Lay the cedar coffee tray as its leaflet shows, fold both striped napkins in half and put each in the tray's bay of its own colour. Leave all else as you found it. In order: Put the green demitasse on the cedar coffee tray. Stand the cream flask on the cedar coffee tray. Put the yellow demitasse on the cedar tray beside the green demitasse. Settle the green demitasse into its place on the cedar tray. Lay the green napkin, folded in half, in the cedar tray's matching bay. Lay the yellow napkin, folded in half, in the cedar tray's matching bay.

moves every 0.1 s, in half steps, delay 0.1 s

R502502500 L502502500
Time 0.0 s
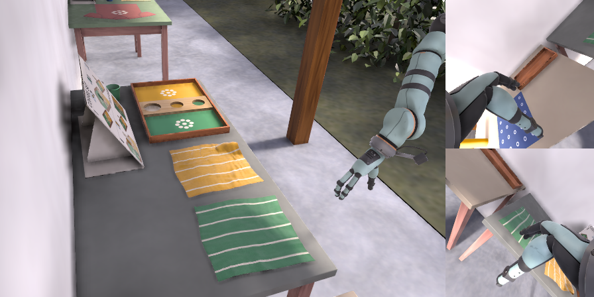C534 R597645425500600500408500460081t513490603i518589604m503590605e651556482 L600602318500600500592500540081t513510603i518411604m503410605e658568262

R498500500
R484500510505502503500
R461500527512504508500e500520502
R440500544518504508500e501532504
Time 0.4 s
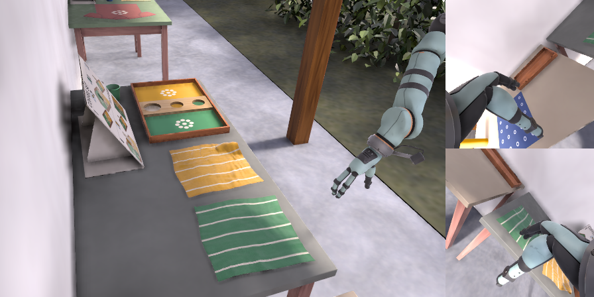C534 R594645427499600503408500461081t513490603i518589604m503590605e651556482 L600602318500600500592500540081t513510603i518411604m503410605e658568262

R424500556522506507500e494540501
R413500561525506503500e487552499
R412502557525500494500e479562490
R417504541522492487500e467568483
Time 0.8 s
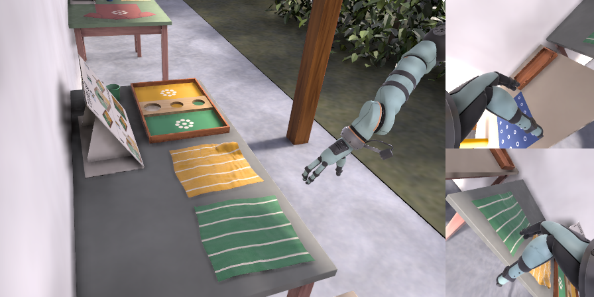C534 R577645439496598519407503465081t513490603i518589604m503590605e650565482 L600602319500600500592500540081t513510603i518411604m503410605e658568262

R424504517514482480500e453564472
R431504485504470474500e439562458
R438498451496456472500
R441484419486444476500
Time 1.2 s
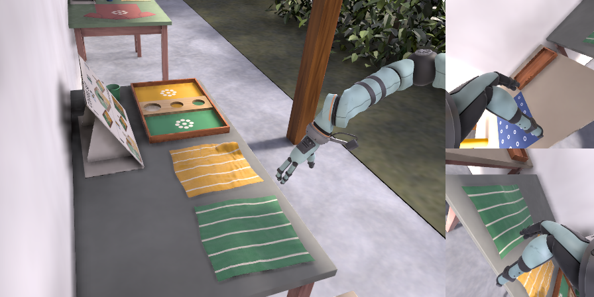C534 R560645441509596527416522450081t513490603i518589604m503590605e640580476 L600602319500600500592500540081t513510603i518411604m503410605e658568262

R448472397478434484500e420528428
R454456387474430494500e426510427
R460446388472432502500e432500427
R468442394473438506500e446492432
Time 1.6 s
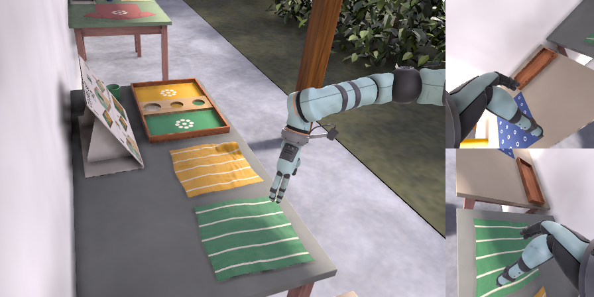C534 R549638418508598516454518413081t513490603i518589604m503590605e623586460 L600602318500600500592500540081t513510603i518411604m503410605e658568262

R476448411476450510500e454488443
R485458436482464510500e470490460 L504500499
R493472461489478507500e482492473
R498488484495490503500e491494488
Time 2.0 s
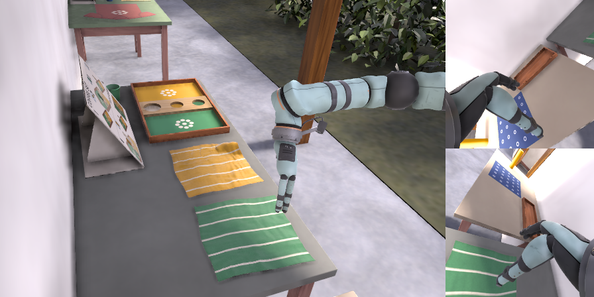C534 R544628400500600501486501401081t513490603i518589604m503590605e613584448 L600602318500600500592500540081t513510603i518411604m503410605e658568262

hold
hold
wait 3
R504500499
R506500499
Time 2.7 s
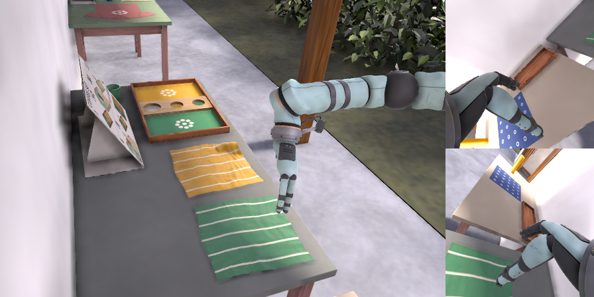C534 R543627399499600499488499401081t513490603i518589604m503590605e612584446 L600602318500600500592500540081t513510603i518411604m503410605e658568262

hold
hold
hold
B500498500
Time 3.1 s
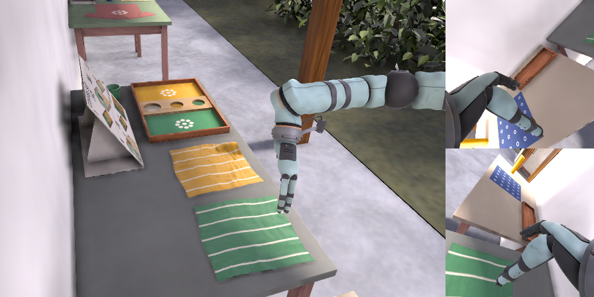C534 R544627399499600499488499401081t513490603i518589604m503590605e613584447 L600602318500600500592500540081t513510603i518411604m503410605e658568262

B500495501
R502502500 B500491501
B499487502
B499483503
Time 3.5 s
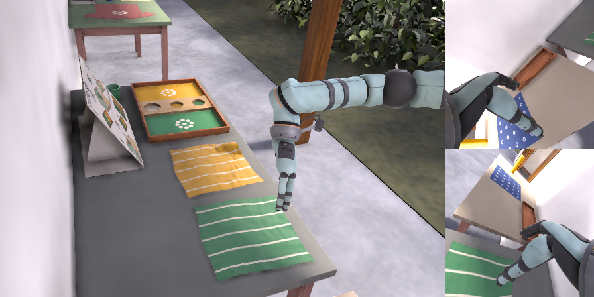C534 R543627401499600500488499401081t513490603i518589604m503590605e612584448 L600602320500600500592500540081t513510603i518411604m503410605e657568264

B499478503
B499474503
B499471504
B499467505
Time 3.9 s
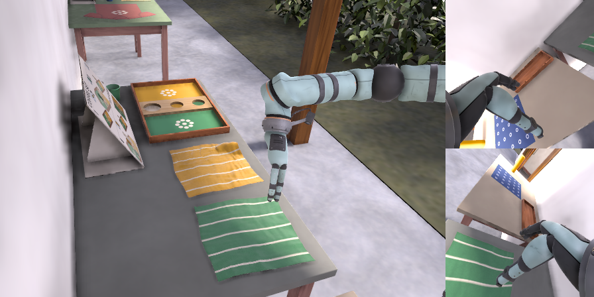C534 R539627409499600500489499401081t513490603i518589604m503590605e608584456 L596602329500600500591500541081t513510603i518411604m503410605e655568272

B498464505
B498460506
B498456506
B498453506
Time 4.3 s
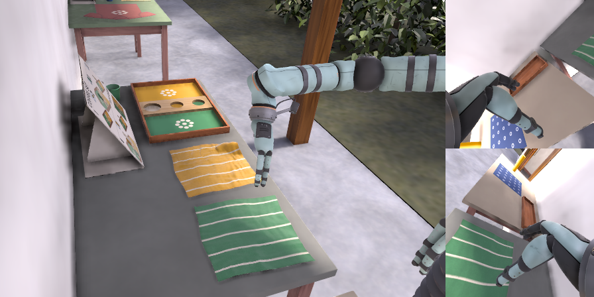C534 R532627421499600500491499400081t513490603i518589604m503590605e600584469 L591602342500600500591500542081t513510603i518411604m503410605e651568286

B498450507
B498447508
B498444508
B498442508
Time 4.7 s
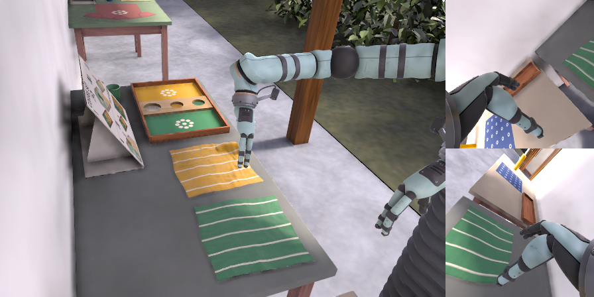C534 R523627438499600499493499400081t513490603i518589604m503590605e590584487 L583602361500600500590500544081t513510603i518411604m503410605e645568305

B498440508
B497437509
B497434510
B497433510
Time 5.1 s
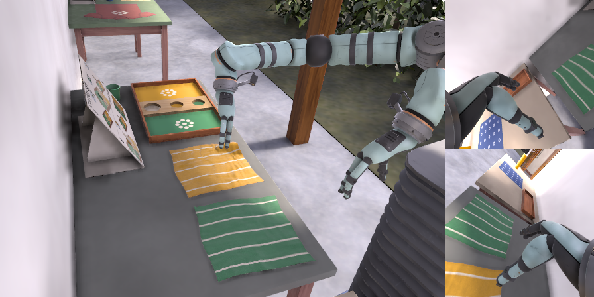C534 R511627459499600500496499400081t513490603i518589604m503590605e577584509 L573602383500600500588500547081t513510603i518411604m503410605e636568329

B498431509
B498430509
B497429510
B497428511
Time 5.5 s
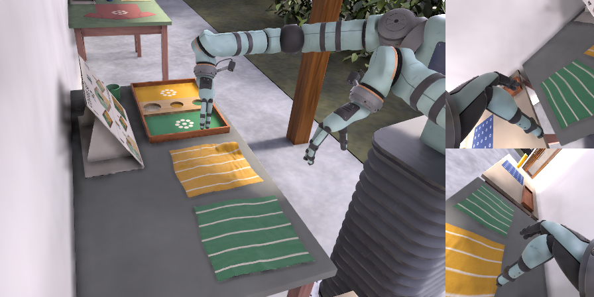C534 R496627481499600499499499400081t513490603i518589604m503590605e562584533 L561602407500600500587500549081t513510603i518411604m503410605e626568355

B497427511
B497426510
B497426510
B498426510
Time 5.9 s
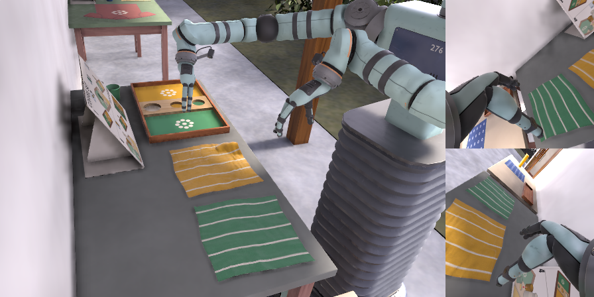C534 R481627505499600499502499400081t513490603i518589604m503590605e545584558 L549602433500600500585500552081t513510603i518411604m503410605e615568382

B498426510
B497427511
B497428511
B497429510
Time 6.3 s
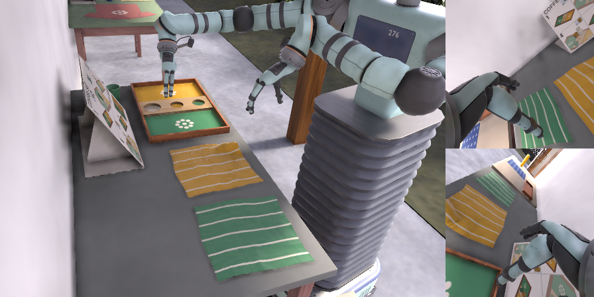C534 R464628527499600499505499400081t513490603i518589604m503590605e526584583 L534602458500600500584500555081t513510603i518411604m503410605e602568409

B497429509
B497430510
B498432510
B498434509
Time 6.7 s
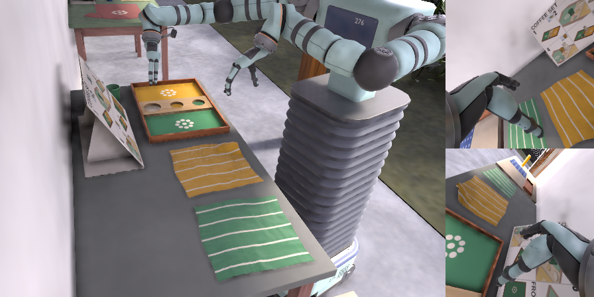C534 R448627549499600499508499400081t513490603i518589604m503590605e508584607 L520602482500600500582500557081t513510603i518411604m503410605e589568435

B498436509
B498438509
B497441508
B497443508
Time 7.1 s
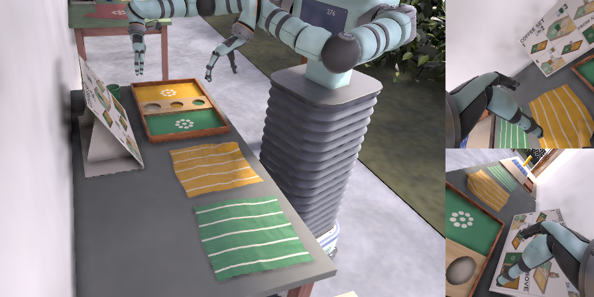C534 R433627568499600499511499401081t513490603i518589604m503590605e491584627 L506602502500600500580500559081t513510603i518411604m503410605e577568458

B498446508
B498449507
B498452506
B498455506
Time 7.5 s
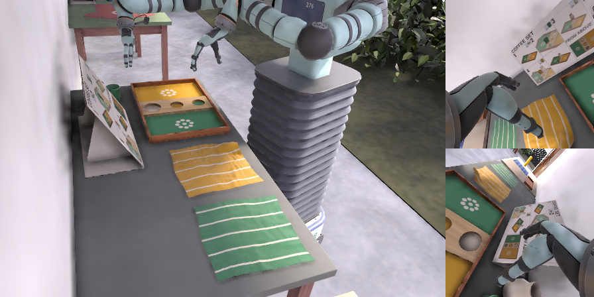C534 R420627583499600499513499401081t513490603i518589604m503590605e476584645 L495602519500600500579500561081t513510603i518411604m503410605e566568477

B499459506
B499462506
B498466505
B498470504
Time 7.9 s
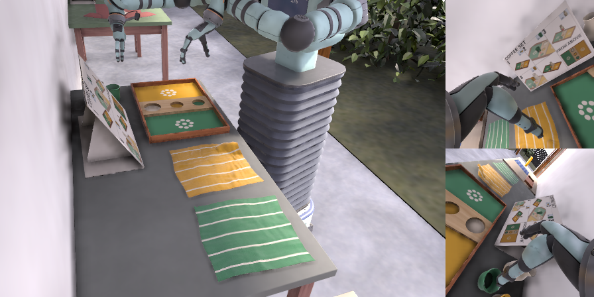C534 R409627595499600499515499401081t513490603i518589604m503590605e464584658 L485602532500600500578500563081t513510603i518411604m503410605e557568492

B499473504
B499477503
B499481503
B500485502
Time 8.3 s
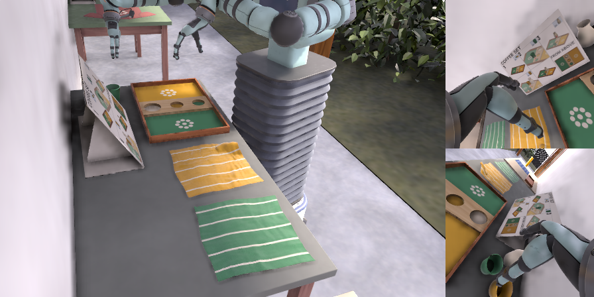C534 R403627602499600499516499401081t513490603i518589604m503590605e457584666 L480602540500600500577500563081t513510603i518411604m503410605e551568501

B500489502
B500494501
hold
hold
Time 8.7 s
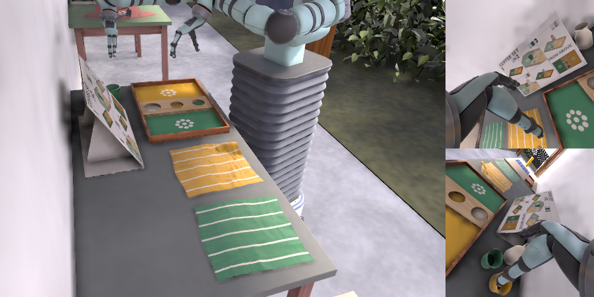C534 R400627604499600499516499401081t513490603i518589604m503590605e453584669 L477602543500600500577500564081t513510603i518411604m503410605e549568505

hold
hold
hold
hold
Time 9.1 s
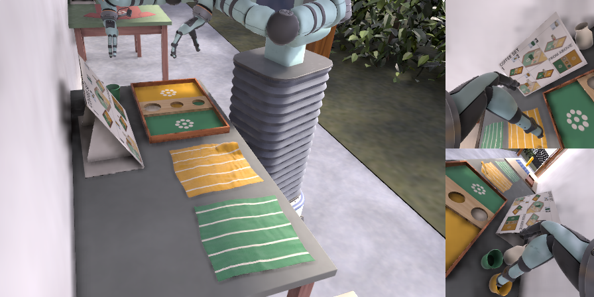C534 R401627604499600499516499401081t513490603i518589604m503590605e453584669 L478602543500600500577500564081t513510603i518411604m503410605e549568505

R502512500e499516496 L502512500e499490496
R504528499e499540496 L504528499e498486492
R504542499e499556496 L503544497e496496491
R502552500e499558496 L502552498502500500500e494504493
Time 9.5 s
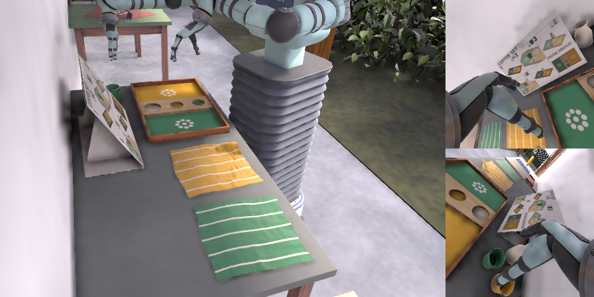C534 R401632604499600499516499401081t513490603i518589604m503590605e453588669 L478606543500600500577500564081t513510603i518411604m503410605e549566505

R502546500500500500500e498548498 L502544500e492508494
R502534500e494542501 L502536502e493510495
R502534502e495544503 L504536501500500500500e491512496
R504536501e495544503 L504536499e491512496
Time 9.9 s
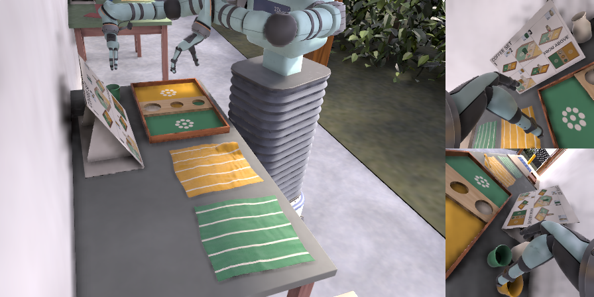C534 R400640604499600499516499401081t513490603i518589604m503590605e453599669 L477615543500600501577499564081t513510603i518411604m503410605e547568503

R504534499500500500500e495540503 L502534500e491508496
R502530500e493538504 L502530500e491502498
R502518500e491536506 L504520501e493494497
Le498484500
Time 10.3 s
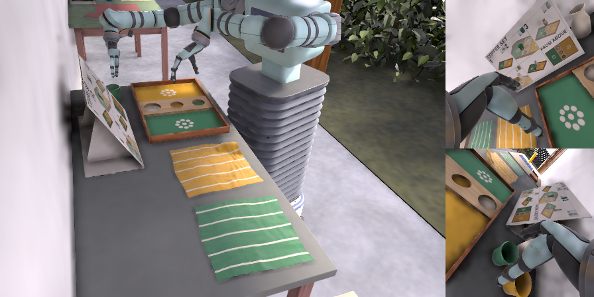C534 R400649604500600499516500401081t513490603i518589604m503590605e452609670 L477623543501600501577499564081t513510603i518411604m503410605e546571502

L504498501498500500500
R504496501
hold
hold
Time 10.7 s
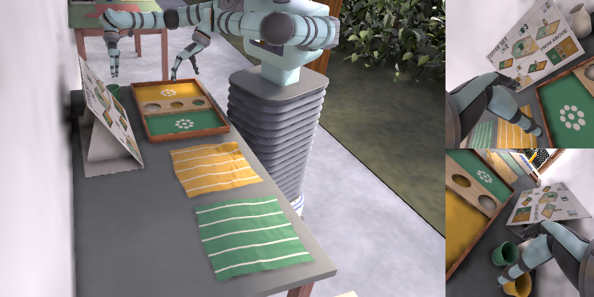C534 R401648604499600499516499401081t513490603i518589604m503590605e451611671 L478623543500600500577500564081t513510603i518411604m503410605e545568503

R501510494t500504501i500497501m500496500
R499518486i500495501m500495500
R495528477t500504501m500495500
R493536469t500505501m500499500
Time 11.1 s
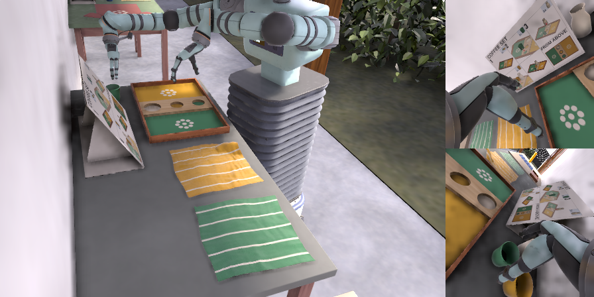C534 R400651602500600499516499401080t513493604i518585605m503586605e451612669 L478623543500600500577500564081t513510603i518411604m503410605e545568503

R493544469t500511501i500496501m500498500
R494544473t500503500i500498500
R496544480t500498499i500500499
R500542490502498502500i500502499
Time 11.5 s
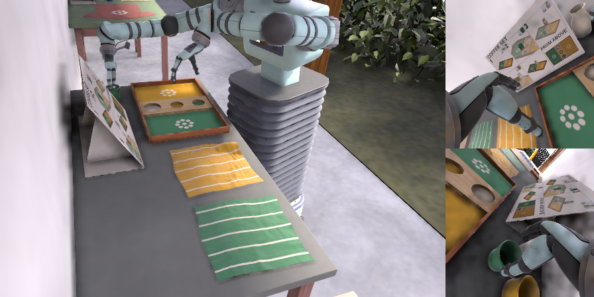C534 R398659596500600499516499401069t513501605i518582606m503584605e451616661 L478623543500600500577500564081t513510603i518411604m503410605e545568503

R501536496
R502530500
R504522499t500499500
R502512500
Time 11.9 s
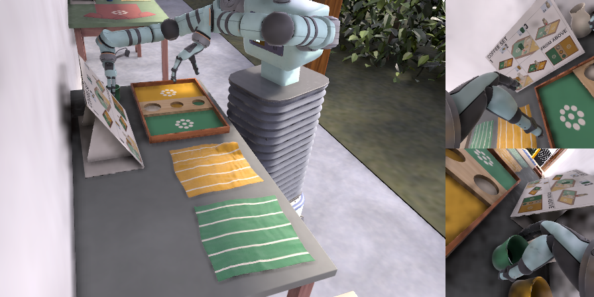C534 R398668595500600500517500402075t513496604i518583605m503583605e451619657 L478623543500600500577500564081t513510603i518411604m503410605e545568503

R502506502
hold
hold
Rt500504500i500496500m500497500
Rt500506500i500493500m500495500
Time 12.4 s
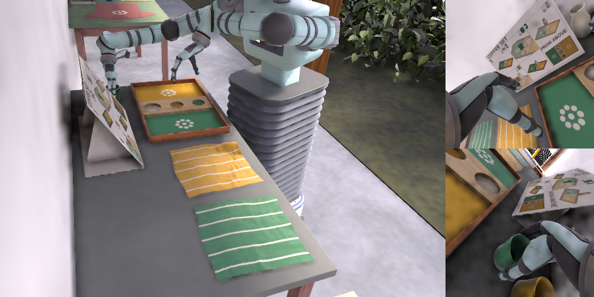C534 R398669595500600500517500402075t513496604i518583605m503583605e452619657 L478623543500600500577500564081t513510603i518411604m503410605e545568503

Rt500506500m500495500
Rt500506500i500494500m500495500
R502500500t500506500i500493500m500495500
Rt500506500i500493500m500495500
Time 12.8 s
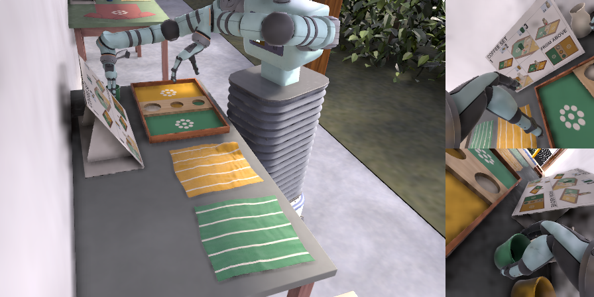C534 R398669595500600500517500402060t513503604i518575605m504577605e452619657 L478623543500600500577500564081t513510603i518411604m503410605e545568503

Rt500506500i500494500m500495500
Rt500501500i500499500m500495500
Rm500495500
Rm500495500
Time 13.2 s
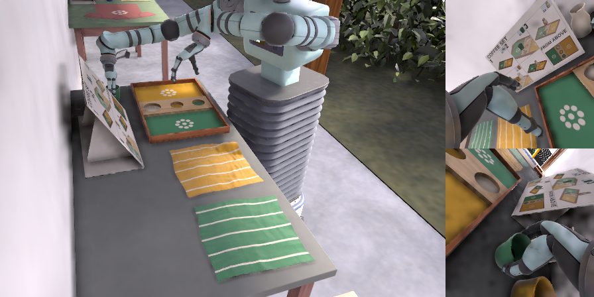C534 R398669595500600500517500402053t513506604i518571605m504571605e452619657 L478623543500600500577500564081t513510603i518411604m503410605e545568503

Rt500506500i500496500m500499500
Rt500513500i500492500m500498500
Rt500519498i500489499m500497499
Rt501519498m500495499
Ri499488499m500493499
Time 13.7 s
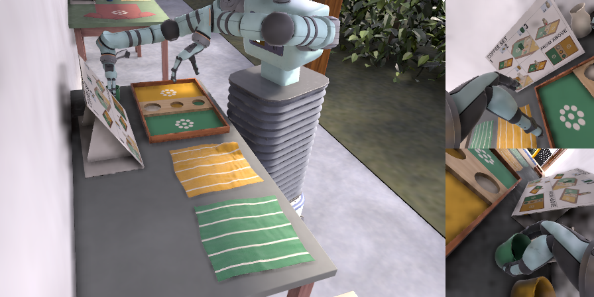C534 R398669595500600500517500402050t513508604i518570605m503571605e452619657 L478623543500600500577500564081t513510603i518411604m503410605e545568503

hold
hold
R502490500
R502478500
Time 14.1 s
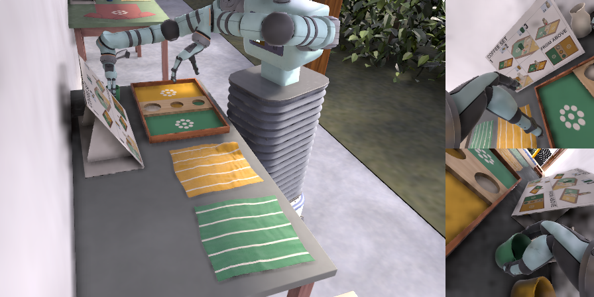C534 R398668595500600500517500402050t513508604i518570605m503570605e452619657 L478623543500600500577500564081t513510603i518411604m503410605e545568503

R504460499
R510446500
R529448500500494500500
R551460497500488498500
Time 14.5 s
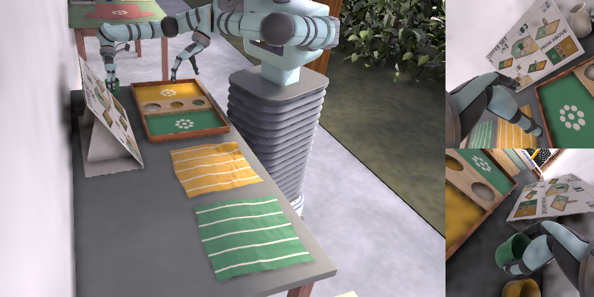C534 R399659595499600500518501402050t513508604i518570605m503570605e451617660 L478623543500600500577500564081t513510603i518411604m503410605e545568503

R575476495498484498500
R593490495498480500500
R603498495500476500500
R607500494502474498500
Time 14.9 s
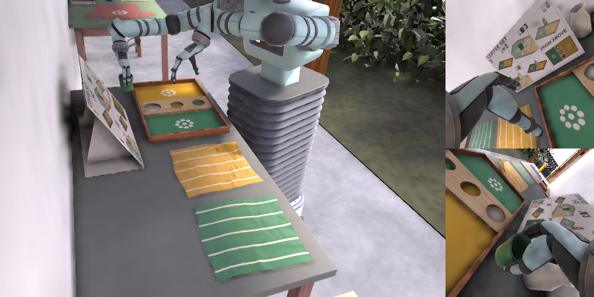C534 R416654594498600500531500405050t513508604i518570605m503570605e453616669 L478623543500600500577500564081t513510603i518411604m503410605e545568503

R607500494500474498500
R607502494500476498500
R607502494500476498500
R607500494500474498500
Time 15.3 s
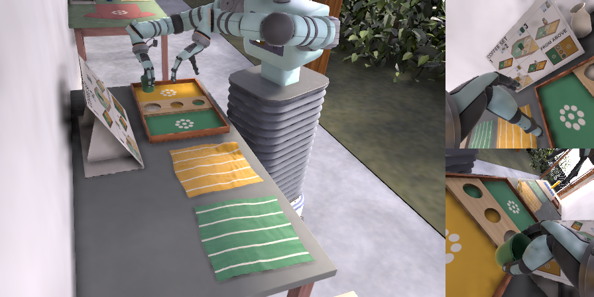C534 R439654593498600500548501412050t513508604i518570605m503570605e456618677 L478623543500600500577500564081t513510603i518411604m503410605e545568503

R607500492500474498500
R609500492502476498500
R607500494500476498500
R605500495500476498500
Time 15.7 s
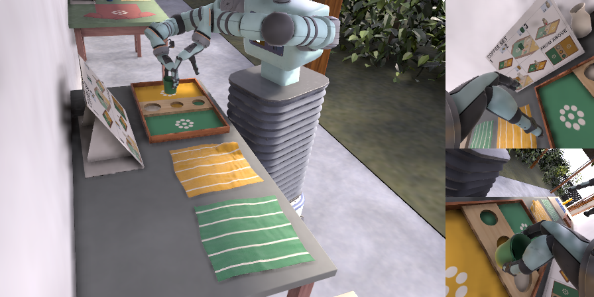C534 R461654592498600500563501422050t513508604i518570605m503570605e458619679 L478623543500600500577500564081t513510603i518411604m503410605e545568503

R603502493500476498500
R597506492500478498500t500518498e505526478
R577518495500484498500
R552528496500492498500
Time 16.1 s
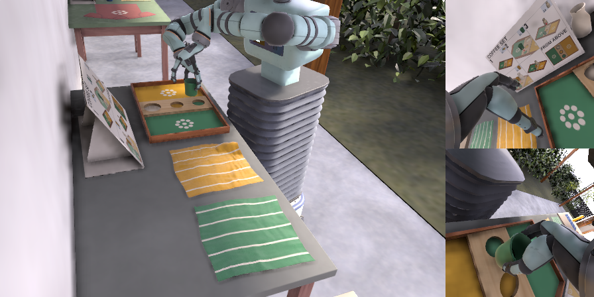C534 R482655591499600500575501434050t513508604i518570605m503570605e458623677 L478623543500600500577500564081t513510603i518411604m503410605e545568503

R533528499
R518520500
R508510500
hold
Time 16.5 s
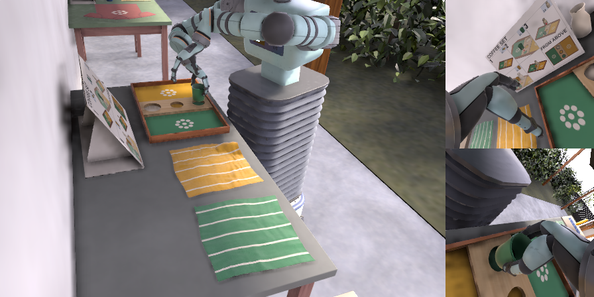C534 R488660591500600500576500435050t513508604i518570605m503570605e461628675 L478623543500600500577500564081t513510603i518411604m503410605e545568503

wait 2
R502504500
R500508500
R500514502
R500520502
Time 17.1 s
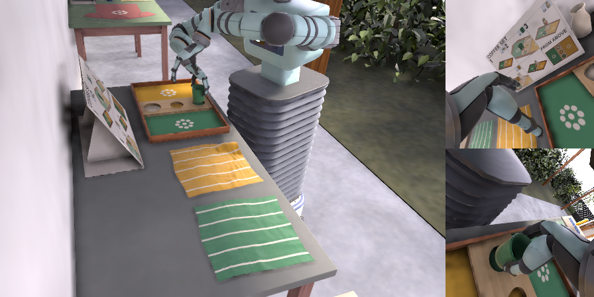C534 R488661591500600500576500435050t513508604i518570605m503570605e462628675 L478623543500600500577500564081t513510603i518411604m503410605e545568503

R500524502
R500524502
R502522500
R502518500
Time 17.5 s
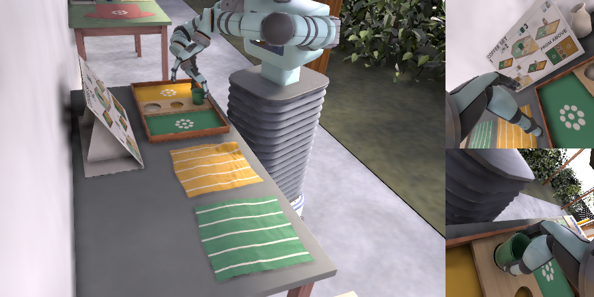C534 R488665592500600499576500435050t513508604i518570605m503570605e463630676 L478623543500600500577500564081t513510603i518411604m503410605e545568503

R500516500
R498514498
hold
hold
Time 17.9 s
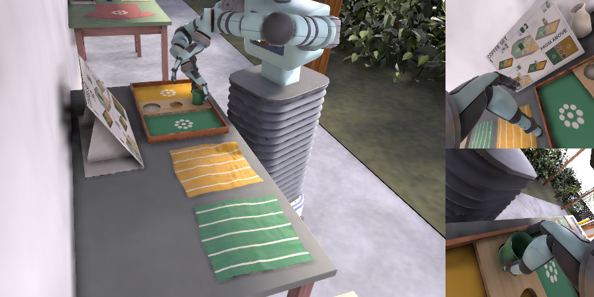C534 R488667592500600500576500435049t513508604i518569605m503570605e464632676 L478623543500600500577500564081t513510603i518411604m503410605e545568503

hold
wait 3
R502506502t500513499i500492499m501495499
Rt500504500i500497500m500498500
Rt500499500i500501500m500501500
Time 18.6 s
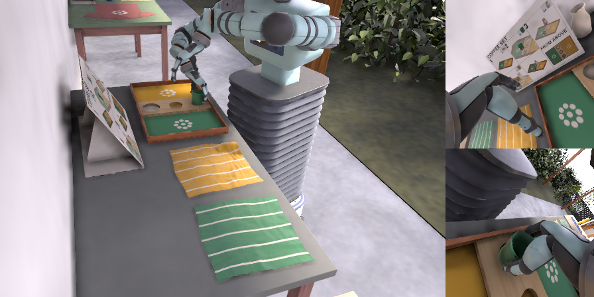C534 R488668591500600499576500435049t512508604i518569605m503570605e464632676 L478623543500600500577500564081t513510603i518411604m503410605e545568503

Rt500499500i500502500m500501500
Rt500498500i500502500m500502500
Rt500498500i500503500m500503500
Rt500495500i500506500m500506500
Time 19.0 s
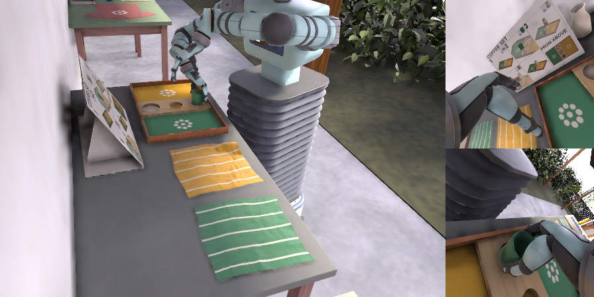C534 R488668591500600500576500435053t512506604i518571605m503572605e465632676 L478623543500600500577500564081t513510603i518411604m503410605e545568503

Rt501490500i500511500m500510500
Rt501491500i500510500m500509500
hold
hold
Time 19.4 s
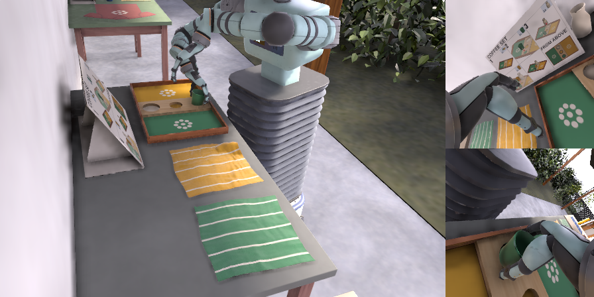C534 R488668591500600500576500435071t513498604i518581605m503581605e465632677 L478623543500600500577500564081t513510603i518411604m503410605e545568503

hold
R502500500
R502492500
R502480500
R500460500
R496446501500502500500t500504500i500497500m500497500e476470495
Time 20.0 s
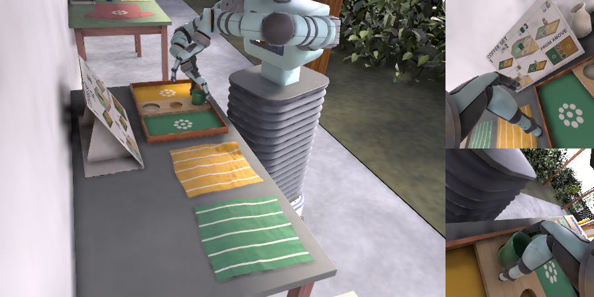C534 R488666591500600499576500435075t513495604i518583605m503583605e464631676 L478623543500600500577500564081t513510603i518411604m503410605e545568503

R482444502500508500500t500503501i500498501m500499500e478466501
R464450502500516500500t500508501i499495501m500497500e481462508
R445458502500524500500t500502500i500497500m500497500e487462517
R431468503500532500500t500505500m500498500e493466522
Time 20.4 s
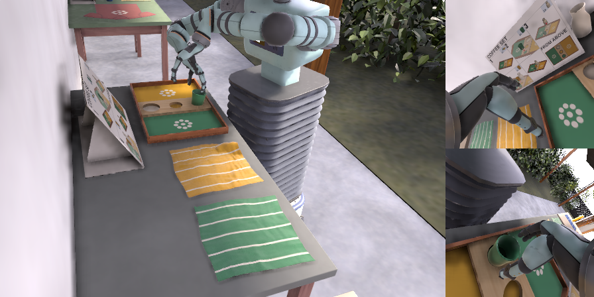C534 R483654591500600499572500431069t513499605i518580606m503581605e459623677 L478623543500600500577500564081t513510603i518411604m503410605e545568503

R423472505500536500500t500510500i500495500m500496500e495468522
R421472504500536500500t500499500i500501500m500499500
R421472504500536500500i500501500
R423472503500536502500
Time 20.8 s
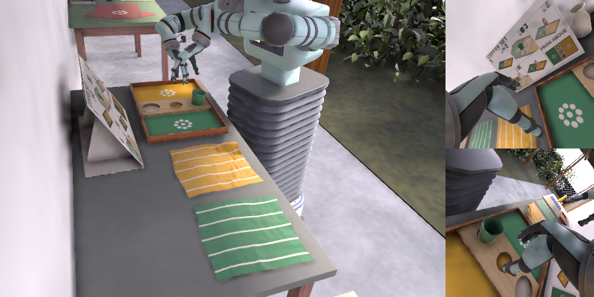C534 R467647592500600500552500415058t513507605i518576606m503578605e458616682 L478623543500600500577500564081t513510603i518411604m503410605e545568503

R422474501500534502500t500497499
R422476499500534500500
R421478497500536502500
R423482495500536502500
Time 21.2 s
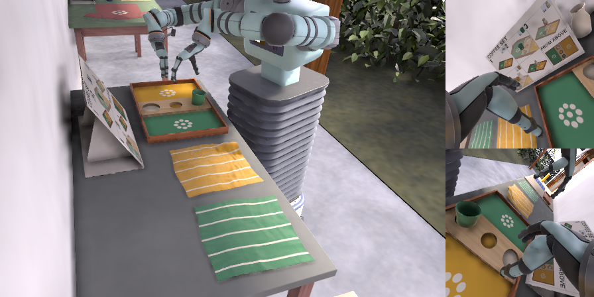C534 R449641592501600500528500404065t513501604i518578606m503578605e456610683 L478623543500600500577500564081t513510603i518411604m503410605e545568503

R423484493500536502500
R424486491500536502500e489496480
R424490489500536502500
R423494487498536502500
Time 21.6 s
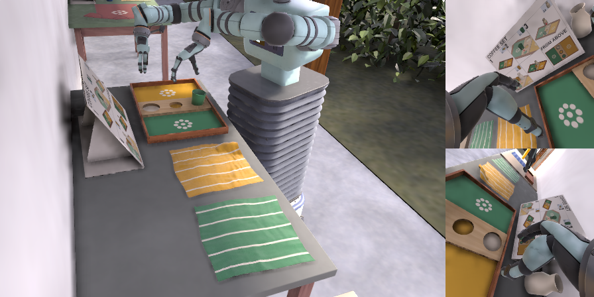C534 R433637591500600500504500400065t513500604i518578606m503578605e454607680 L478623543500600500577500564081t513510603i518411604m503410605e545568503

R424496482498536502500
R426498480500536502500
R426500480500536502500
R425502478500536502500
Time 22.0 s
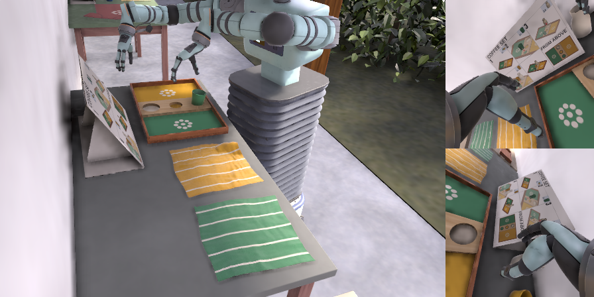C534 R414635587501600500473500404065t513500604i518578606m503578605e451607673 L478623543500600500577500564081t513510603i518411604m503410605e545568503

R425502478500536502500
R428502479501536504500
R434502480501532504500
R445502484500526502500
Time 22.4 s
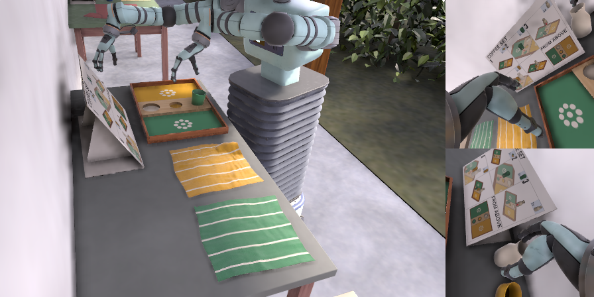C534 R397635582501600500448501415065t513500604i518578606m503578605e448606662 L478623543500600500577500564081t513510603i518411604m503410605e545568503

R464502488500518502500
R480500492501512504500
R493500495
hold
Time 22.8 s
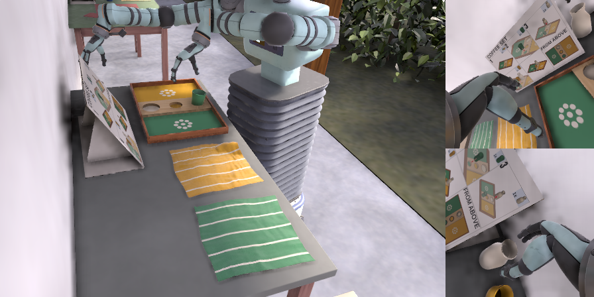C534 R387635579500600500436500423065t513500604i518578606m503578605e446605654 L478623543500600500577500564081t513510603i518411604m503410605e545568503

hold
R499510494500500500500
R491518488
R485530481
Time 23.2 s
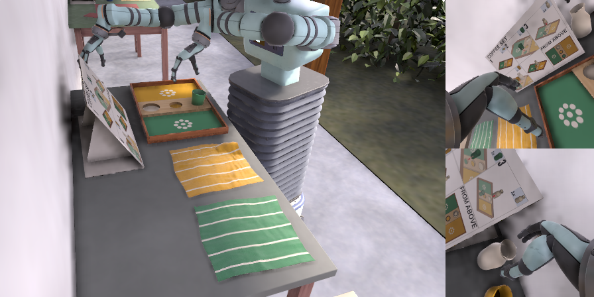C534 R386636579500600500435500424065t513500604i518578606m503578605e446605653 L478623543500600500577500564081t513510603i518411604m503410605e545568503

R485538479
R491542486
R497540495
R502536500498500500500
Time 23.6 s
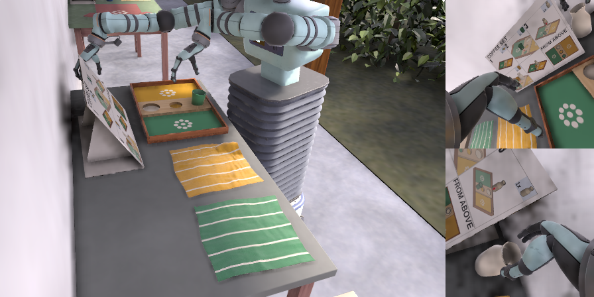C534 R383644575500600500435500424065t513500604i518578606m503578605e447608646 L478623543500600500577500564081t513510603i518411604m503410605e545568503

R504532499
R502522500
R502514500
hold
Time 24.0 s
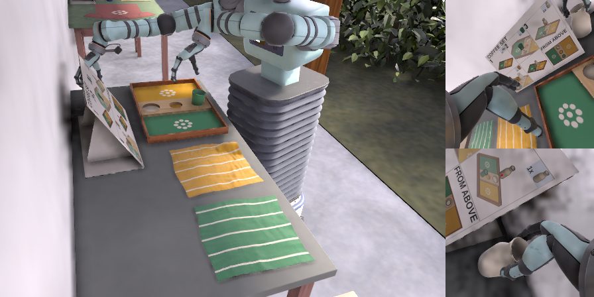C534 R383651575500600500436500424065t513500604i518578606m503578605e448611646 L478623543500600500577500564081t513510603i518411604m503410605e545568503

hold
Rt500504500i500499499m500497500
R502500502t500506500i500497499m500495500
Rt500506500i500496500m500495500
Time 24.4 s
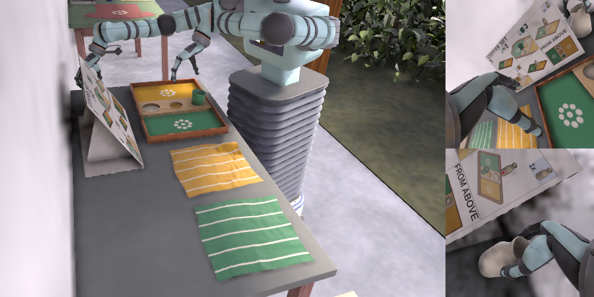C534 R383651575500600500435500424062t513502604i518577605m503577605e448611645 L478623543500600500577500564081t513510603i518411604m503410605e545568503

Rt500506500i500494500m500495500
Rt500506500i500494500m500495500
Rt500505500i500495500m500495500
Rt500505500i500495500m500495500
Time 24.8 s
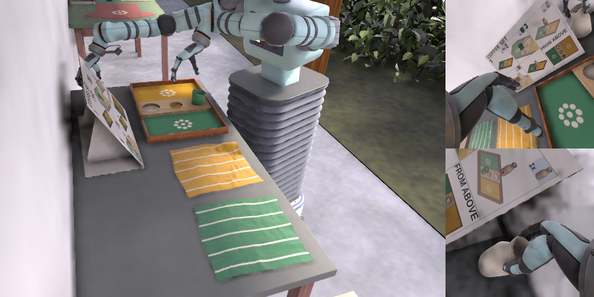C534 R383651575500600500435500424048t513509604i518570605m503570605e448611646 L478623543500600500577500564081t513510603i518411604m503410605e545568503

Rt500504500i500495500m500495500
Rt500499500i500495500m500495500
Ri500495500m500495500
Ri500495500m500499500
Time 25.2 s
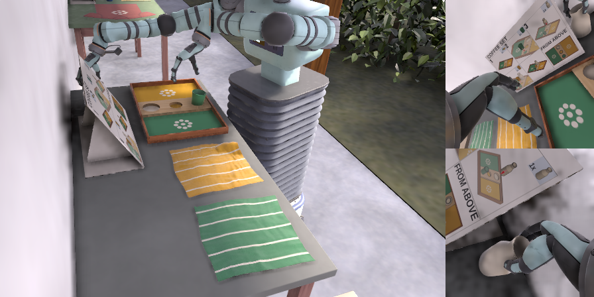C534 R383651575500600500435500424040t513512604i518565605m503565605e448611646 L478623543500600500577500564081t513510603i518411604m503410605e545568503

Ri500495500m500501500
Rt500502500i499500500m500499500
Rt500509499i500497499m500496499
Rt500513499i500495499m500495499
Rt500509499m500497499
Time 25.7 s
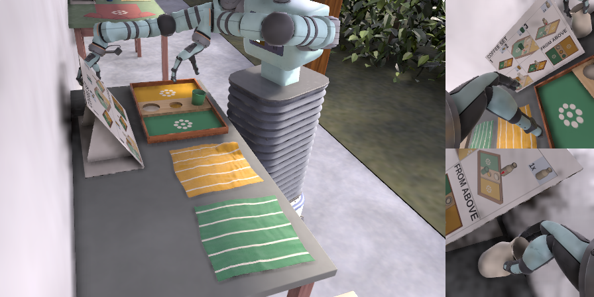C534 R383651575500600500435500424039t513511604i517562605m503563605e448611646 L478623543500600500577500564081t513510603i518411604m503410605e545568503

Rt500510499i500494499m500496499
Rt501512499i500492499
Rt501513499m500495499
Rt501515498i499490498m500494499
Rm501493499
R502498500t501516497
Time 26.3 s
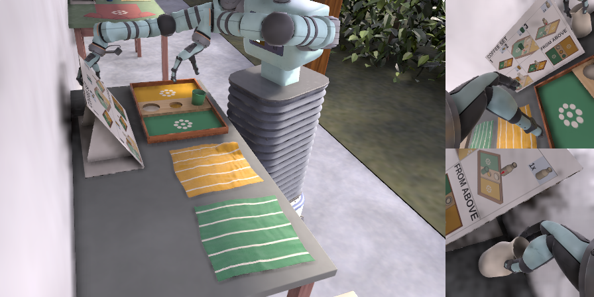C534 R383651575500600500435500424036t513513605i518561605m503562605e448611646 L478623543500600500577500564081t513510603i518411604m503410605e545568503

R502490500i500489498
R504478501m500493498
R504456501t501518497
R507442505t501520496i499487497m500492497
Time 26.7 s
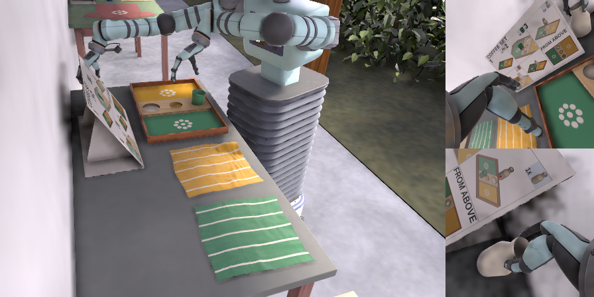C534 R383648575500600500436500424036t513513604i518561605m504562606e448610646 L477623543501600500577500564081t513510603i518411604m503410605e545568503

R522444517500498500500
R538456532500496500500
R556472547500496500500
R571486552500494500500
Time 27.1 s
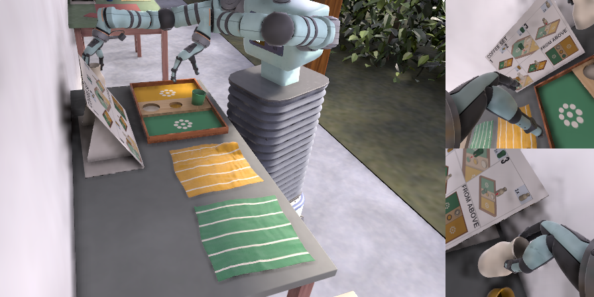C534 R388638580500600499437499423036t513513604i518561605m503562605e447607653 L478623543500600500577500564081t513510603i518411604m503410605e545568503

R584494536500492500500
R589496515502492498500
R594498489502492498500
R598500470502490498500
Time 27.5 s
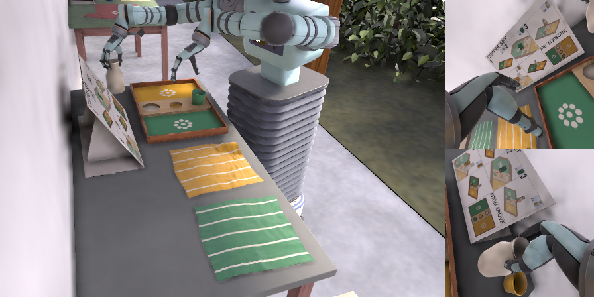C534 R406636586499600500441499419036t513513604i518561605m503562605e450606670 L478623543500600500577500564081t513510603i518411604m503410605e545568503

R600500461500490498500
R601502459500490498500
R598502461500490500500
R591506465500492500500
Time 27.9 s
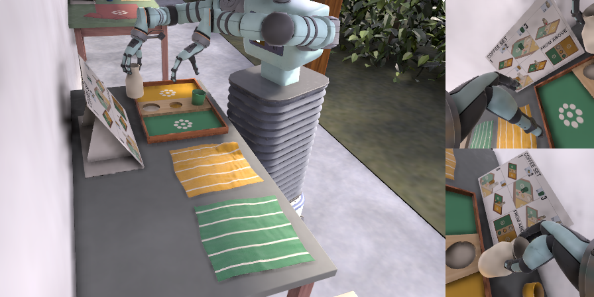C534 R427637578500600500447500415036t513513604i518561605m503562605e450607671 L478623543501600500577500564081t513510603i518411604m503410605e545568503

R570516476500494498500
R550526487
R532526495
R518520498e505520497
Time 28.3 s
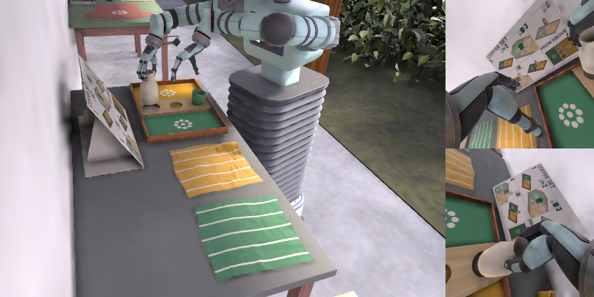C534 R440641574500600500450500414036t513513604i518561605m503562605e450610667 L478623543500600500577500564081t513510603i518411604m503410605e545568503

R510510500
hold
hold
R502502500
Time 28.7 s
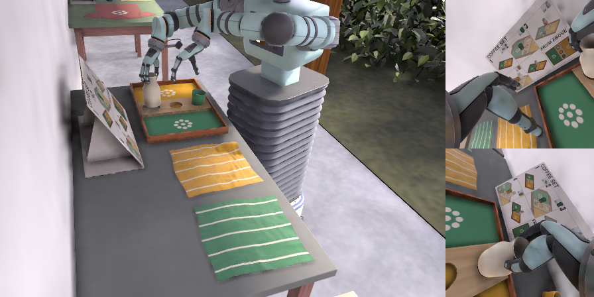C534 R442643574500600500450500414036t513513604i518561605m503562605e451613667 L478623543500600500577500564081t513510603i518411604m503410605e545568503

R500506500
R502512500
R502518500
R502520500
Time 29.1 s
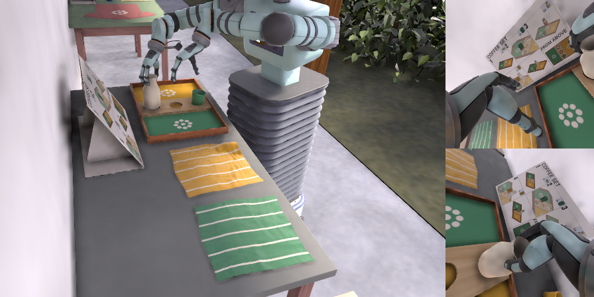C534 R442645574500600500450500414036t513513604i518561605m503562605e451613667 L478623543500600500577500564081t513510603i518411604m503410605e545568503

R502520500
R502516502
R504510501
R504510501
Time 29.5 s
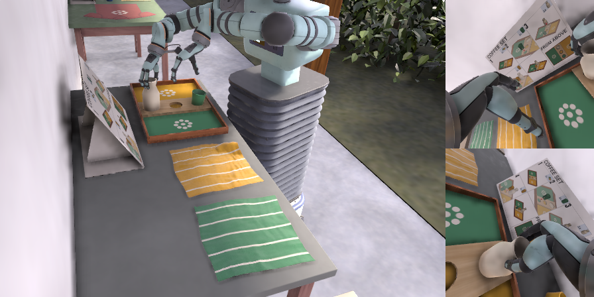C534 R441648574500600499450500414036t512513604i518561605m503562605e452616667 L478623543500600500577500564081t513510603i518411604m503410605e545568503

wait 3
Rt502514498i500490498m500494499
Rt501505500i500497500m500498500
Rt500499500i500501500m500501500
Rt500499500i500501500m500501500
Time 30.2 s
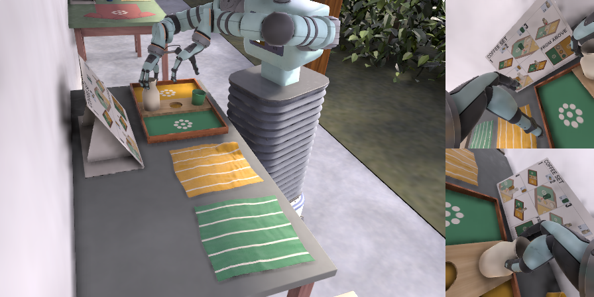C534 R441648574500600500450499414036t512513604i518561606m503562605e452616667 L478623543500600500577500564081t513510603i518411604m503410605e545568503

Rt500498500i500502500m500502500
Rt500497500i500502500m500502500
Rt500494500i500507500m500505500
Rt500490500i500512500m500510500
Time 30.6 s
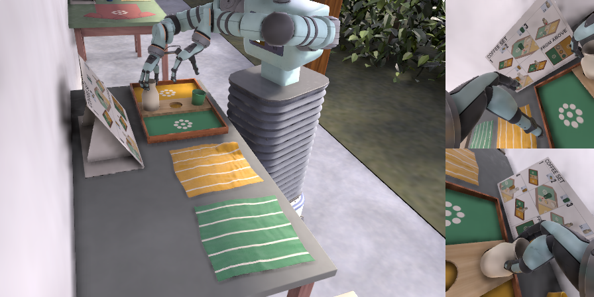C534 R442649574500600500450500414041t512511604i518563606m503565605e452616667 L478623543500600500577500564081t513510603i518411604m503410605e545568503

R502502500t500490500i500513500m501512500
Rt501494500
hold
hold
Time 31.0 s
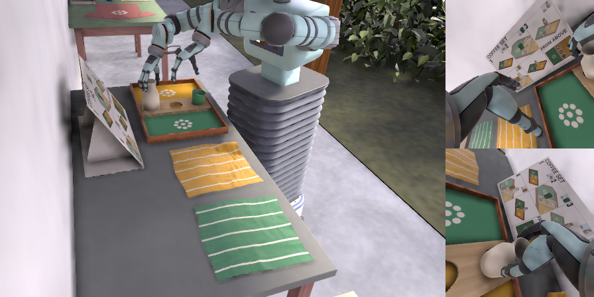C534 R442649574500600500450500414063t512501605i518577606m504577606e452616667 L478623543500600500577500564081t513510603i518411604m503410605e545568503

R502498502
R502492502
R502480500
R502462500
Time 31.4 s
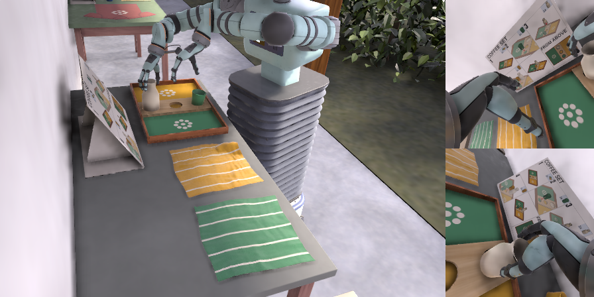C534 R442648574500600500450500414065t513501605i518578606m504578605e452616668 L478623543500600500577500564081t513510603i518411604m503410605e545568503

R498450502
R484456510
R466470520t500497500i500504500m500503500
R446492533t500495500i500505500m500505500
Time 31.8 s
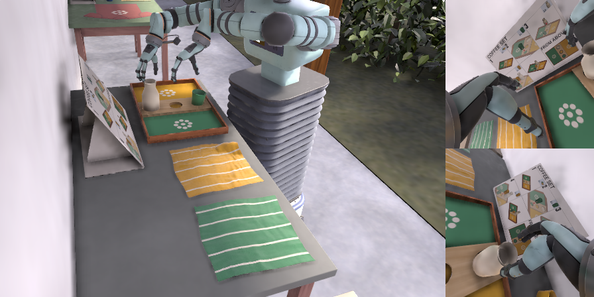C534 R439638575500600500450500414065t513500605i518578606m504579605e450610668 L478623543500600500577500564081t513510603i518411604m503410605e545568503

R430510543
R422522546
R419524549
R417524550
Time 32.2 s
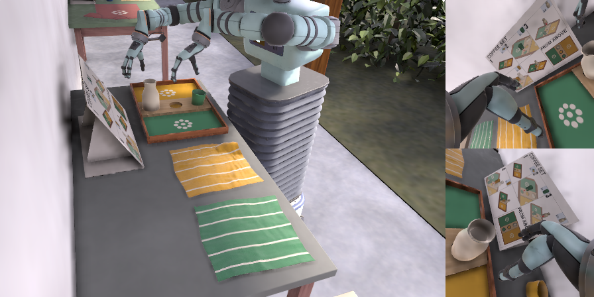C534 R423641584501600500450500413075t513496604i518583606m504583605e451608674 L478623543500600500577500564081t513510603i518411604m503410605e545568503

R418524547e506510509
R418524547e504514501
R418524547
R419524549
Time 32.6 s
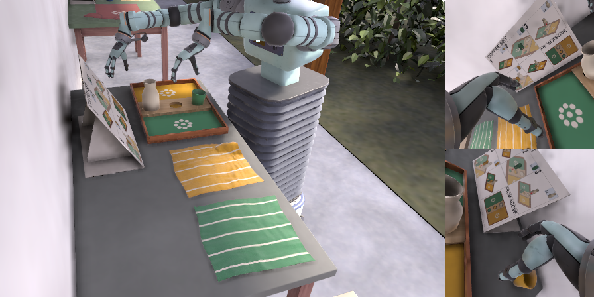C534 R404646594501600499450500413075t513496604i518583606m504583605e453609677 L478623543500600500577500564081t513510603i518411604m503410605e545568503

R420524547
R431522540
R442518534
R460512523
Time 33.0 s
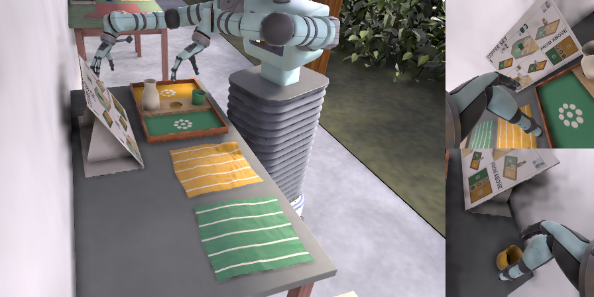C534 R387651604501600499450500414075t513496604i518583606m504583605e452611673 L478623543500600500577500564081t513510603i518411604m503410605e545568503

R478506513
R493502504
R500500500
hold
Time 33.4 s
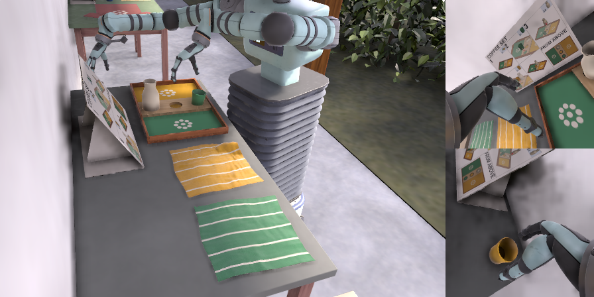C534 R382652607500600500450500414075t513496604i518583606m504583605e451612670 L478623543500600500577500564081t513510603i518411604m503410605e545568503

hold
R501504496
R498512490
R492522481
R488530476
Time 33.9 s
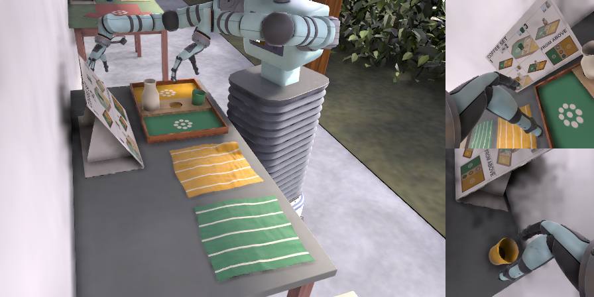C534 R381654605500600500450500414075t513496604i518583606m504583605e451612668 L478623543500600500577500564081t513510603i518411604m503410605e545568503

R489534480500500502500
R495536487
R498534492
R502532498
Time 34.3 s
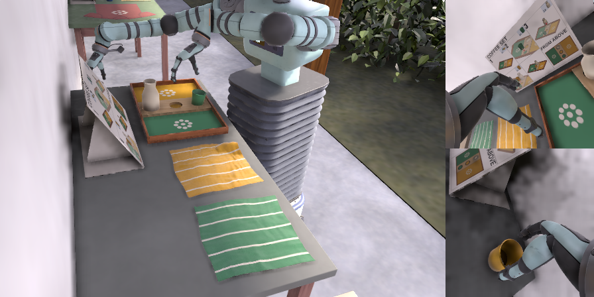C534 R379661601500600500450500414075t513496604i518583606m504583605e450615661 L478623543500600500577500564081t513510603i518411604m503410605e545568503

R504528499
R502522502
R502516500
R502510500
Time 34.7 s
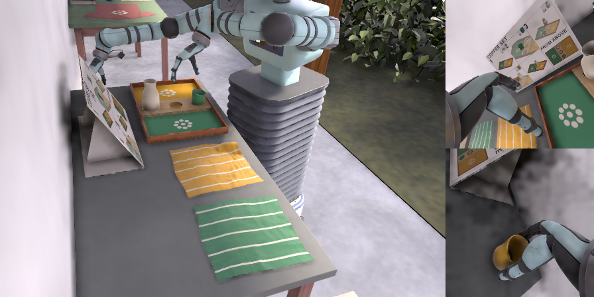C534 R379667601500600500450500414075t513496604i518583606m504583605e451618659 L478623543500600500577500564081t513510603i518411604m503410605e545568503

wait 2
Rt500503500i500498500m500498500
Rt500505500i500496500m500496500
Rt500505500m500495500
Rt500505500i500497500m500495500
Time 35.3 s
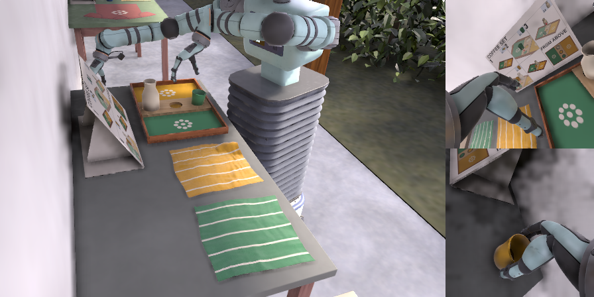C534 R379668601500600500450500414068t513499605i518580606m504581605e451618659 L478623543500600500577500564081t513510603i518411604m503410605e545568503

Rt500505500i500497500m500495500
Rt500505500i500497500m500495500
Rt500505500i500497500m500495500
Rt500505500i500497500m500495500
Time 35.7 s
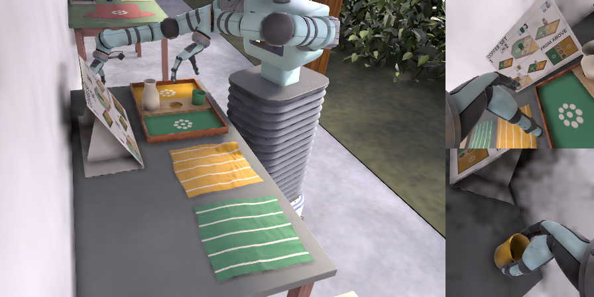C534 R379668601500600500450500414058t513505605i518576606m504574605e451618659 L478623543500600500577500564081t513510603i518411604m503410605e545568503

Rt500504500i500497500m500495500
Rt500499500i500497500m499500500
Ri500496500
hold
Ri500496500
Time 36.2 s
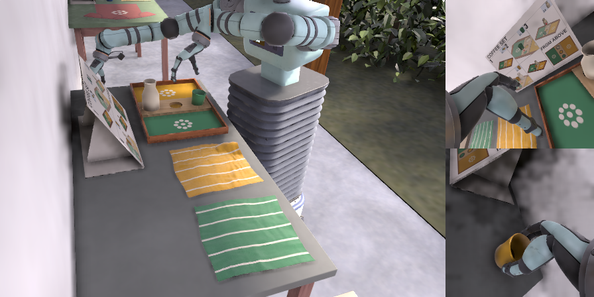C534 R379668601500600500450500414054t513505605i518571606m503572606e451618659 L478623543500600500577500564081t513510603i518411604m503410605e545568503

Rt500504500i500499500m501498500
Rt500511499i500495499m501496499
Rt500518499i500491499m500494499
hold
Rt501518498i499488499m500492499
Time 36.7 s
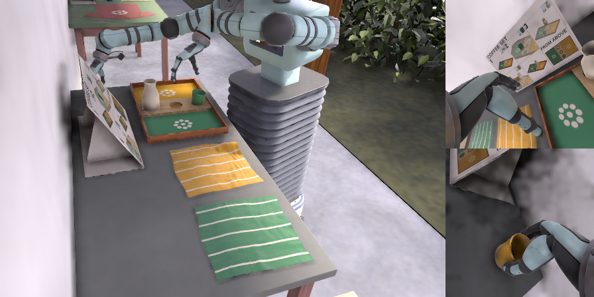C534 R379668601500600500450500414050t513508604i518570605m503571605e451618659 L478623543500600500577500564081t513510603i518411604m503410605e545568503

hold
hold
R504490499
R504476501
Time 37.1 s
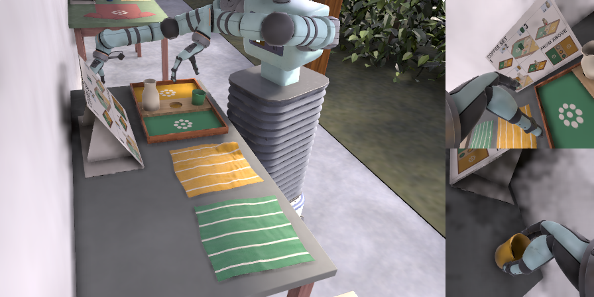C534 R379668601500600500450500414050t513508605i518570605m503571605e451618659 L478623543500600500577500564081t513510603i518411604m503410605e545568503

R504458501
R510444500500498500500
R529448502500492500500
R552460505500486500500
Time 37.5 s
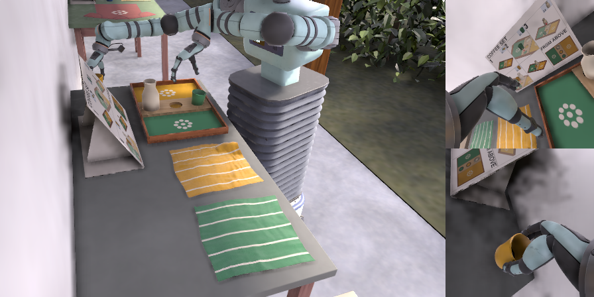C534 R380658601499600500451500413050t513508605i518570605m503571605e450615662 L478623543500600500577500564081t513510603i518411604m503410605e545568503

R576478509500480500500
R595490511500476500500
R605498509500472498500
R609498510500470498500
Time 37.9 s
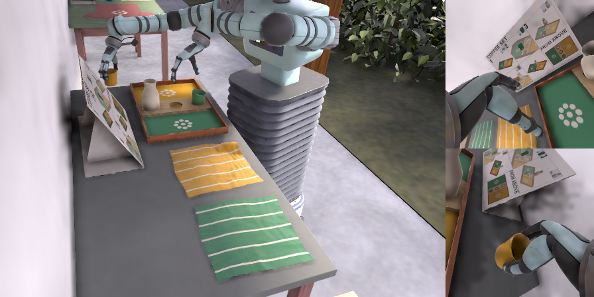C534 R397654604498600500465500406050t513508605i518570605m503571605e454614676 L478623543500600500577500564081t513510603i518411604m503410605e545568503

R609500510500472498500
R607500511500472498500
R607500511500470498500
R609500510502470498500
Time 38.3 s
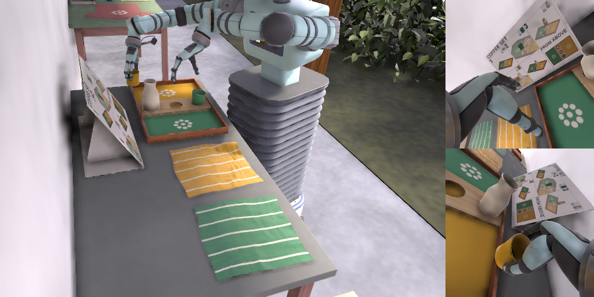C534 R417653606498600500483500401050t513508605i518570605m503571605e460612689 L478623543500600500577500564081t513510603i518411604m503410605e545568503

R606500507502472498500
R602500499500472498500
R593500483500472498500
R583500467500474498500
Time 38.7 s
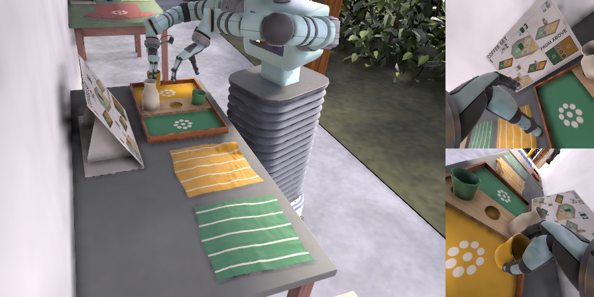C534 R442653607498600500507500400050t513508605i518570605m503570605e465609697 L478623543500600500577500564081t513510603i518411604m503410605e545568503

R572500445500474498500
R561500427500476498500
R553502418500478498500e468544423
R550506421500480500500e476544419
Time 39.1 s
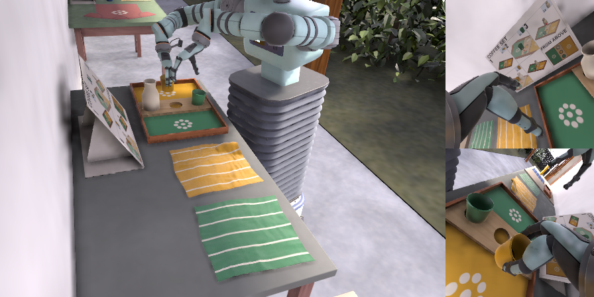C534 R457653594499600500525501403050t513508605i518570605m503570605e461613690 L478623543500600500577500564081t513510603i518411604m503410605e545568503

R542516441498486500500
R533526466498492500500
R525526484
R515520495
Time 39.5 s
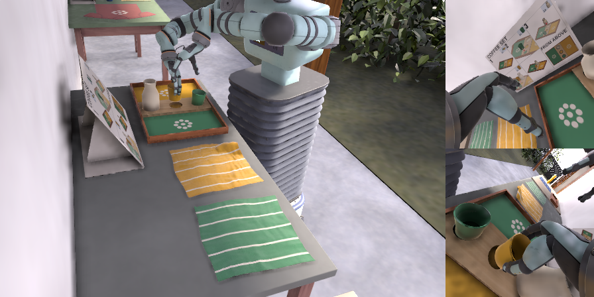C534 R465657583499600500534500406050t513508605i518570605m503570605e458622677 L478623543500600500577500564081t513510603i518411604m503410605e545568503

R508512500
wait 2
R502500500
hold
R500504502
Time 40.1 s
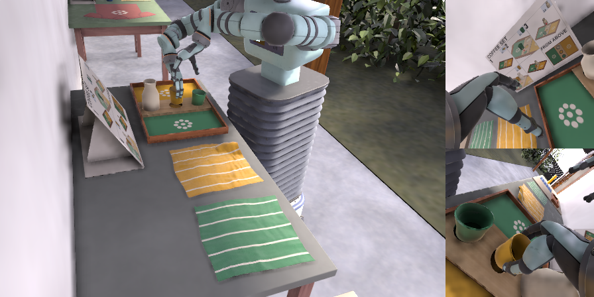C534 R466659583499600500534500406050t513508605i518570605m503570605e459624676 L478623543500600500577500564081t513510603i518411604m503410605e545568503

R500506502
R500512502
R501516504
R503520503
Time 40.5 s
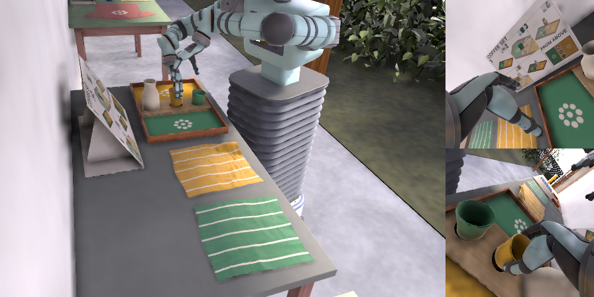C534 R466661583499600500534500406050t513508605i518570605m503570605e460624676 L478623543500600500577500564081t513510603i518411604m503410605e545568503

R502522502
R502522500
R502518500
R504516501
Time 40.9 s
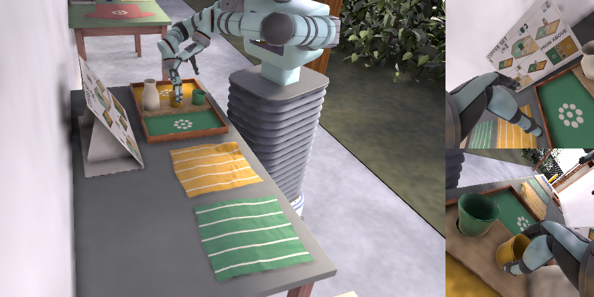C534 R466665583499600500534500406049t512508605i518569605m503570605e461626677 L478623543500600500577500564081t513510603i518411604m503410605e545568503

hold
R502506502
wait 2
Rt501513499i500492500m501495500
Rt500504500i500497500m500498500
Rt500499500i500501500m500501500
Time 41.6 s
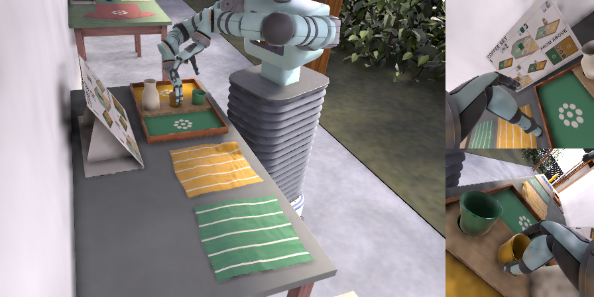C534 R466666583499600500534500406050t512508604i518569605m503571605e462627677 L478623543500600500577500564081t513510603i518411604m503410605e545568503

Rt500499500i500501500m500501500
Rt500498500i500502500m500502500
Rt500498500i500502500m500502500
Rt500495500i500506500m500505500
Rt500490500i500511500m500510500
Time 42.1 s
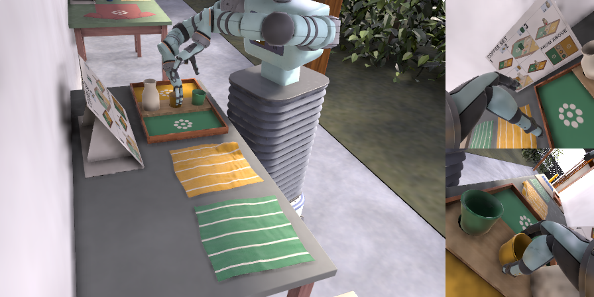C534 R466667584499600500534500406054t512505604i518572605m503573605e462628677 L478623543500600500577500564081t513510603i518411604m503410605e545568503

Ri500510500
hold
hold
hold
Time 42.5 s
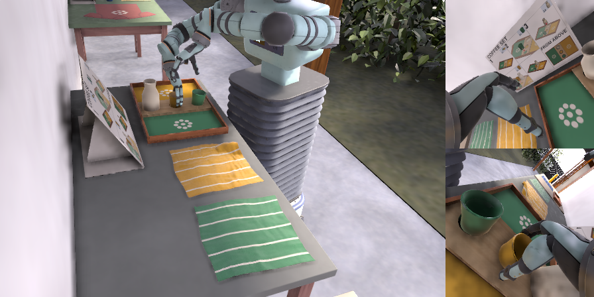C534 R466667584499600500534500406075t512495604i518583605m503583605e462627677 L478623543500600500577500564081t513510603i518411604m503410605e545568503

R502500500
R502490500
R504478499
R507460503
R514446507500496500500
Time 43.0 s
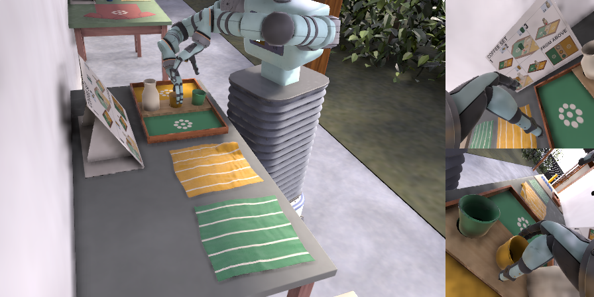C534 R466663583499600500534500406075t512495604i518583605m503583605e461626677 L478623543500600500577500564081t513510603i518411604m503410605e545568503

R535452517500492500500
R557466526500486498500e498482519
R571480533500482498500e505492521
R574490537502482500500e507494521
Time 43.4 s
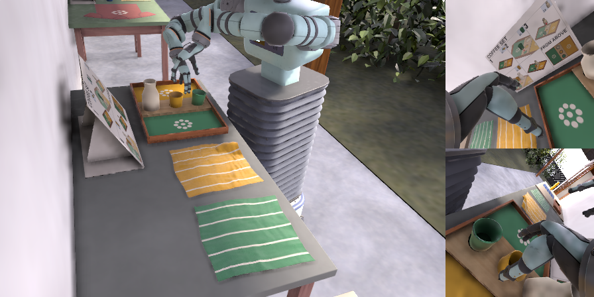C534 R475654588499600499541500409075t512495604i518583605m503583605e459620680 L478623543500600500577500564081t513510603i518411604m503410605e545568503

R560496528502486500500
R537500516500492500500
R518500508
hold
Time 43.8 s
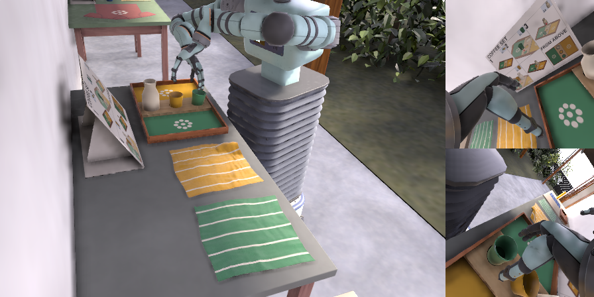C534 R485653593499600499549500413075t512495604i518583605m503583605e460619683 L478623543500600500577500564081t513510603i518411604m503410605e545568503

hold
hold
R509508496498500502500
R515516493497500507500
R518524490494500512500
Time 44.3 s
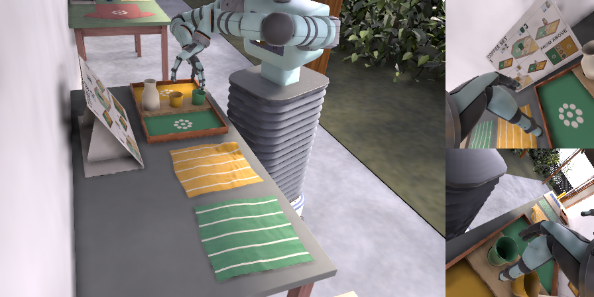C534 R486653593499600499549500413075t512495604i518583605m503583605e460620683 L478623543500600500577500564081t513510603i518411604m503410605e545568503

R520530487495500513500
R514534491496500511500
R505536495
R500532498
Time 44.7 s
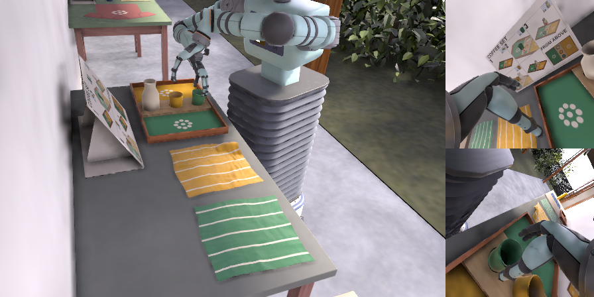C534 R489659591490599496549501413075t512495604i518583605m503583605e463627681 L478623543500600500577500564081t513510603i518411604m503410605e545568503

R498528500
R500520500
R502512500
hold
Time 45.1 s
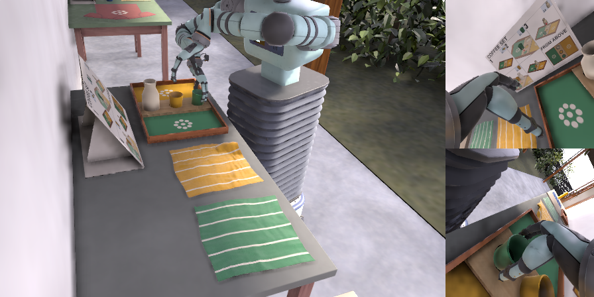C534 R488665590490599496549501413075t512495604i518583605m503583605e466630682 L478623543500600500577500564081t513510603i518411604m503410605e545568503

R502502500
Rt500503500i500498500m501497500
Rt500505500i500495500m501495500
Rt500505500
Rt500505500i500496500m500495500
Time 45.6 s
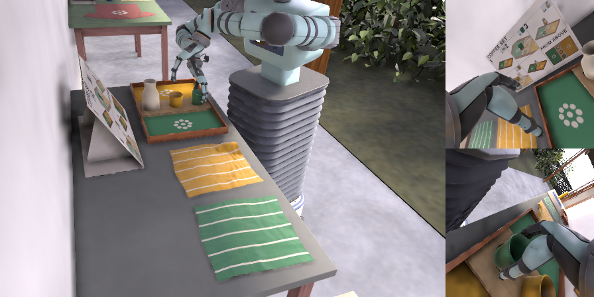C534 R488665590490599496549501413070t512498605i518581606m504580605e466630682 L478623543500600500577500564081t513510603i518411604m503410605e545568503

Rt500505500i500496500m500495500
Rt500505500i500496500m500495500
Rt500504500i500496500m500495500
Rt500504500i500496500m500495500
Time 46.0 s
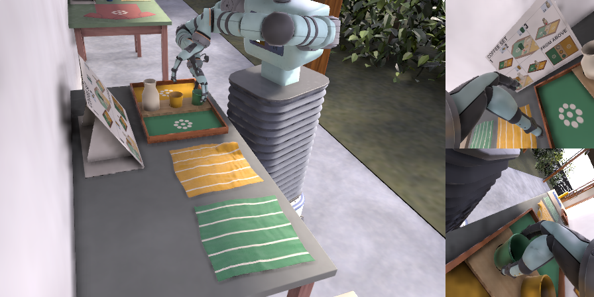C534 R488665590490599496549501413058t512504605i518575606m504574605e466630682 L478623543500600500577500564081t513510603i518411604m503410605e545568503

Rt500501500i500496500m500495500
Rt500499500i500496500m499500500
Ri500496500m500501500
Ri500495500
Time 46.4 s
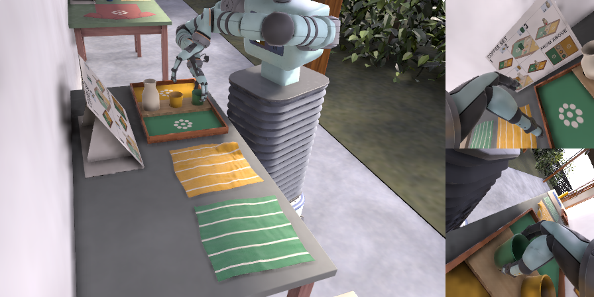C534 R488665590490599496549501413053t513505605i518571605m504571606e466630682 L478623543500600500577500564081t513510603i518411604m503410605e545568503

hold
Rt500507500i500498500m500498500
Rt501514499i500495499m500495499
Rt501519499i500491499m500494499
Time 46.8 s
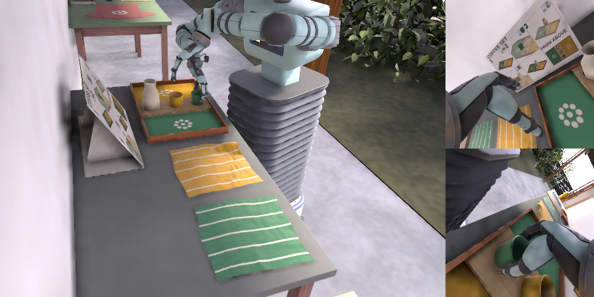C534 R488665590490599496549501413053t512504604i518568606m504571605e466630682 L478623543500600500577500564081t513510603i518411604m503410605e545568503

hold
R502498500502500498500t501518498i499488498m500493499
R500496500503500495500
R498492500502500491500
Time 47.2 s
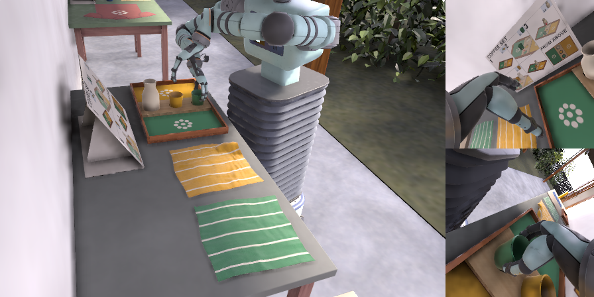C534 R488665590491599496549501413050t513507605i518568605m504570605e466630682 L478623543500600500577500564081t513510603i518411604m503410605e545568503

R498490500504500489500
R498490500506500488500
R496490501506500488500
R498492500502500491500
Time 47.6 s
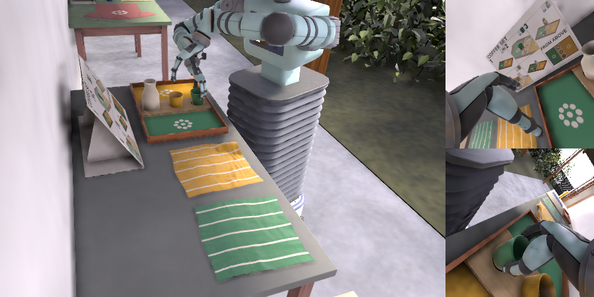C534 R488663590498600499549500413050t513506604i518568605m503569605e463627681 L478623543500600500577500564081t513510603i518411604m503410605e545568503

R500496500501500496500
R502498502502500498500
hold
R502502500
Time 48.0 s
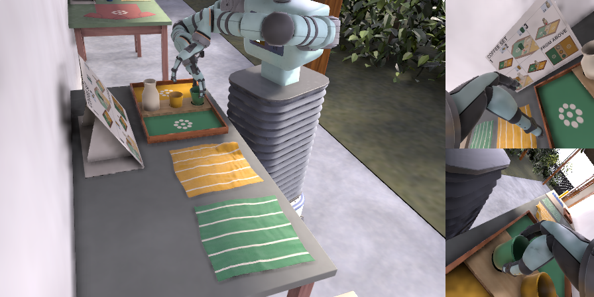C534 R487662591503600501549499413050t513506604i518568605m503569605e462625681 L478623543500600500577500564081t513510603i518411604m503410605e545568503

hold
hold
hold
R502500502498500502500
R502500502495500507500
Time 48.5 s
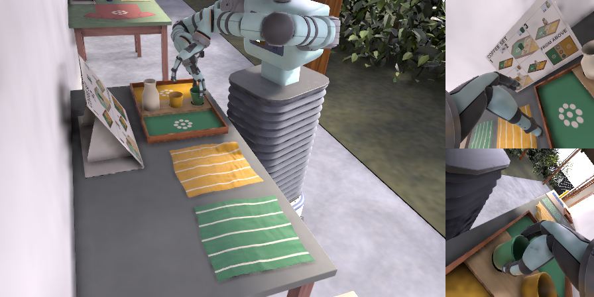C534 R487662590503600501549499413050t513506604i518568605m503569605e462626681 L478623543500600500577500564081t513510603i518411604m503410605e545568503

R504500501492500512500
R506502501491500514500e515514511
R505506503490500512500
R505510503492500510500
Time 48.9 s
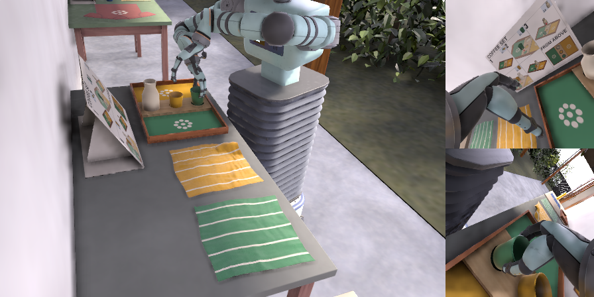C534 R488662591494600495549499413050t513506604i518568605m503569605e464627682 L478623543500600500577500564081t513510603i518411604m503410605e545568503

R504516501495500507500
R502520500
R502516500t500518498i500489499
R502510502
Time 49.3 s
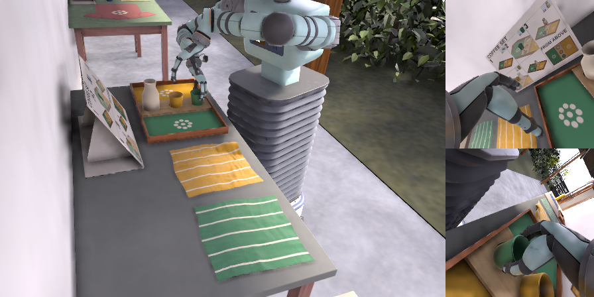C534 R488665591490599492549498413050t513506604i518568605m503569605e467630684 L478623543500600500577500564081t513510603i518411604m503410605e545568503

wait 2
R502504500t500513499i499491499m500495499
Rt500504500i500497500m500498500
Rt500499500i500501500m500501500
Rt500499500i500502500m500502500
Rt500499500i500502500m500502500
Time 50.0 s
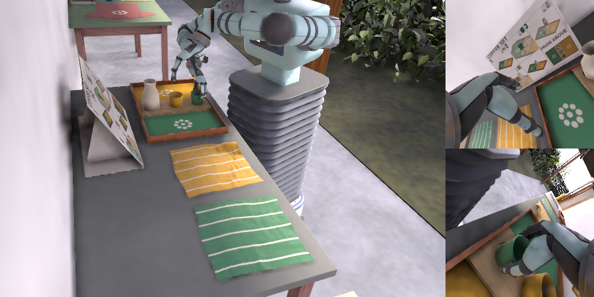C534 R488666591491599492549498413052t512505604i518568605m503570605e468630685 L478623543500600500577500564081t513510603i518411604m503410605e545568503

Rt500498500i500502500m500503500
Rt500495500i500507500m500506500
Rt500490500i500512500m500510500
Rt500493500i500511500m500509500
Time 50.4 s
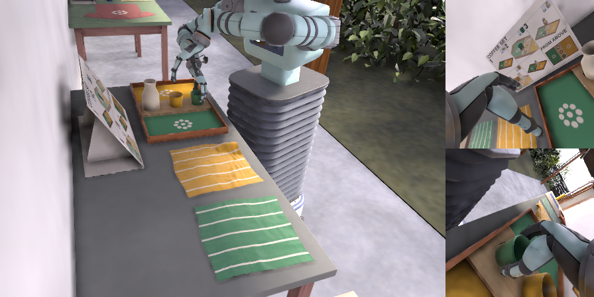C534 R488666591490599492549498413061t512501604i518574605m503575605e468631685 L478623543500600500577500564081t513510603i518411604m503410605e545568503

hold
hold
hold
R502500500
R502492500
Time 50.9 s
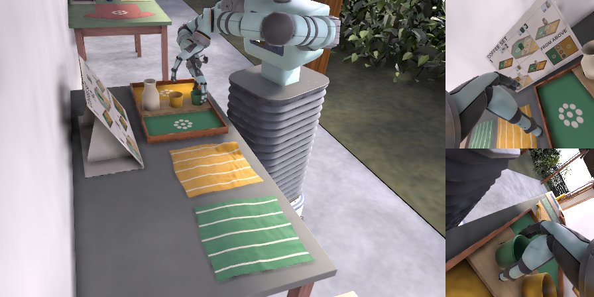C534 R488666591490599492549498413075t512496604i518583605m503583605e468631685 L478623543500600500577500564081t513510603i518411604m503410605e545568503

R502480502
R502460502
R500446500 L504502499
R497446495 L508504498500506502500
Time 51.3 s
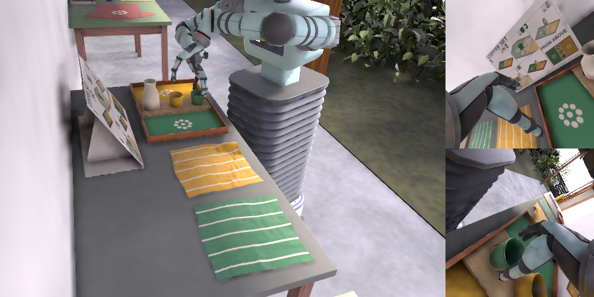C534 R488659591490599492549498413075t512496604i518583605m503583605e465628684 L478623543500600500577500564081t513510603i518411604m503410605e545568503

R492452490500498500500t501503500i500497500m500497500e473472479 L512506497500512502500t500498501i500502501m500503500
R484466483502498498500t500509500i500491500m500492500e476482477 L519508494500518500500t500492501i500508501m500508500
R476478477502498498500t500512500i500488500m500488500 L525512492500526500500t500489501i500511501m500512500
R471488472500498498500t500511500i500489500m500489500 L526514490500532502500t500487500i500512500m500512500
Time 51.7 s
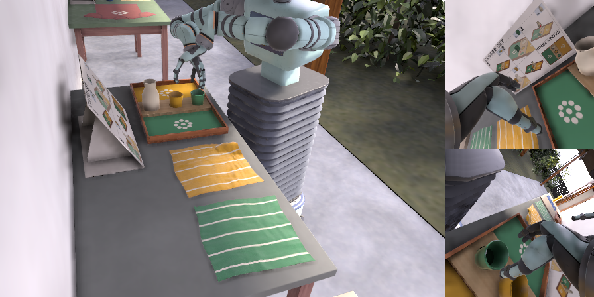C534 R485650588491599493550498413063t513501605i518577605m503577605e459621680 L480625542500600500584500555076t513505604i518417606m504416605e548570500

R469494470500498498500t500505500i500498500m500498500 L528514489500534502500t500489500i500511500m500512500
R470496468500496498500i500499500m500499500 L530516489500534502500t500498500i500501500m500501500
R470494468t500502500i500498500m500499500 L531516491500536502500t500490500i500507500m500505500
R470494466500498498500t500508500i499493500m500496500 L529516493500536502500t500496500i500502500m500502500
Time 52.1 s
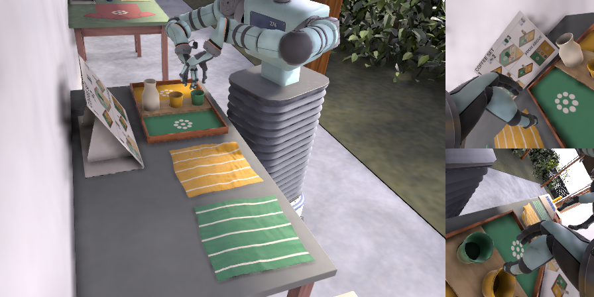C534 R478648581493600493552497415050t513508604i518571605m503571605e456620674 L486628540498600500595502532056t513495605i518426606m504426605e558577492

R472494465500498498500t500501500i500499500m500499500 L527516494500534502500t500496500i500504500m500505500
R474496465t500507500i500496500m500497500 L525518494500534502500t500493500i500504500
R473496463500498500500t500498500i500501500m500499500 L526516496500536502500t501481497i500512499m500507499
R475494463500496498500i500501500 L526516498500536502500t500497500i500502500m500502500
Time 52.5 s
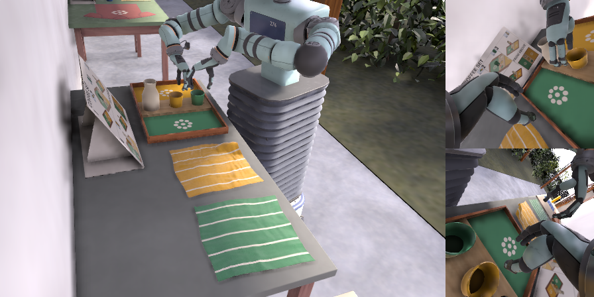C534 R471647573495600493553496415041t513514605i518566605m503568605e453620666 L492631539497600501600503505042t513487605i518433606m504431605e568583487

R475494461e495504458 L522516499498534502500t500507500i500497500
R476496458500498498500 L521516503498534500500t499511501m500498500
R479494453 L518516506500534500500
R483494451498498500500 L514516509500536502500
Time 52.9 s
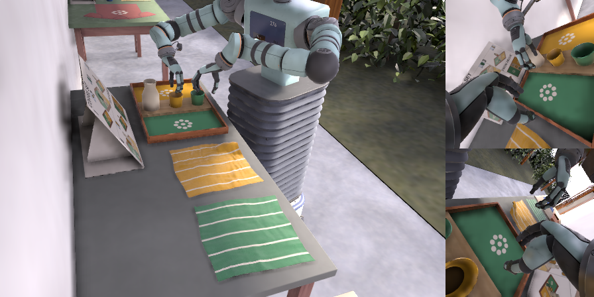C534 R466645563497600493555495417044t512511605i518568605m503568605e452620657 L496634539496600501598504478043t513488605i518433605m504432605e576586484

R486494446498496498500 L513516513500536502500
R489494441 L511516520500536502500
R490494439500498500500 L507516523500534502500
R492494438500498498500 L505516523500534502500
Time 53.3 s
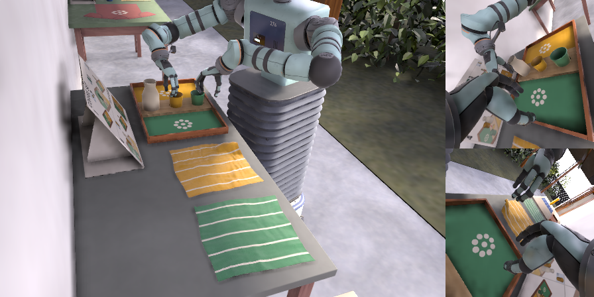C534 R463644551499600492557494418044t512511605i518568605m503568605e451619644 L499637542495600502588506453045t513489605i518432605m504432605e578589484

R492494438500498498500 L505516523500536500500
R492494438 L507516523498536500500
R492494438498498500500 L508516525498534502500
R494494444498498498500 L505514521500530502500
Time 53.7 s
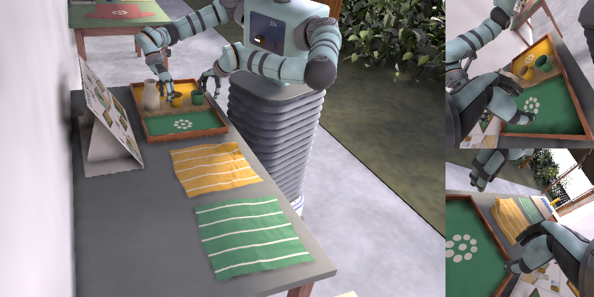C534 R461642537501600493558494419044t512511605i518568605m503568605e453616629 L499641547495600503572506431045t513489605i518432605m504432605e576591485

R496496454 L504512518500526502500
R497498470 L503508514500518502500
R498498484498498500500 L504506509500510500500
R499500494
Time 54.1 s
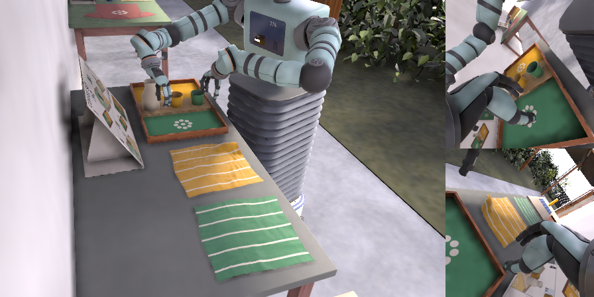C534 R460641528502600492559493420044t512511605i518568605m503568605e456614619 L500643550494600505560507420045t513489605i518432605m504432605e573594486

R502500500500500500500 L501502504500502500500
hold
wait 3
R500502502 L502502502
R498502502
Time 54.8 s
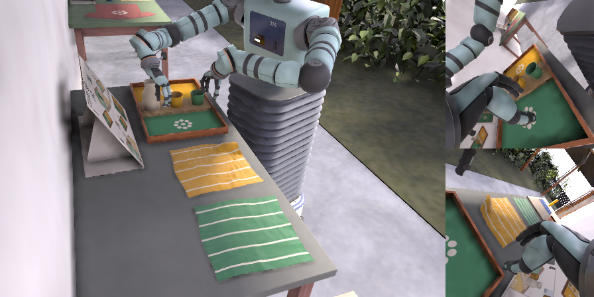C534 R460641527502600492559493420044t512511605i518568605m503568605e456613617 L500643551494600505559507419045t513489605i518432605m504432605e573595486

L502502502
hold
hold
B500501500
B501506498
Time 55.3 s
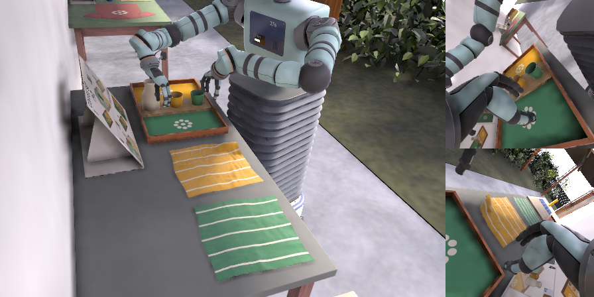C534 R459641527502600492559493420044t512511605i518568605m503568605e456613617 L500643551494600505559507419045t513489605i518432605m504432605e573595486

B501512496
B502519494
B502526493
B503532491
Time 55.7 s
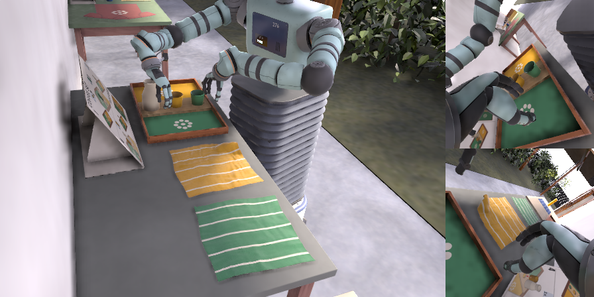C534 R461641524502600492558492419044t512511605i518568605m503568605e459613615 L502643547494600504557507418045t513489605i518432605m504432605e574595482

B504537489
B504542488
B505547486
B506553484
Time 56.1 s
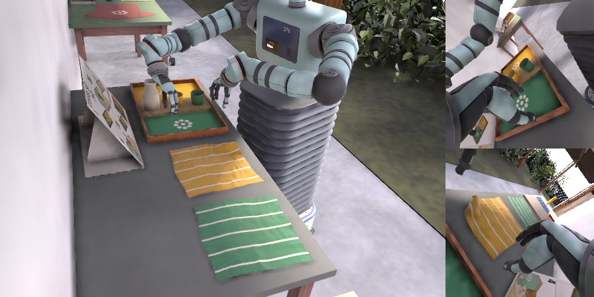C534 R468641513502600492555492417044t512511605i518568605m503568605e468613605 L510643535495600505555507417045t513489605i518432605m504432605e579595468

B506557483
B506560483
B507564482
B507566481
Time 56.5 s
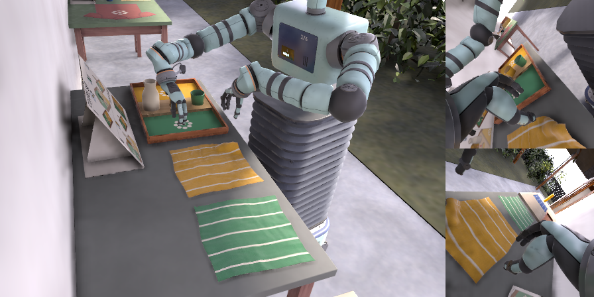C534 R477641497501600492551493414044t512511605i518568605m503568605e481613589 L520643516495600505550507414045t513489605i518432605m504432605e585595447

L502502500 B507569480
B507570479
B508572479
B508572479
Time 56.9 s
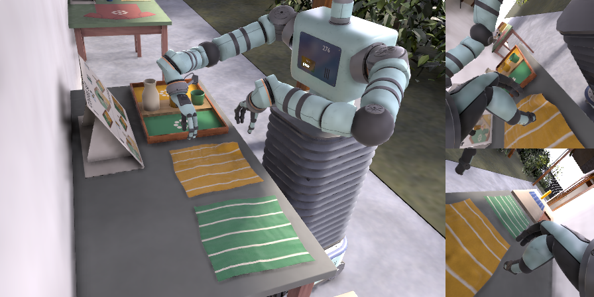C534 R486641477501600492545493411044t512511605i518568605m503568605e496613569 L531643494495600505545507411045t513489605i518432605m504432605e591595421

B508572479
B508571479
B508570479
B507567480
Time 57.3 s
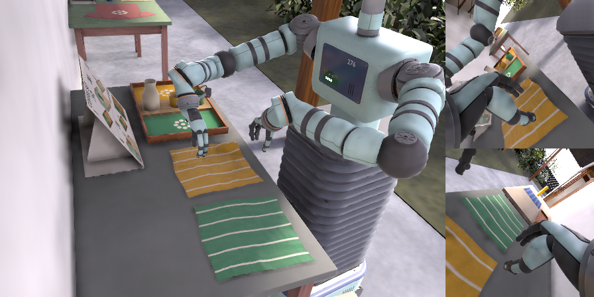C534 R495641456500600492540493408044t512511605i518568605m503568605e511613547 L540643470495600506539507408045t513489605i518432605m504432605e596595393

B507564481
B507562482
B506559483
B505554484
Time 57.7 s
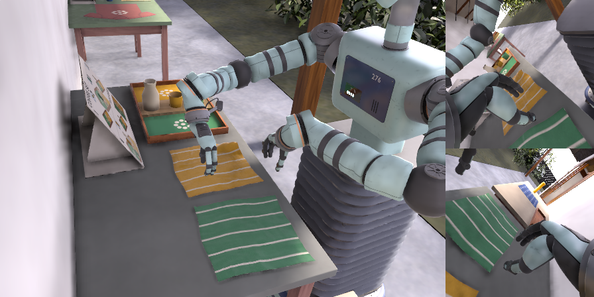C534 R501641437500600492534493406044t512511605i518568605m503568605e522613527 L547643448496600506533507406045t513489605i518432605m504432605e598595368

B505550486
B505545487
B504540488
B503534490
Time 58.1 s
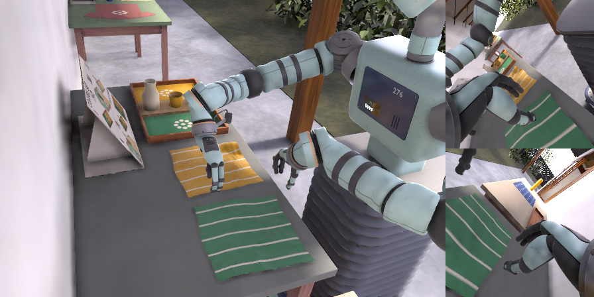C534 R505641422499600492530493405044t512511605i518568605m503568605e531613510 L552643431496600506529507405045t513489605i518432605m504432605e599595348

B503528492
B502522494
B501516495
B501509497
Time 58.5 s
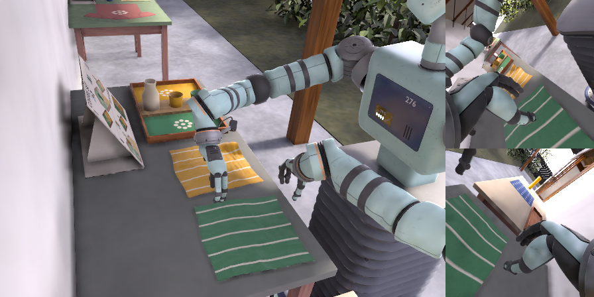C534 R507641413499600492528493404044t512511605i518568605m503568605e535613500 L554643422496600507527507404045t513489605i518432605m504432605e600595337

hold
hold
hold
hold
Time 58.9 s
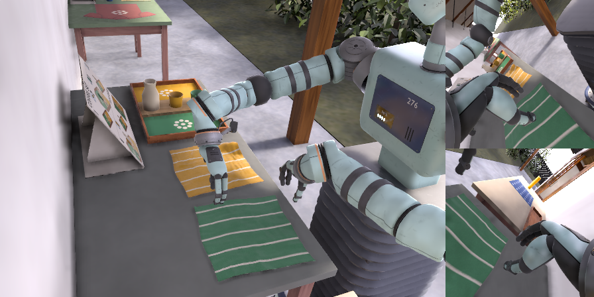C534 R507641413499600492528493404044t512511605i518568605m503568605e536613499 L554643421496600506527507404045t513489605i518432605m504432605e599595335

hold
hold
hold
hold
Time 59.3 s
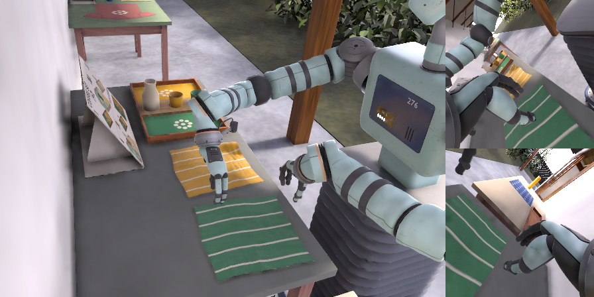C534 R507641413499600492528493404044t512511605i518568605m503568605e536613499 L554643421496600506527507404045t513489605i518432605m504432605e599595335

R502528500 L502526500
R503554497 L502552500
R503568497502500498500 L502564498500500498500
R502572498 L502568498
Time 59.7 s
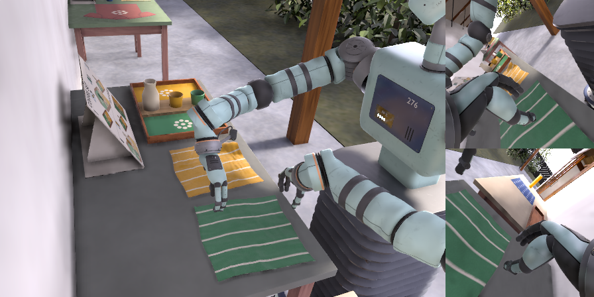C534 R507649412500600492528493404044t512511605i518568605m503568605e537616498 L554650421497600506527507404045t513489605i518432605m504432605e600598335

R503574497502500498500 L503570497
R504570499 L503566497502500500500
R504562499500502500500 L502560500
R504554499 L502552500500498500500
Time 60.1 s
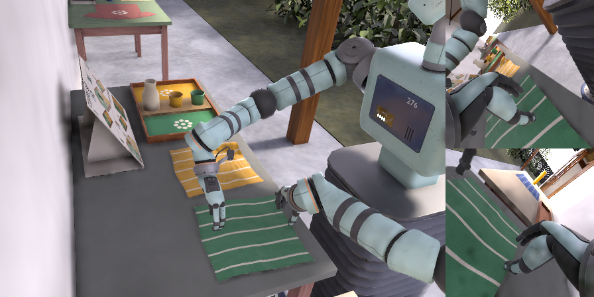C534 R508664412502600493527493404044t512511605i518568605m503568605e541623495 L554665420498600507527507404045t513489605i518432605m504432605e601608337

R502540500500500500500 L502540500
R502530500 L502530500
R500524502 L502524502
R502520502 L500520502
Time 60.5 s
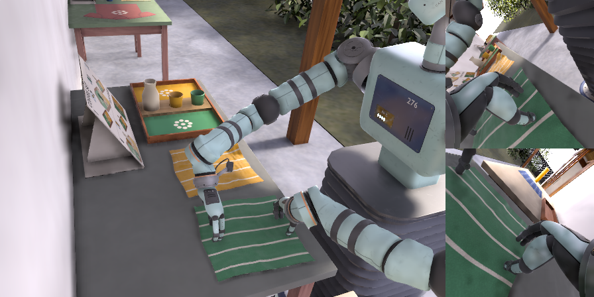C534 R508672412502600493527493404044t512511605i518568605m503568605e543626493 L554672420498600507527507404045t513489605i518432605m504432605e603613338

R502514500 L500514500
R500508500 L502508500
R500504502
hold
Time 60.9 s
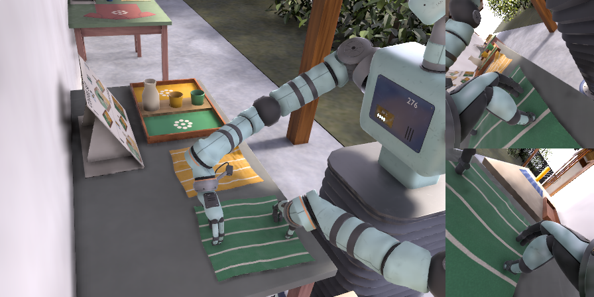C534 R508675412502600493527493404044t513511605i518568605m503568605e544627492 L554675420498600507528507404045t512489605i518432605m504432605e603615339

hold
hold
R502504502t500499500 Lt501501500
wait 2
R501504496 L499502506
R504504491 L497502513
R508504482 L494502520
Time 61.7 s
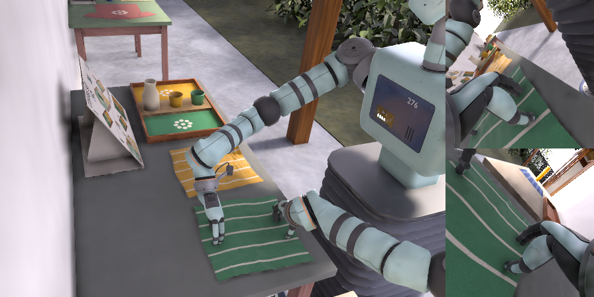C534 R508675411502600494527493404045t513510604i518568605m503568605e544627491 L554675420498600507527507404046t512490605i518432605m504432605e603615339

R512504473 L492502526
R515504468 L489502531
R515504466t501507500 L489502533t500498500
R515504466500500500500t501509500 L491502531500500500500
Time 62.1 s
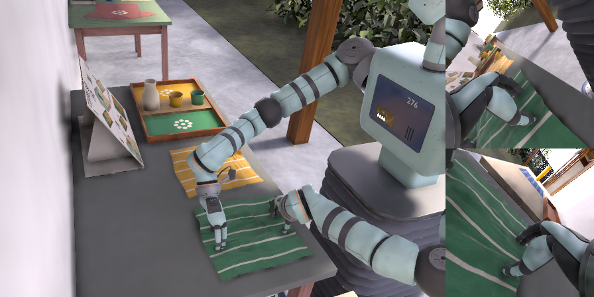C534 R510675407502600494527494404052t512504604i518568605m503568605e545626487 L552675425498600507527507404047t513491605i518432605m504432605e599616343

R512502471t501510500 L492502528498500498500t500497500
R510500479504500501500t501511500 L496500517494500499500
R506498490507500503500t501504500i500497500m500497500 L499500506492500500500t500496500i500503500m500502500
R504498499505500503500t500497500i500495500m500495500 L500498502494500499500t500495500i500505500m500505500
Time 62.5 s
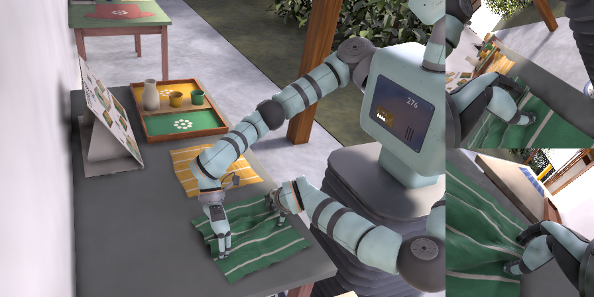C534 R512675401501600496527496404045t513511604i518568605m503568605e545624482 L550675431499600504528504404045t513490605i518432605m504432605e594616347

R503500503502500502500t500495500i500495500m500495500 L502500500496500499500i500505500
R501500504t500496500i500495500m500495500 Lt499496500i500505500m500505500
R501500504i500494500m500495500 L503502497t499496500i500506500m500504500
R501502504i500494500m500495500 L503502495t500496500i500506500m500504500
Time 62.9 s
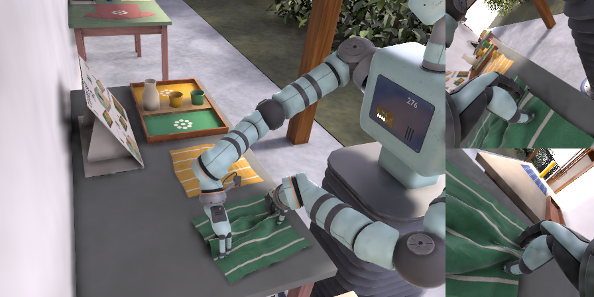C534 R512675401500600499527499404042t513508604i518562605m503562605e545624481 L550675431500600501527501404035t513485605i518438605m504437605e593615348

R501502504i500494500m500495500 L503502495t500495500i500506500m500504500
R501502506i500494500m500495500 Lt500495500i500506500m500504500
R501502506i500494500m500495500 L502502498t500495500i500506500m500504500
R499502506i500494500m500495500 L503502495t500495500i500506500m500504500
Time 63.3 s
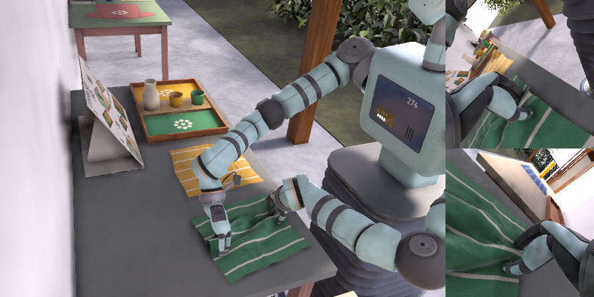C534 R512675402500600499527499404036t513507604i518555606m503556605e545624482 L550675430500600501527501404024t513480605i518445606m504442605e593615347

R499500506i500494500m500495500 Lt500495500i500506500m500504501
Ri500494500m500495500 L502502498t500495500i500506500m500504501
R501502504i500494500m500495500 Lt500495500i500506500m500505500
Ri500493499m500494500 L502502500t500495499i500507499m500506499
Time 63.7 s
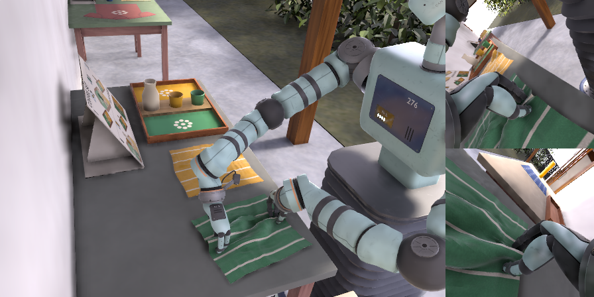C534 R512675403500600499527499404029t513507604i518548606m503550605e545624483 L550675429500600501527501404013t513474605i518452606m504447606e594615347

Ri500493499m500494500 Lt500494500i500507499m500506500
Ri500494498m500494499 Li500506498m500505500
Rm500494500 Lt500495500m500505500
Rt500506500i500499500m500498500 Lt500493500m500506500
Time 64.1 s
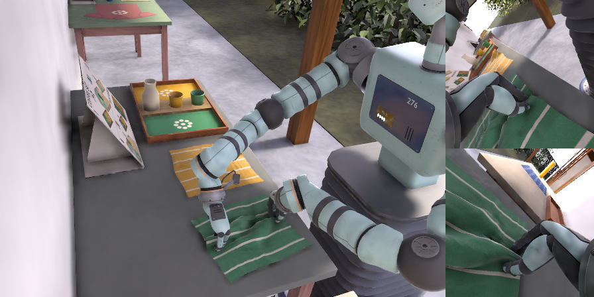C534 R511675403500600499527499404022t513507604i518540605m503543606e545624483 L550675429500600501527501404001t513470605i518459605m504454606e594615347

Rt501519498i499494498m501496498 Lt500497499i500501500m500505500
Rt502532493i498487493m501492495 Lm500506500
Rt503536488i497482489m501488494 Lt502481494i498510496m500504497
Rt503529489i497485490m501490495 Lt504469487i497517491m500507495
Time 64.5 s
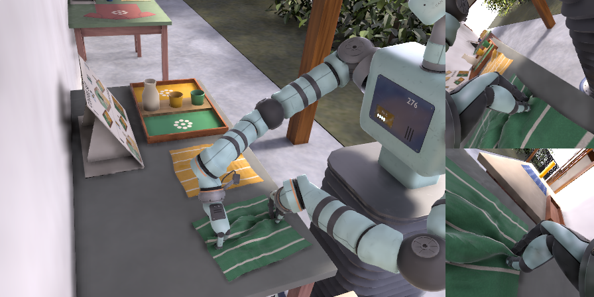C534 R511675403500600499527499404001t514521603i517533602m504537603e545624483 L550675429500600501527501404000t512470606i518460605m504459606e594615347

Rt503529488 Lt506461479i497523486m501510492
Rt503530488 Lm502510493
Rt503530487
Rt503530487 Li496523486
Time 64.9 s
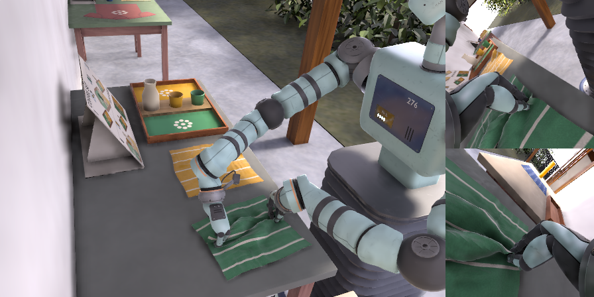C534 R511675403500600499527499404000t514523604i517534603m504534603e545624483 L550675429500600501527501404000t512467605i518460605m503460604e594615347

R502500500 L502500502t506465481i496523487m502509495
R502494500t502528488i497485490m501494496 L502496502t505466482i496522488m502508495
R502488502t502527489i497485491m501495497 L502488502t505467483i496521488
R502478502i497486491 L502478502
R500468502t502526490 L500468502t505467484i496520489
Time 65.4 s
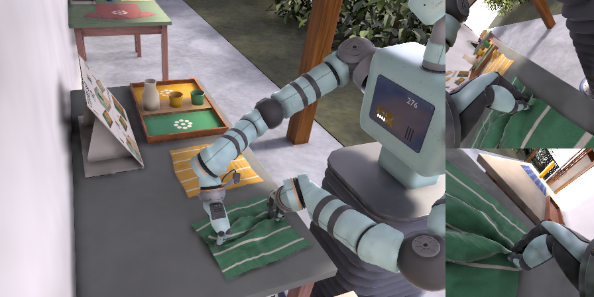C534 R512674403500600499527499404000t514524603i517535603m504534603e545624484 L551674429500600501528501404000t511468605i518460605m502460605e594614346

R499456506i497486492 L499456506t505468484i496520489
R497448513 L497448513m502507496
R495440522t502525491m501495497 L495440522
R492436528 L492436528
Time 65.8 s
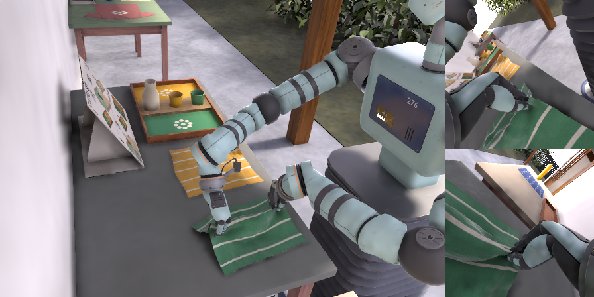C534 R511664404500600499527499404000t514524604i517535603m504534603e542621487 L550664430499600501528501404000t511467605i519460605m502460604e592608346

R489436535 L489436533
R485436540 L486438538
R482442549500498500500i497486492 L485444544
R478450558 L483452551500498500500t505469485
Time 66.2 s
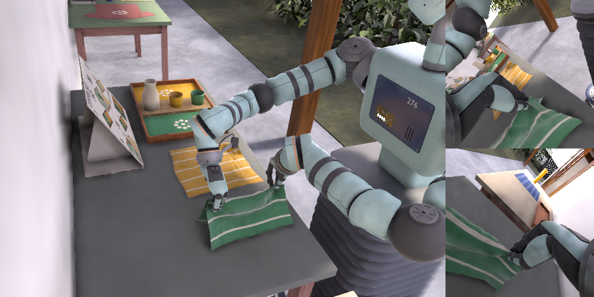C534 R508650411500600499527499404000t514524604i517535603m504534604e538616494 L547650437500600501528501404000t511467605i519460605m502460605e586600350

R474460567502498500500 L480462558
R472466576500498500500 L479468562500498502500
R473470580500496502500 L478472565500496502500
R471472580 L479472568498496502500
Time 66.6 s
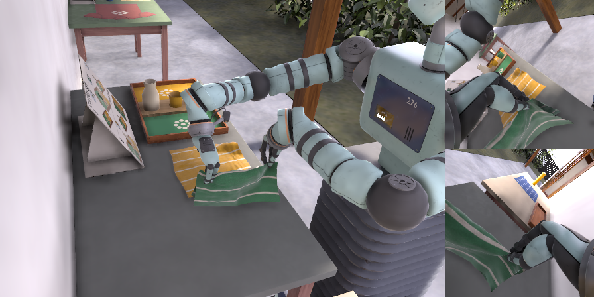C534 R502640426499600499529499404000t514524604i517535603m504534604e535612505 L542641449500600500529500404000t511467605i519460605m502460605e578594360

R471472580500496502500 L479474568
R471472578 L478476565501496504500
R475476569 L480478556
R480480558502498500500 L484480547500498502500
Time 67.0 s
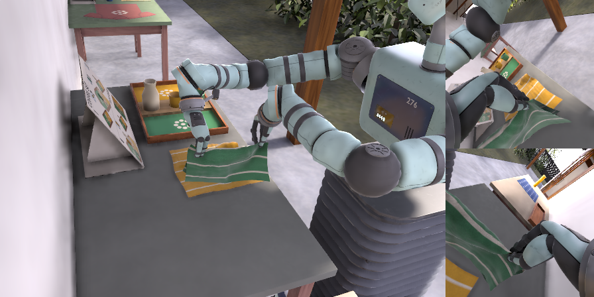C534 R495634443498600499531499405000t514524604i517535603m504534604e534608516 L537635464499600499531500405000t511467605i519460605m502460605e572589374

R486486540 L491488533
R493492522500498502500 L496494517500498502500
R498496509 L499496506
hold
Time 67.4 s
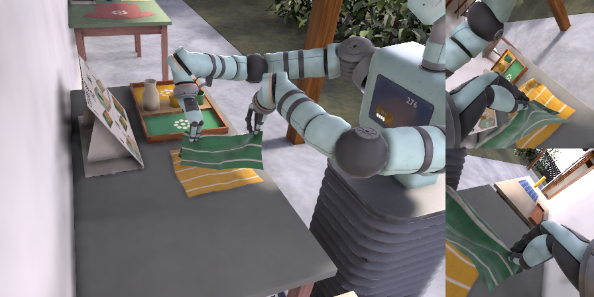C534 R491631453498600499532500405000t514524604i518535603m504534604e534605521 L534632471498600499532500405000t511467605i519460605m502460605e570587382

hold
hold
hold
hold
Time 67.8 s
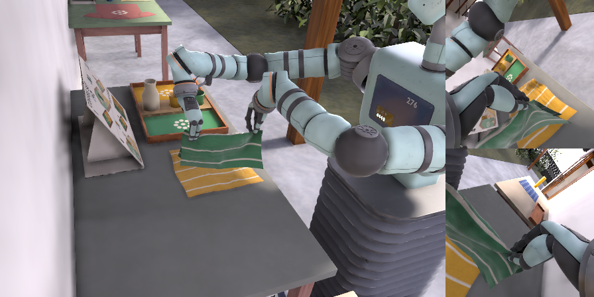C534 R491630453497600499532500405000t514524604i518536603m504534604e534605521 L534631472498600499533500406000t511467605i519460605m502460605e570587383

R503500497 L503502497
hold
R503502497
hold
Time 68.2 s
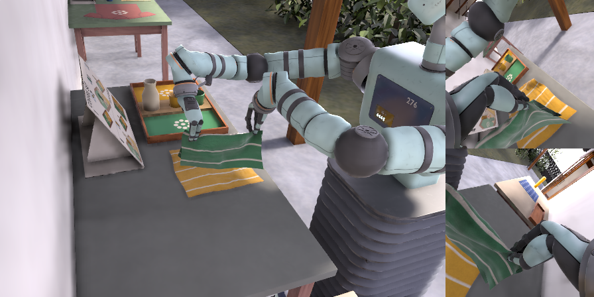C534 R491630453497600499532500405000t514524604i518536603m504534604e534605521 L534631472498600499533500406000t511467605i519460605m502460605e570587383

hold
hold
hold
B500495500
B501487500
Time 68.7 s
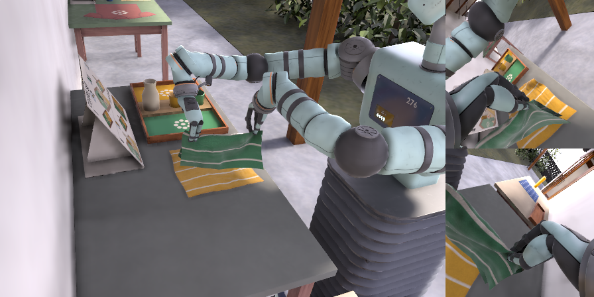C534 R491630453497600499532500405000t514524604i518536603m504534604e534605521 L534631472498600499533500406000t511467605i519460605m502460605e570587383

B501478501
B501469501
L499502506 B501461500
B502454500
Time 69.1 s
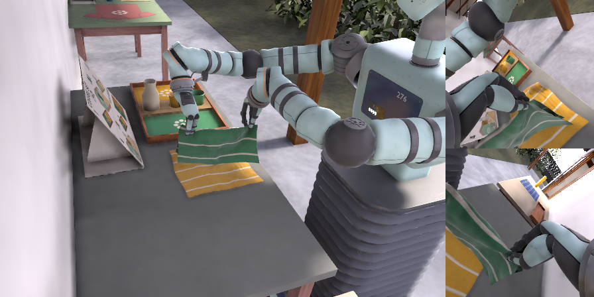C534 R487630462497600499533500405000t514524604i518536603m504534604e531605529 L530631481498600500533501406000t511467605i519460605m502460605e567587391

B502447501
B502441501
B502437501
B503434501
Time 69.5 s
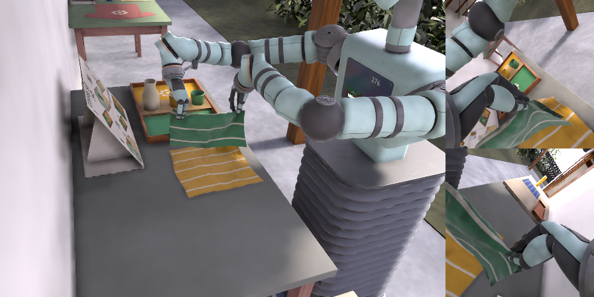C534 R479630481497600499533500405000t514524604i518536603m504534604e523605550 L522631500498600500533500406000t511467605i519460605m502460605e559587412

R502500502 B503432501
B503431501
B503432501
B502434501
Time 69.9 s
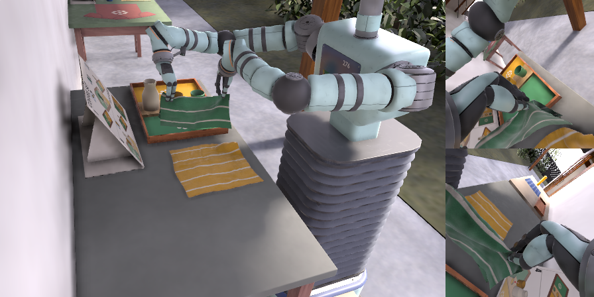C534 R467630512497600499533500406000t514524604i518536603m504534604e511605577 L509631531498600499533500406000t511467605i519460605m502460605e548587439

B502437501
B502441501
B502446500
B502452500
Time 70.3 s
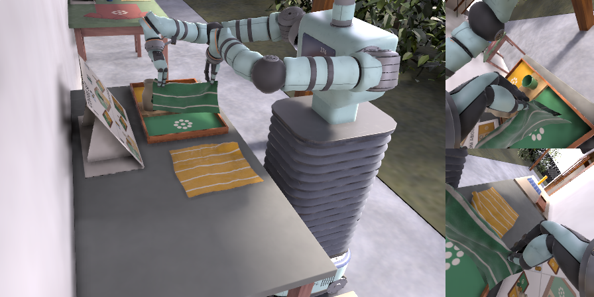C534 R457630538497600499533500406000t514524604i518536603m504534604e501605603 L499631557498600499534500406000t511467605i519459605m502460605e538587465

B502460501
B501468501
B501476500
B501485500
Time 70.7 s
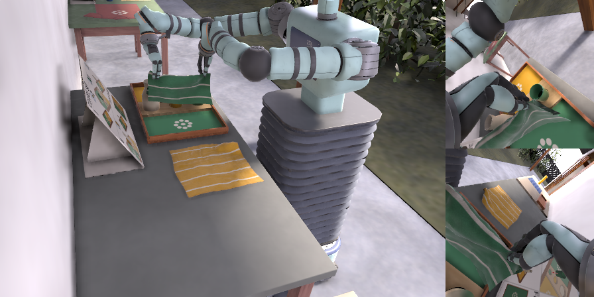C534 R450630553498600499533500406000t514524604i518536603m504534604e494605619 L493631572498600499534500406000t511467605i519459605m502460605e531587481

hold
hold
hold
hold
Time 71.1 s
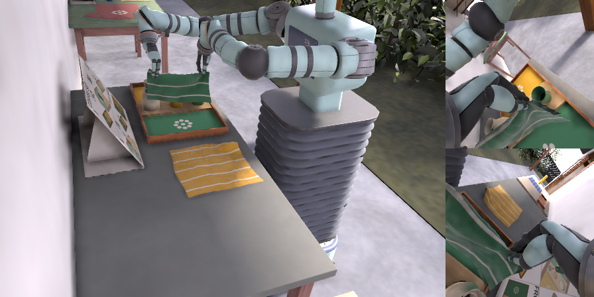C534 R450630554497600499533500406000t514524604i518536603m504534604e492605623 L492631573498600499534500406000t511467605i519459605m502460605e530587485

hold
hold
hold
hold
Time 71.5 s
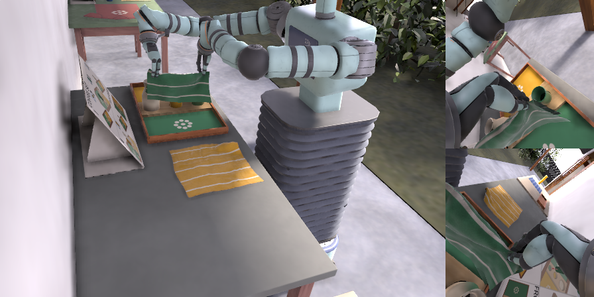C534 R450630555497600499533500406000t514524604i518536603m504534604e492605623 L492631574498600499534500406000t511467605i519459605m502460605e530587485

hold
hold
hold
hold
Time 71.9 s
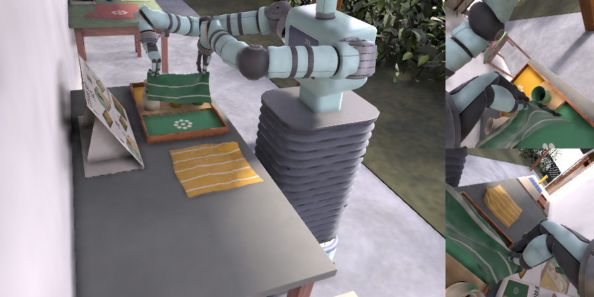C534 R450630555497600499533500406000t514524604i518536603m504534604e492605623 L492631574498600499534500406000t511467605i519459605m502460605e530587485

hold
hold
hold
hold
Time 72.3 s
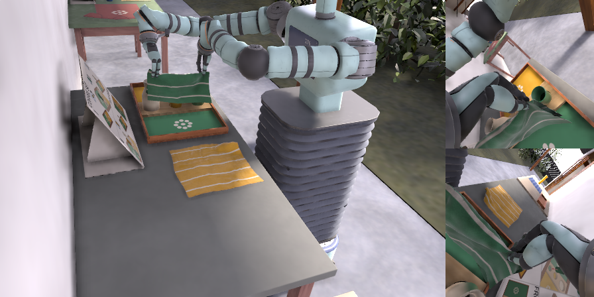C534 R450630555497600499533500406000t514524604i518536603m504534604e492605623 L492631574498600499534500406000t511467605i519459605m502460605e530587485

hold
R502502500 L502502500
R502510500 L502510500
R502522498504500499500 L503520497502500500500
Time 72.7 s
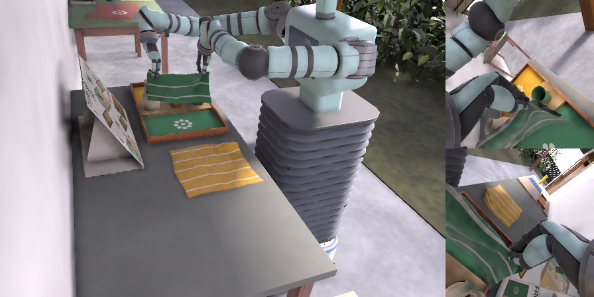C534 R450631555497600499533500406000t514525604i518536603m504534604e492605623 L492632574498600499534500406000t511467605i519459605m502460605e530587485

R502540498506500501500 L501536496506500501500
R501554496508500500500 L501552494508500500500
R503562493508500500500 L503558493508500500500
R504560489509502502500 L504558489509502502500
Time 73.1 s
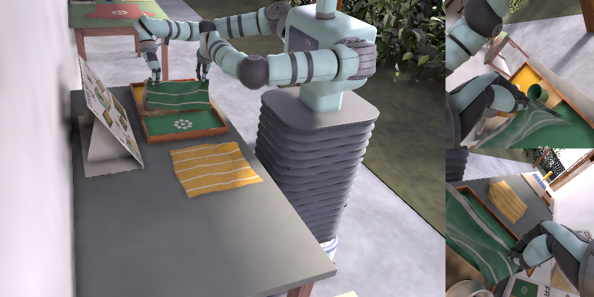C534 R449640554498600504534504406000t514524604i518536603m504534604e493608621 L492640573498600504534504406000t511467605i519459605m502460605e530593484

R506556482509500502500 L506554480509502502500
R508552474509500502500 L510550473509500502500
R513548466509500504500 L513546466509500502500
R516544462509500504500 L514544462509500504500
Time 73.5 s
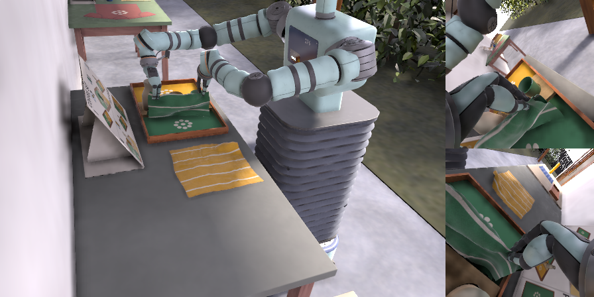C534 R450652550497599510533511406000t514524604i518536603m504534604e494613616 L493652569496599510533511406000t511467605i519460605m502460605e533604479

R516542462509500504500 L515544460509500504500
R514542462509500504500 L515542460509500502500
R514542462509500504500 L516540462509500502500
R516538462507500503500 L516540463507500503500
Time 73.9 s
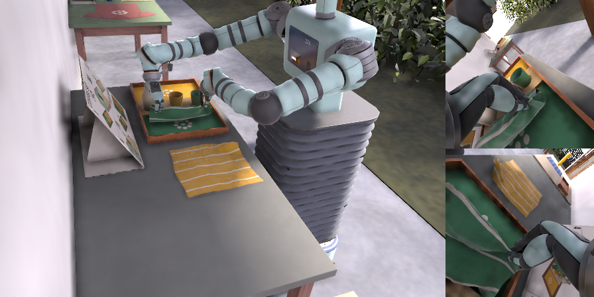C534 R453662542494598517533518407000t514524604i518536603m504534604e495616609 L496661561494598517533518407000t511467605i519460605m502460605e540613469

R514534464507500503500 L513536466507500503500
R513532468507500503500 L513530468507500503500
R512526473505500503500 L512526471506500501500
R509520477505500503500 L509522475504500501500
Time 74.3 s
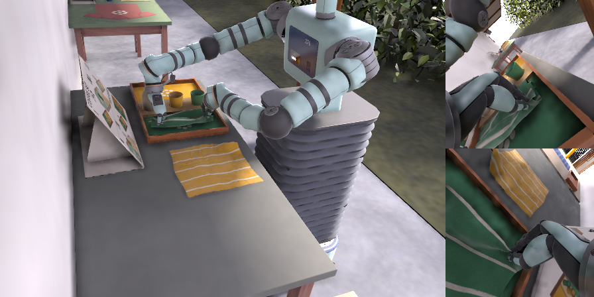C534 R456669535493597522532524408000t514524604i518536603m504534604e496618601 L499668553492597522532524408000t511467605i519460605m502460605e547620462

R507514484 L507514484502500502500
R506510490 L505508493
R503504497500500502500 L503506497
R502502500
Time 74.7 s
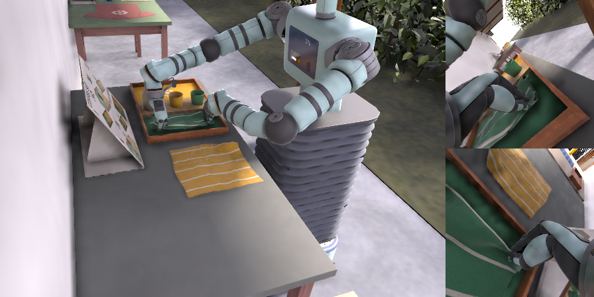C534 R457672531491597524532526409000t514524604i518536603m504534604e497619596 L500671550491597524532526409000t511467605i518460605m502460604e550622459

hold
hold
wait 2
R501500504 L501500504
hold
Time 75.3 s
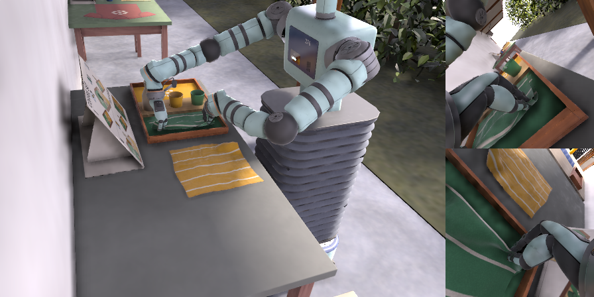C534 R457672531491597524532526409000t514524604i518536603m504534604e497619596 L500671550491597524532525409000t511467605i518460605m502460604e550622459

Li496519490
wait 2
Rt501522492i498489494m501497498 Lt504472487i497516492m502505497
Rt500512496i500502499m500508500 Lt503488494i499500499m501497499
Rt499500500i501516502m500520502 Lt502506499i500488501m500487501
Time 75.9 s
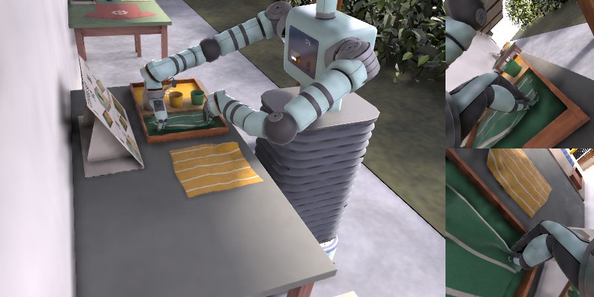C534 R457672532491597524532526409000t514525604i517536603m503534604e497619597 L499671550491597524532525409000t511467605i518460605m502460605e550622460

Rt499495501i501522502m500520502 Lt501513499i500483500m500487500
Rt499491502i500520501m501513501 Lt501516500i499483499m501485500
Rt499494501i499511500m500509500 Lt500510500i499490499m501491500
Ri499503500m500505500 Lt500504500i500497500
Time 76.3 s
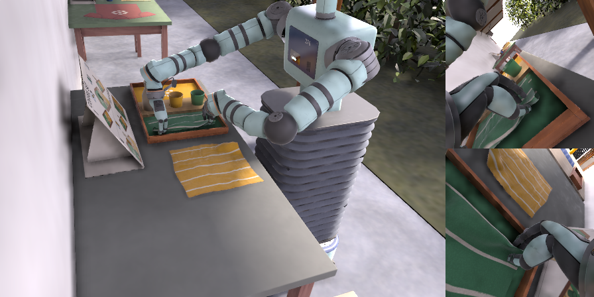C534 R457672532491597524532526409020t513522604i518556605m503554605e497619597 L499671550491597524532525409019t513477604i518444605m503446605e550622460

hold
hold
Lt500499500
R502498502 L502498502
R501490504 L501490504
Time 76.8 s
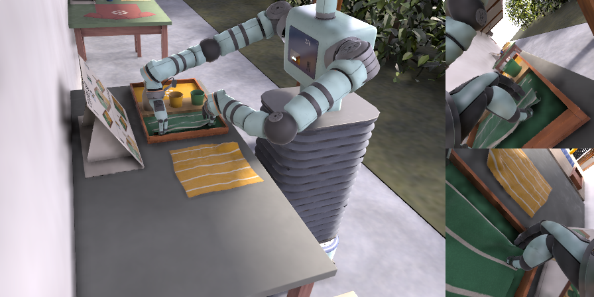C534 R457672532491597524532526409026t513520605i517559605m503559605e497619597 L499671550491597524532525409027t513481604i518441605m503441605e550622460

R499480506 L499480506
R500468510 L500468508
R498470517 L497472513
R492484526 L496486519
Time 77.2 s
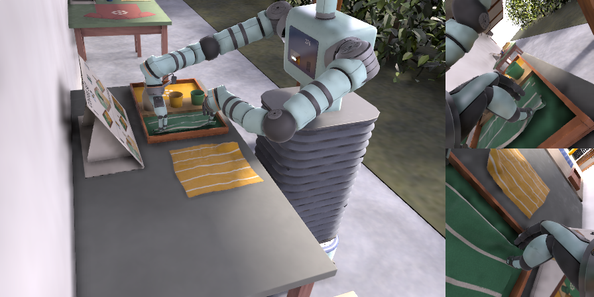C534 R456667533491597524532526409026t513520605i517559605m503559605e496617599 L499666552491597524532526409026t513480604i518441605m503441605e548620459

R491498533 L495500524
R490504537 L494506526
R493506530 L495510522
R496510517 L497514507
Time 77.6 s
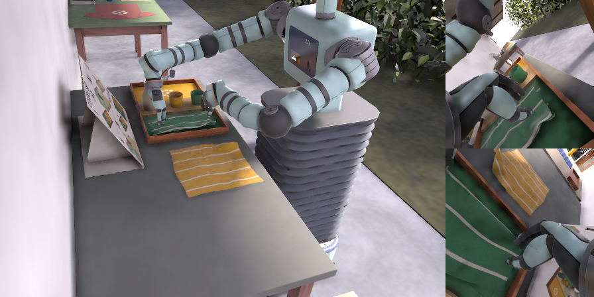C534 R454665540491597524532526409026t513520605i517559605m503559605e495617604 L498665556492597524532525409026t513480604i518441605m503441605e546619463

R502514500 L505516493
R507518484 L508518482
R511518475 L511520475
R511518475 L511520475
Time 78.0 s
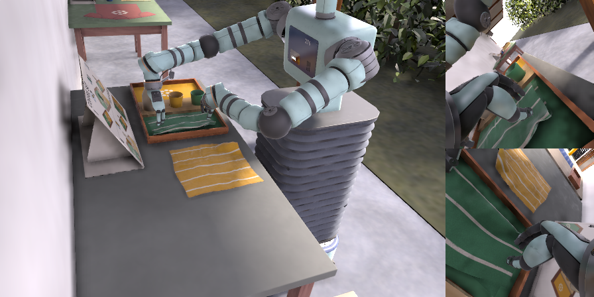C534 R454668540491597524532526409026t513520605i517559605m503559605e496618604 L498668556491597524532525409026t513480604i518441605m503441605e547621464

R509518477 L510516479
R507514484 L509514484
R506508490500500500500
L501504496
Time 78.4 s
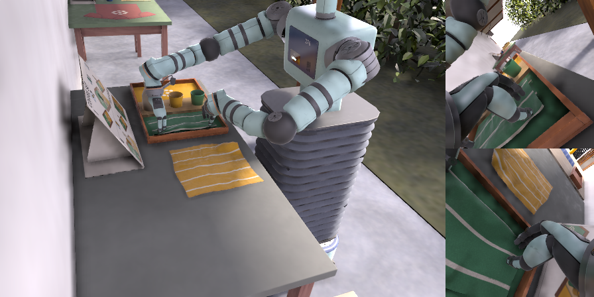C534 R455672536491597525532526409026t513520605i517559605m503559605e497619599 L499672551491597524532526409026t513480604i518441605m503441605e550623460

L502502500
hold
hold
R502492502 L502492502
R502478502498500498500 L500480502498500500500
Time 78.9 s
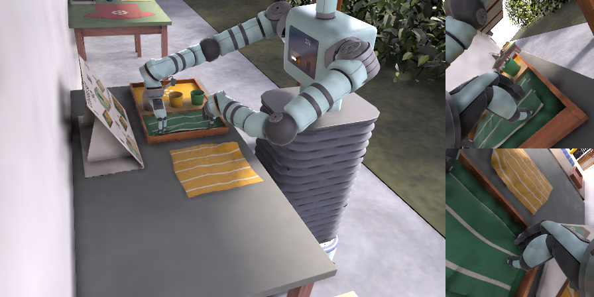C534 R456672535491597525532526409026t513520605i517559605m503559605e497619599 L500672551491597524532526409026t513480604i518441605m503441605e550623460

R501460504494500499500 L501462504496500499500
R499444506491500498500t500498500i500502500m500502500 L501444506493500497500t500504500i500497500m500497500
R498428509488500494500t500492500i500508500m500508500 L498426509488500494500t500509500i500491500m500491500
R498420511484500493500t500491500i500509500m500509500 L496418511485500495500t500509500
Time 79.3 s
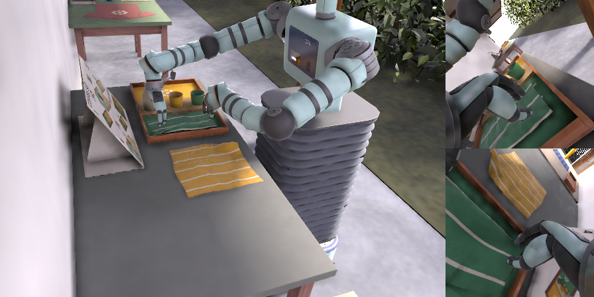C534 R455664536492597521532522408027t513520605i517559605m503559605e495617603 L499664551492597521532522408027t513480604i518441605m503440605e547617459

R499430513485500495500 L499430513485500495500
R500450510489500496500 L500450510489500496500
R501474504 L501474506493500497500
hold
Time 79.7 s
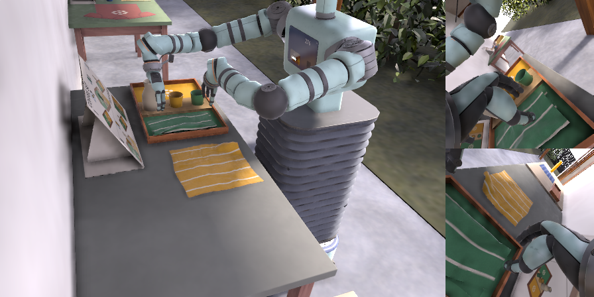C534 R455649538496599511533511406044t512511605i517568605m503568605e493612608 L499649553496599511533512406044t513489604i518433605m503432605e540603462

hold
R502502500
hold
Re494478508
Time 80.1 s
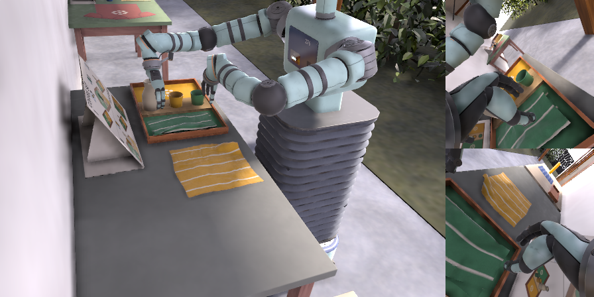C534 R455648538496599510533511406045t512511605i517568605m503568605e493612608 L499648553497599510533510406044t513489604i518432605m503432605e540602462

Re487458515
Re487452515
Re488452511
Re492452508
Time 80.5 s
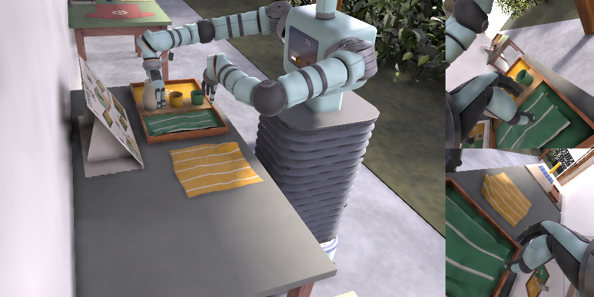C534 R455648538496599511533511406045t512511605i517568605m503568605e491605611 L499648553497599510533510406044t513489604i518432605m503432605e540602462

Re493456504
hold
hold
hold
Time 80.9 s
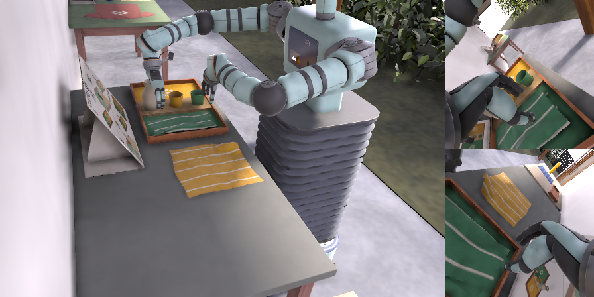C534 R455648538496599510533511406045t512511605i517568605m503568605e489597612 L499648553496599510533510406044t513489604i518432605m503432605e539602462

R508502500498500500500 L501502487
R515504501498500498500 L503504469
R527506502498500498500 L505506441
R535508502498500498500 L505510421
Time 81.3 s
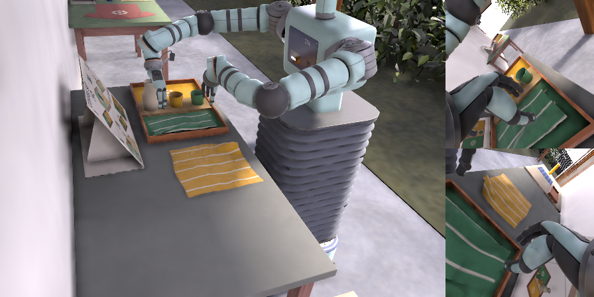C534 R457648538497600509533510406045t512511605i517568605m503568605e490597613 L499648549496599510533510406045t513489604i518432605m503432605e541602460

R542510503496498499500e504500528 L506512406
R544512504496498499500 L506512400
R546512504495500497500 L506512400498498498500
R546512502495500497500 L504512401
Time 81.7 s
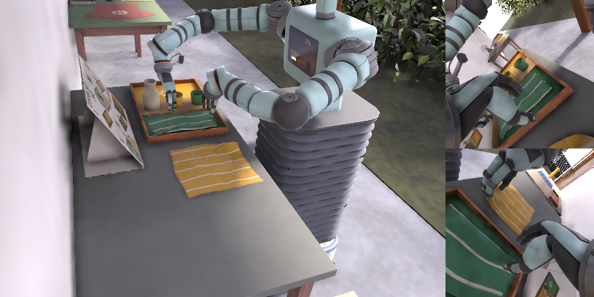C534 R466650539497600506534507406045t512511605i517568605m503568605e490598620 L500650528496599510533510406045t513489604i518432605m503432605e551602446

R549512497495498497500 L503512403
R553512490495498497500 L500514402
R565514477495498497500 L495514405498498500500
R573516467496498499500 L491516408
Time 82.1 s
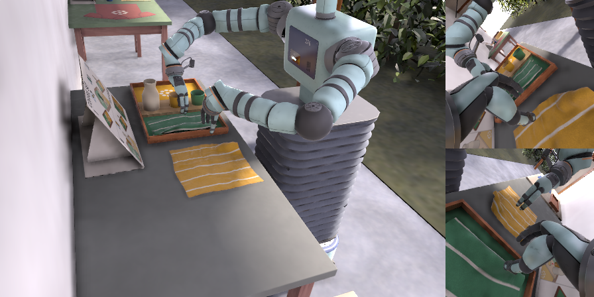C534 R477653537499600503535503406045t512511605i517568605m503568605e492600624 L500653506497600509534510407045t513489604i518432605m503432605e563603437

R578516456493498497500 L487516415
R582516447 L485514425498498498500
R581514441495500497500 L482514440e503496497
R576512436493500497500 L480514455
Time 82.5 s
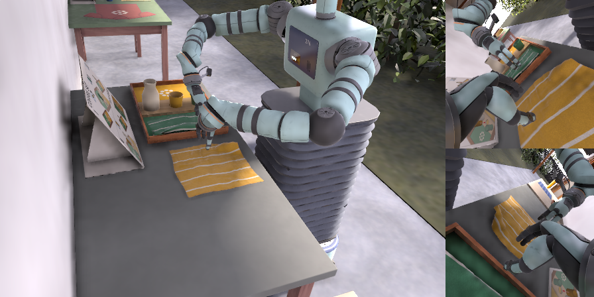C534 R492656528500600500536500407045t512511605i517568605m503568605e492603621 L498655490497600508535509407045t513489604i518432605m503432605e570604433

R573512432 L477512470
R572512430496498499500 L477510479
R570510429496498499500 L475510481498498500500
R569510431496500499500 L478512483
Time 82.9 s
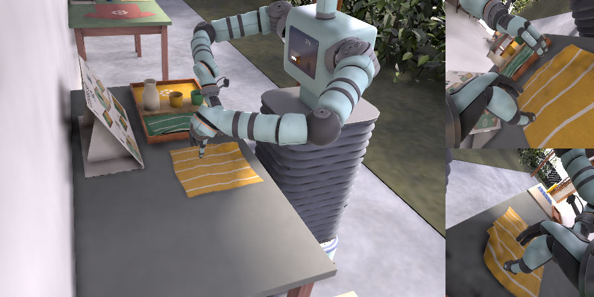C534 R510658512502600496536496407045t512511605i517568605m503568605e492607608 L492658481497600508536508407045t513489604i518432605m503432605e568605434

R562508439496500499500 L480510484
R552508449496498499500 L483508487498500500500
R535506465 L488504492
R522504481 L493502497
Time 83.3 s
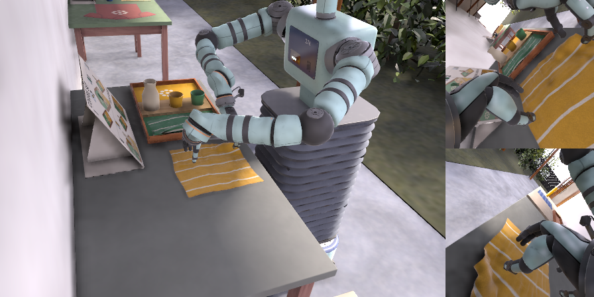C534 R523660499503600494537493407045t512511605i517568605m503568605e494610594 L488660477497600507536508407045t513489604i518432605m503432605e565606437

R512502491 L498502498
hold
R500500502498500500500
hold
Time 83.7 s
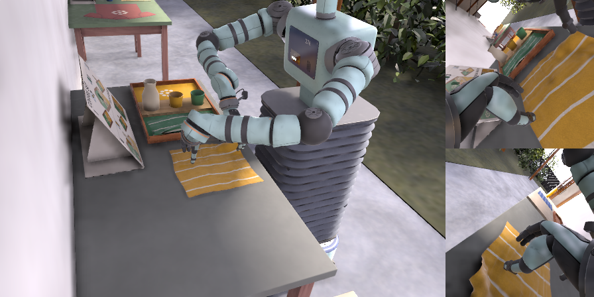C534 R524660497503600494537493407045t512511605i517568605m503568605e495611591 L487660477497600507536508407045t513489604i518432605m503432605e564606437

R501506504 L501504504
R495526505500502500500 L495524505
R489544505500504500500 L490544508498502500500
R491548504 L490548508
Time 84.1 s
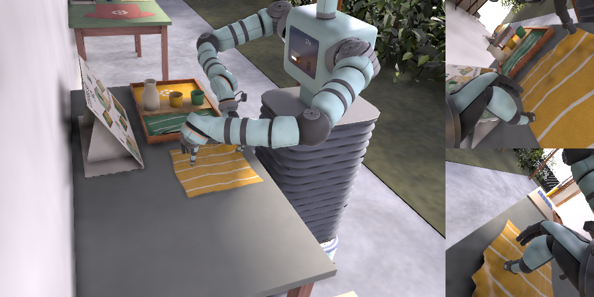C534 R523664497503600493536493407045t512511605i517568605m503568605e496612591 L486664477497600507536507407045t513489604i518432605m503432605e563608438

R495542503 L493542506
R499534504500502502500 L498532502
R502528502 L502526502
R502522502 L502522502
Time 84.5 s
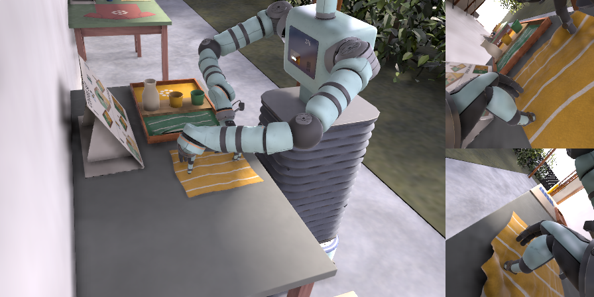C534 R522672498503600493535493407045t512511605i517568605m503568605e498618592 L484671478497600506536507407045t513489604i518432605m503432605e561613442

R500518502 L500518502
R500512502 L500512502
R500508502 L500508502
hold
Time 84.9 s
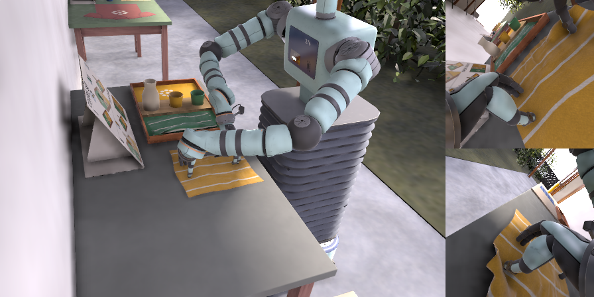C534 R522675498502600493534493406045t513511605i517568605m503568605e499620592 L484675478497600506536507407045t513489604i518432605m503432605e561615443

hold
hold
R503506495 L501504504
R504506489 L498504511
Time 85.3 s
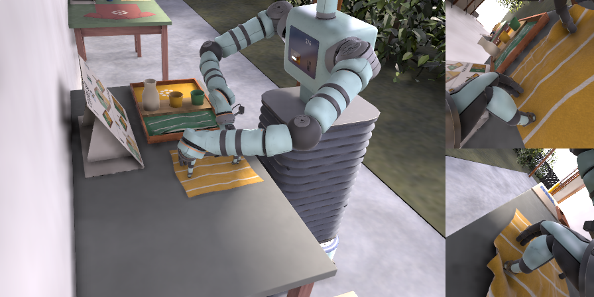C534 R522675498502600494534493406045t513511605i517568605m503568605e499620592 L484675478497600506536507407045t512490604i518432605m503432605e561615443

R506506482 L497504521
R508506474 L494504530
R511506467t500507500 L493504534t501495500e484496512
R511504465t500510500 L492502537e484496512
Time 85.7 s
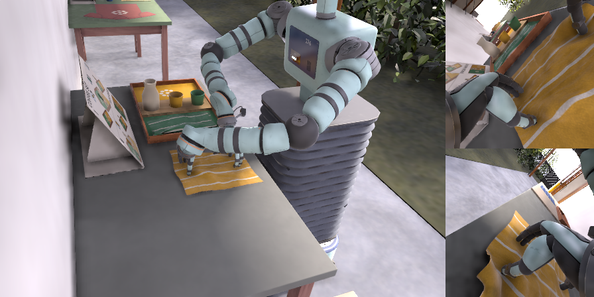C534 R523675493502600494534494406053t513503604i517568605m503568605e500620588 L483675483497600506536506407050t512495604i518432605m503432605e559615445

R509504467t500512499 L493502534500500500500t501492500e484500512
R510504471500500500500t500512499 L494502530t501493500
R506502482502500502500t500509500i500497500m500498500 L497500521496500499500
R505500493507500503500t501516499i500488499m500493499 L498500511493500497500i500503500m500502500
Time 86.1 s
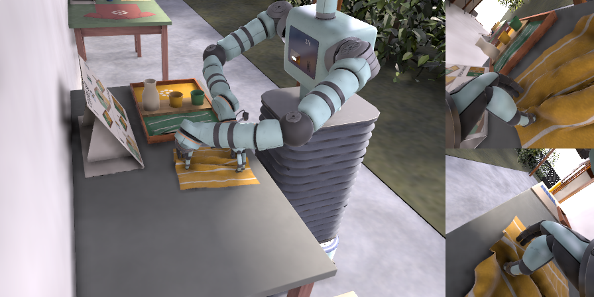C534 R525675487502600495535495406045t512510604i517568605m503568605e502620581 L482675489498600505536505407045t513490604i518432605m503432605e556615447

R502498500t502525495i500480496m500488498 L501498504493500497500t500495500i500505500m500505500
R502498502502500502500t503531490i500477493m501485496 L502498500t500496500
R501500504t502525491i499481494m501486497 L503500497t500496500i500505500m500504500
R501500506i499488497m500489498 Lt500496500i500505500m500504500
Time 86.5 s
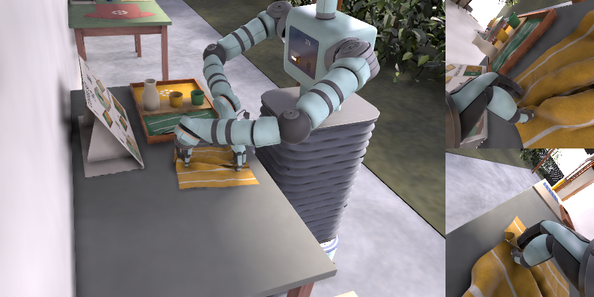C534 R525675486500600499535499406003t514536599i518547601m504554602e503618578 L481675489499600501536501407035t513484604i518437605m503437605e555613447

R499502506t502513494i499487496m500492499 L503502497i500504500m500504500
R499502506t502516493i500485495m500493499 Lt499497500i500504500m500504500
R499504506t503518492i501484494m500493499 L502500498t499496500i500504500m500504500
R499504506t503519491i501483493m500493499 L502500498t500496500i500504500m500504500
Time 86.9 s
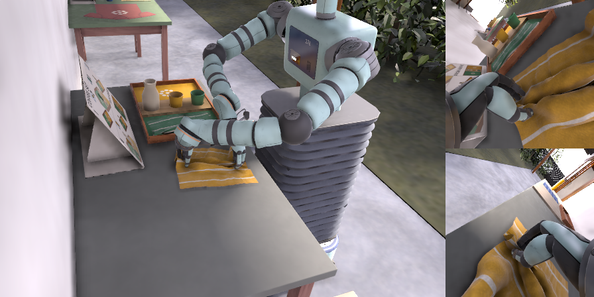C534 R525675487500600498535498406000t513535601i515546603m504547602e502618579 L482675489499600501536501407026t513481604i518442605m503441605e555613447

R499504506t504521489i502482492m500492498 L503502497t500496500i500504500m500504500
R499502506t504522488i502481491m501492497 L503502497t500496500i500504500m500504500
Rt503523488i500480491m501492497 Lt500496500i500505500m500504500
Rt502524488m501492497 L502502500t500496500i500505500m500504500
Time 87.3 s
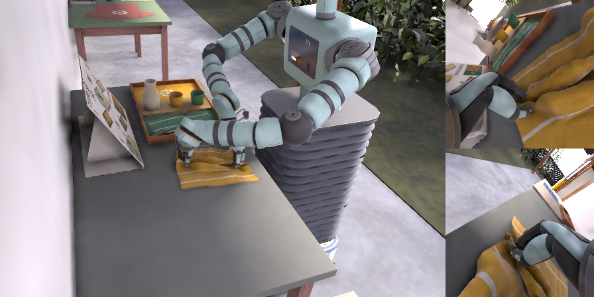C534 R525675488500600499535498406000t515534602i518545604m504544603e502618580 L482675488499600501536501407017t513476604i518447605m503446605e556613447

Rt502525487m500491496 Lt500496500i500505500m500504500
R500504502i499480490 Lt500496500i500506500m500504500
Rt502526486i499479489m499491495 Lt500495500i500505500m500504500
Lt500495500i500506500m500505500
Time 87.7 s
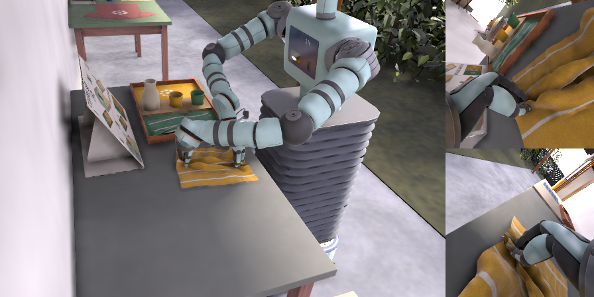C534 R525675488500600499535498406000t515533602i517545605m504544604e502618580 L482675487499600501536501407008t513473605i518453606m503451605e556613446

Ri499479489m501491496 Lt500494500i500506499m500505500
Rt503527486 Lt499493499i500507498m500505500
Lt499493500m500505500
Rm500492496 Lt499496499m500506499
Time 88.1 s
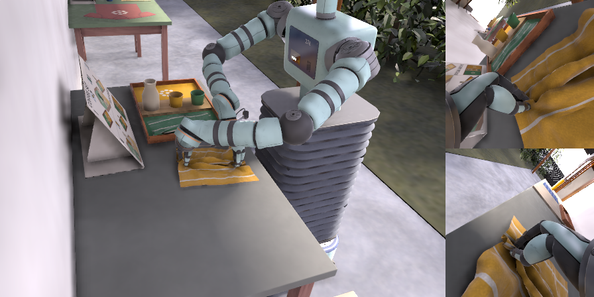C534 R525675488500600499535498406000t516534603i518545605m505542604e502618580 L482675487499600501536501407000t513469605i519458605m503455606e556613446

Ri498478488 Lt500496499i499503499m500505499
Lt501483493i498509496m500505497
Lt503471487i497517492m501508495
Lt505463480i496522488m501511493
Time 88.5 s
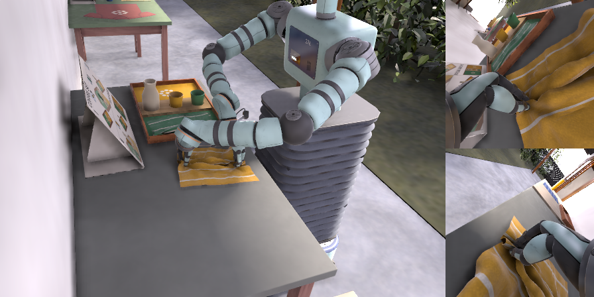C534 R525675488500600499535498406000t516534603i518545605m507542604e502618580 L482675487499600501536501407000t512468605i518458605m503459605e556613446

hold
hold
Li496522487
Lt505464480
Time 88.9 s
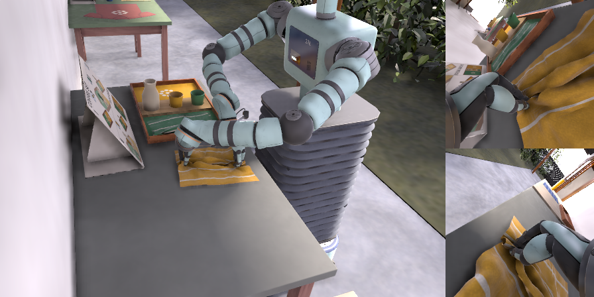C534 R525675488500600499535498406000t516534603i518545605m507542604e502618580 L482675487499600501536501407000t512466605i519459605m504459605e556613447

hold
Lm500512493
hold
hold
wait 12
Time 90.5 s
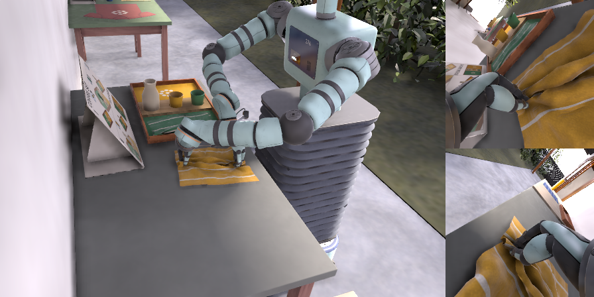C534 R525675488500600499535498406000t516534603i518545605m507542604e502618580 L482675487499600501536501407000t512465605i519458605m503458605e556613446

hold
hold
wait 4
R500500502i498478489 L500496502t505467481i496522488m501512493
R500492502t500526487i498479489 L500488502t505468483i496521489m501511494
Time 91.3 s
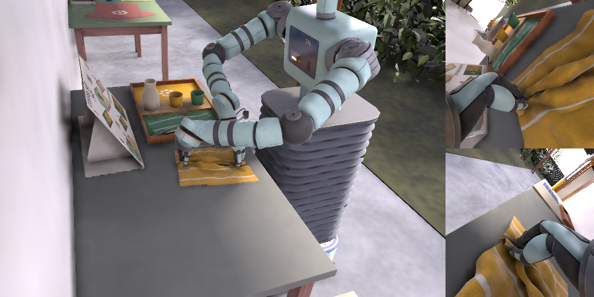C534 R525675488500600499535498406000t516534603i518545605m507542604e502618580 L482675487499600501536501407000t512465605i519458605m503458605e556613446

R500480502t500525487m498493496 L500478502t505469483
R500466502t500525488i498480490 L502466502t505469484
R501454504t500524488 L502456500i496520489
R501446504 L500446498t505470485
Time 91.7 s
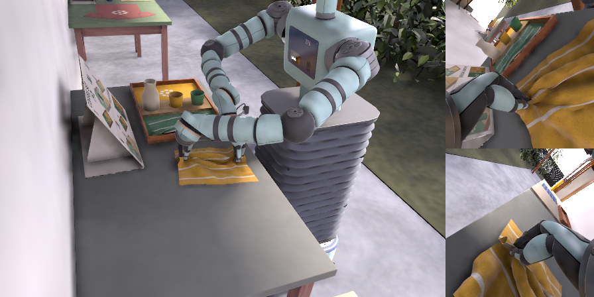C534 R524669488500600499535499406000t516534603i518545606m506541604e500615580 L482669487499600501536501407000t512465605i519459605m503459606e556611445

R499438504 L500436498i496520490
R497430507 L500430498t504470485
R496422509i497480491m498493497 L499422496e495450489
R496420509t500523489 L497418497
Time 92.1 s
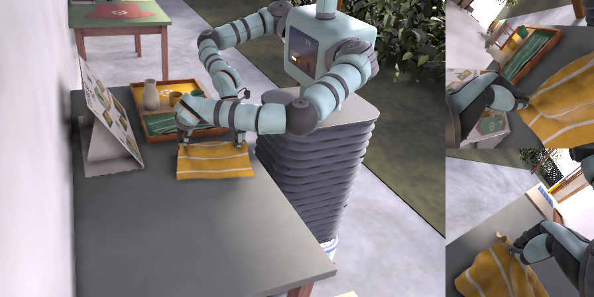C534 R524654489500600498534498406000t516533603i518545606m506541604e497607581 L482654487499600501536501407000t512465605i519459605m503458606e556603442

R496418509 L497416495
R496416511500500502500t500524488i497480490m500495497 L498416492498502500500
R494414512 L496414493
R492414512i497479490m501497499 L496410491
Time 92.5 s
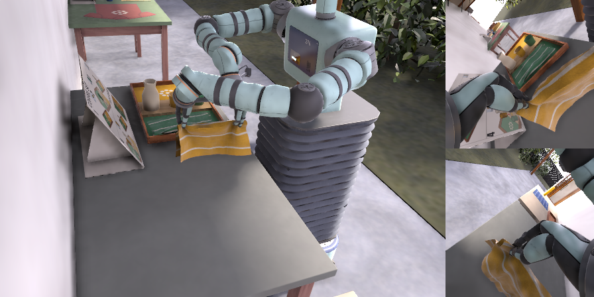C534 R522635491499600498534499406000t516534603i518544606m503536602e494595583 L481635485499600500535500406000t512465605i519459605m503458606e556592440

R493414514500500502500 L496410491498500502500
R493416514500502502500 L496412493498502502500e495448505
R494424512 L496420493
R496436509 L499436494
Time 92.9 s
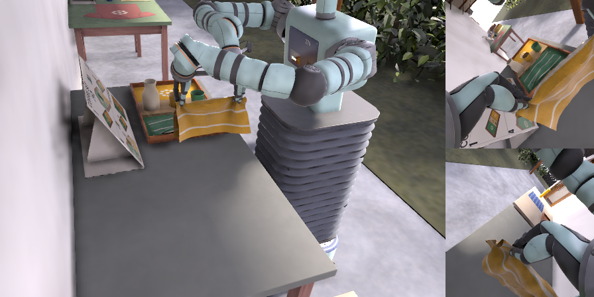C534 R521619493498600499534499406000t516534604i518544606m505537603e492582585 L480618483498600499535500406000t512465605i519459605m503458606e555582440

R495456507500500502500 L499456496
R499476504 L500474498
R500490502 L500488500
hold
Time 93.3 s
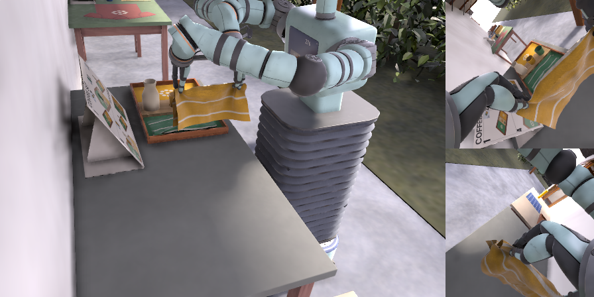C534 R520608495497600499534500406000t516534604i518544606m505537603e492575586 L479607481498600499534500406000t512465605i519458605m503458606e555576441

hold
hold
R503502503
hold
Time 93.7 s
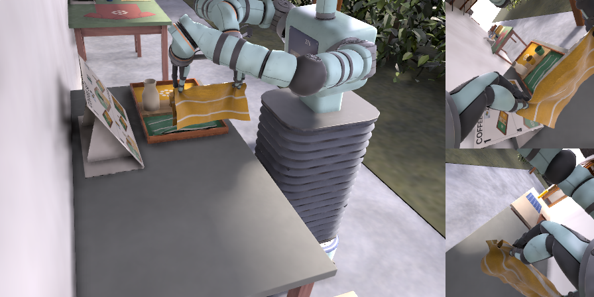C534 R519608495497600499534500406000t516534604i518544606m505537603e493575586 L479607481498600499534500406000t512465605i519459605m503458606e555576442

hold
hold
hold
hold
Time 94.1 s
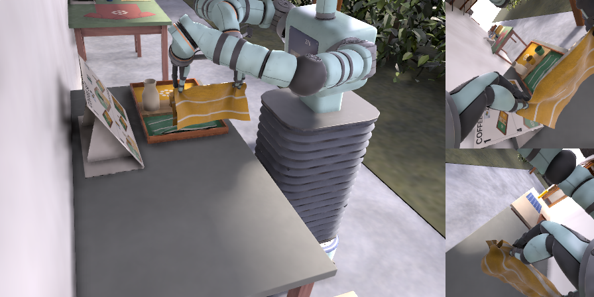C534 R519608495497600499534500406000t516534604i518544606m505537603e492575586 L479607481498600499534500406000t512465605i519459605m503458606e555576442

hold
hold
hold
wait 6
B500496500
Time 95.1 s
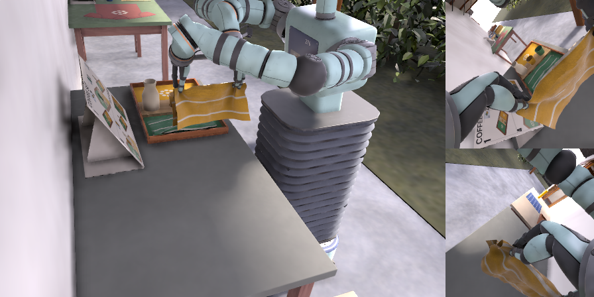C534 R519608495497600499534500406000t516534604i518544606m505537603e492575586 L479607481498600499534500406000t512465605i519459605m503458606e555576442

B500489500
L501500506498500500500 B500480500
B500471500
B500462500
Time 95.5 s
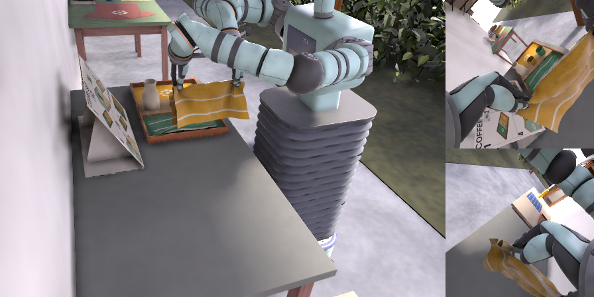C534 R518608500497600499534500406000t516534604i518544606m505537603e491575591 L477607486498600499534500406000t512465605i519459605m503458606e553576446

B500455500
B499449501
B499444501
B500439500
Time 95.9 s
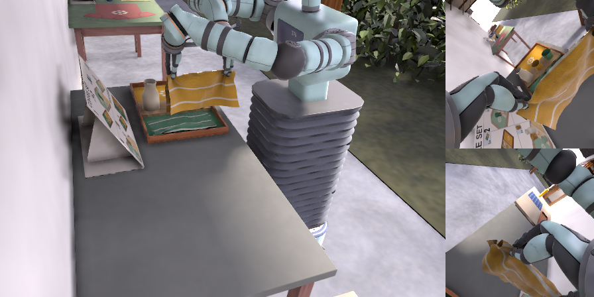C534 R511608520497600499534500406000t516534604i518544606m505537603e484575609 L470607506498600499535500406000t511465605i519459605m503458606e547576464

B500435500
B499432500
B499431500
B500430501
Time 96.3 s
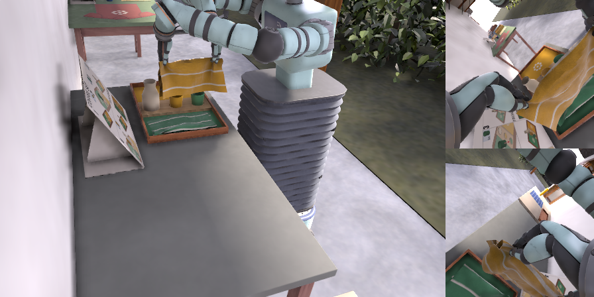C534 R501608547497600499534500406000t516534604i518544606m505537603e475575635 L460607534498600499534500406000t511465605i519459605m503458606e537576490

B500432501
B500434500
B500437500
B500441500
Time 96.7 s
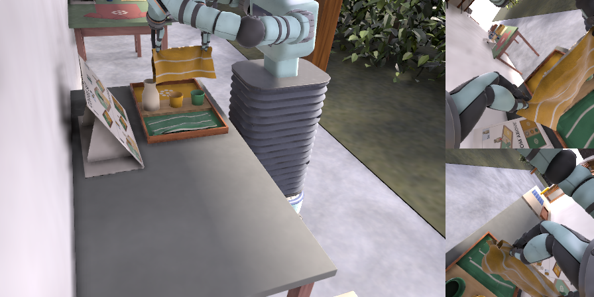C534 R491608575497600499534500406000t516534604i518544606m505537603e465575663 L450607562498600499535500406000t511465605i519459605m503458606e527576519

B499447500
B499453500
B500459501
L503502497 B500467501
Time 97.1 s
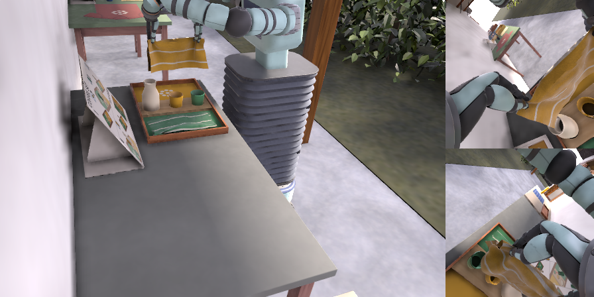C534 R483608597497600499534500406000t516534604i518544606m505537603e457575686 L443606583498600498535499406000t512465605i519459605m503458606e519576541

B500475500
B500484500
B500493500
hold
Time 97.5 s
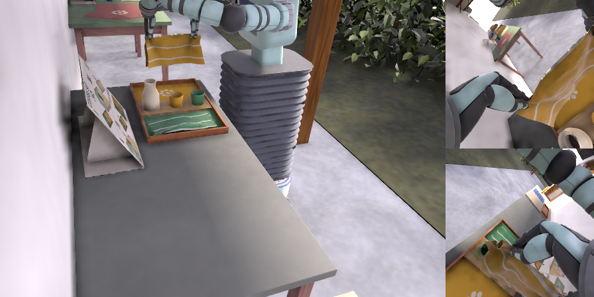C534 R480608606498600498534499406000t516534604i518544606m505537603e453575696 L439607592498600498535499406000t512465605i519459605m503458606e516576552

hold
hold
hold
hold
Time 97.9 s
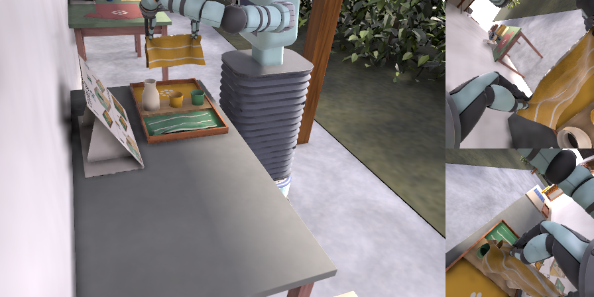C534 R480608605497600499534500406000t516534604i518544606m505537603e453575697 L440607591498600499535500406000t512465605i519459605m503458606e516576552

hold
hold
hold
hold
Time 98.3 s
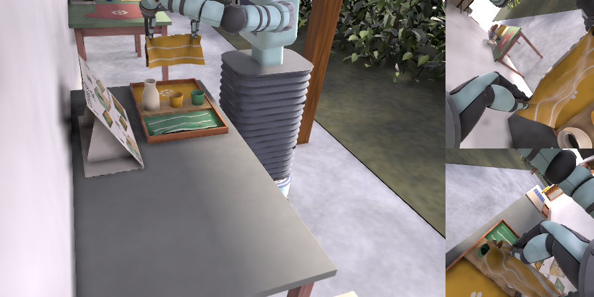C534 R480608605497600499534500406000t516534604i518544606m505537603e453575697 L440607591498600499535500406000t511465605i519459605m503458606e516576552

hold
hold
hold
hold
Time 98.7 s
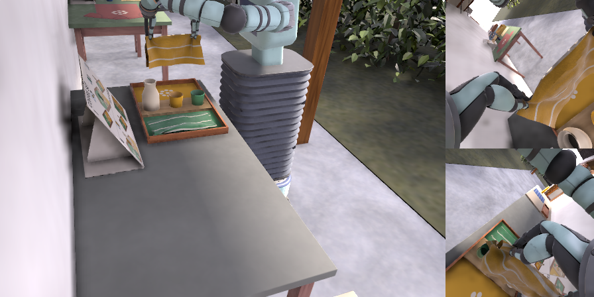C534 R480608605497600499534500406000t516534604i518544606m505537603e453575697 L440607592498600499535500406000t512465605i519459605m503458606e516576552

hold
hold
R497510507 L498512509
R493522514500500498500 L491526516502502498500
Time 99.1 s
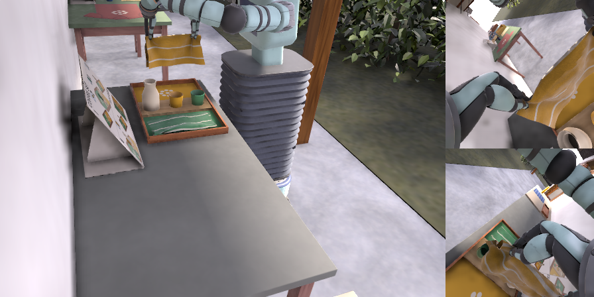C534 R480608605497600499534500406000t516534604i518544606m505537603e453575697 L440607591498600499535500406000t512465605i519459605m503458606e516576552

R486540522501502496500 L486544522
R484558522 L483562526502502498500
R489574517502500498500 L488578519
R496586509 L496588509
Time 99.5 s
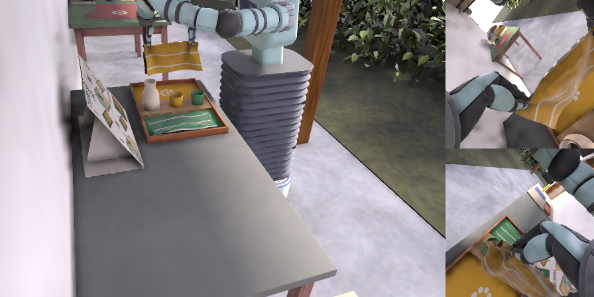C534 R477618609500600499533500406000t516534604i518544606m505537603e451581700 L436618596500600500533500406000t511465605i519459605m503458606e512581555

R502590502498500500500 L502590502498500500500
R505584497496500499500 L505584497496500499500
R505576495493500497500 L505576495494500499500e497528505
R503568495491500498500 L503568493491500498500
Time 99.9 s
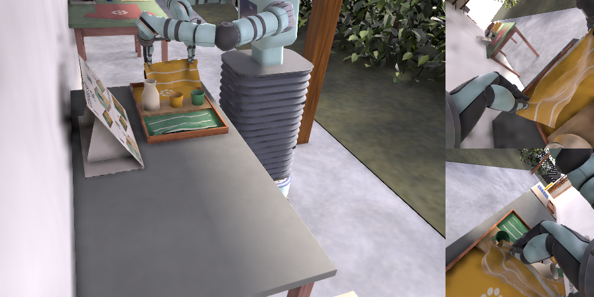C534 R477637609501600498533498406000t516534604i518544606m505537603e451594702 L436637596501600498533498406000t511465605i519459605m503458606e511592556

R502562502491500498500 L502560500491500498500
R498556511491500498500 L500554510491500498500
R495548524491500498500 L495548524489500498500
R491542533491502498500 L491542535489500498500
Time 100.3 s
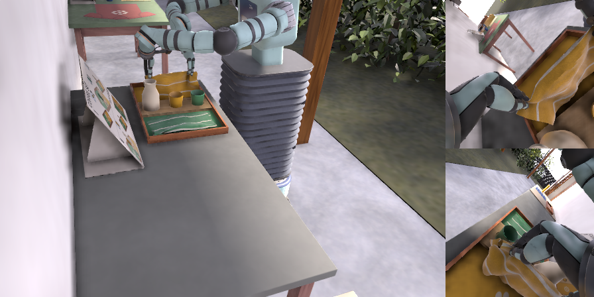C534 R477650609503600492533491406000t516534604i518544606m505537603e453605705 L436650596503600492533491406000t511465605i519459605m503458606e510597558

R488540540491502498500 L488538540491500498500
R489538541491500498500 L489538541491500498500
R489538541493500497500 L489538541491500498500
R489538541493500497500 L486536540493500497500
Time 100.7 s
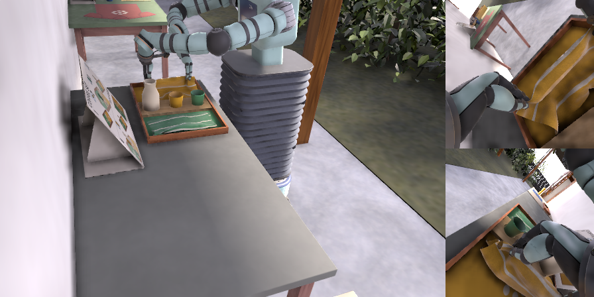C534 R474657616505599486532485407000t516534604i518544606m505537603e454614716 L434657604505599486533485407000t511465605i519459605m503458606e505600565

R488536540493500497500 L488536540493500497500
R488534538493500497500 L490534539492500500500
R489532535493500497500 L491530535492500500500
R493528532493500497500 L491528531494500499500
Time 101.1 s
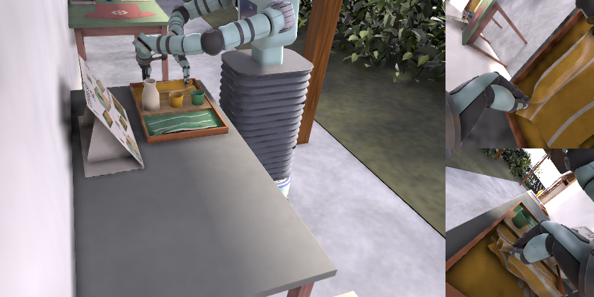C534 R471666626507598480532479408000t516534604i518544606m505537603e457619726 L430666613507598480532479408000t511465605i519459605m503458606e500603574

R494524526496498499500 L492524526496500499500
R495520522496500499500 L495518522496500499500
R497514515 L497512515
R498508509498500500500 L500508508498500500500
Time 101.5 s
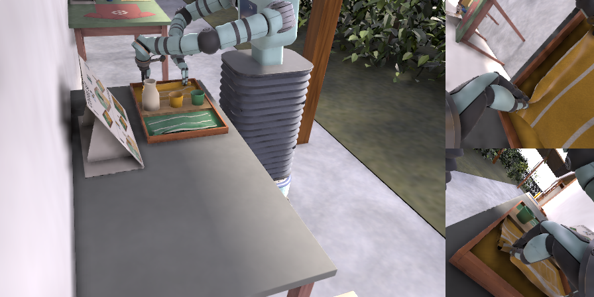C534 R469670631509597476532475409000t516534604i518544606m505537603e460623733 L429670618509597476532475409000t511465605i519459605m503458606e497605583

L501506504
hold
R502502500
hold
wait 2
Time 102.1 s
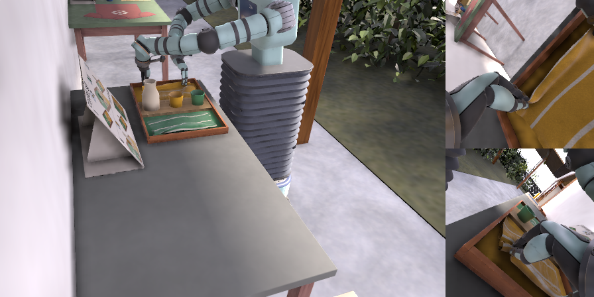C534 R469671632508597476532474409000t516534604i518544606m505537603e460624735 L428671619508597476532474409000t511465605i519459605m503458606e496606585

R500500498 L500500498
R495500497 L495500497
R489502496 L489500496
R487502497 L487502495
R489502496 L491502496
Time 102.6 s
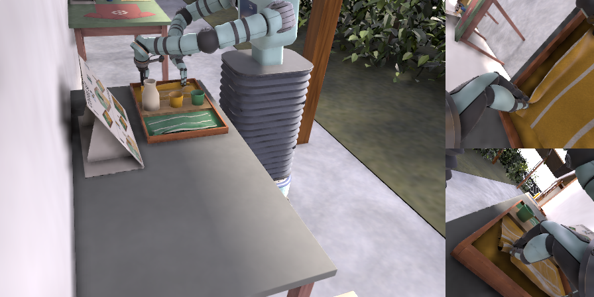C534 R467671631508597476532474409000t516534604i518544606m505537603e460624734 L427671618509597476532474409000t511465605i519459605m503458606e495606587

R493502497 L496500499
L498500498
hold
hold
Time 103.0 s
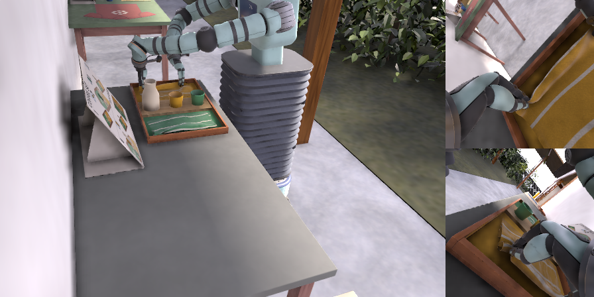C534 R465671631508597476532474409000t516534604i518544606m505537603e460623733 L425671618509597476532474409000t511465605i519459605m503458606e495606590

Rt500524488 Lt505471486i496519490m501511494
Rt499516493i498487494m499502499 Lt503480491i498511494m501505496
Rt498499499i500503499m499512502 Lt502500498i499496499m500492499
Rt498487501i501513500m499516502 Lt501514499i498486500m500485499
Rt497483502i502514500m499521504 Lt500517500i498484500m500485499
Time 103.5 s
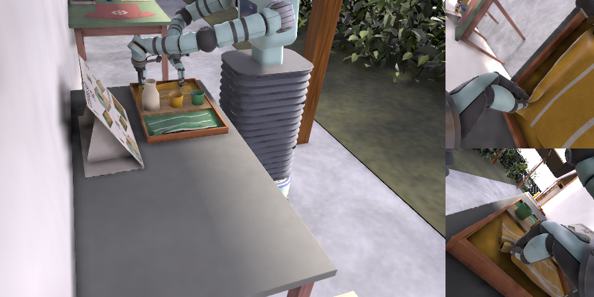C534 R465671631508597476532474409000t515535603i516547606m504541603e460623733 L425671618508597476532474409000t512464604i520455605m504453605e494606590

Rt498486501i501512499m500515501 Lt500516500i498486500m500489500
Rt499494500i500504499m500507500 Lt500507500i499494500m500496500
Rt500499500m500502500 Lt500502500
R502500500
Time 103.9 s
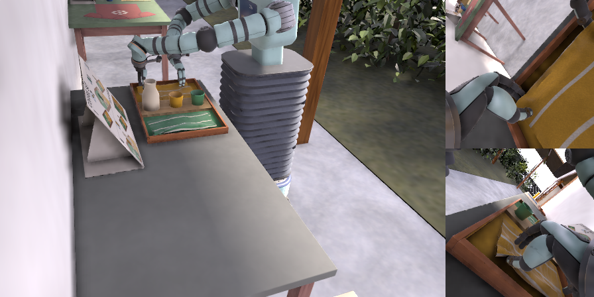C534 R465671631508597476532474409027t513520604i517559605m503559605e460624733 L425671618508597476532474409027t512481604i517441605m504441605e495606590

R502492498 L504492499
R503484495 L505482495
R506472490 L506472490
R507466484 L507466486e502474473
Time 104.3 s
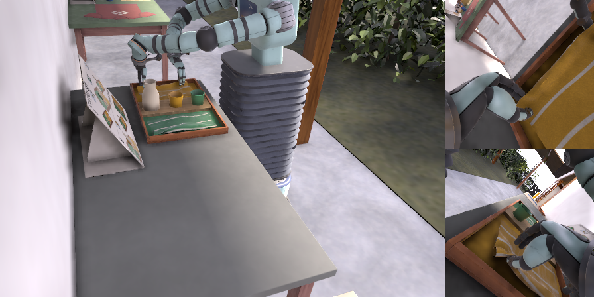C534 R466668630508597476532474409026t513520605i517559605m503559605e459623733 L425669617508597476532474409027t512481604i517441605m504441605e495605588

R509482477 L511480475
R512500471 L513498466
R510510473 L513508468
R506512482 L509514477
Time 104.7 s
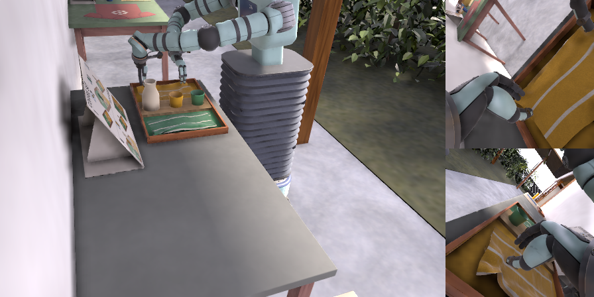C534 R467665625508597476532474409026t513520605i517559605m503559605e458621729 L427665611508597476532474409027t512481604i517441605m504441605e496602581

R500516502 L502516500
R496520519 L496518519
R494522528 L494520528
R492520528 L494520528
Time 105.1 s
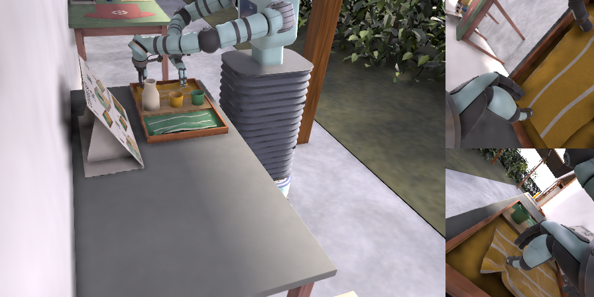C534 R467669626508597475532474409026t513520605i517559605m503559605e458623728 L427669612509597476532474409027t512481604i517441605m504441605e497604582

R495518522 L495518522
R497514515 L497512515
L500506508
hold
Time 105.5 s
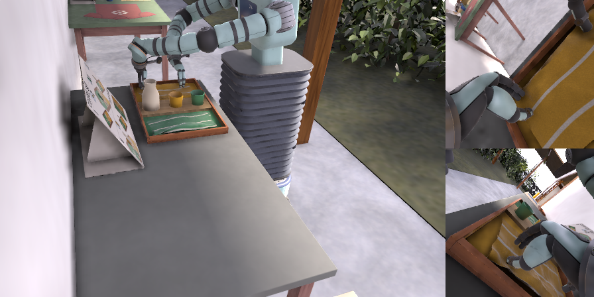C534 R465672630508597475532474409026t513520605i517559605m503559605e460624732 L425672616509597476532474409027t512481604i517441605m504441605e495606588

hold
hold
R502494500 L504492499
R502482500502500500500 L503482497502500502500
R503464497504500501500 L503466497504500501500
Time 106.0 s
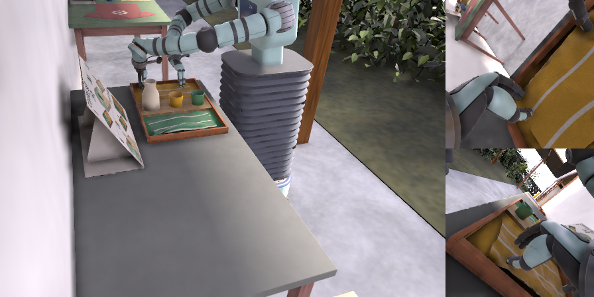C534 R466671630508597475532474409026t513520605i517559605m503559605e460624733 L425671616508597476532474409027t512481604i517441605m504441605e495606588

R505448495507500503500 L503448495507500503500
R505436493509500504500 L504434491509500502500
R506426488509500504500t500497500i500503500m500502500 L508424488509500502500t500503500i500497500m500497500e507460459
R507416484509500502500t500492500i500508500m500508500 L509416486509500504500t500509500i500491500m500491500e509454457
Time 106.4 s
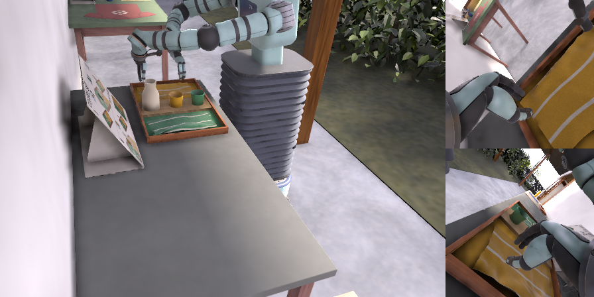C534 R466661630507598480532479408026t513520605i517559605m503559605e456616731 L425660615507598480532479408027t512481604i517441605m504441605e496601581

R508412482511500502500t500486500i500513500m500513500 L508414482511500504500t500514500i500486500m500486500
R509422484509498502500t500486500i500514500m500514500 L508422482511500502500t500514500i500487500m500487500
R507436486507498503500 L507436486509500502500
R504456491505500503500 L505456493m500496500
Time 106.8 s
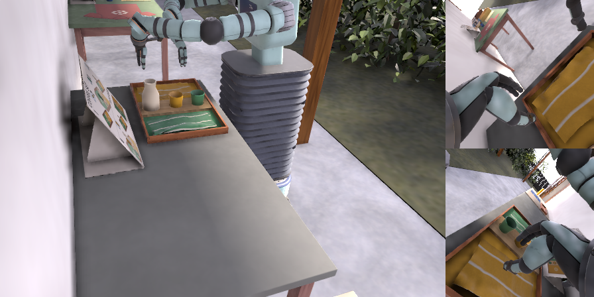C534 R467642626504599487533486407050t513508605i517571605m503571605e451602725 L427642612504599487533487407052t512493604i517428605m503428605e499592572

R503474495504500501500 L503474497502500500500
R502488500502500500500 L503490497502500500500
R502498500 L502498500
hold
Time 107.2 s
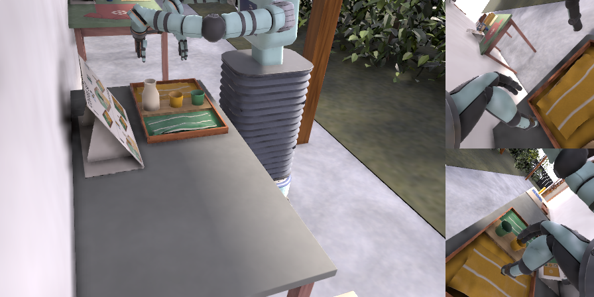C534 R467635625503599490533490406060t513503605i517576605m503576605e449596723 L427635611503599490533489406060t512497604i517425605m503425605e500590570

hold
hold
hold
hold
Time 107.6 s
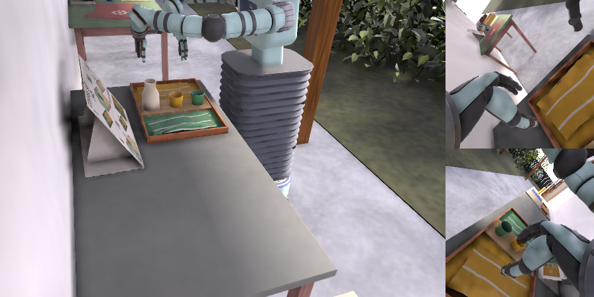C534 R467635625504599490533490406060t513503605i517576605m503576605e449596723 L427635611503599490533490406060t512497604i517425605m503425605e500590570

hold
hold
hold
hold
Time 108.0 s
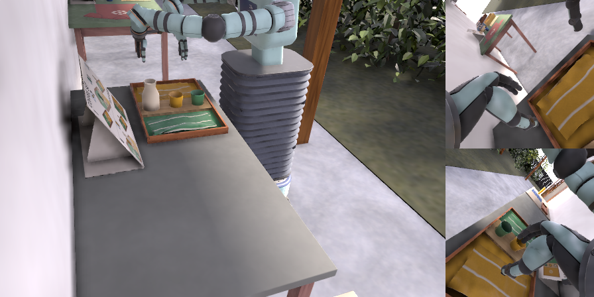C534 R467635625504599490533489406060t513503605i517576605m503576605e449596723 L427635611504599490533490406060t512497604i517425605m503425605e500590570

done
